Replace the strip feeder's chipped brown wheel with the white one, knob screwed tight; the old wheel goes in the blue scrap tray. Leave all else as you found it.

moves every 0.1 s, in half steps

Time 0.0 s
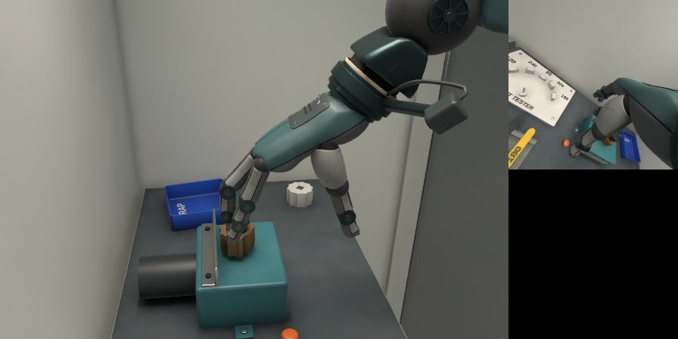C526 R507567346500600500400500500096t515488623i521606624m504606625e624505350

hold
B505500500
B517500500
B533500500
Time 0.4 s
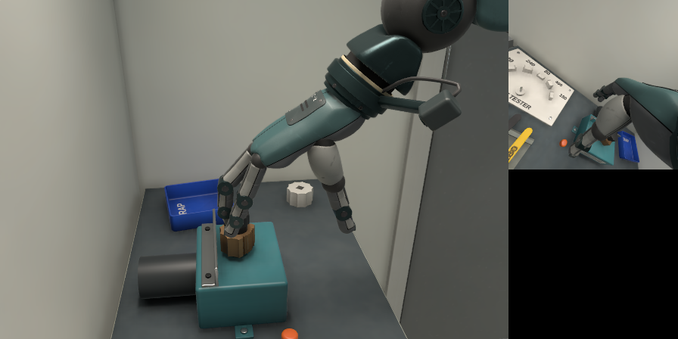C526 R506567349500600500400500500096t515488623i521606624m504606625e623505352

B547500500
B556500500
B558500500
B555500500
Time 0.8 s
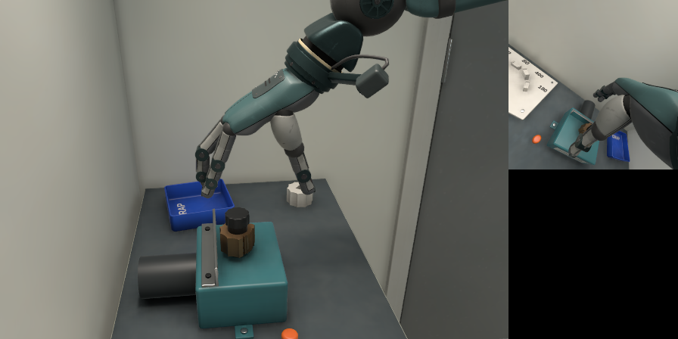C526 R497567371500600500400500500096t515488623i521606624m504606625e615505372

B545500500
B532500500
B515500500
hold
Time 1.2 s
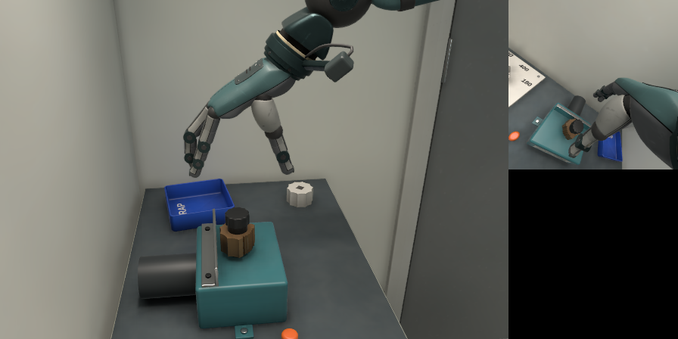C526 R493567381500600500400500500096t515488623i521606624m504606625e610505385

hold
hold
hold
hold
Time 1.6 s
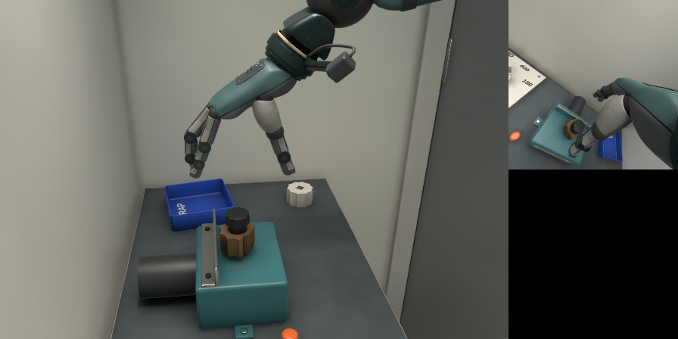C526 R493567381500600500400500500096t515488623i521606624m504606625e610505385

hold
Rm500499500
Ri498500500m500488501
Ri496500500m500457488
Ri495500500m501442464
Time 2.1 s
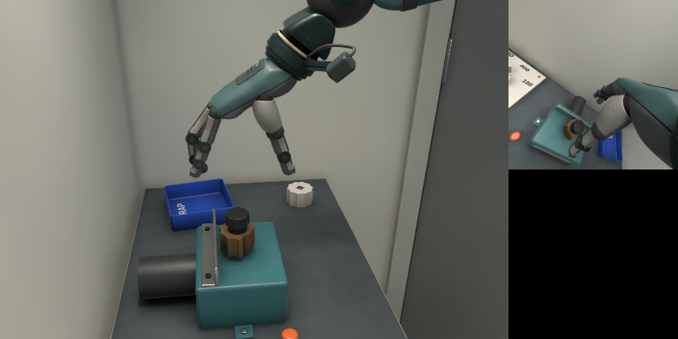C526 R493567381500600500400500500096t515488623i520606624m504599626e610505385

Rm502455454
Ri498500500m502479465
hold
Rm500498493
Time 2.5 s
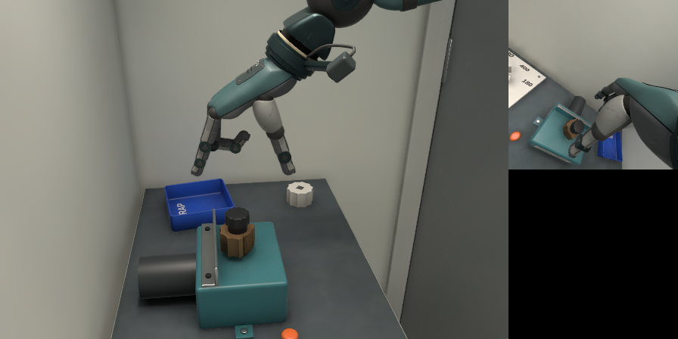C526 R493567381500600500400500500072t515488623i516605624m506544579e610505385

Rm500500495
R504500503498504502500t500504501i499496501
R507500507494510503500
R515502512489518505500t500512501i500489501
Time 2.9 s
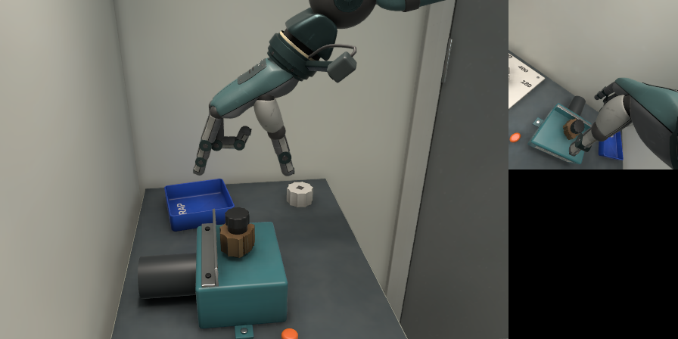C526 R494567381499600498400499503067t515491624i515602625m506544575e611504385

R518504515483524508500t500507502i500494502
R520506517481528510500t500518502i500482502m500500497
R518508517478530511500t500507500i500492500m500499500
R518510517476530511500t500505499
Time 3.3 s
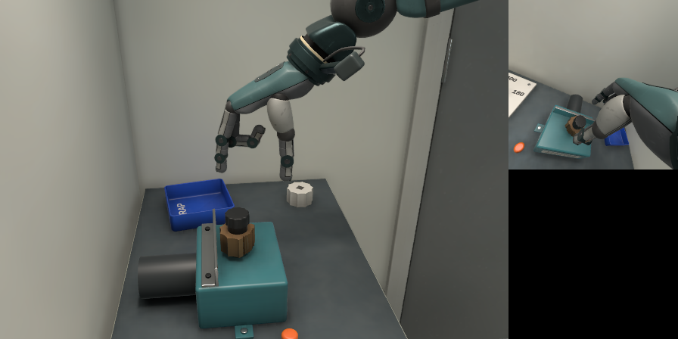C526 R497569384491599486403494522044t515506626i515586627m506544573e617501386

R518510517476530511500t500502498i500499498m500500501
R518510515479528509500t500506499i500493499
R516512514479526509500t500509499i500491499
R513512512481522508500t500503500i500495500
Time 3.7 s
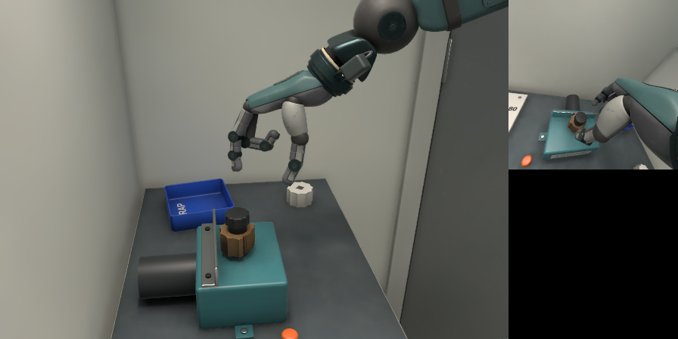C526 R500571386480594473410493542037t515511624i515581625m506544574e623499386

R511512510485516506500t500504500i500497500
R507510507491510505500t500503500
hold
Rt500507499i501491499m500500499
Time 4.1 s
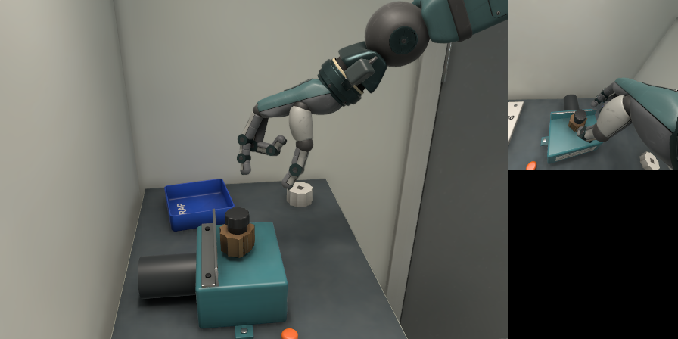C526 R502572387474591469414493550031t515515624i515578625m506544574e625499386

R500500500500500500500t501514498i502484498m500500497
Rt499500500i500501500m500500501
R494506499t500496501
R480518499500500498500m500500502
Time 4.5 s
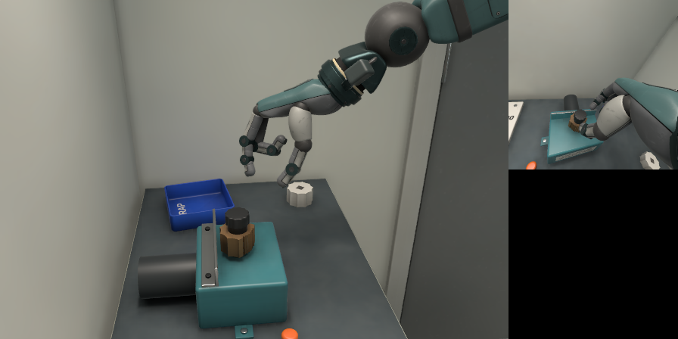C526 R501573387474591469414493550024t515519624i516574625m506544574e624499386

R466532499
R458546498498500498500t500499500
R460550499
R470552500
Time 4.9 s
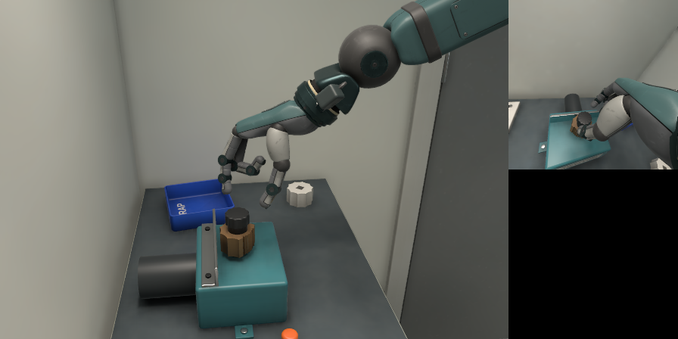C526 R494581387475591468414494550029t515517624i515577625m506544574e615503387

R484546502500500500500
R496534501
R500522500
hold
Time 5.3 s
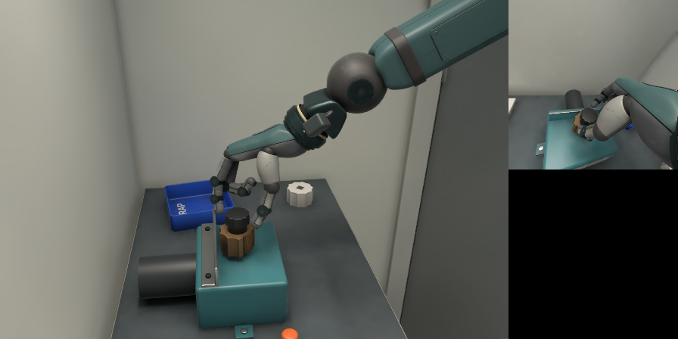C526 R491588387476591468414494550029t515517624i515577625m506544574e610505387

hold
hold
Rt500505500i500496500
hold
Rt500505500i500496500
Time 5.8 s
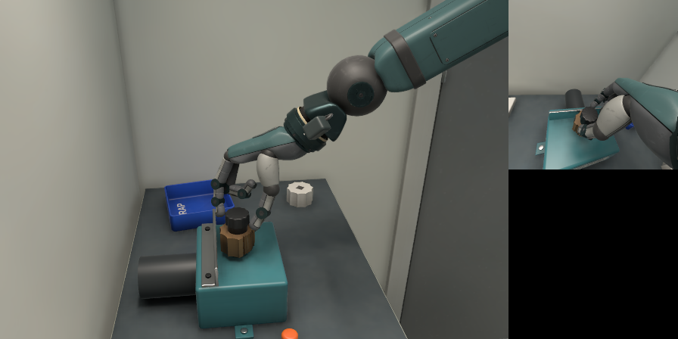C526 R491589387475591468414494550026t515518624i515575625m506544574e610505387

Rt500505500i500496500
Ri500496500
Rt500504500i500496500
Rt500504500i500496500
Rt500503499i500498499
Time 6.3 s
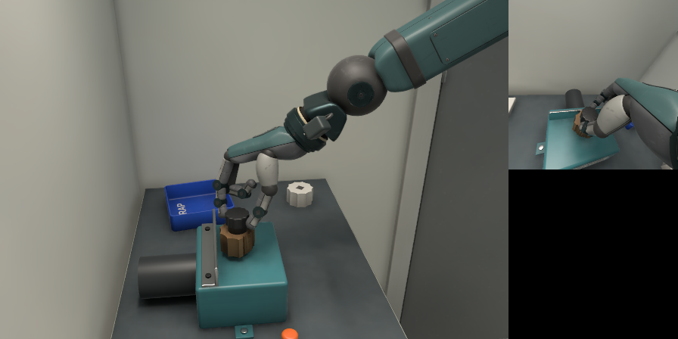C526 R491589387476591468414494550017t516525624i516569625m506544573e610505387

Rt500511497i501490498m500500498
Rt501518495i502483496m500500497
Rt501521494i502480495m500500497
Rt501521494i502480494m500500497
Rt502522494i503479494m500500497
Rt502523493i503479493m500500497
Rm500500497
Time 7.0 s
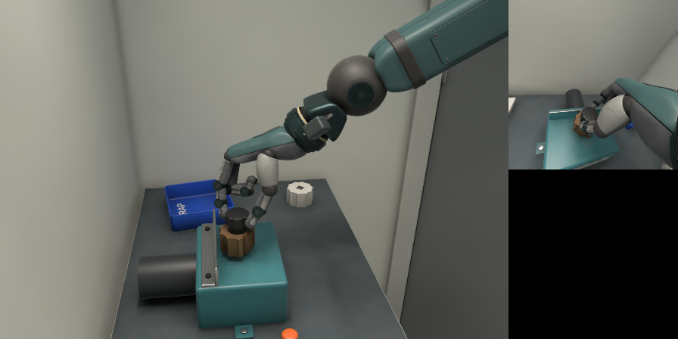C526 R491589387475591468414494550016t516526624i516568625m506544568e610505387

R500500500504496499500i502478493m500500497
R498498500511488493500m500500497
R498498500517482492500m500500497
R498498498519478492500
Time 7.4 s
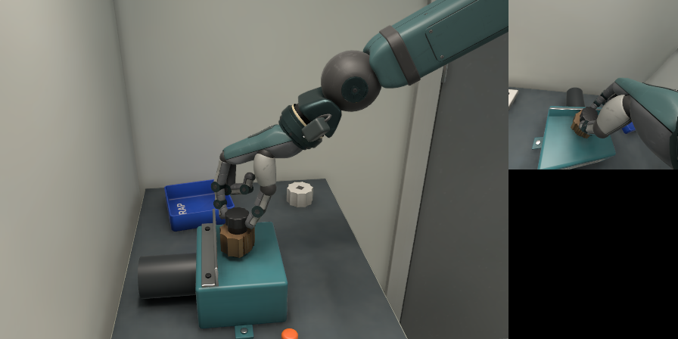C526 R491589387481594472410494544016t517525624i515568625m506544565e609505387

R498498498521476493500t500524492m500501498
R499498496523474493500
R499498496523472495500
R499498496523472495500t496523493m500501499
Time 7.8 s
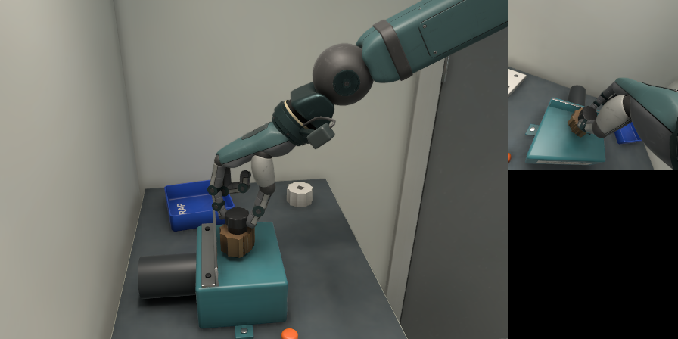C526 R491589387489599486403493524016t521526624i515568625m506545563e607506387

R499498494523472497500
R499498492522470499500
R499498492524470499500t493523493i504478493
R499500492524470501500
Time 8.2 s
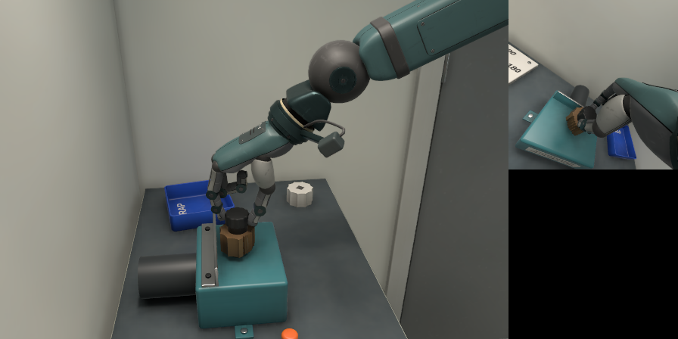C526 R491589387492600501400492503016t520526624i515568625m506545563e607507386

R501500492524470503500
R501500494524472503500t493523493
R501500496524472503500
R501502496524472505500
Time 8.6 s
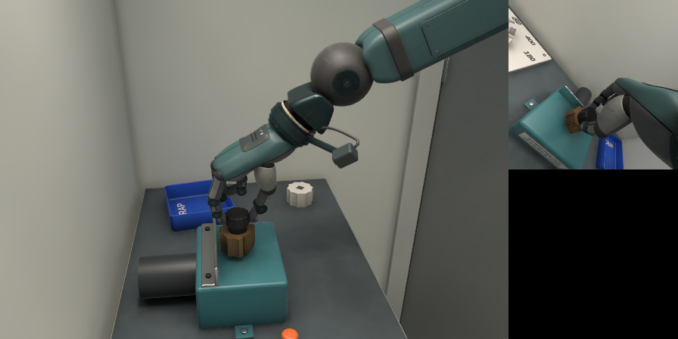C526 R491589386488598516402491481016t514526624i516568625m506545563e607506385

R502502498523474507500
R502502498523476509500t501523493
R502502498521478509500
R502502498521478511500
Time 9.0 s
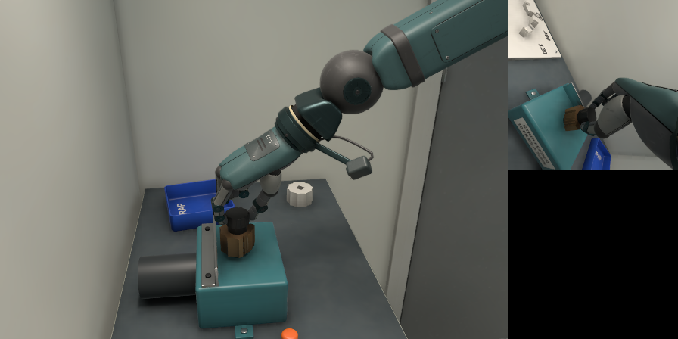C526 R492589386479594528407490464016t513526624i516568625m506545563e609506385

R502502498517484508500t501513497i502487497
R500500500509492505500t500501500i500499500
Rt500498500i500502500
Rt500496500i500504500
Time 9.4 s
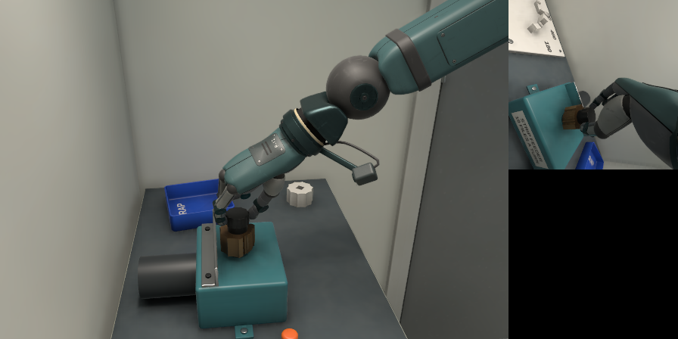C526 R491589386474591532410489458020t513523625i516570625m506545563e610505385

R500500502500500500500
hold
Rt500498500i499500500m500499503
Rt501499500i499500500m500498507
Rm500498507
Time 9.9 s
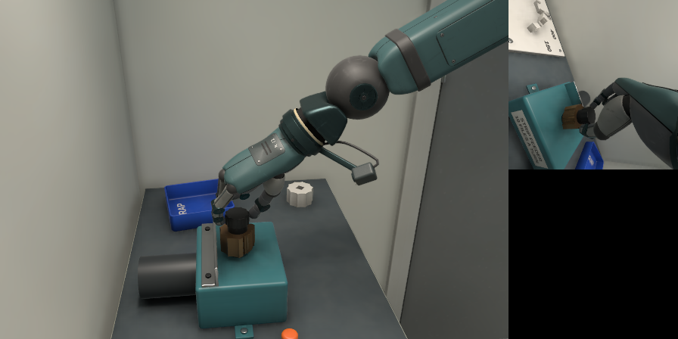C526 R491589386474591532410489458023t513520624i516572625m506544566e609505385

Rt502500500m500499507
Ri500501500m500500505
hold
Rm500500502
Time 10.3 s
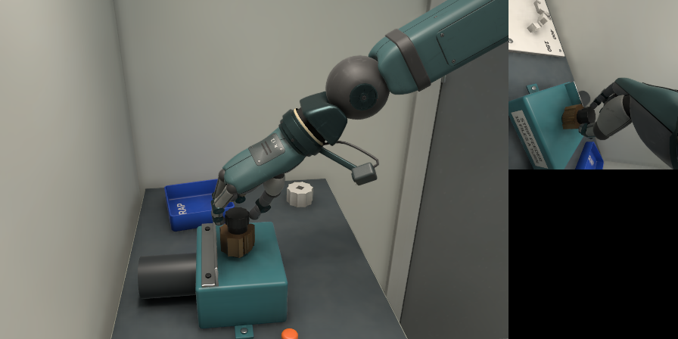C526 R491589386474591532410489458023t515520624i515573625m506543572e610505385

R505500493500498500500
R511500477500496500500m500500501
R506498467500494500500
R486496466500494500500
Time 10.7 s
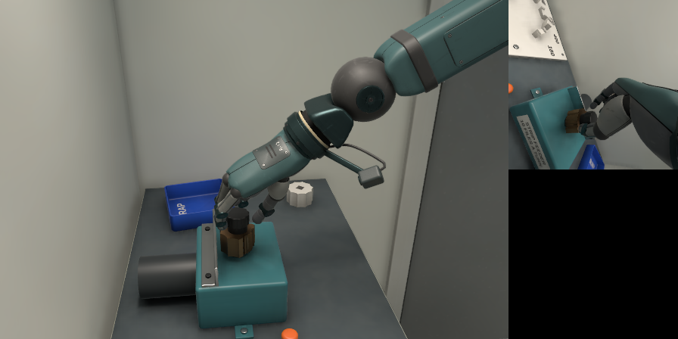C526 R493588382473591531411489456023t515520624i515573625m506543574e611505384

R476496481
R489498509500502500500
R502498533500506500500
R494500542500508500500
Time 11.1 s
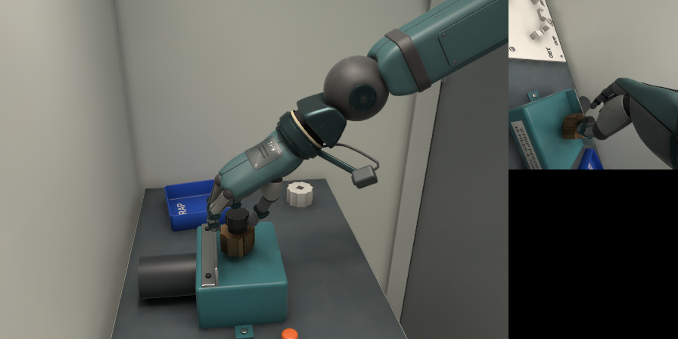C526 R490588381474591531411490455024t518519625i515573625m506543574e609505384

R479500538500506500500t497502500
R464500529500504500500t496504499
R480504526500504500500
R530506532500506502500t498507499
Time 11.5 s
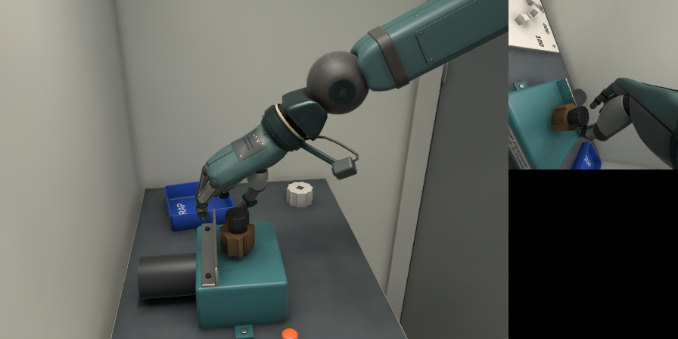C526 R486588388476591532409490459026t514517625i515573625m506543574e605508385

R557506524t500503500
R539502497500500502500t501500500
R506504471500494498500
R504504458500492498500i500497500
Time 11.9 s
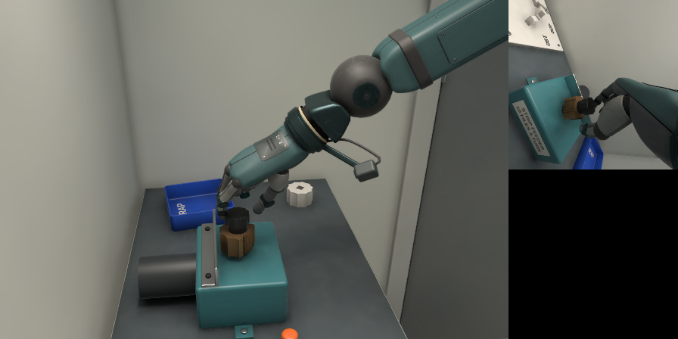C526 R493589390475591532409489461022t514522624i515575626m506543574e610505385

R521498462500492500500
R536498469500494500500t501499501
R518498472500494500500i501494499
R470492468500494500500t500499500i501493499
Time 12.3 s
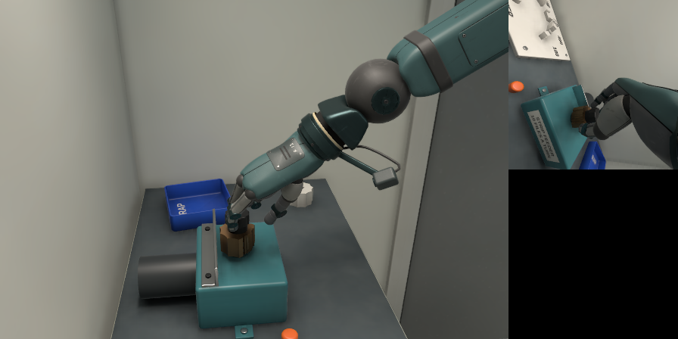C526 R497589383474591532411489456024t515521624i515576626m506543574e614503384

R443490476i501497500
R465496503500502498500i500501500
R496496532500506500500
R496498542500508502500t498502500
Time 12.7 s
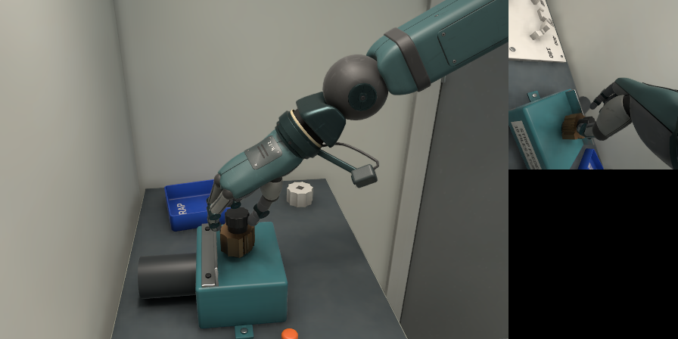C526 R491588383474591531411490456024t518519624i515573625m506543574e609505384

R479500538500506502500t497502500
R464500529500506500500t497504500
R480504528500504500500t497506499
R530508532500506500500t499507499
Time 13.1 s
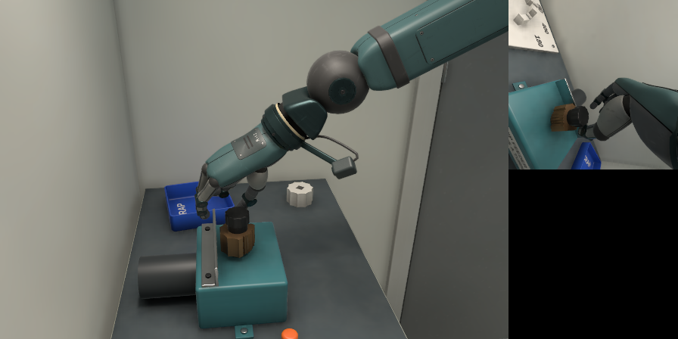C526 R486588388475591532409490459026t514517625i515573625m506543574e605507385

R559506524t500503500
R539502497500500502500t501500500
R506502469500494500500t501498500
R504502458500492498500
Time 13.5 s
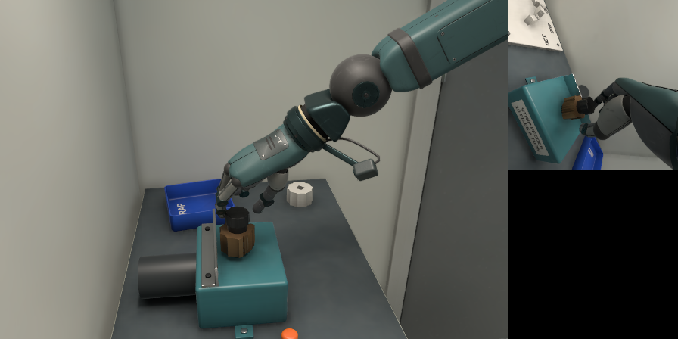C526 R493589391475591532409489461023t514522624i514575625m506543574e611505385

R521500460500492500500i501497500
R536500469500494500500i501495500
R520498470500494500500i501492499
R470492468500494498500i501492499
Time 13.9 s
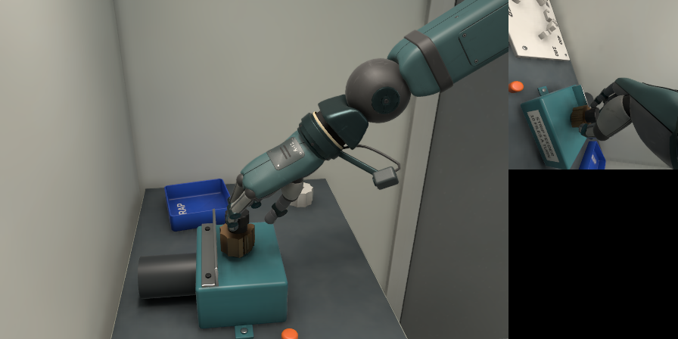C526 R497589383473591531411489456023t515521624i515574626m506543574e614503384

R443490476i500496500
R463496503500500500500i500501500
R494496529500506502500
R496498542500508502500i500502500
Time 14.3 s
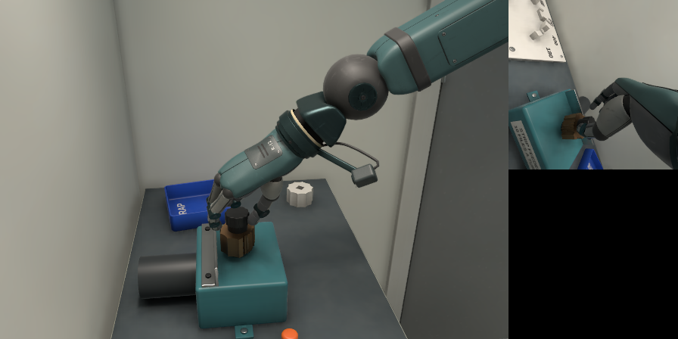C526 R491588383474591531411490456024t518519624i516572625m506543574e609505384

R479500538500506500500t496502500
R466500530500504500500t496504500
R465500520t497506500
R479500509500502502500t499506500
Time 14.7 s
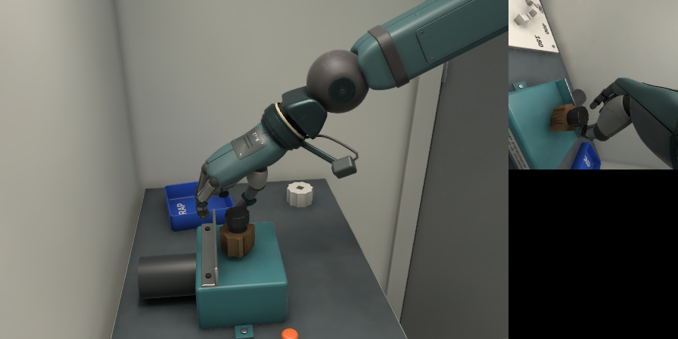C526 R486588388475591532409490459025t514518624i516573625m506543574e605508385

R494500503t501502500
hold
Rt502500500
R517502506
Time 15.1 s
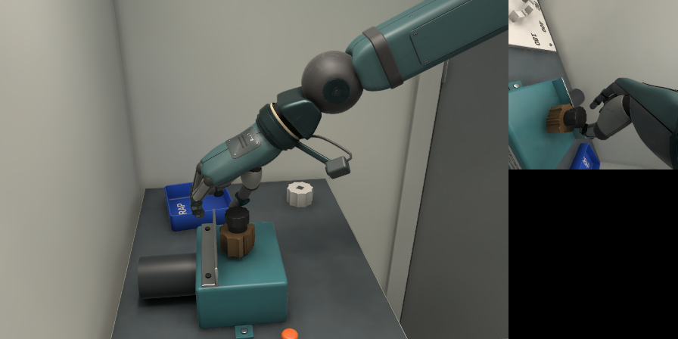C526 R484588389475591532409489460022t513521624i516573625m506543574e604508385

R553506523500504500500t503500500
R566508523t502500500
R535506497500500500500t500499500
R504504468500494498500
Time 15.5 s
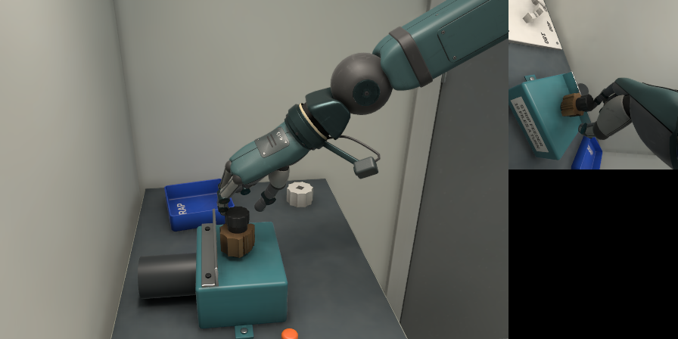C526 R493589391475591533409489461024t516521624i515575625m506543574e611504386

R504502458500492498500t499500500
R521498462500492500500i500498500
R536498469500494500500i500496500
R520498470500494500500i500493500
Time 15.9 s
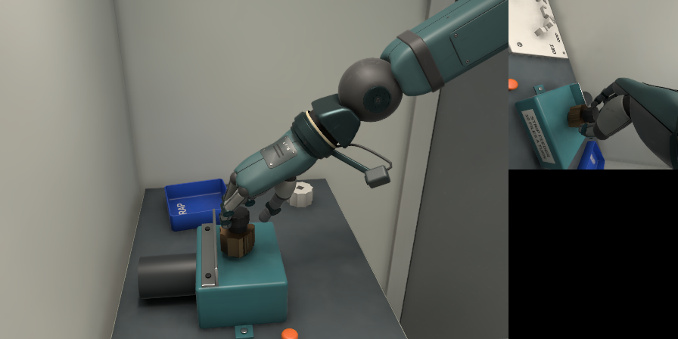C526 R496589384474591532411489456025t515521624i515578626m506543574e613503384

R470492468500494500500i501493499
R443492476
R465496503500502498500i500501500
R496496530500506500500
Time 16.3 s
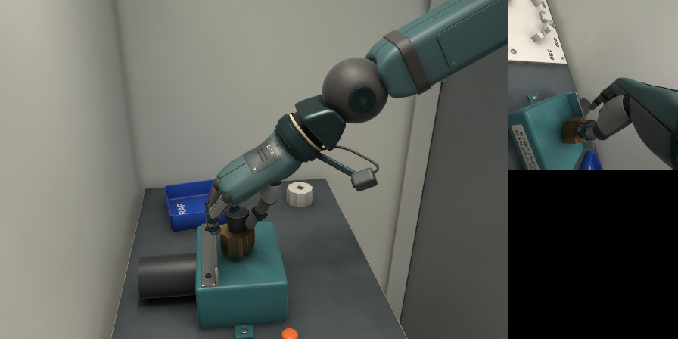C526 R490588380474591531411490455023t517519625i516571625m506543574e609505383

R496498542500508502500
R479500538500506500500
R464500529500506500500t497503500
R480502528t497505499
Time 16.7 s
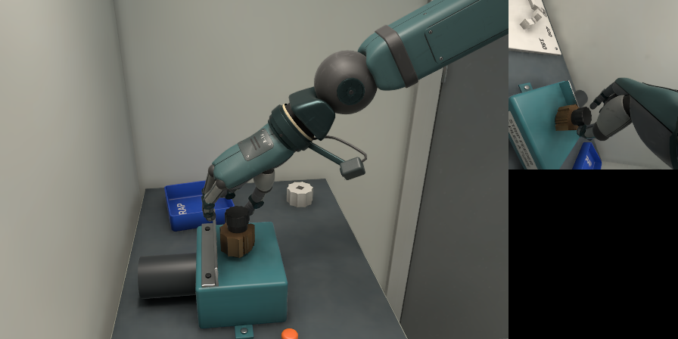C526 R487588388475591532409490459027t515516625i515573626m506543574e606507385

R530506532500506502500t498506499
R557508524t500503500
R537504497500500500500t501500500
R506502471500494498500
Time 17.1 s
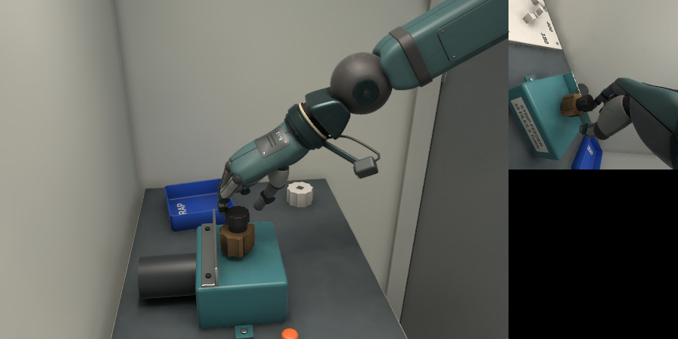C526 R493589392475591533408489461022t514522624i515574626m506543574e611504386

R504502458500492498500t501499500
R521500462500492500500
R536500469500494500500i501496499
R520498472500494500500i501493499
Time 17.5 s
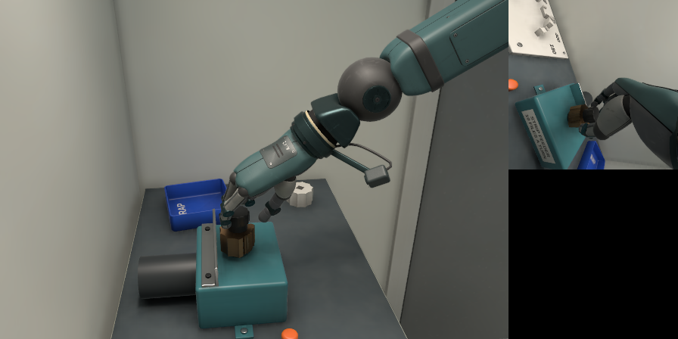C526 R496589384474591532411489457025t515521624i515577626m506543574e613503384

R472492468500494500500i501493499
R445490476i500497500
R465496503500502500500i500501500
R496496532500506500500
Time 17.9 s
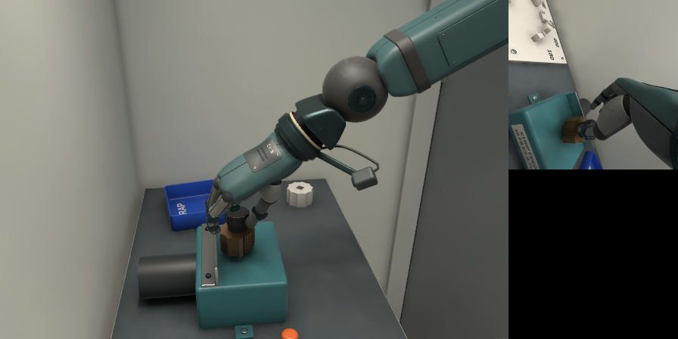C526 R490588380474591531411490455023t517519625i515572625m506543574e609505383

R496498542500508502500
R477500537500506500500
R464500529500504500500t497503499
R482502528500504500500t497505499
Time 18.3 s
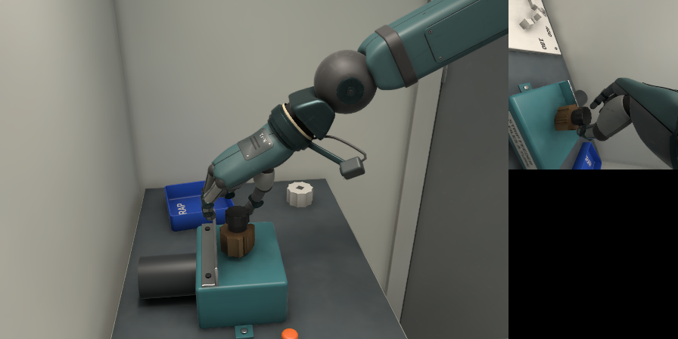C526 R487588388475591532409490459027t515516625i515573625m506543574e606507385

R530506532500506502500t498506499
R557506524t500503500
R537504495500500500500t501500500
R506504469500494500500
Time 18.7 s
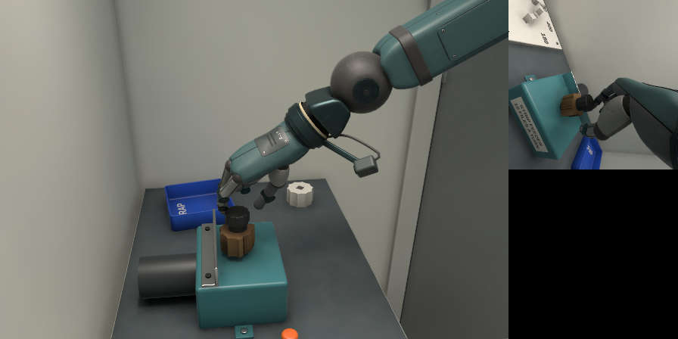C526 R493588391475591533409489461022t514522624i515574625m506543574e611504386

R504504458500492498500
R521500462500492500500
R536498471500494500500i501495500
R520496472500494500500i501493500
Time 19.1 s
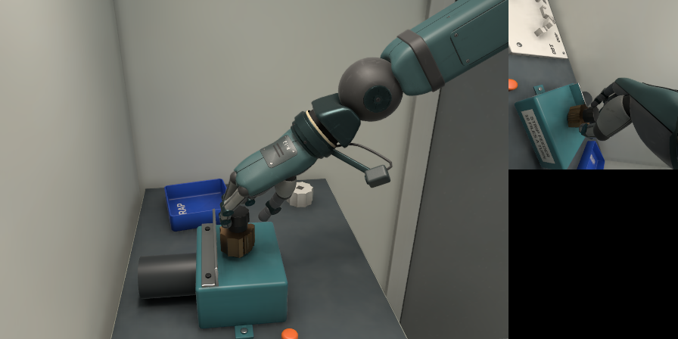C526 R495589385474591532410489457025t515521624i515578625m506543574e613503384

R472492468500494498500i500492500
R445492476i500496500
R465498503500502500500i500501500
R494496529500506502500i500502500
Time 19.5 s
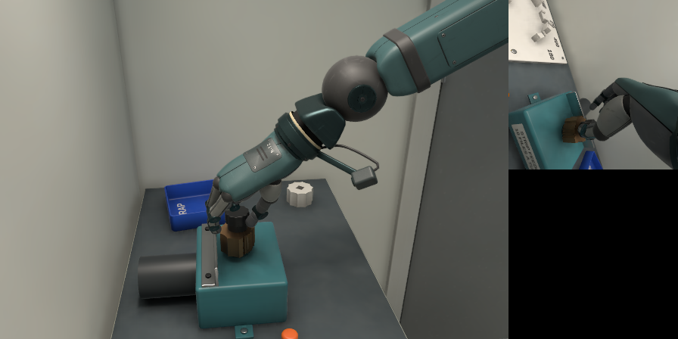C526 R490588381474591531411490455023t517519624i515571626m506543574e609505383

R496498542500508502500
R479500538500506500500t497501501
R464500529500504500500
R465500520t498505500
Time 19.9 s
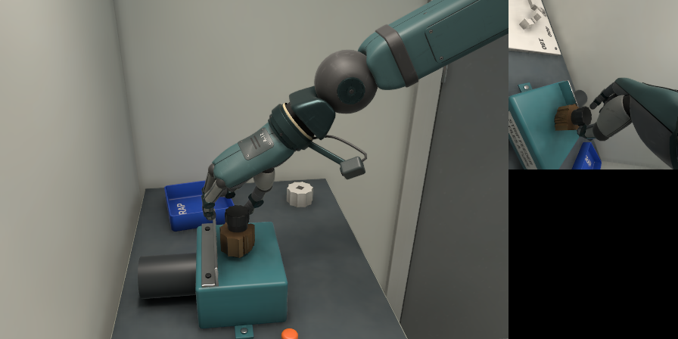C526 R488587387475591532410490459026t516517625i515573626m506543574e606507385

R479500509500502502500
hold
hold
hold
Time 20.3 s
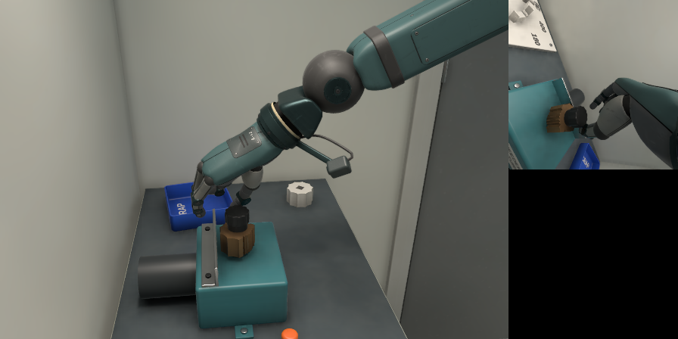C526 R484588389475591532409489460023t514520625i515573626m506543574e604508385

R538504515500502500500t502502500
R569508525500504500500
R557506510500502500500
R517504480500496498500t500499500
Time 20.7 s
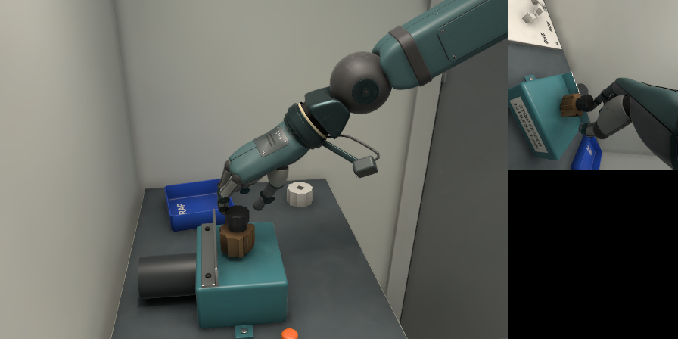C526 R494588392475591533409489461022t515522625i515573626m506543574e611504386

R501504464500494498500
R513502461500492498500
R531498468500494500500
R530498472500494500500i501493499
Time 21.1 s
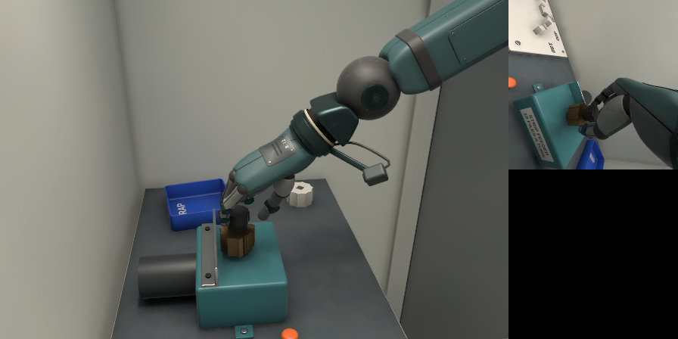C526 R495589386474591532410489457025t515521625i514579626m506543574e613503384

R490494468500494500500i501492499
R446490469500494498500i501492499
R449494489500498498500i500499500
R483498520500504500500i500501500
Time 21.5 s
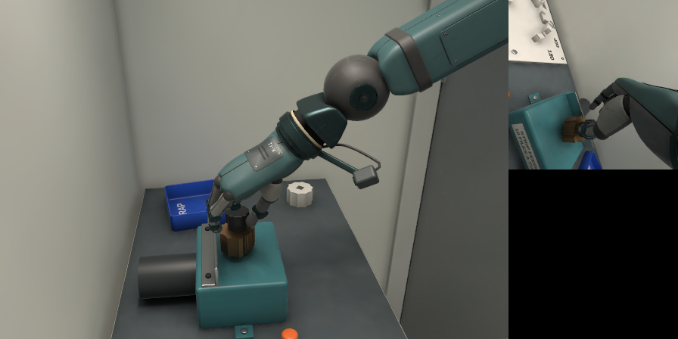C526 R490588380474591531412490454024t517518625i516571625m506543574e609506383

R499496538500508502500i499502500
R487502539500508502500t496502499
R470502530t495503499
R470502526500504500500t496506499
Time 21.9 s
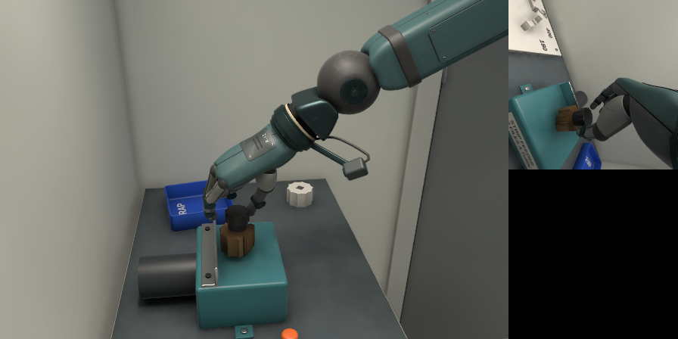C526 R489587387474591532410489458027t516516625i515573625m506543574e607506385

R510504530500506500500t497507499
R556508532500506500500t500506499
R551504509500502502500t501501500
R517502480500496500500t502499500
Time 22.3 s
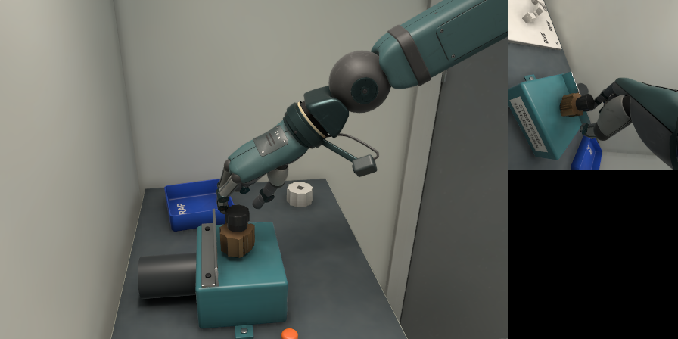C526 R494588392475591533408489461022t513522624i514575625m506543574e611504386

R501504462500492498500t502498501i501498500
R513498461500492500500i501498500
R531498468500494500500
R530498472500494500500i501494500
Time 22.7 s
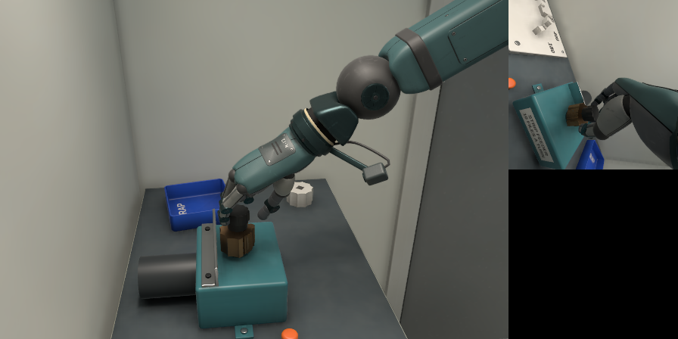C526 R495589385474591532410489457025t515521625i515578626m506543574e613503384

R490494470500494500500i501492500
R446490469
R449494489i500499500
R485498518500504500500i500502500
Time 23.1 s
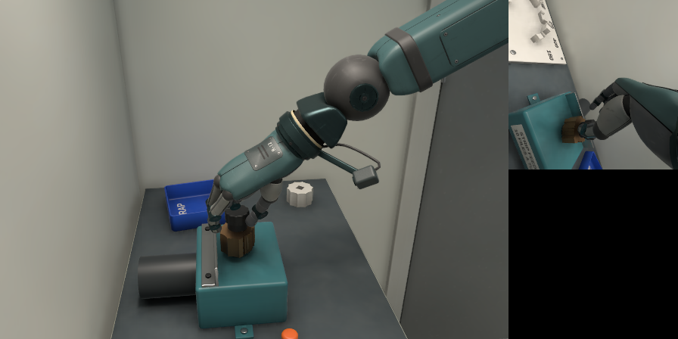C526 R490588380474591531412490455024t517518625i516571626m506543574e609505383

R499496538500506502500
R487500539500506500500t495502500
R470500530500506500500t495503499
R463502523t495507499
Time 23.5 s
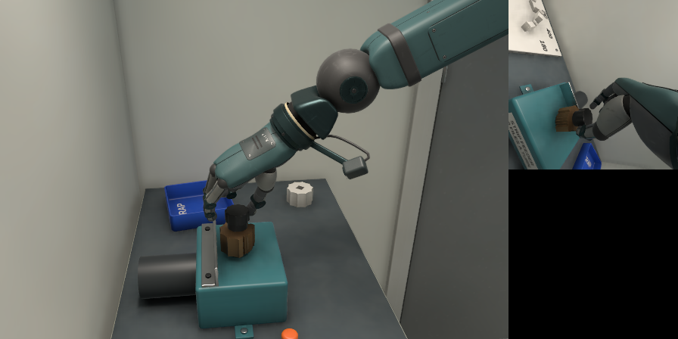C526 R488587387475591532410490459028t515515625i516573626m506543574e607506385

R472500514t497508499
Rt500508499
hold
Rt502503500
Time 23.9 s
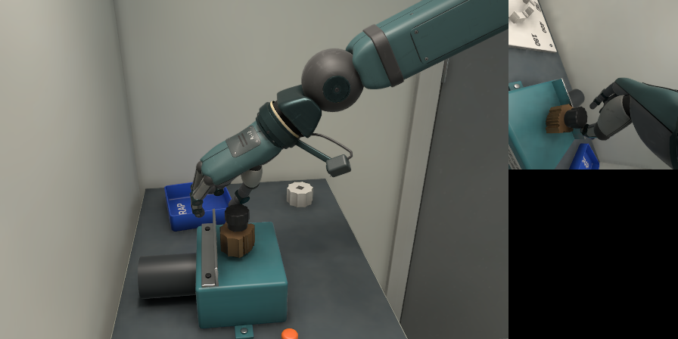C526 R484587389475591532409490459021t512522624i516573626m506543574e604508385

R506500503500500500500t502502500
R538504517500504500500t503500500
R569508527500506500500
R553506509500502500500t502498500
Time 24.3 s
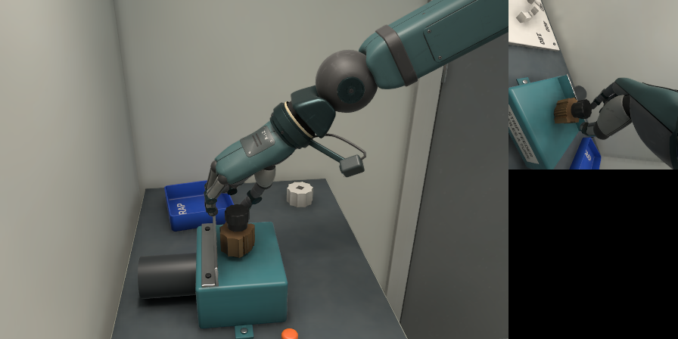C526 R491588391475591533409489461020t515524624i516573626m506543574e609505386

R517502480500496500500t500497501
R501502462500494498500
R513500461500492500500t500498500
R529498467500494500500i500496499
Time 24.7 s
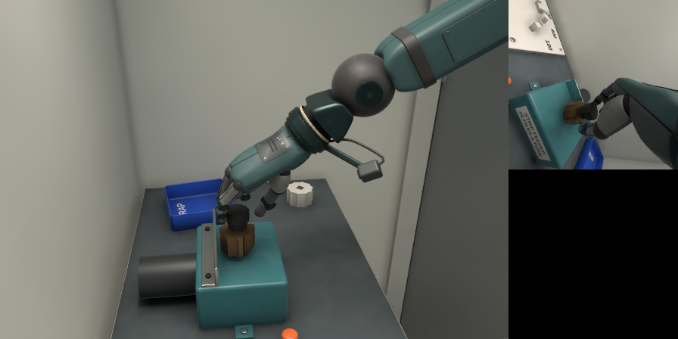C526 R494588387474591532410489458025t515521625i515578626m506543574e612504385

R530498472500494500500i500493499
R490494468500494500500i500492499
R446490469500494500500i500493499
R449494489500498498500i500499500
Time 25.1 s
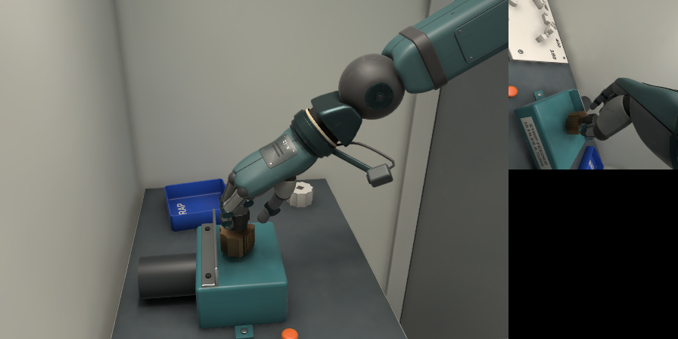C526 R494587381473591531411489455022t515520624i515572625m506543574e611505383

R483498520500504500500i500501500
R499496538500508502500t498502500i500502500
R487500539500508500500t497503500
R470502530500506500500
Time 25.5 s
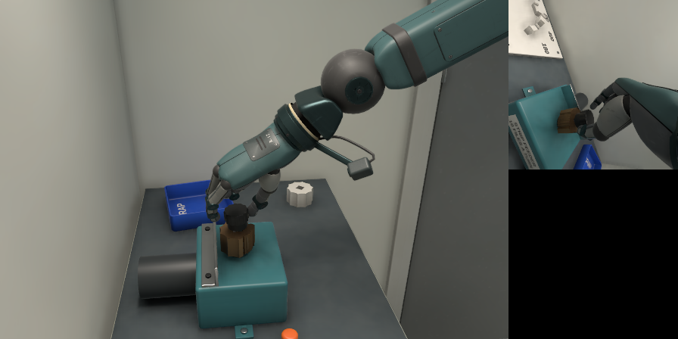C526 R489587386475591532410490458026t515517625i515572625m506543574e608506385

R465502522t499505500
R474500511t500506500
R489500505t501505500
Rt502502500
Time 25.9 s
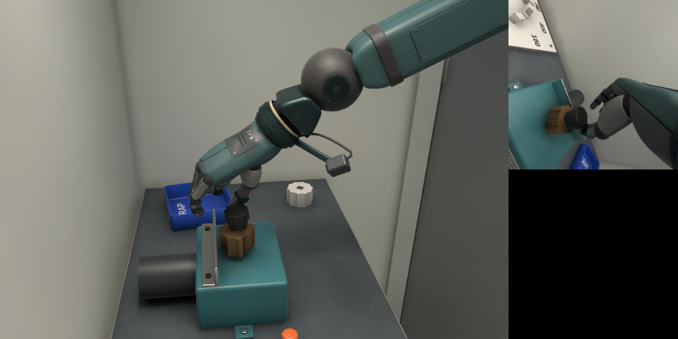C526 R484587389475591532409490459021t513522625i515573625m506543574e604508385

Rt502500500
R504500503
R519502513500502500500t502499500
R534504519500504500500t503500500
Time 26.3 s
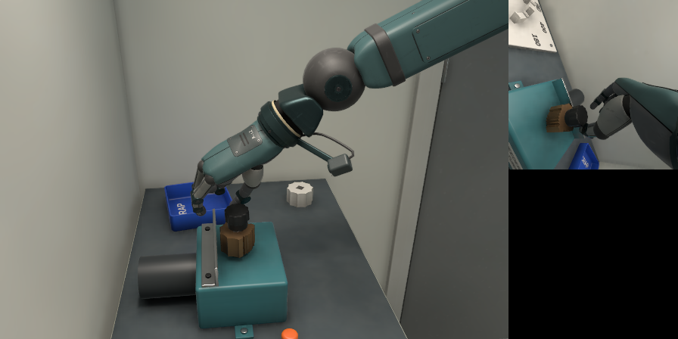C526 R485587389475591533409490459022t514522625i515573625m506543574e605507386

R537504497500500500500t502499500
R531502468500494500500t500499500
R518500468
hold
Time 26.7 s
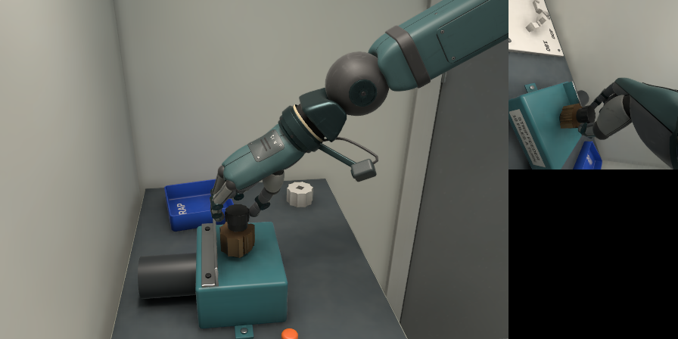C526 R491587386474591532410489458022t516521625i515573625m506543574e610505385

R502500498
Rt499506500i500497501
hold
Ri500496500
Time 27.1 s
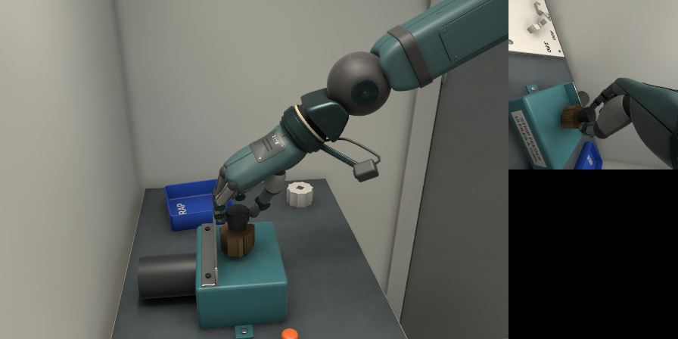C526 R492588386474591532410489458018t515524625i515571626m506543574e610505385

Rt500501500
Rt501505499i501493499m500500499
Rt501510498i501490498m500500497
Rt501513497i501487497
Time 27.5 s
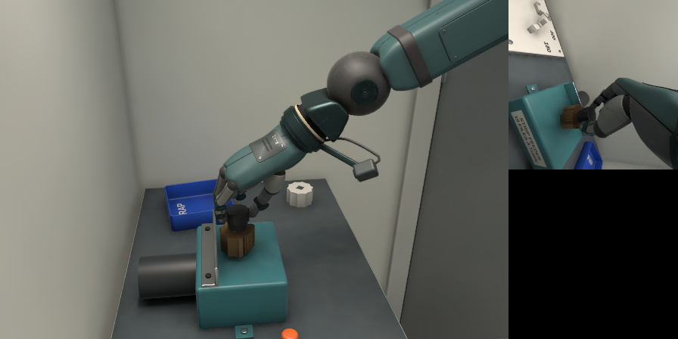C526 R492588386474591532410490458016t515525625i515570626m506543572e610505385

Rt501512497i501488497m500500497
Rt501513497i502487497m500500497
Rm500500497
Rm500500497
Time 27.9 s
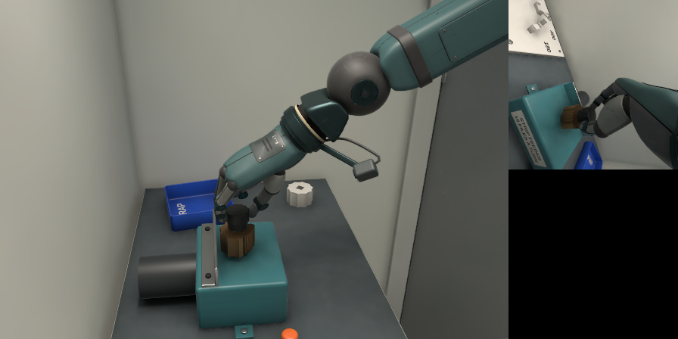C526 R492588386474591532410490458016t515526624i515569625m506543569e610505385

hold
R500498500m500500497
R500496500
R500492500m500500497
R500492500
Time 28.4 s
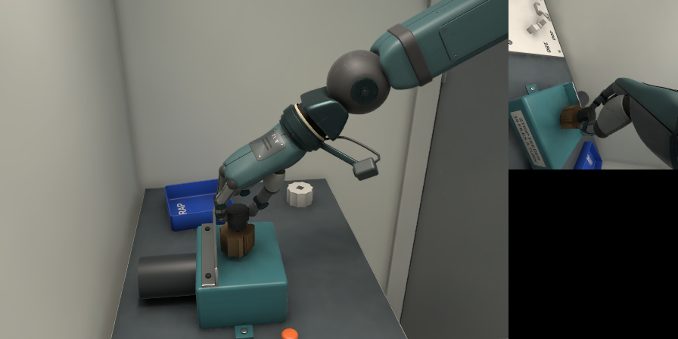C526 R492587386474591532410490458016t515525625i516569625m507543565e610505385

R500494500
Rm500501499
hold
hold
R512490500
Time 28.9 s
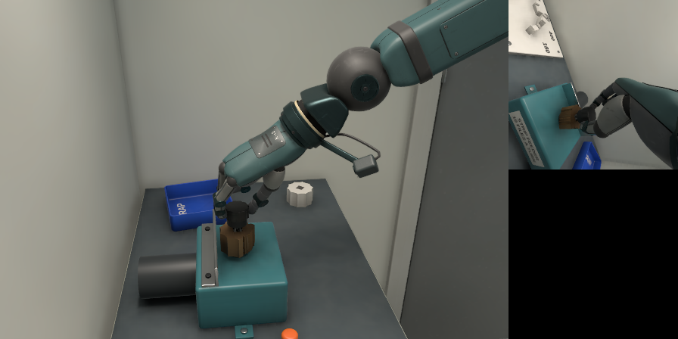C526 R492586386474591532410489458016t515525625i516569625m507544563e611505385

R531482498
R559494498
R579518496
R589544496500498500500
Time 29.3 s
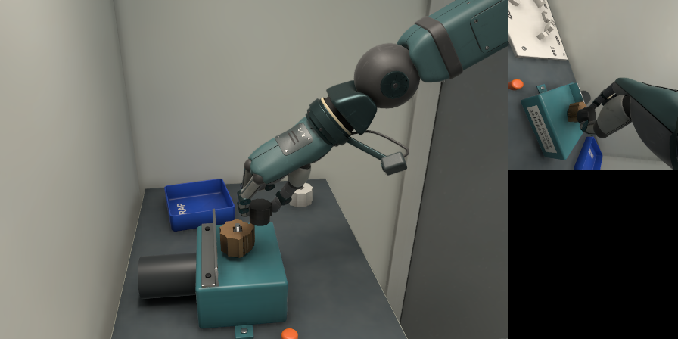C526 R502586385474591532410489457016t515525625i516569625m507544563e619501384

R589556496
R583568497
R573576498
R557580497
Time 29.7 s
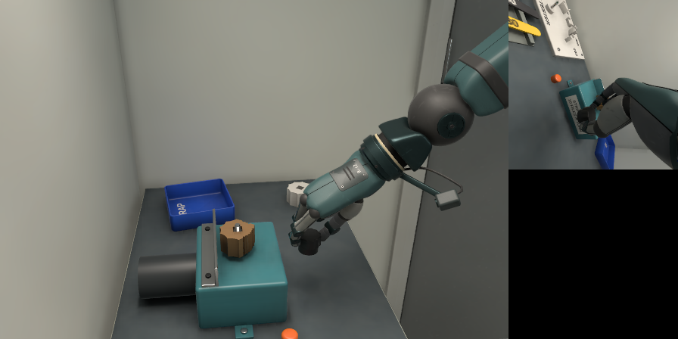C526 R519599385473591532411489457016t515525625i516569625m507544563e626498384

R543576498
R524568499500500498500
R512556500
R504542499
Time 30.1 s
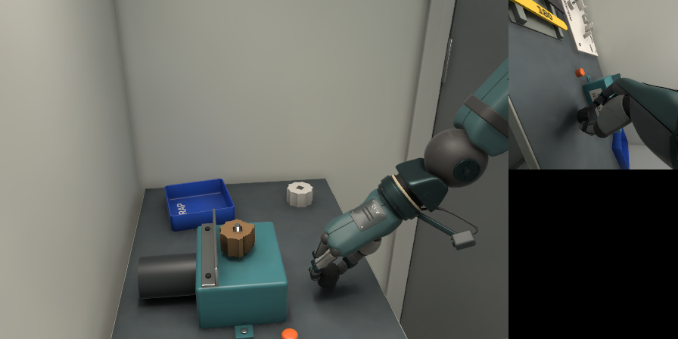C526 R525612384474591532411489457016t515525625i516569625m507544563e621500384

R502528498
R500514500
R500506500
hold
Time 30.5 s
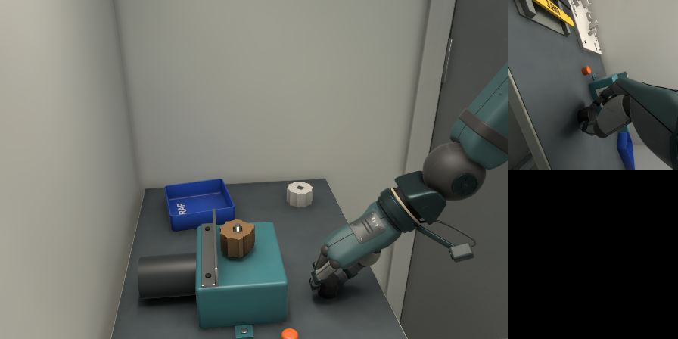C526 R525617384474591531411489457016t515526624i515569625m507544563e618501384

R500502500
Rt502509498i501491498m500501499
Rt500503499i500497499m500500499
Rt500499500i500501500m500499500
Rt500497500i500503500m500499501
Rt500495500i500505500
Rt500490500i500508500m500500505
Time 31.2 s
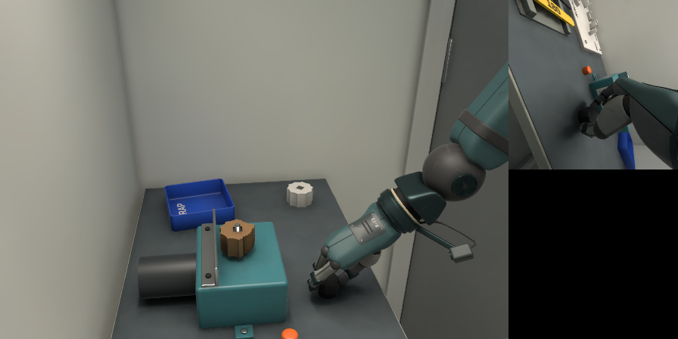C526 R525617384474591532411490457022t515522624i515574625m507544564e617501384

Rt500493500i500505500m500500506
Rm500499507
Rm500500506
Rm500500505
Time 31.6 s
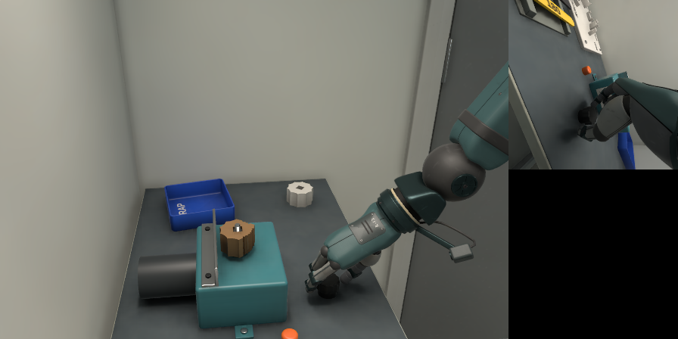C526 R525617384474591531411490457030t515516624i515578625m507543572e617501384

hold
hold
R500480500498502502500
R500458500495504505500t501499500i500501500
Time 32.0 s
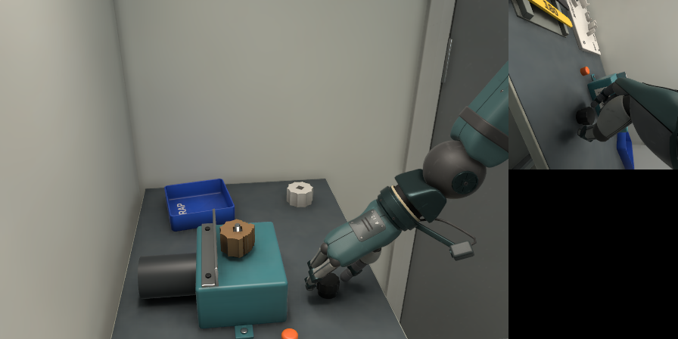C526 R525615384474591531410489457030t515516624i515578625m507543574e618501384

R498446502488510511500
R496450503482516514500t500497500i500503500
R487454504476520515500
R483456504474522515500t500497500i500503500
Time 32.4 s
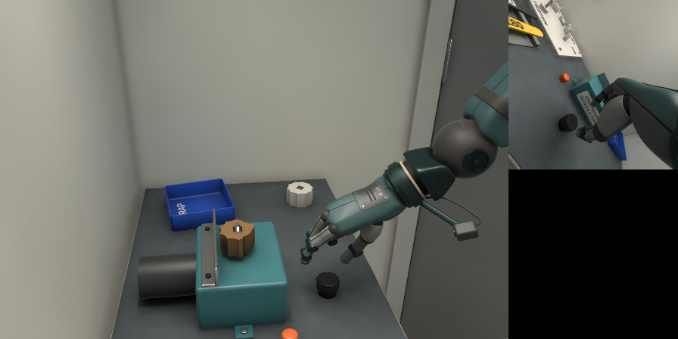C526 R523605384468592522408475470034t515513624i515580625m507543574e626499385

R479458505472522512500
R475462505472522512500t500498500i500502500
R471466506472522510500t500498500i500502500
R467470506471520508500t500498500i500502500
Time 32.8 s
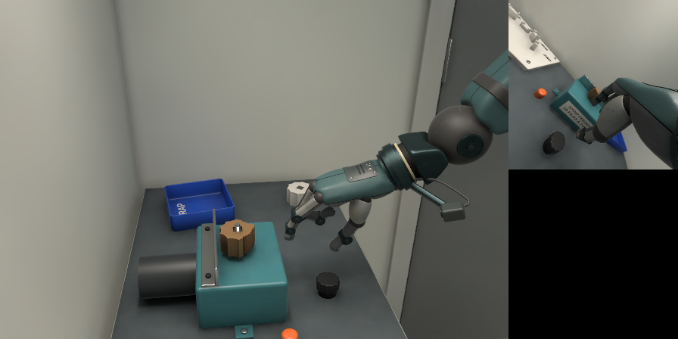C526 R518597385463593509407464491037t515511624i515583625m507543574e628498385

R467472506471520506500
R465474507469520504500
R463476507469520502500
R461478507470520500500
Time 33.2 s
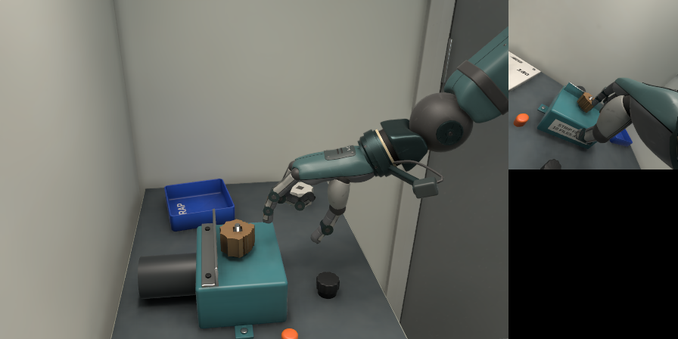C526 R510592385461592495408462513038t515510624i515583625m507543574e626499385

R459482507470520498500
R458484509470520496500
R457486508471520494500
R455488508471520492500
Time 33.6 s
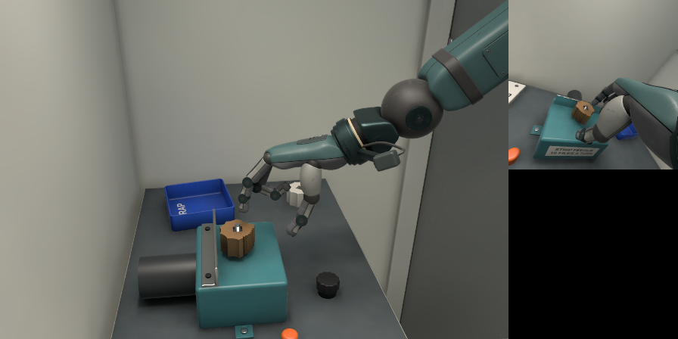C526 R501589386463591481410470533038t515510624i515583625m507543574e621500386

R451494508473520490500
R451502508475518489500
R463516505481516489500
R477528503485512492500
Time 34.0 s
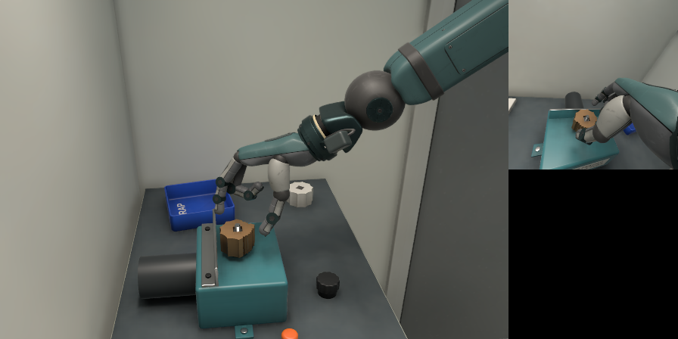C526 R493589387467590471413483547038t515510624i515583625m507543574e613504387

R490534503
R496530501
R500520502500500500500
hold
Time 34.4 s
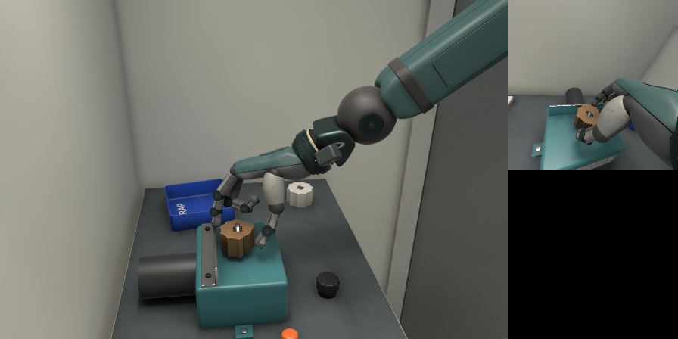C526 R492595387467589469414486549038t515510624i516584625m507543574e609506387

hold
Rt500505500i499495500
hold
Rt500505500
Rt500504500i500495500
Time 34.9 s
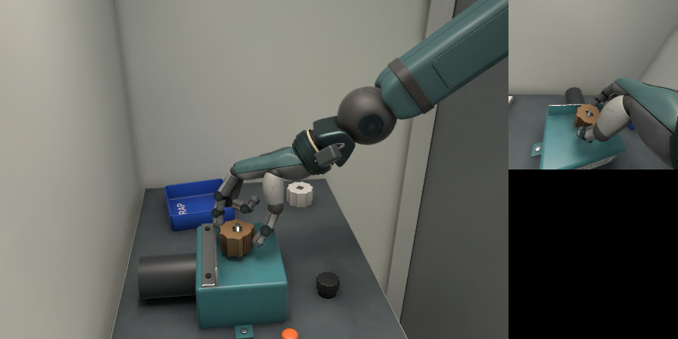C526 R492595387467589469414486550032t515515625i515580625m507543574e609506387

Ri500499500
Ri500496500
Rt501508499i501490499m500500497
Rt501514498i502484498
Rt501515498i502484498m500500497
Rt500516497i501483497m500500497
Rm500500497
Rt501516497m500500497
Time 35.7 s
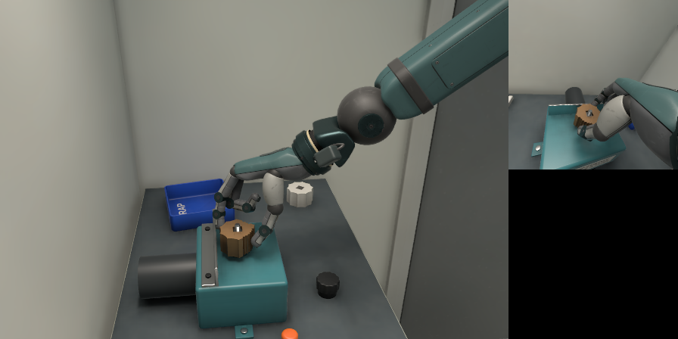C526 R492595387467589469414486550029t515516624i515578625m507544569e609506387

Rm500500497
R500498500
R500488500m500500497
R500476500
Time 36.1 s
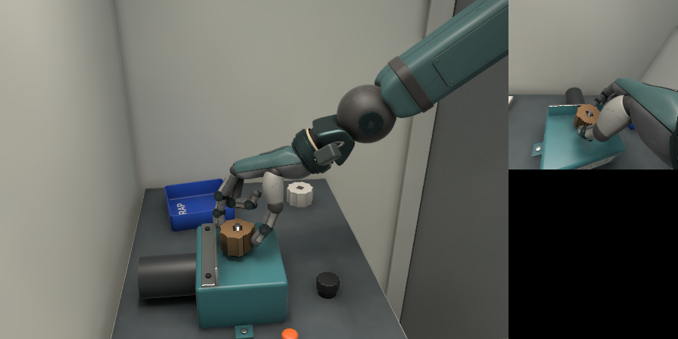C526 R492594387468589469414486549029t515516624i514577625m507544566e609505387

R502460500
R500450502m500501498
R497444510500502500500
R491446525500504500500
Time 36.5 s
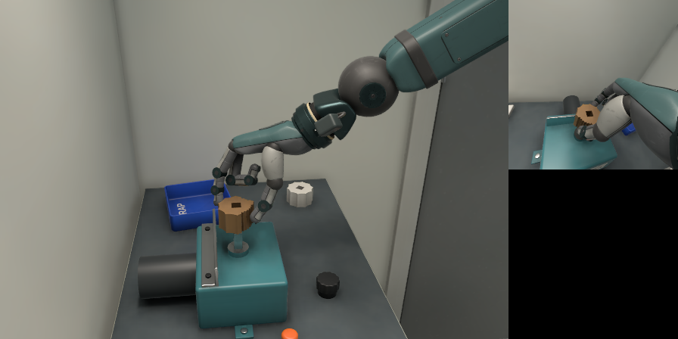C526 R491584388467589469415486550030t515516624i514577625m507544563e613504387

R479464550500508500500
R468490572500512500500
R460514589500514500500
R459528595500516500500
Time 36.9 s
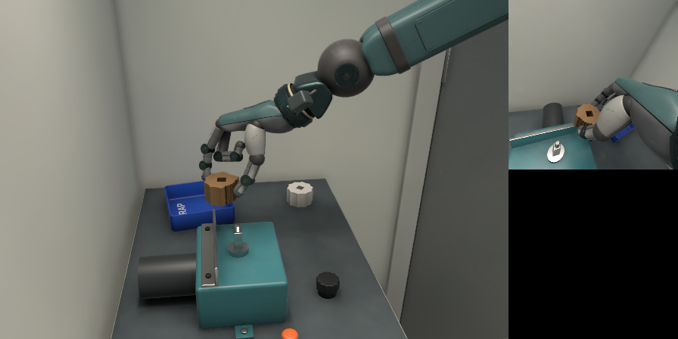C526 R484583403465589472419486557030t515516624i514577625m507545563e609506390

R461536598500516502500
R463542598500516502500
R465546598500514500500
R467550596502514500500t500516497
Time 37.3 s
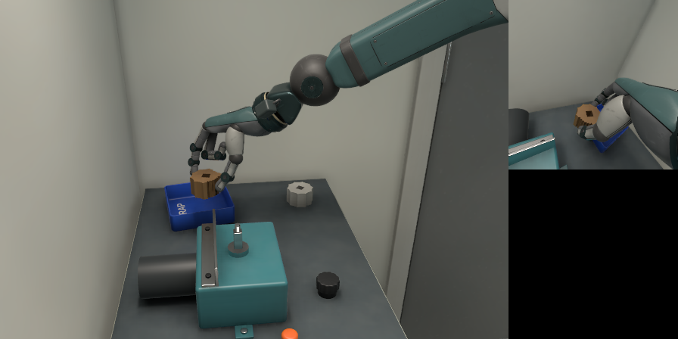C526 R477591420463589475425487564030t515516624i514577625m507545563e599513397

R469554593502512500500
R472558589500512502500
R476560577500510502500
R481558566500508502500
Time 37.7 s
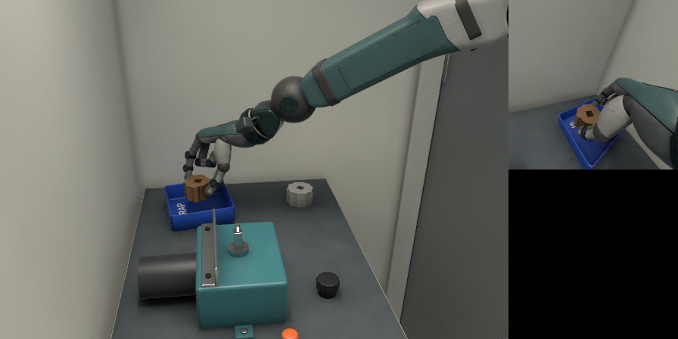C526 R471602437461589478430486570030t515516624i514577625m507545563e590523405

R488556543
R495552524500502500500
R499540510
R501528504
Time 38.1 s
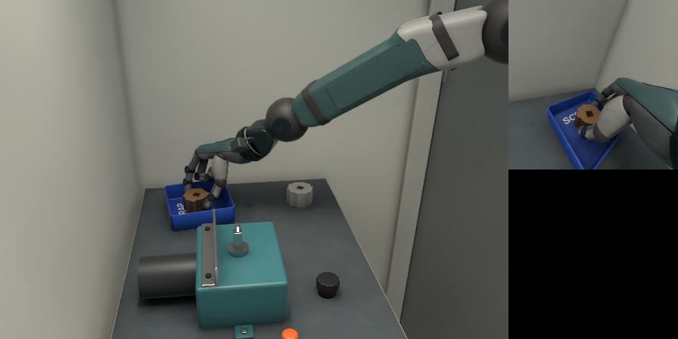C526 R469613443460589479432486572030t515516624i514577625m507545563e585530408

R502514502500500502500
hold
R502502500500500500500
hold
Rt500512498i502488498
R500504500t500504500i501496500
Rt500499500i500501500
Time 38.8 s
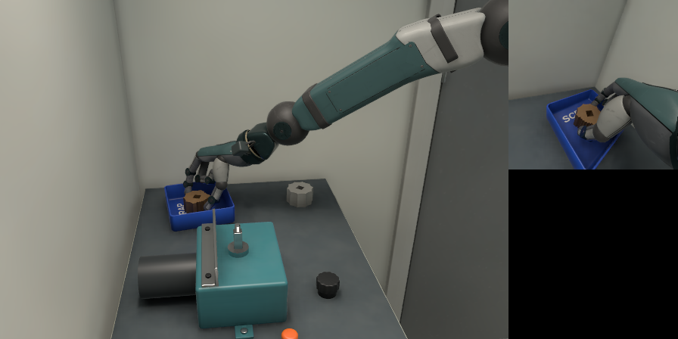C526 R469614443460589480432486572031t515516624i515578625m507545563e585530409

Rt500497500i500503500
Rt499495500i499505500
R500500500t500494500i500505500m500499505
Rt500496500m500500506
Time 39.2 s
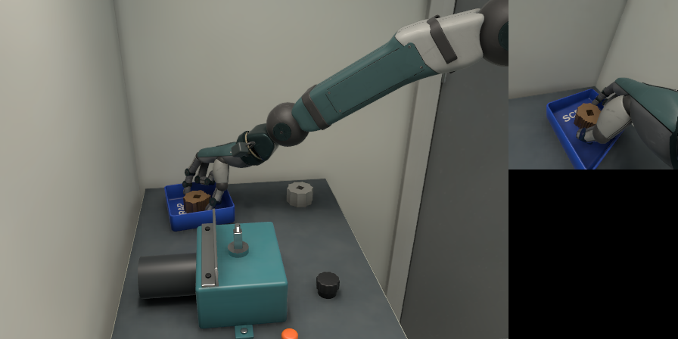C526 R469615443460589480432486572039t515510624i515584625m507544566e584531409

Ri500501500m500500506
Rm500500506
Rm500499505
hold
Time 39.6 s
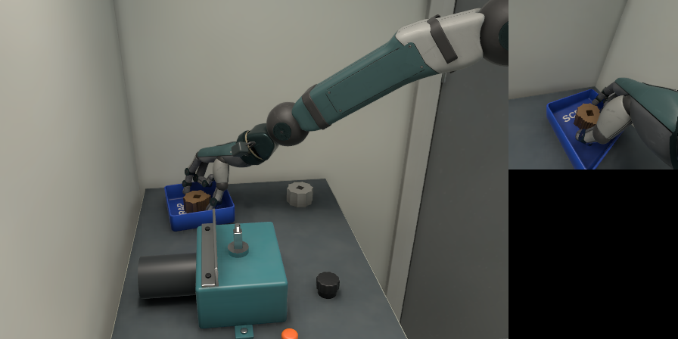C526 R469615443460589480432486572040t515509624i515584625m507544572e584530409

hold
R500474500t500501500
R504448501502498502500
R524438503513494508500
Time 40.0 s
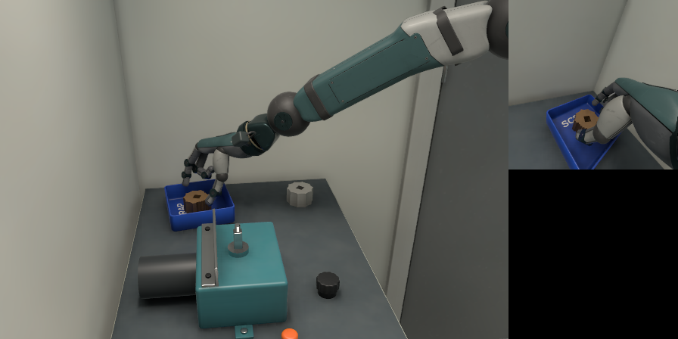C526 R470608443459589481432484571039t515510624i515584625m507543574e586528408

R546448506523490511500
R561460508531488512500
R569472509533486508500
R573482510536486503500
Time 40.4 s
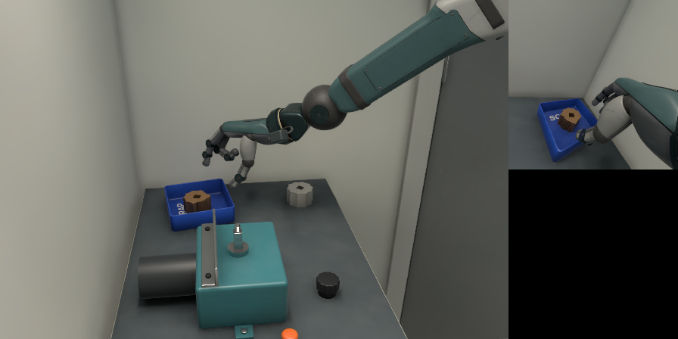C526 R482601446454588496428465560039t515510624i515584625m507543574e596518406

R575488510535486497500
R575492510534486490500
R575494512530488484500
R573496512527488477500
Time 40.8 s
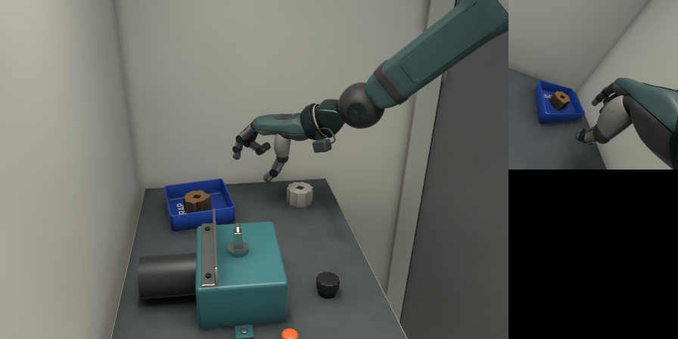C526 R496599448458590511421458545039t515510624i515584625m507543574e606510404

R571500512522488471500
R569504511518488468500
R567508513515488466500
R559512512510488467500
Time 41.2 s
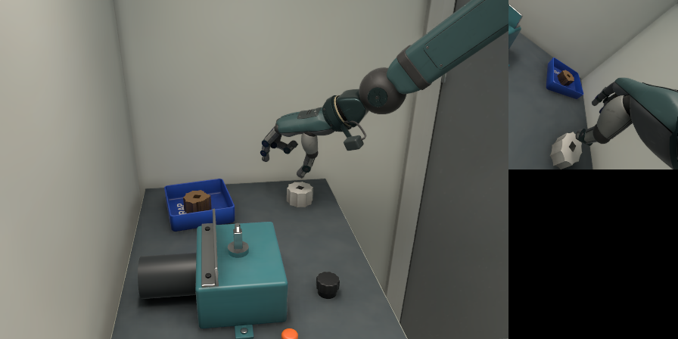C526 R513601451479595522409473531039t515510624i515584625m507543574e613505402

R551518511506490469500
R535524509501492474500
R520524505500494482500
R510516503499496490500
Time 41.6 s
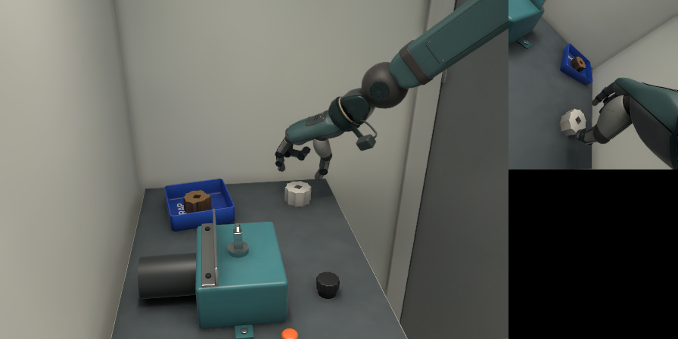C526 R519605452492597523404486526039t515510624i515584625m507543574e615505403

hold
hold
hold
R484498514500502500500
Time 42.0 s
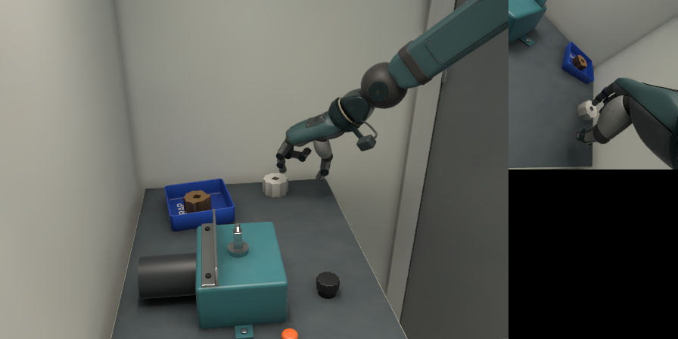C526 R520605452494597523404488525039t515510624i515584625m507543574e615505403

R466496528498504500500
R452494540
R452494544500504502500
R461500537500504502500
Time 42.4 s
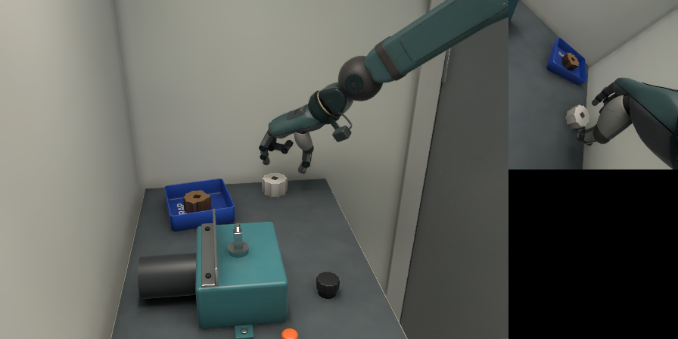C526 R512604459494597522405488528039t515510624i515584625m507543574e609509407

R470508526
R484508514
hold
hold
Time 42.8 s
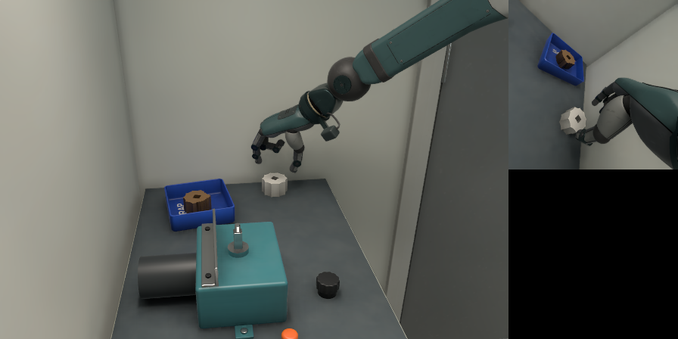C526 R508606463494597522405488529039t515510624i515584625m507543574e605512409

hold
R498522500
R496542501
R498548502
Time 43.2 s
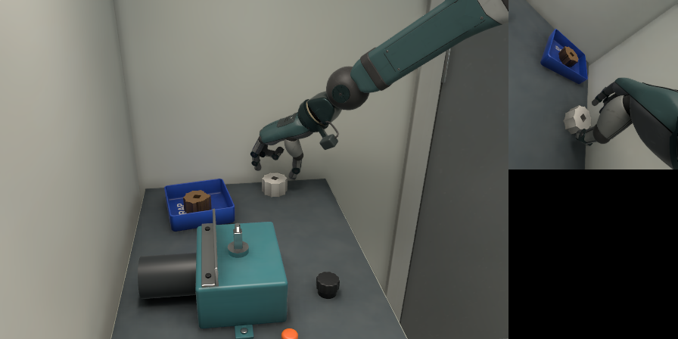C526 R507610463494597522405488529039t515510624i515584625m507543574e603513410

R500538502
R502520500
R500508500
hold
hold
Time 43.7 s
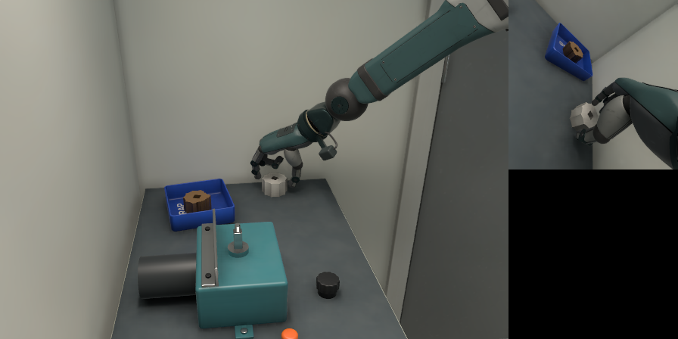C526 R507615463494597522405488529039t515510624i515584625m507543574e601515412

Rt500505500i500495500
hold
Ri500495500
Rt500504500i500495500
Rt500499500i500495500
Rt500501500i501498500
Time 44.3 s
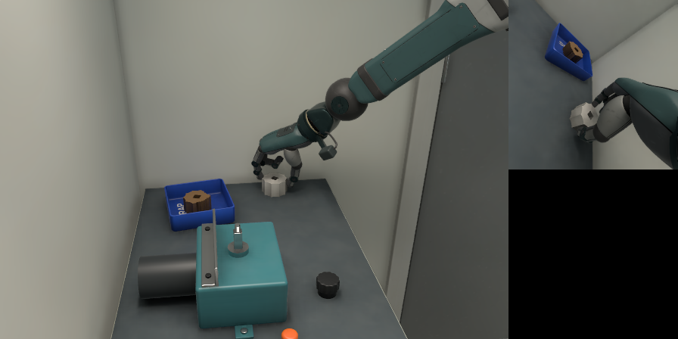C526 R507615463494597522405488529032t515514624i514578625m507543574e601515412

R500500500502498500500m500500499
R500500498510490497500i501500500m500500498
R501502496519480494500t500503500i500498500
R501502496525474495500t501503500
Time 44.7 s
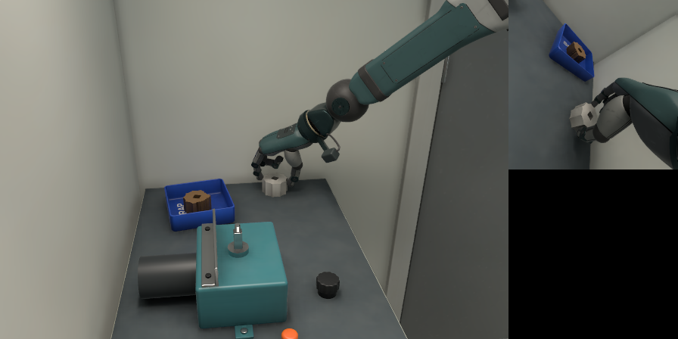C526 R507615463494596528403488521033t515513624i515578626m507543572e601515411

R501502496527474496500
R501500496518484498500
R500500498t500502500
hold
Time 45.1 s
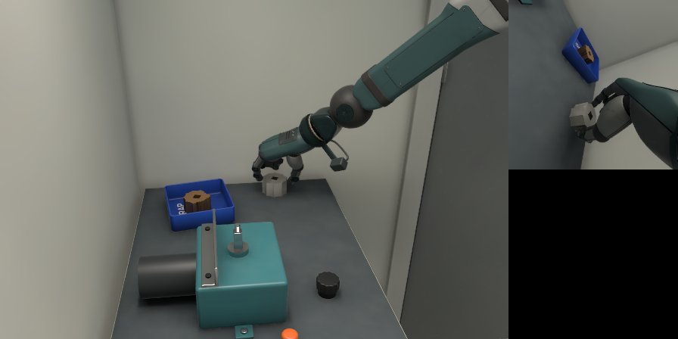C526 R507615463492592539401487508032t515514624i515578626m507543572e602515410

hold
Rt500506499i500494499
Rt501511499i501489499m500500498
Rt501516498i502485497m500500497
R500498500m500500497
R500484498t501516498i502485497m500500497
R499470494500498500500i501485498m500500497
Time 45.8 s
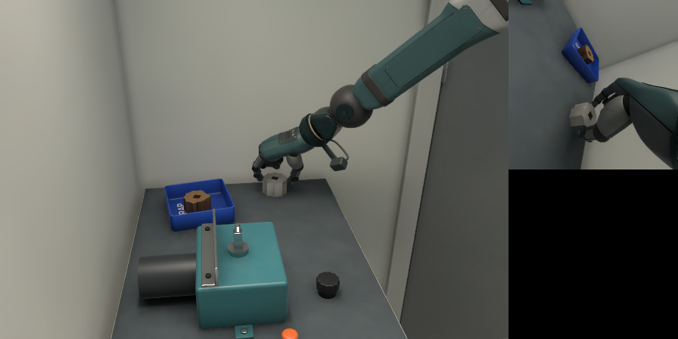C526 R507614463492592539401488508030t515515624i516576625m507543568e602514410

R494454473500494500500m500500497
R485446450500490500500
R480444427500486500500m500500497
R475446414500484500500
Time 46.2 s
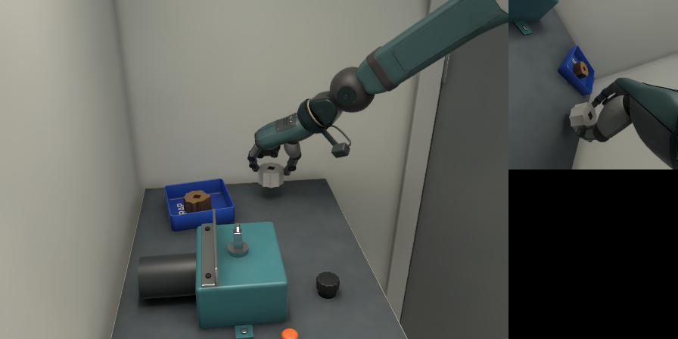C526 R504604454489592539401487502030t515515624i515577625m507543565e606510405

R474450406500482500500
R475452404500482500500m500501499
R477456400498482500500
R477458400498482500500
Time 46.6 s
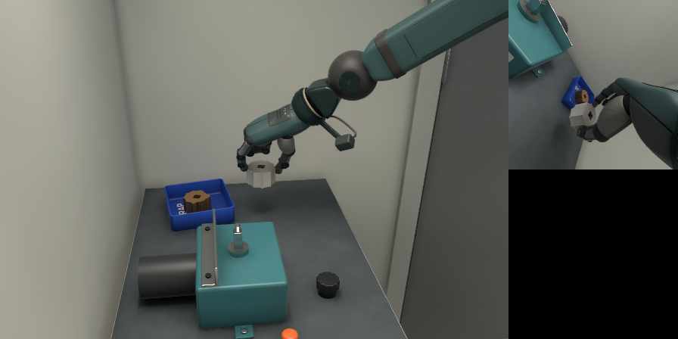C526 R499594435485592537401488490030t515515624i515577625m507544563e609506398

R477460398500482500500
R480462396500482500500
R484464395500482500500
R484468395500482500500
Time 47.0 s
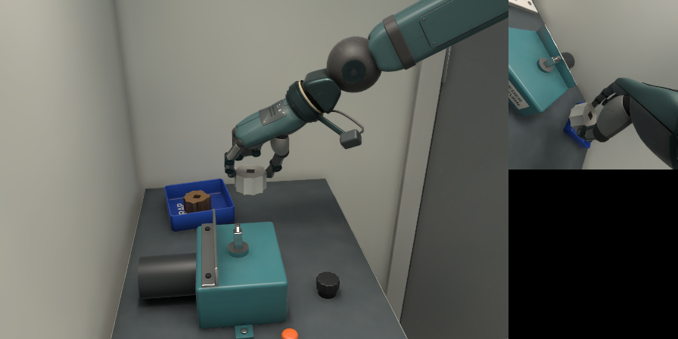C526 R495587415480592535403488477030t515515624i515577625m507544563e612504392

R486472395500480500500
R488474395500482500500
R490482406498484500500
R492492420498486500500
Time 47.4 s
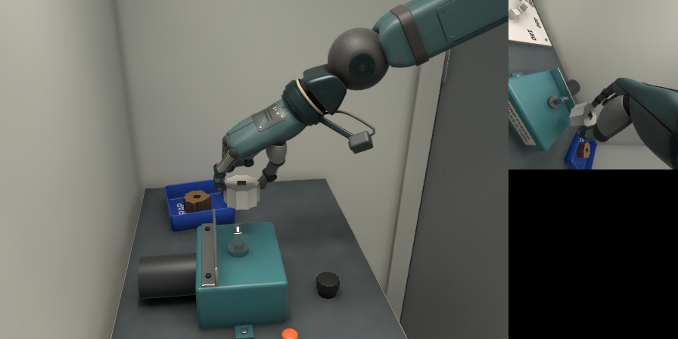C526 R492582395476592532407488465030t515515624i515577625m507544563e613503387

R494506441500490500500
R497512459500492500500
R499510480
hold
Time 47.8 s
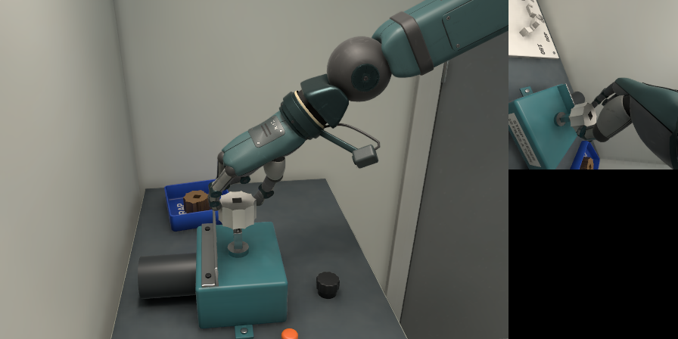C526 R491583386474592531409488460030t515515624i515577625m507544563e612504385

R501500496
hold
hold
hold
R500500502
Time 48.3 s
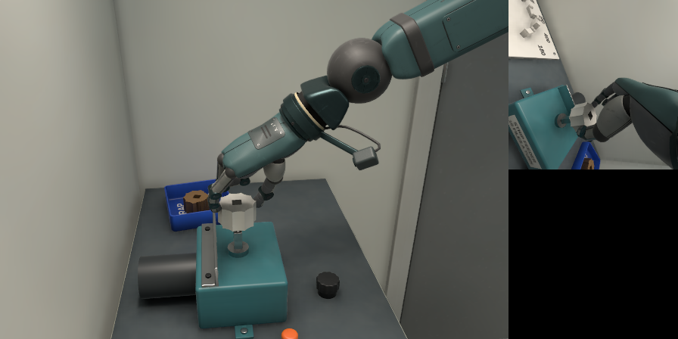C526 R491583386474592530409488460030t515515624i515577625m507544563e611504385

R500506502500500498500
R500510502
R500510500
R502510500
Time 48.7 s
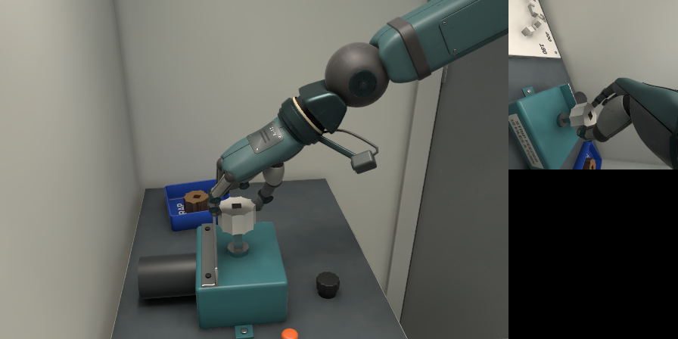C526 R491585386475592531409489460030t515515624i515577625m507544563e611505385

R502510500
R500512500
R500512500
R500512500
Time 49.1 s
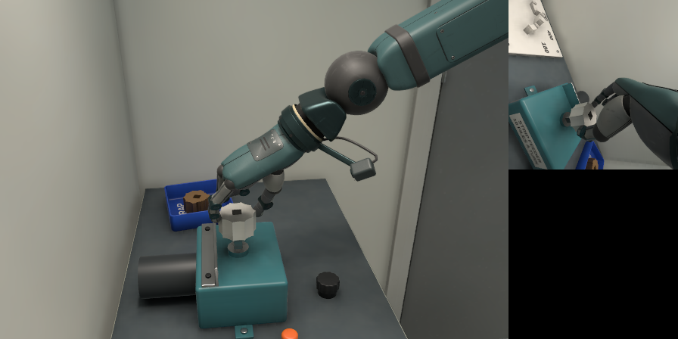C526 R491588386475592531409489460030t515515624i515577625m507544563e610505385

R502510500
R502510500
R500510500
R500510500
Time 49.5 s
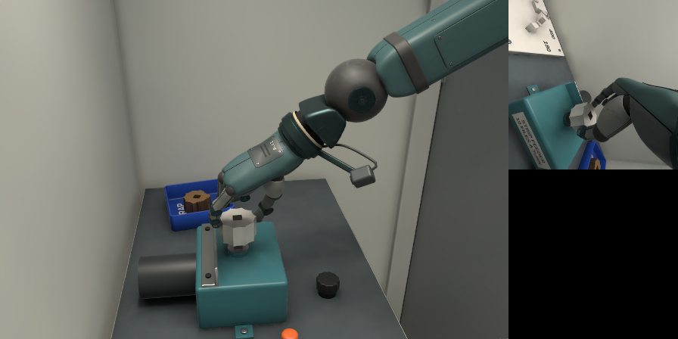C526 R491590386475592531409489460030t515515624i515577625m507544563e609505385

R500510500
R500510500
R500510500
R500512500
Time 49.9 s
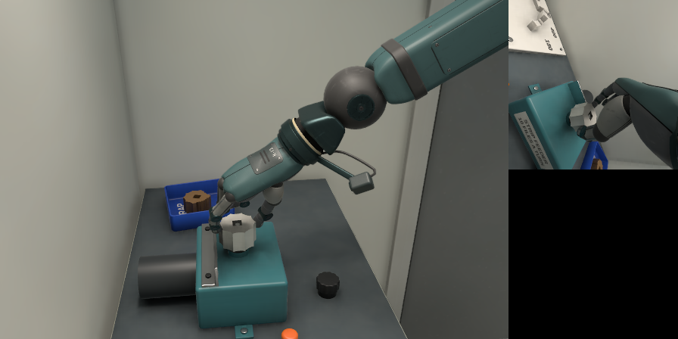C526 R491592386475592531409489460030t515515624i515577625m507544563e608506385

R502510500
R502510500
R500510500
R500508500
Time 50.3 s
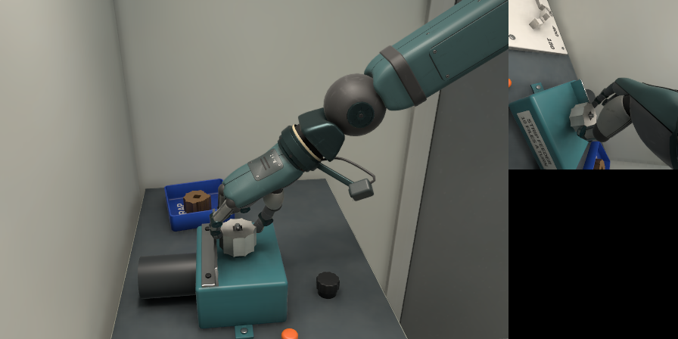C526 R491594386475592531409489460030t515515624i515576625m507544563e607506385

hold
hold
R500500500500500500500
hold
hold
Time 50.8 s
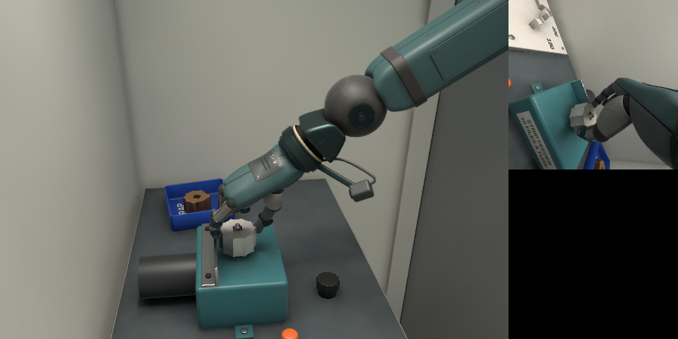C526 R491594386474592530409488460030t515515624i515576625m507544563e607506385

hold
Rt501514498i502488498m500501500
Rt500506500i500495500
Rt500499500i500501500m500499500
Rt500497500i500503500m500499500
Rt500496500i500505500
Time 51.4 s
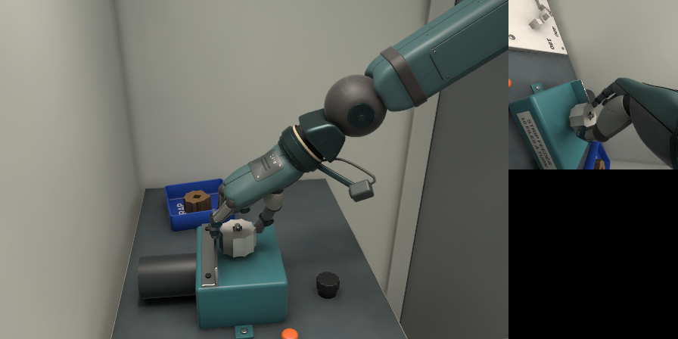C526 R491594386475592530409488460033t515513625i514578625m507544563e607506385

Rt500496500
Rt500498500i500503500m500500502
Rm500500506
Rt500501500m500500507
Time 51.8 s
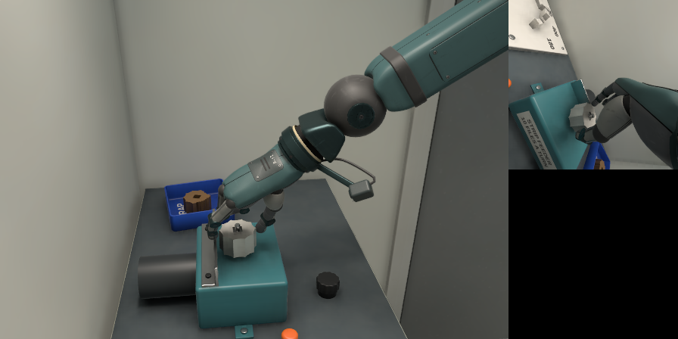C526 R491594386475592530409488460038t515510624i515582626m507544565e607506385

Rm500500506
Rm500500505
Rm500500504
hold
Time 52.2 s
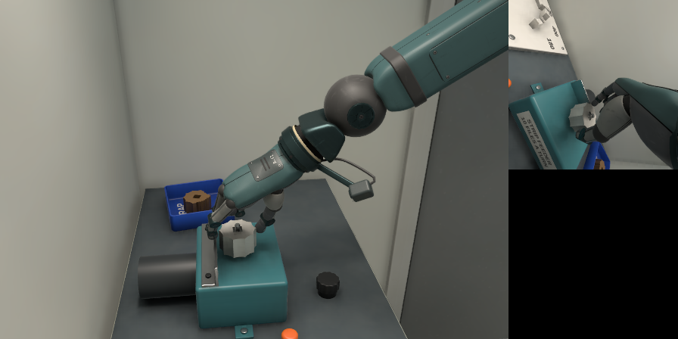C526 R491594386475592530409488460037t515511625i515583626m507544573e607506385

R500498500
R502484500
R506464501t500502500i501498500
R532464500501500504500t500503500i501497500
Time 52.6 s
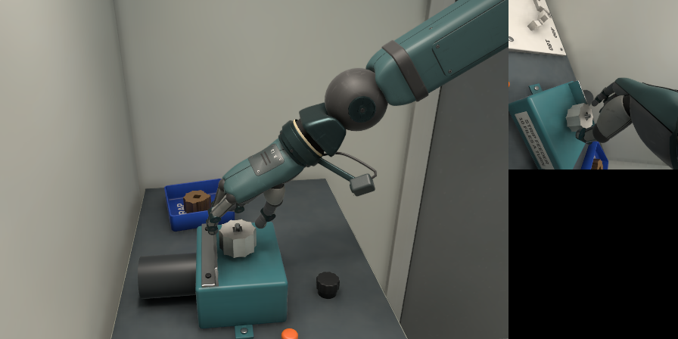C526 R492591386475592530409488460037t515511625i515582626m507544574e609505385

R567480497501498508500t500502500i500498500
R593502496501498508500t500503500i500497500
R600520495501498506500t500501500
R593540496t500503500i500497500
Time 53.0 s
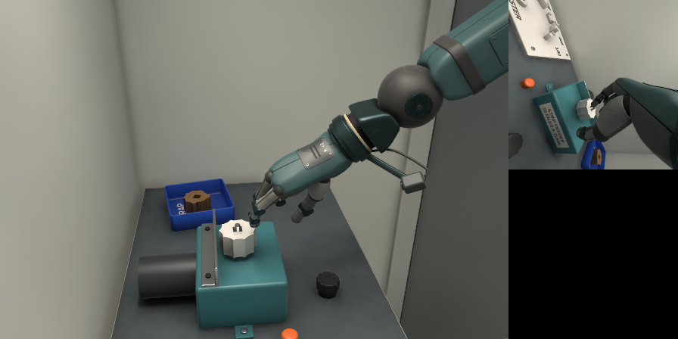C526 R508590385469590531411484458032t515514625i515579626m507544574e623499384

R587552498500498498500t500501500i500499500
R571558497501500494500t500504500i500495500
R553560499501500492500t500501500i500500499
R533556498501500490500i500501500
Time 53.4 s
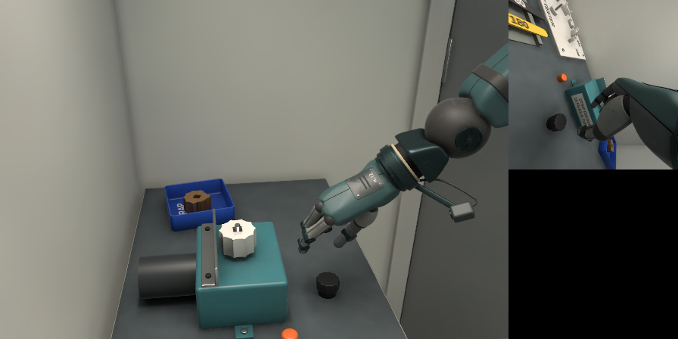C526 R522602384471591531411486458028t515516625i515575625m507544574e628498384

R516548500501500492500i500502500
R506530499501500494500
hold
hold
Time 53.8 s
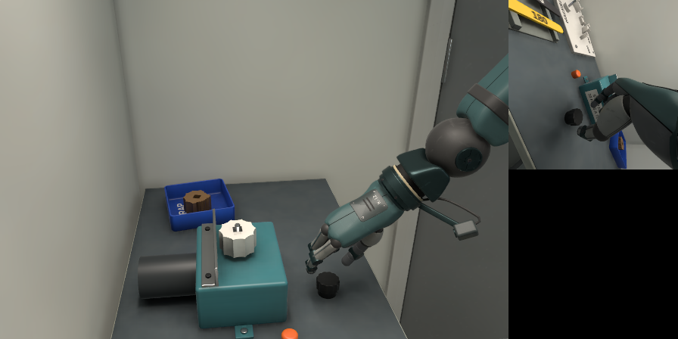C526 R525608384475592531410490457030t515516625i515577625m507544574e624499384

hold
R500520500
R500538500
R500544500
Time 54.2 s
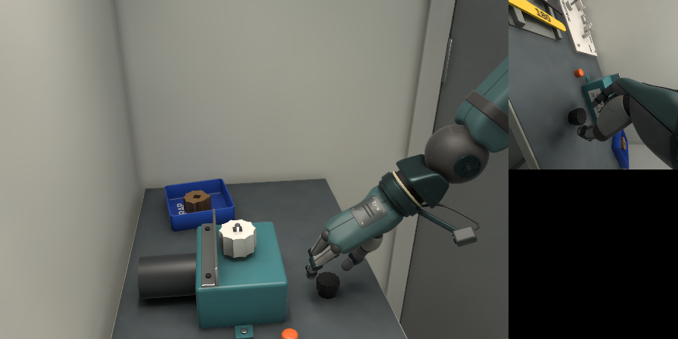C526 R525612384475592531410490457030t515516625i515577625m507544574e622500384

R500534500
R500518500
R500506500
hold
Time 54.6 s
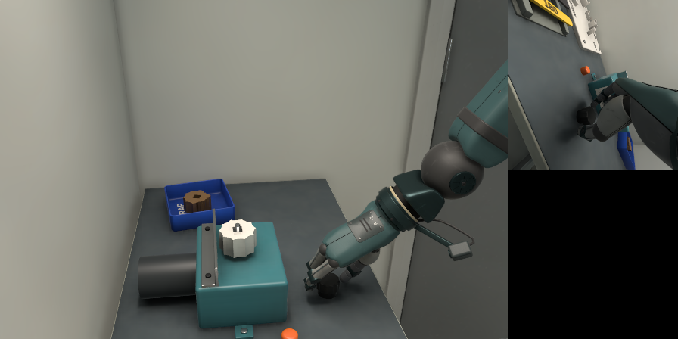C526 R525617384475592531410490457030t515516625i515577625m507544574e618501384

hold
Rt500505500i500495500
hold
Rt500505500i500495500
Rt500505500i500495500
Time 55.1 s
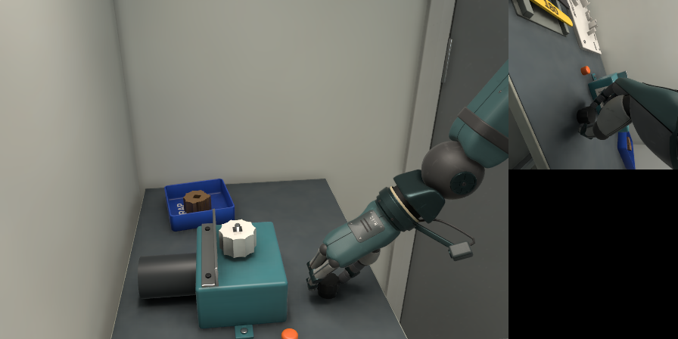C526 R525617384475592531410490457023t516520625i515573625m507544574e618501384

Rt500504500i500495500
Rt500504500i500495500
Rt500502500i500499500
Rt500505499i501495499
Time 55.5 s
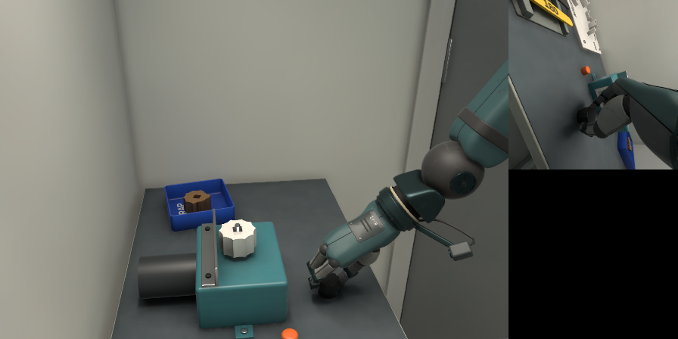C526 R525617384475592531410490457019t516523625i515570626m507544574e618501384

Rt500510498i501491498m500500497
Rt501513497i502487497
R500490500m500500497
R498472500t501514497i501486497m500500497
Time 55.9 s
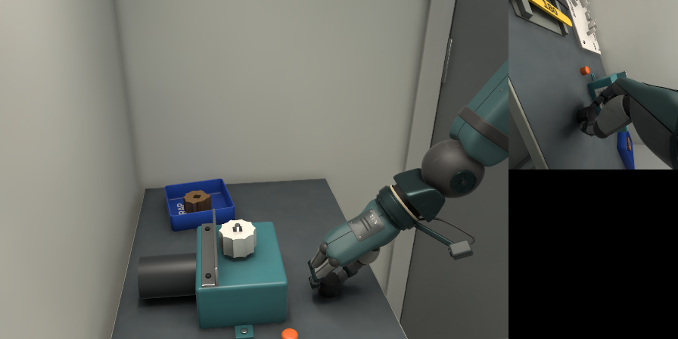C526 R525616384475592531410490457017t515525624i516568625m507544571e618501384

R490450501m500500497
R478430501m500500497
R459418503m500500497
R443416503
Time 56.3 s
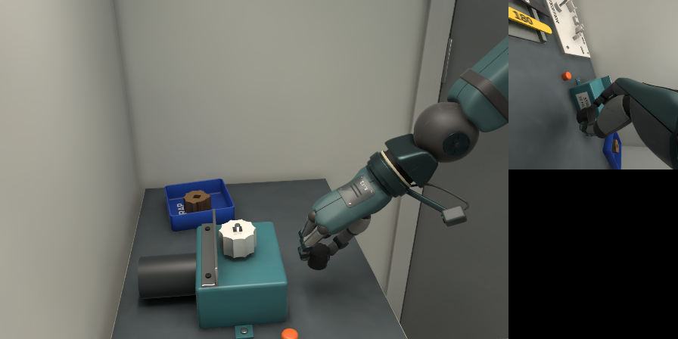C526 R519601385475592531410490457017t515524625i515568626m507544567e625499384

R429422503500502500500m500500497
R421430504
R421440506
R425452504m500501498
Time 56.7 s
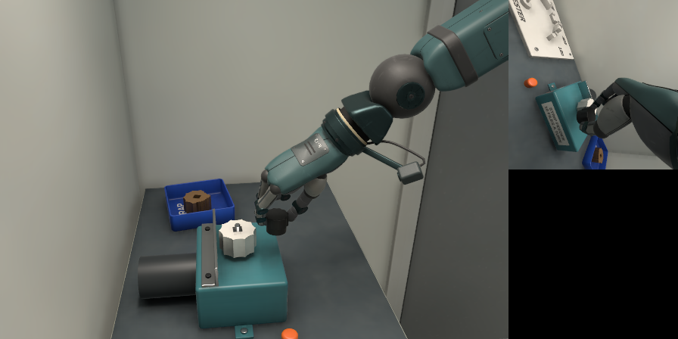C526 R503588385475592531410490458017t515524625i515568626m507544564e620500384

R433464503
R441478502
R455492502
R474506501
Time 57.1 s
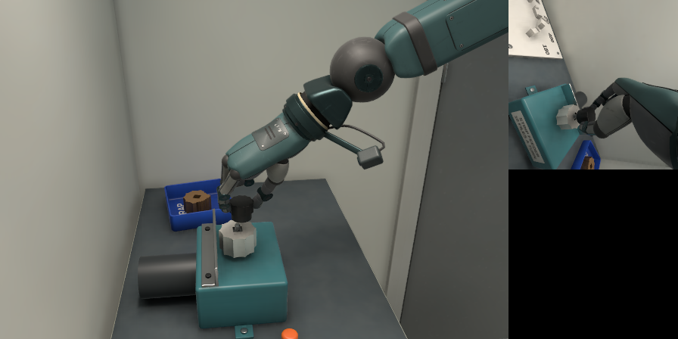C526 R493584386476592532410490458017t515524625i515568626m507545563e612504385

R490510501
R498506500500500502500
hold
R500500500
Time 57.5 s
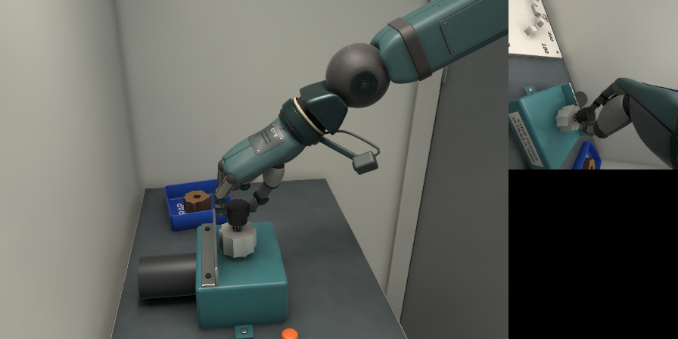C526 R491585386475592532410490458017t515524625i515568626m507545563e611504385

hold
R500502500
R500506500
R500510500
R500512500
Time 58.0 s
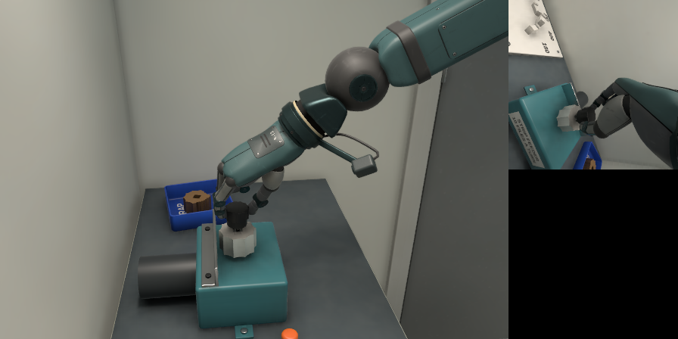C526 R491587386475591532410490458017t515524625i515568626m507545563e610505385

R500510500
hold
hold
R500500502493508495500
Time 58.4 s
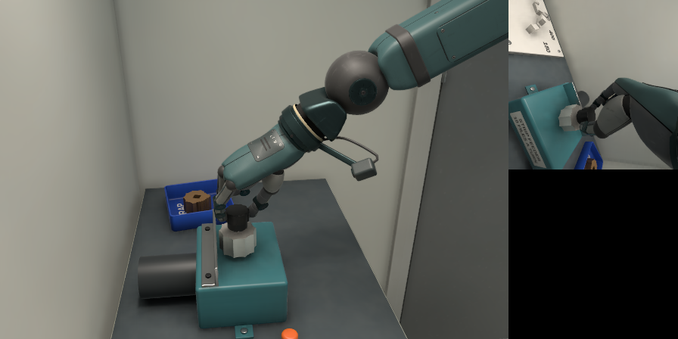C526 R491587386475592531410490459017t515524625i515568626m507545563e610505385

R500498502485516490500
R497498504480522487500
R497498504478524487500
R497498504476528487500
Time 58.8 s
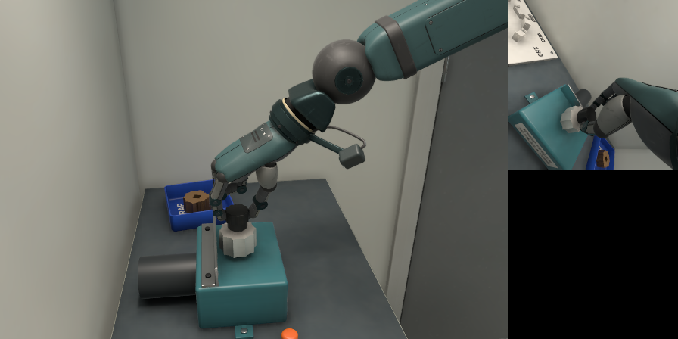C526 R491587386486596522404492472017t515525625i515568626m507545563e608506385

R497500504476528487500
R499500504477528489500
R499500504479528491500
R499500504481526491500
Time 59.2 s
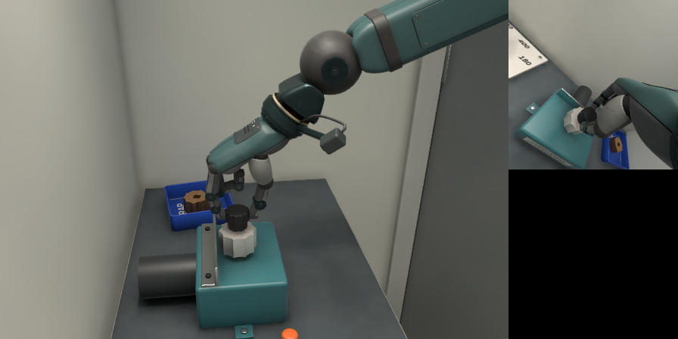C526 R491587386497600506400497495017t514525625i515568626m507545563e605507386

R499500504483522494500t501510498i502490498
R500500502490514497500t500503499i500496499
Rt500499500i500501500
Rt500497500i500503500
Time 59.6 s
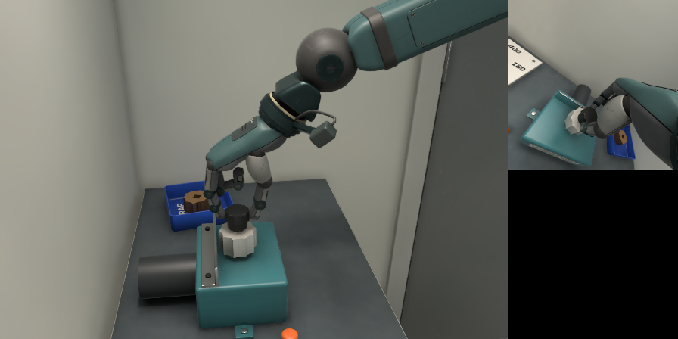C526 R491587386499600500400499503019t514523625i514570626m507545563e604508386

Rt500495500i500505500
Rt501495500i500505500m500499505
Rt501498500i500503500m500498507
Rt501500500i501500500m500498508
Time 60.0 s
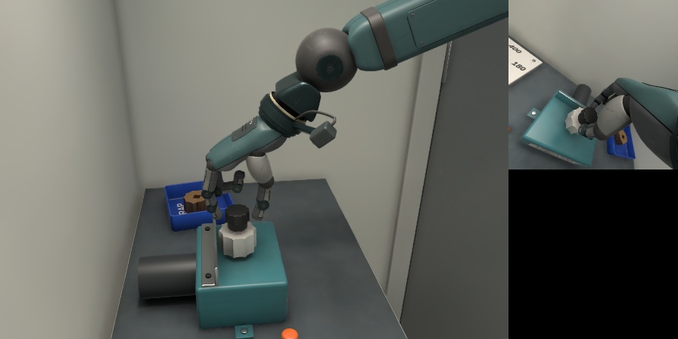C526 R491587386500600500400500503025t515519625i515574626m507543568e604508386

Rm499500506
Rm499501504
Rm500501503
hold
Rm500500501
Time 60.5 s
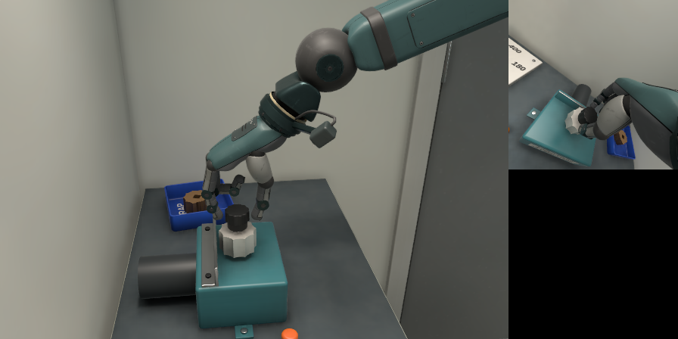C526 R491587386500600500400500503024t515520625i515574626m506544574e604508386

R500500498
R500500484500498500500
R504500470500494500500
R524500471
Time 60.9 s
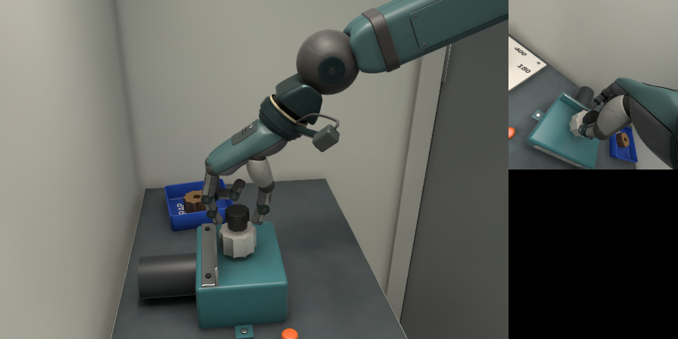C526 R492587383500600500400500501024t515520625i515574626m506544574e605508385

R538500485
R522498505
R493500521500504498500
R485502536500506498500i499497499
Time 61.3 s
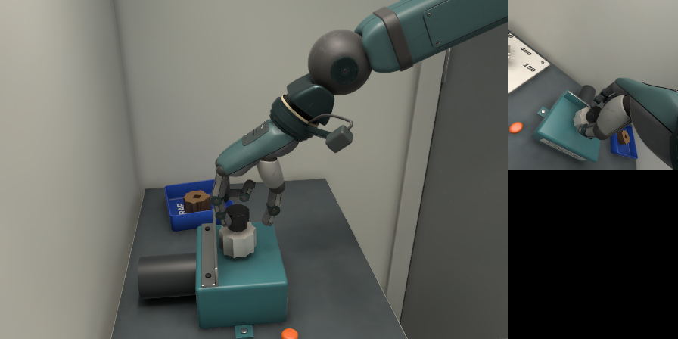C526 R494587383500600500400500501025t515520625i516576626m506544574e607506385

R496500546500508500500
R514500546500508500500i498495499
R517500541500508500500i499492499
R476500525i500490499
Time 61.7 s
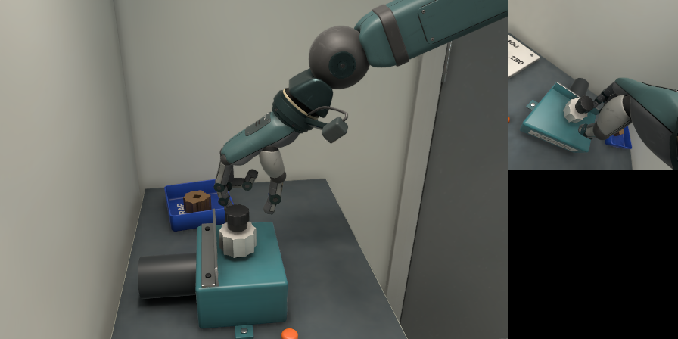C526 R496587391500600500400500507024t515520625i514574625m506543574e608506387

R434500509i501492499
R447504491500498498500i500499500
R493502477500496500500i500502501
R517496466500494502500t502503500
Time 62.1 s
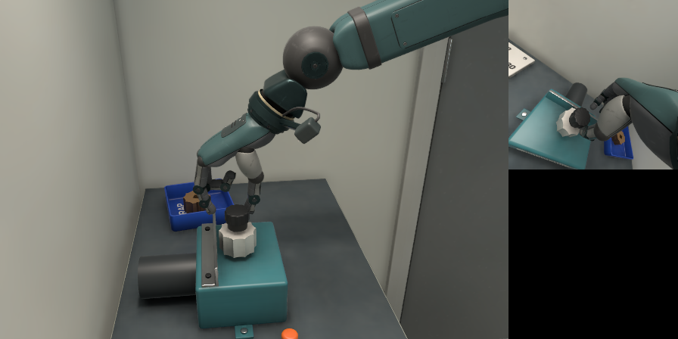C526 R488588390501600500400501505025t511518624i515572625m506543574e601510387

R506500458500494502500t504503500
R485500460500492500500t505504500
R483500463500494500500t506507500
R523500477t504509499
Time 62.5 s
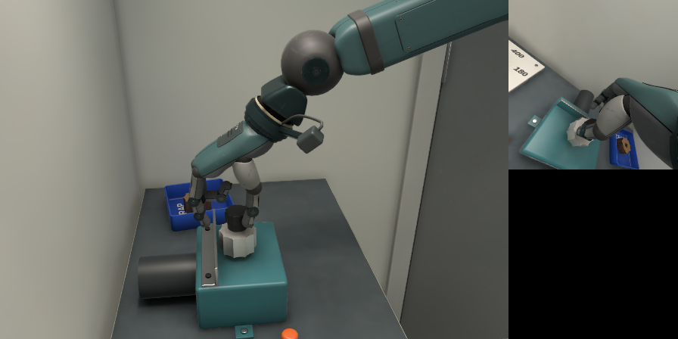C526 R487588381500600500400500500025t517518625i515573626m506543574e601511385

R568500493t502509499
R555496511500502502500t499502500
R509500525500504500500t498498500
R485504536500506498500i500498499
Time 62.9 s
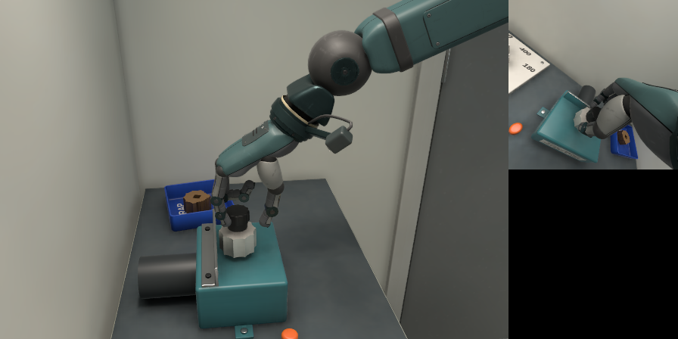C526 R495587382499600500400499501022t517522624i516575626m506543574e607506385

R496502546500508498500i499498499
R516500547500508500500i499496499
R517500541500508500500i500492499
R476500525i500491499
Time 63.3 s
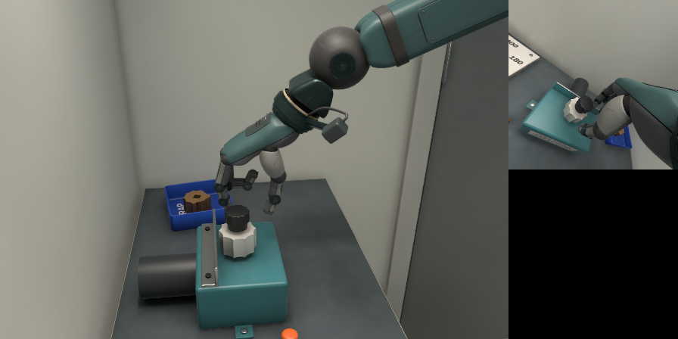C526 R496587391500600500400500507023t516521624i515574625m506543574e608506387

R434500509i501493499
R447504491500498498500i500499500
R493502475500494500500i500502500
R515496464500494502500i500502501
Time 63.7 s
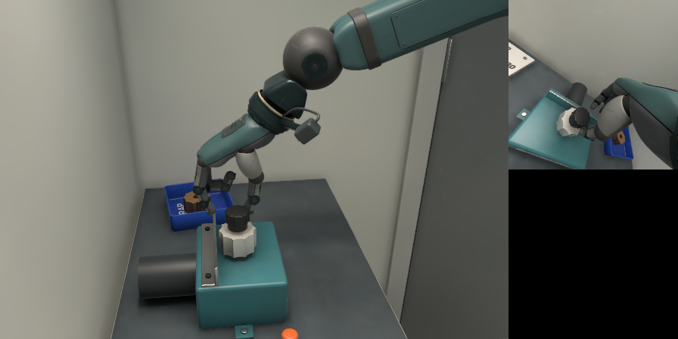C526 R488588390501600500400501505024t511519624i515572625m506543574e601510387

R506500458500494502500
R485500460500494500500t505504500
R485500464500494500500t506507500
R523500477500496500500t505509500
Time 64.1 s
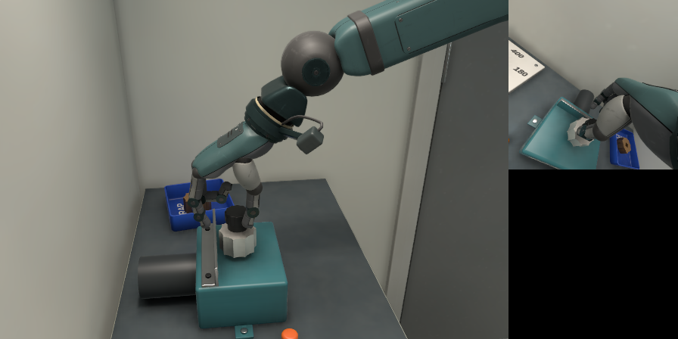C526 R487588381500600500400500500025t517518625i515573626m506543574e600511385

R568500493t502508500
R555496511500502502500t500502500
R509500525500504500500t498499500
R485504536500506498500t497498500
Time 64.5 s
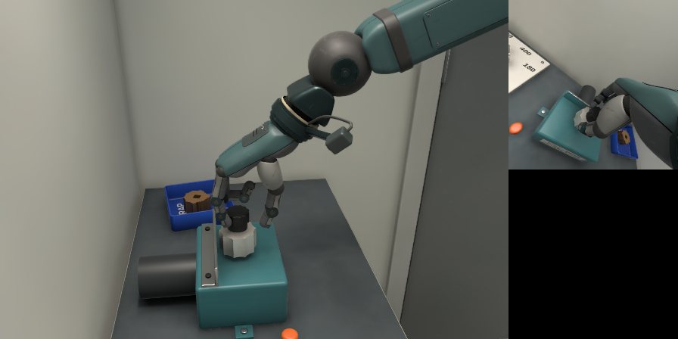C526 R494588383500600500400500501022t517522625i516575626m506543574e607506385

R496502546500508498500t498498500
R516500547500508500500
R525500540500508500500i499492499
R521500525i500491499
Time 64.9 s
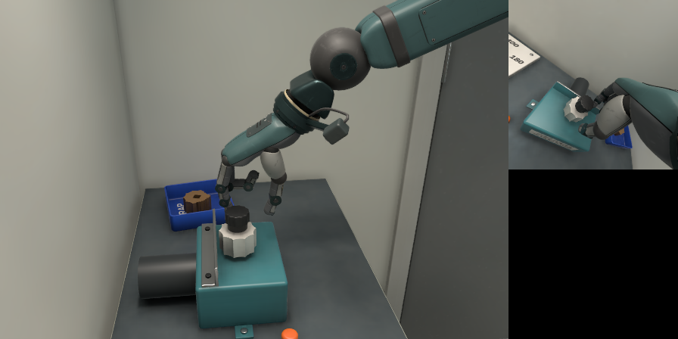C526 R497588391500600500400500507024t515521625i515575626m506543574e608506387

R511500512i500492499
Ri500498500
Ri500501500
R494498501i500502500
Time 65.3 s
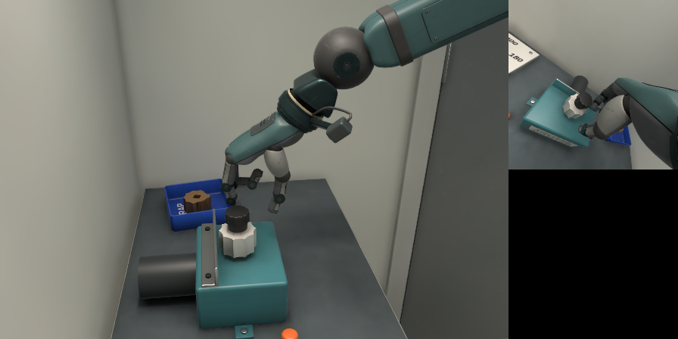C526 R497588392500600500400500507022t515520625i515572625m506543574e609505388

R458500500
R426502498
R447504487500498500500
R493500475500496500500
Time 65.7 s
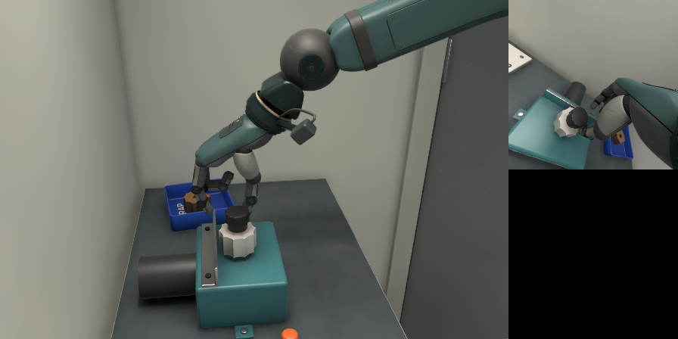C526 R487588391500600500400500506025t512519625i515573625m506543574e601510388

R517496464500494502500
R506500458500492502500t504502500
R487500458500492500500t505503499
R485500464500494500500t506506499
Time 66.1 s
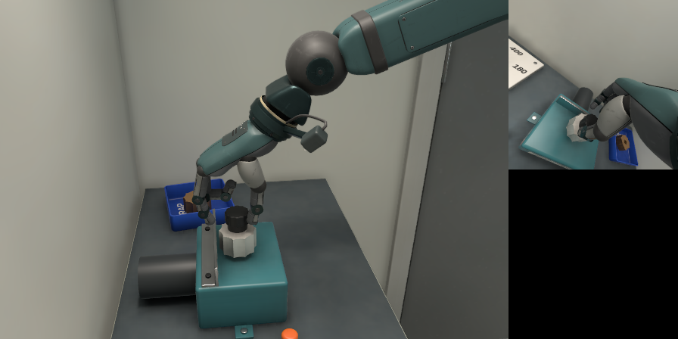C526 R488588384500600500400500501028t514515625i515573625m506543574e602510385

R521500479
R563502494t502507499
R551498511500502502500t499502500
R507498525500504500500t498499500
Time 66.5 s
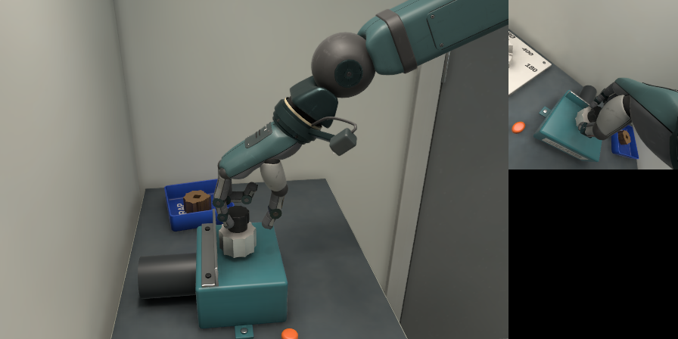C526 R495588382499600500400499501022t517522624i516575625m506543574e607506385

R485502536500506498500t498498501
R496500546500508498500
R516500545500508500500i499497500
R517502539500508500500i500493500
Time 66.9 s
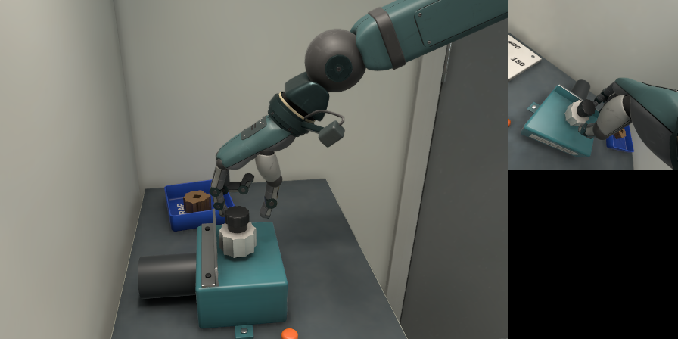C526 R495588390500600500400500505025t516520625i514578626m506543574e607507387

R478500525
R438500510i501494500
R451504489500498498500i500499500
R495502475500496500500i500501500
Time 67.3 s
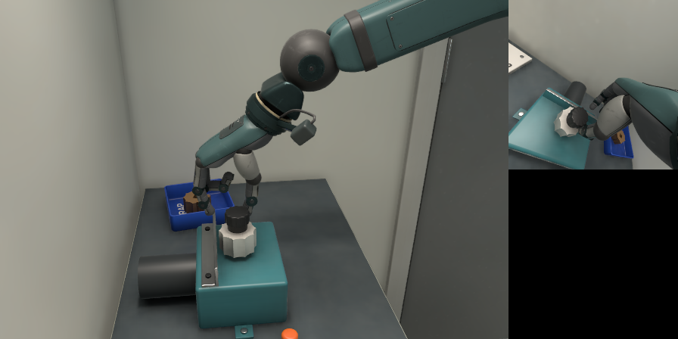C526 R487588391501600500400501506024t512519625i515572626m506543574e601510388

R517496464500494502500
R505500460500492502500
R485502460500492500500t504503500
R483500463500494500500
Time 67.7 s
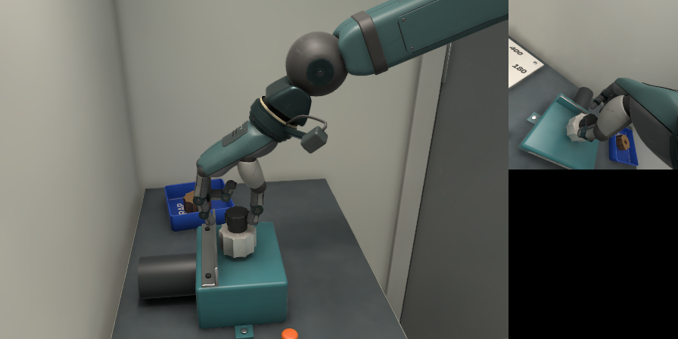C526 R488588383500600500400500501028t515515625i515573626m506543574e601510386

R521500477t504508499
R564500492t502508499
R551498511500502502500t500502500
R507500525500504500500t499499500
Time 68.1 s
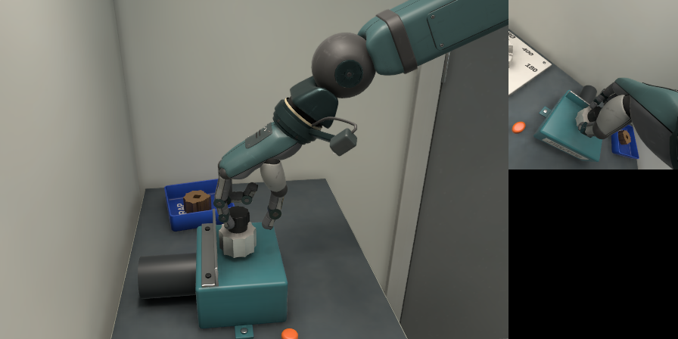C526 R495588382499600500400499501022t517522624i516574626m506544574e607506385

R483504538500506498500t498498500
R496502546500508498500i499499499
R516500545500508500500
R525502540500508500500i499494499
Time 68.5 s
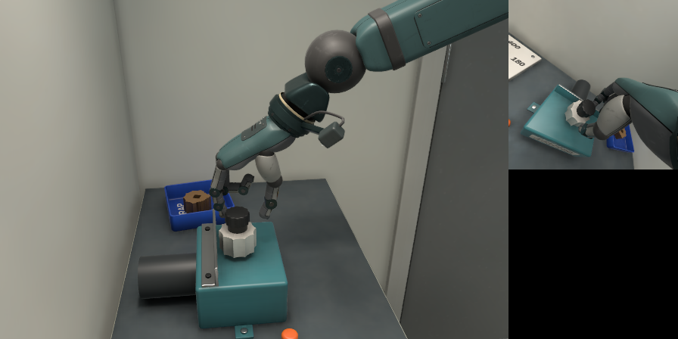C526 R495588390499600500400499506025t515521624i515578625m506544574e607507387

R521500525i500493499
Ri500493499
Ri500499500
R500500502i500501501
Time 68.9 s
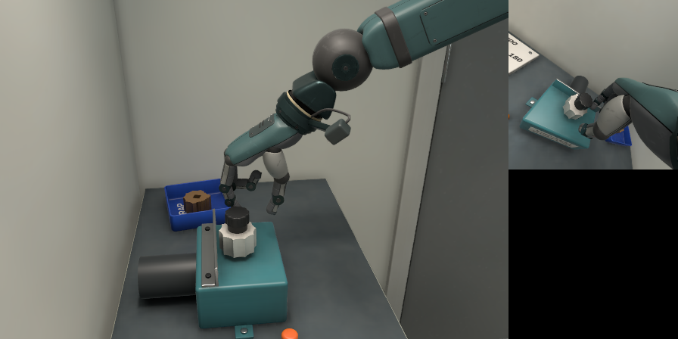C526 R497588392500600500400500507022t515521624i515572625m506543574e609506388

hold
hold
R458500500
R424500498
R445504487500496498500
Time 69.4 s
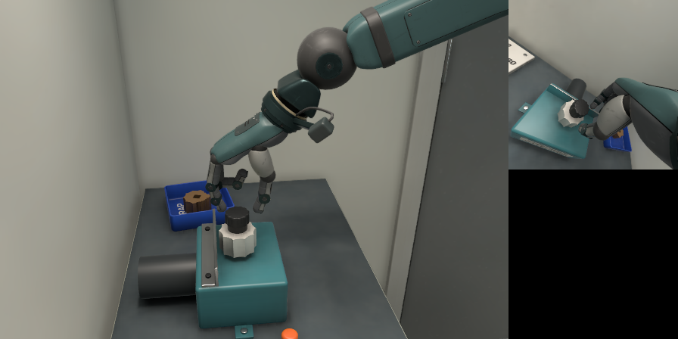C526 R489588392500600500400500507023t515521624i515573626m506543574e602509388

R495500475500494500500
R517496464500494502500
R506498458500494502500t504502501
R487500460500494500500t505503500
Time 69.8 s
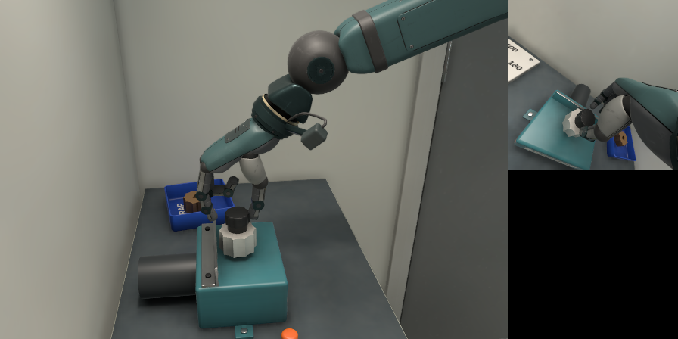C526 R489588386500600500400500503028t511516625i515573626m506543574e602510386

R485500464500494500500t506506500
R523502477t505508499
R564502492t502508499
R551496511500502502500t500503500
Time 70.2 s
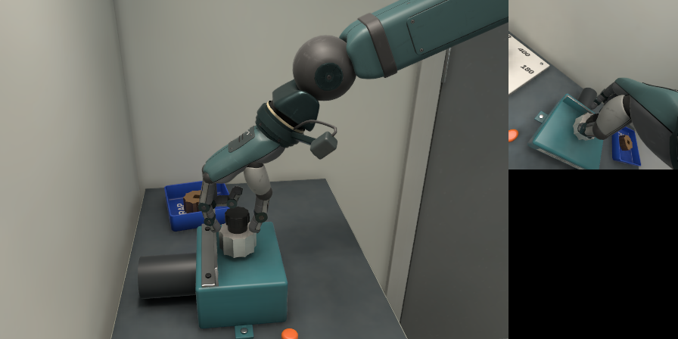C526 R493589381500600500400500500022t518522624i515573626m506543574e605507385

R507498525500504500500t498499500
R485502536500506498500
R496500546500508500500t498498500i499498499
R516500547500508500500
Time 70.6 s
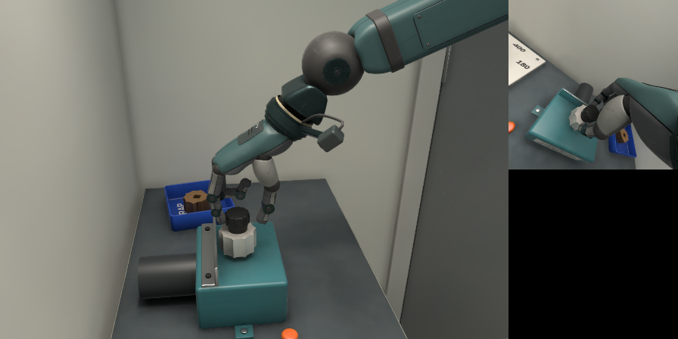C526 R493588387500600500400500503025t516521624i515578626m506543574e606507386

R519502539500508500500i499494499
R478500525i500493499
R436498510
R449504491500498498500i501499500
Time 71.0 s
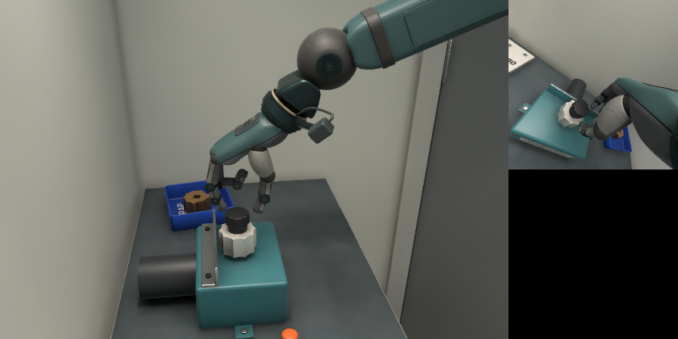C526 R489588392500600500400500507022t515520624i515572625m506543574e602509388

R495502475500496500500i500501500
R517496464500494502500
R506498458500492502500t504502500
R485502460500492500500t505503500
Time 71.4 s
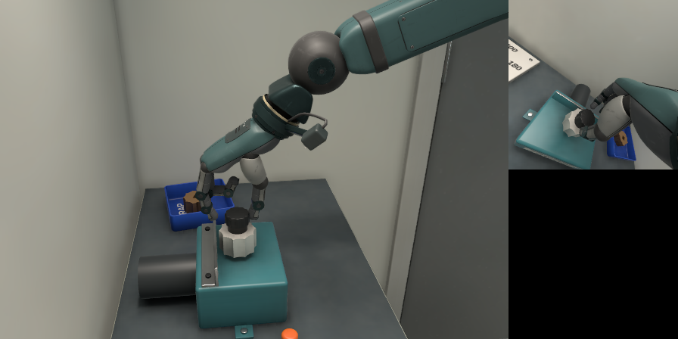C526 R489588386500600500400500503028t511516624i515573625m506543574e602510386

R485500464500494500500t506506500
R521500477t504509500
R564500492t502508499
R553498511500502500500t499502500
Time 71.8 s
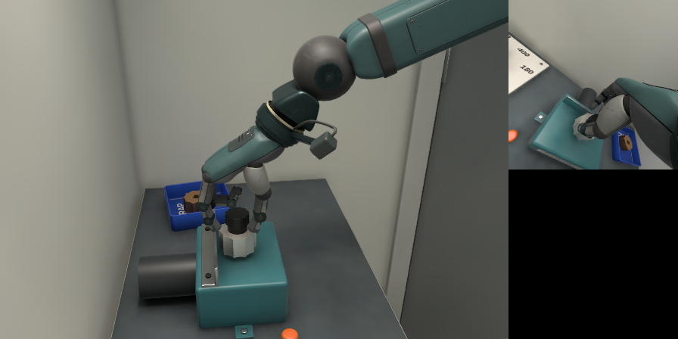C526 R493589381500600500400500500022t517522624i515573625m506543574e605507385

R509500525500504500500t498499500
R483504536500506498500t498498500i500498500
R496502546500508500500
R516500547500508500500i499497500
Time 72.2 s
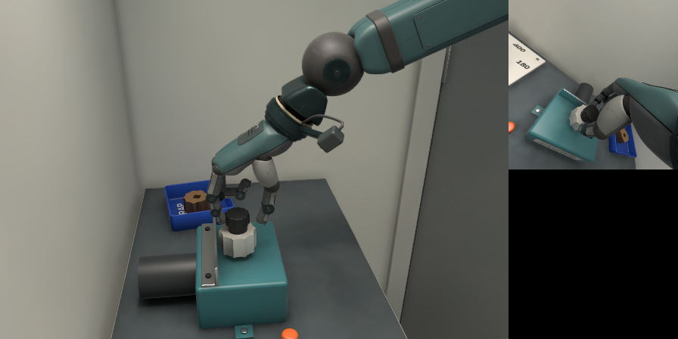C526 R493588387500600500400500503025t515521624i516578626m506543574e606507386

R519500539500508500500i499494500
R478500525i500493500
R436500510i501494500
R449504491500498498500i501499500
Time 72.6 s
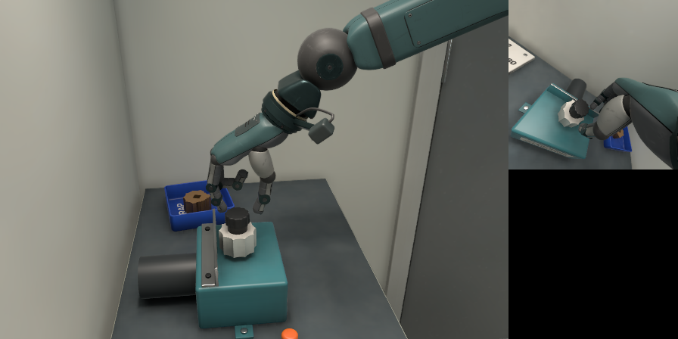C526 R492588392499600500400499507022t515521624i515573626m506543574e603509388

R493502475500496500500i500501500
R517496464500494502500
R506498458500492500500
R485502460500492500500t505502500
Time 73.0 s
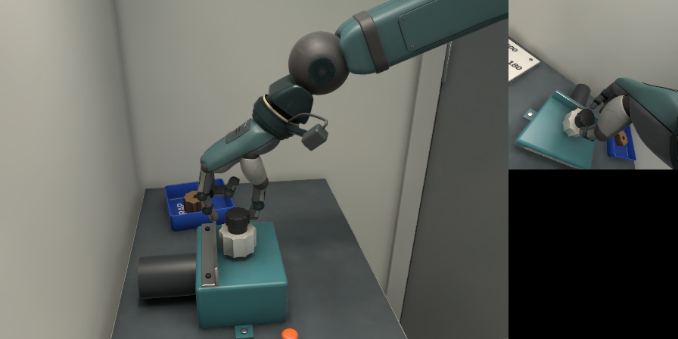C526 R489589387500600500400500504026t511518624i515573626m506543574e602510386

R479500463500494500500t506505500
R501500476t506508500
R527500492t503509500
R532498518500504502500t500504500
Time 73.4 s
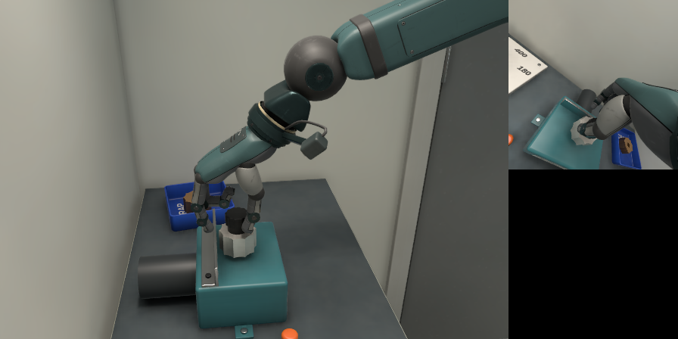C526 R489589381500600500400500500022t518521625i515573626m506543574e602509385

R517498539500506502500t498500500
R504502533500506500500
R500500514t498498500
hold
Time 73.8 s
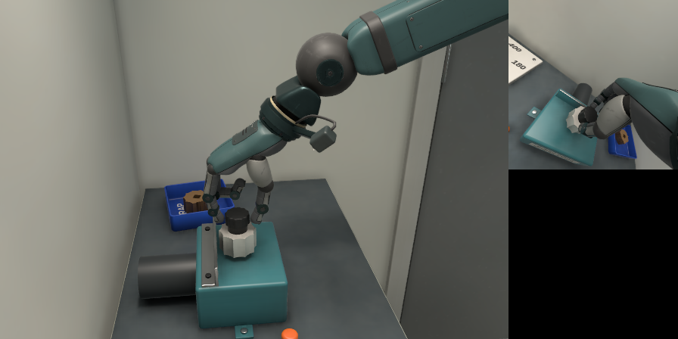C526 R491589386500600500400500503022t516521625i515573626m506543574e604508386

hold
R500500502t500506500i500494500
hold
Ri500494500
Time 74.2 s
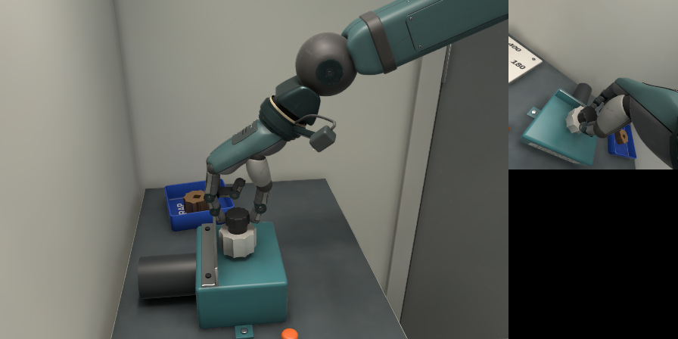C526 R491589387500600500400500503018t515524625i515570626m506543574e604508386

Rt500502499i500497499
Rt500507498i501492498m500500499
Rt500512497i501487497m500500497
Rt501514497i502486497
Rm500500497
Rm500500497
Rm500500497
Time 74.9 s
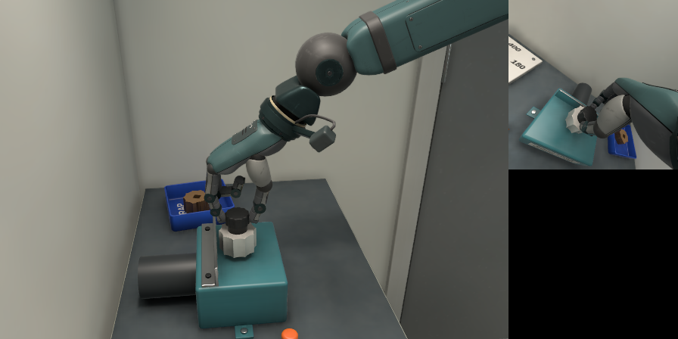C526 R491589387500600500400500503016t516525624i516569626m506544570e604508386

Ri501486496m500500497
hold
Rm500500497
hold
Rm500500497
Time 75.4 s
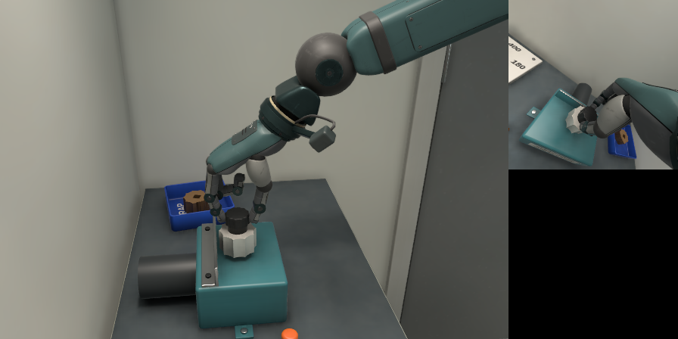C526 R491589387500600500400500503016t515525624i515568625m506544565e604508386

hold
hold
Rm500501498
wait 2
Rt500507498i501493498m500499502
Rt500496500i500504500m500499503
Rt498495500i502505500m500499504
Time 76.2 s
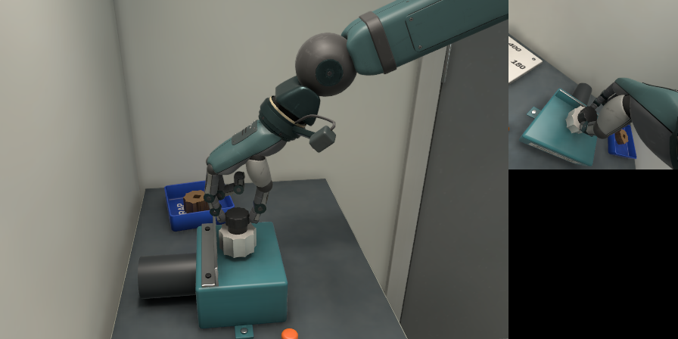C526 R491589387500600500400500503018t515524624i515569625m506544564e604508386

Rt492497500i508503500m500500503
Rt485502500i514497500m500500503
Rt483507500i517493500
Rt488509500i512491500m500500502
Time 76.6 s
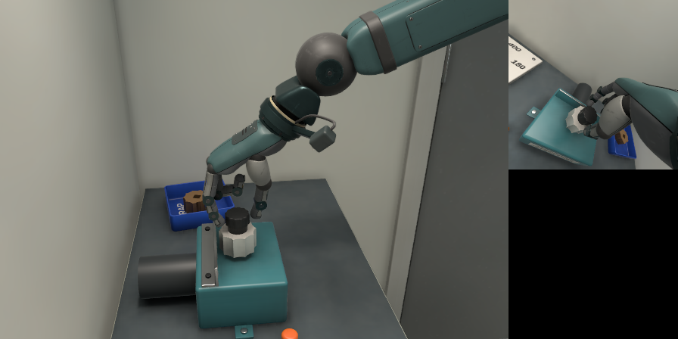C526 R491589387500600500400500503018t502523625i529569626m506543568e604508386

Rt498511500i503490499
Rt507514500i495487498
Rt511515499i491486496m500500501
Rt512508500i493489497
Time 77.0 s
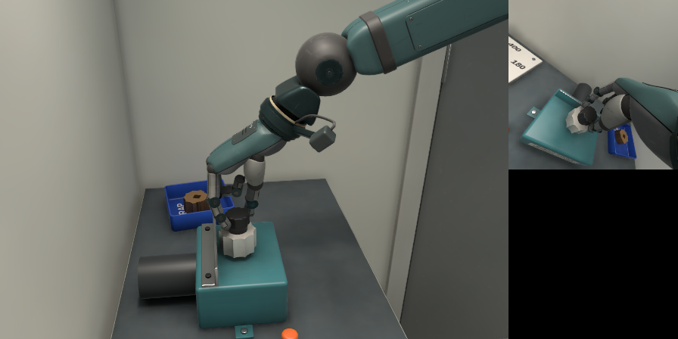C526 R491589387500600500400500503005t499533625i532561625m506543569e604508386

Rt512508499i493490496
Rt513508499i493490496
Rt513508498i491490496
Rt514509498i491490496m500500501
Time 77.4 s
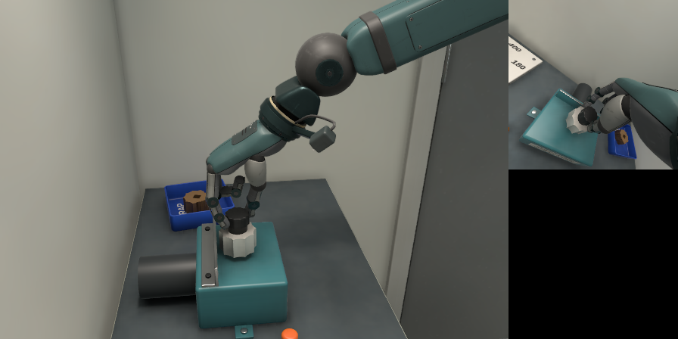C526 R491589386500600500400500503008t501531624i528563625m506543570e604508386

Rt515510497i491489496
Rt516511497i492489496
Rt516512497i493488496
Rt516514497
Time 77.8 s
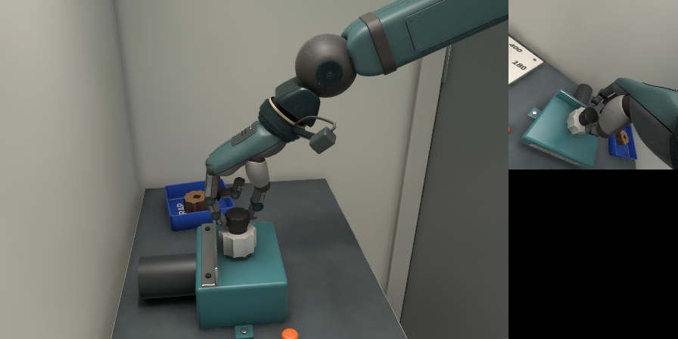C526 R491589386500600500400499503014t504526624i519567626m506543571e604508386

Rt511498501i495502500
Rt511495501i498505500
Rt508495500i499505500
Rt498497500i505503500
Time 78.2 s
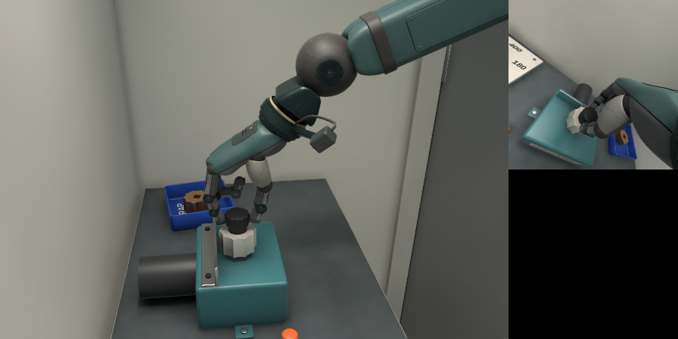C526 R491589386500600500400500503021t514522625i515571626m506543571e604508386

Rt489501500i512499500
Rt483506500i516494500
Rt485509500i515492500
Rt493510499i506491499
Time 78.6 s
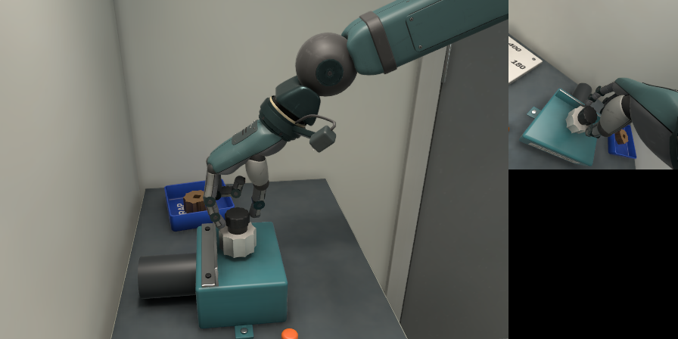C526 R491589387500600500400500503016t498525625i531568626m506543571e604508386

Rt504513499i498488498
Rt510515499i492485496
Rt513509500i493488497
Ri493489497
Rt512508499i492490496
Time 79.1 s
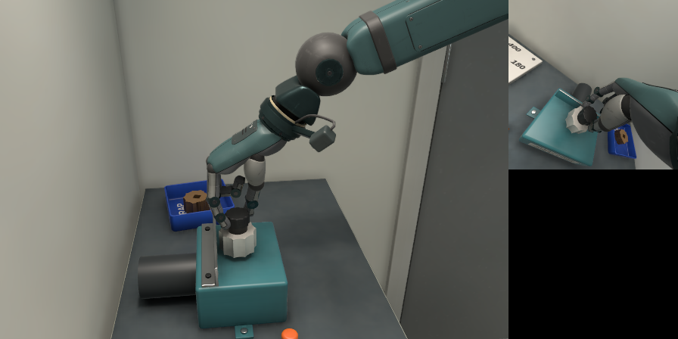C526 R491589387500600500400500503005t500533625i531562626m506543571e604508386

Rt513508499i491490496
Rt515508498i491490496
Rt517508498i492490496
Rt519509498i492490496
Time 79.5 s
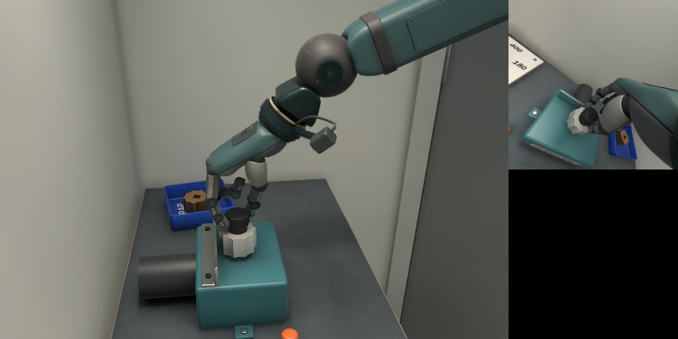C526 R491589386500600500400500503008t498530623i525564625m506543571e604508386

Rt520510498i493489496
Ri493489496
Rt513513497i495489496
Rt507508498i496495498
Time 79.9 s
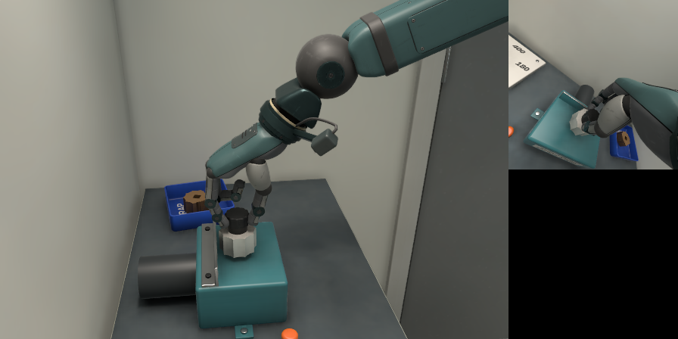C526 R491589384500600500400500502013t512526624i518565625m506543571e604508386

R501498520t503498500i497504500
Rt503494500i498507500
hold
R499500504
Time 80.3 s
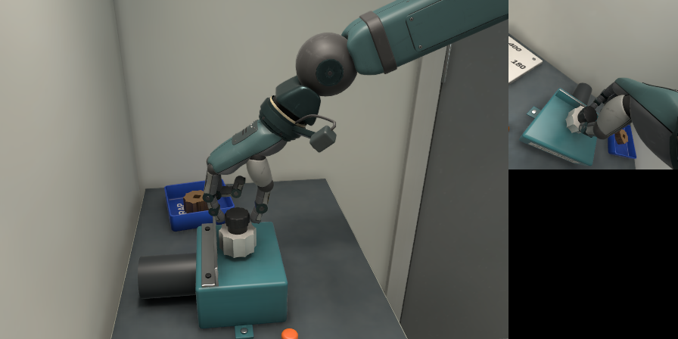C526 R491589387500600500400500503022t515521624i515572625m506543571e604508386

hold
hold
R500498500
Rm500500502
hold
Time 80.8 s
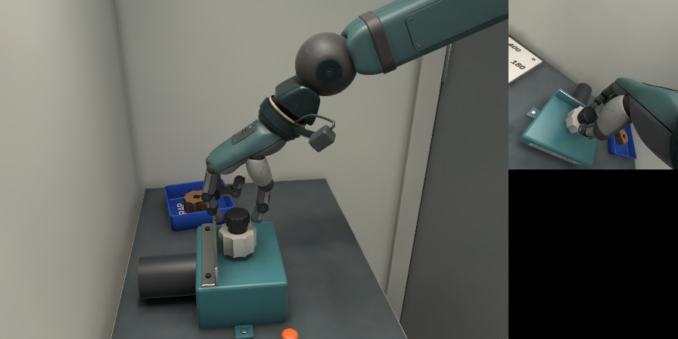C526 R491589387500600500400500503023t515520624i515573625m506543571e604508386

R502500502t500498500i501503500m500500502
R502486502t500497500i501504500m500500502
R502464500i500503500m500500502
R514436498501500506500t500491500i500509500
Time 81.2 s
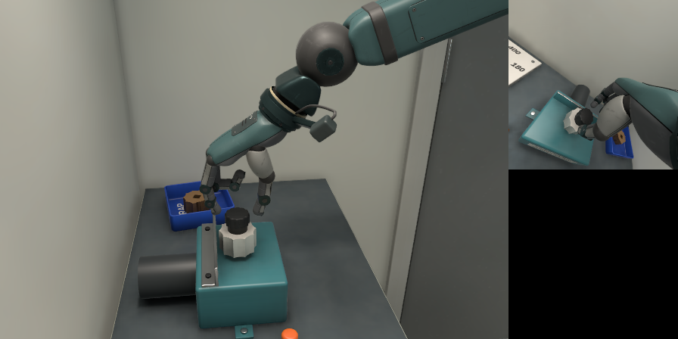C526 R491586387500600500400500503027t515518624i515576625m506543574e605508386

R534418499500500516500t500497500i500502500
R555418499500500528500t500488500i500512500
R567430499501500534500t500498500i500501500
R569444497501500534500t500489500i500511500
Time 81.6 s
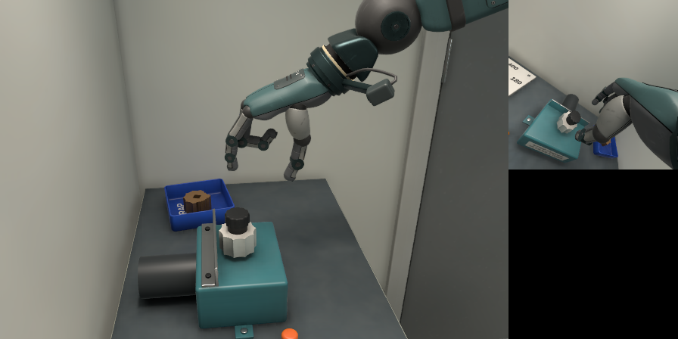C526 R500570386482598501402482503041t515509625i515585625m506543574e623500386

R565454499502500533500t500498500i500501500
R553466499500500528500t500491500i500509500
R538474499501500520500
R522484499500500512500
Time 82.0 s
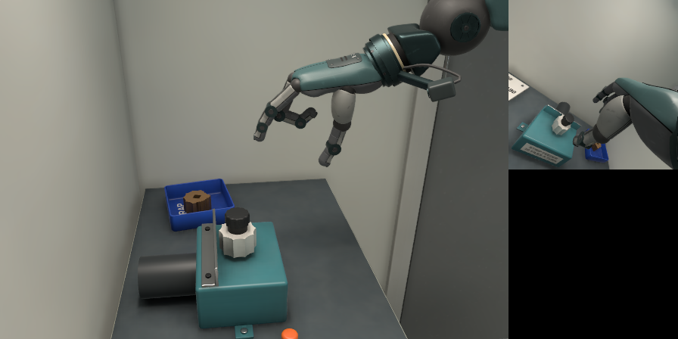C526 R510562386463593502407463503052t515501625i515593625m506543574e640496385

R510494499
Rt500499500
hold
hold
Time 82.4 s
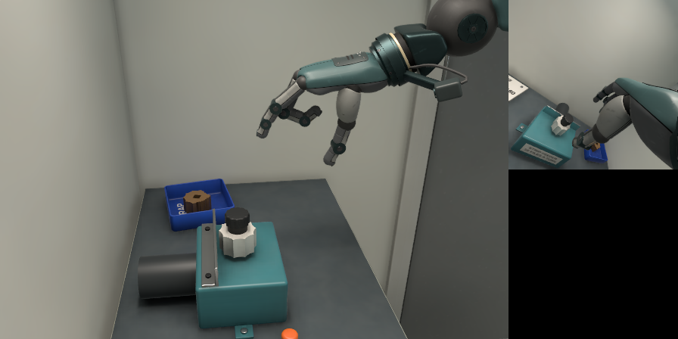C526 R512561386461592502408461503055t515499625i515594625m506543574e642496385

hold
hold
hold
hold
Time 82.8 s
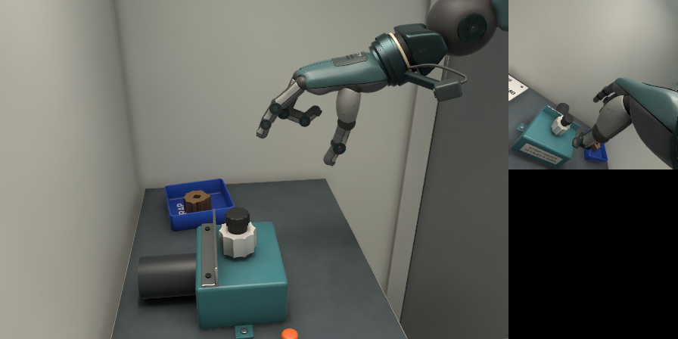C526 R512561386461592502408461503055t515499625i515594625m506543574e642496385

done
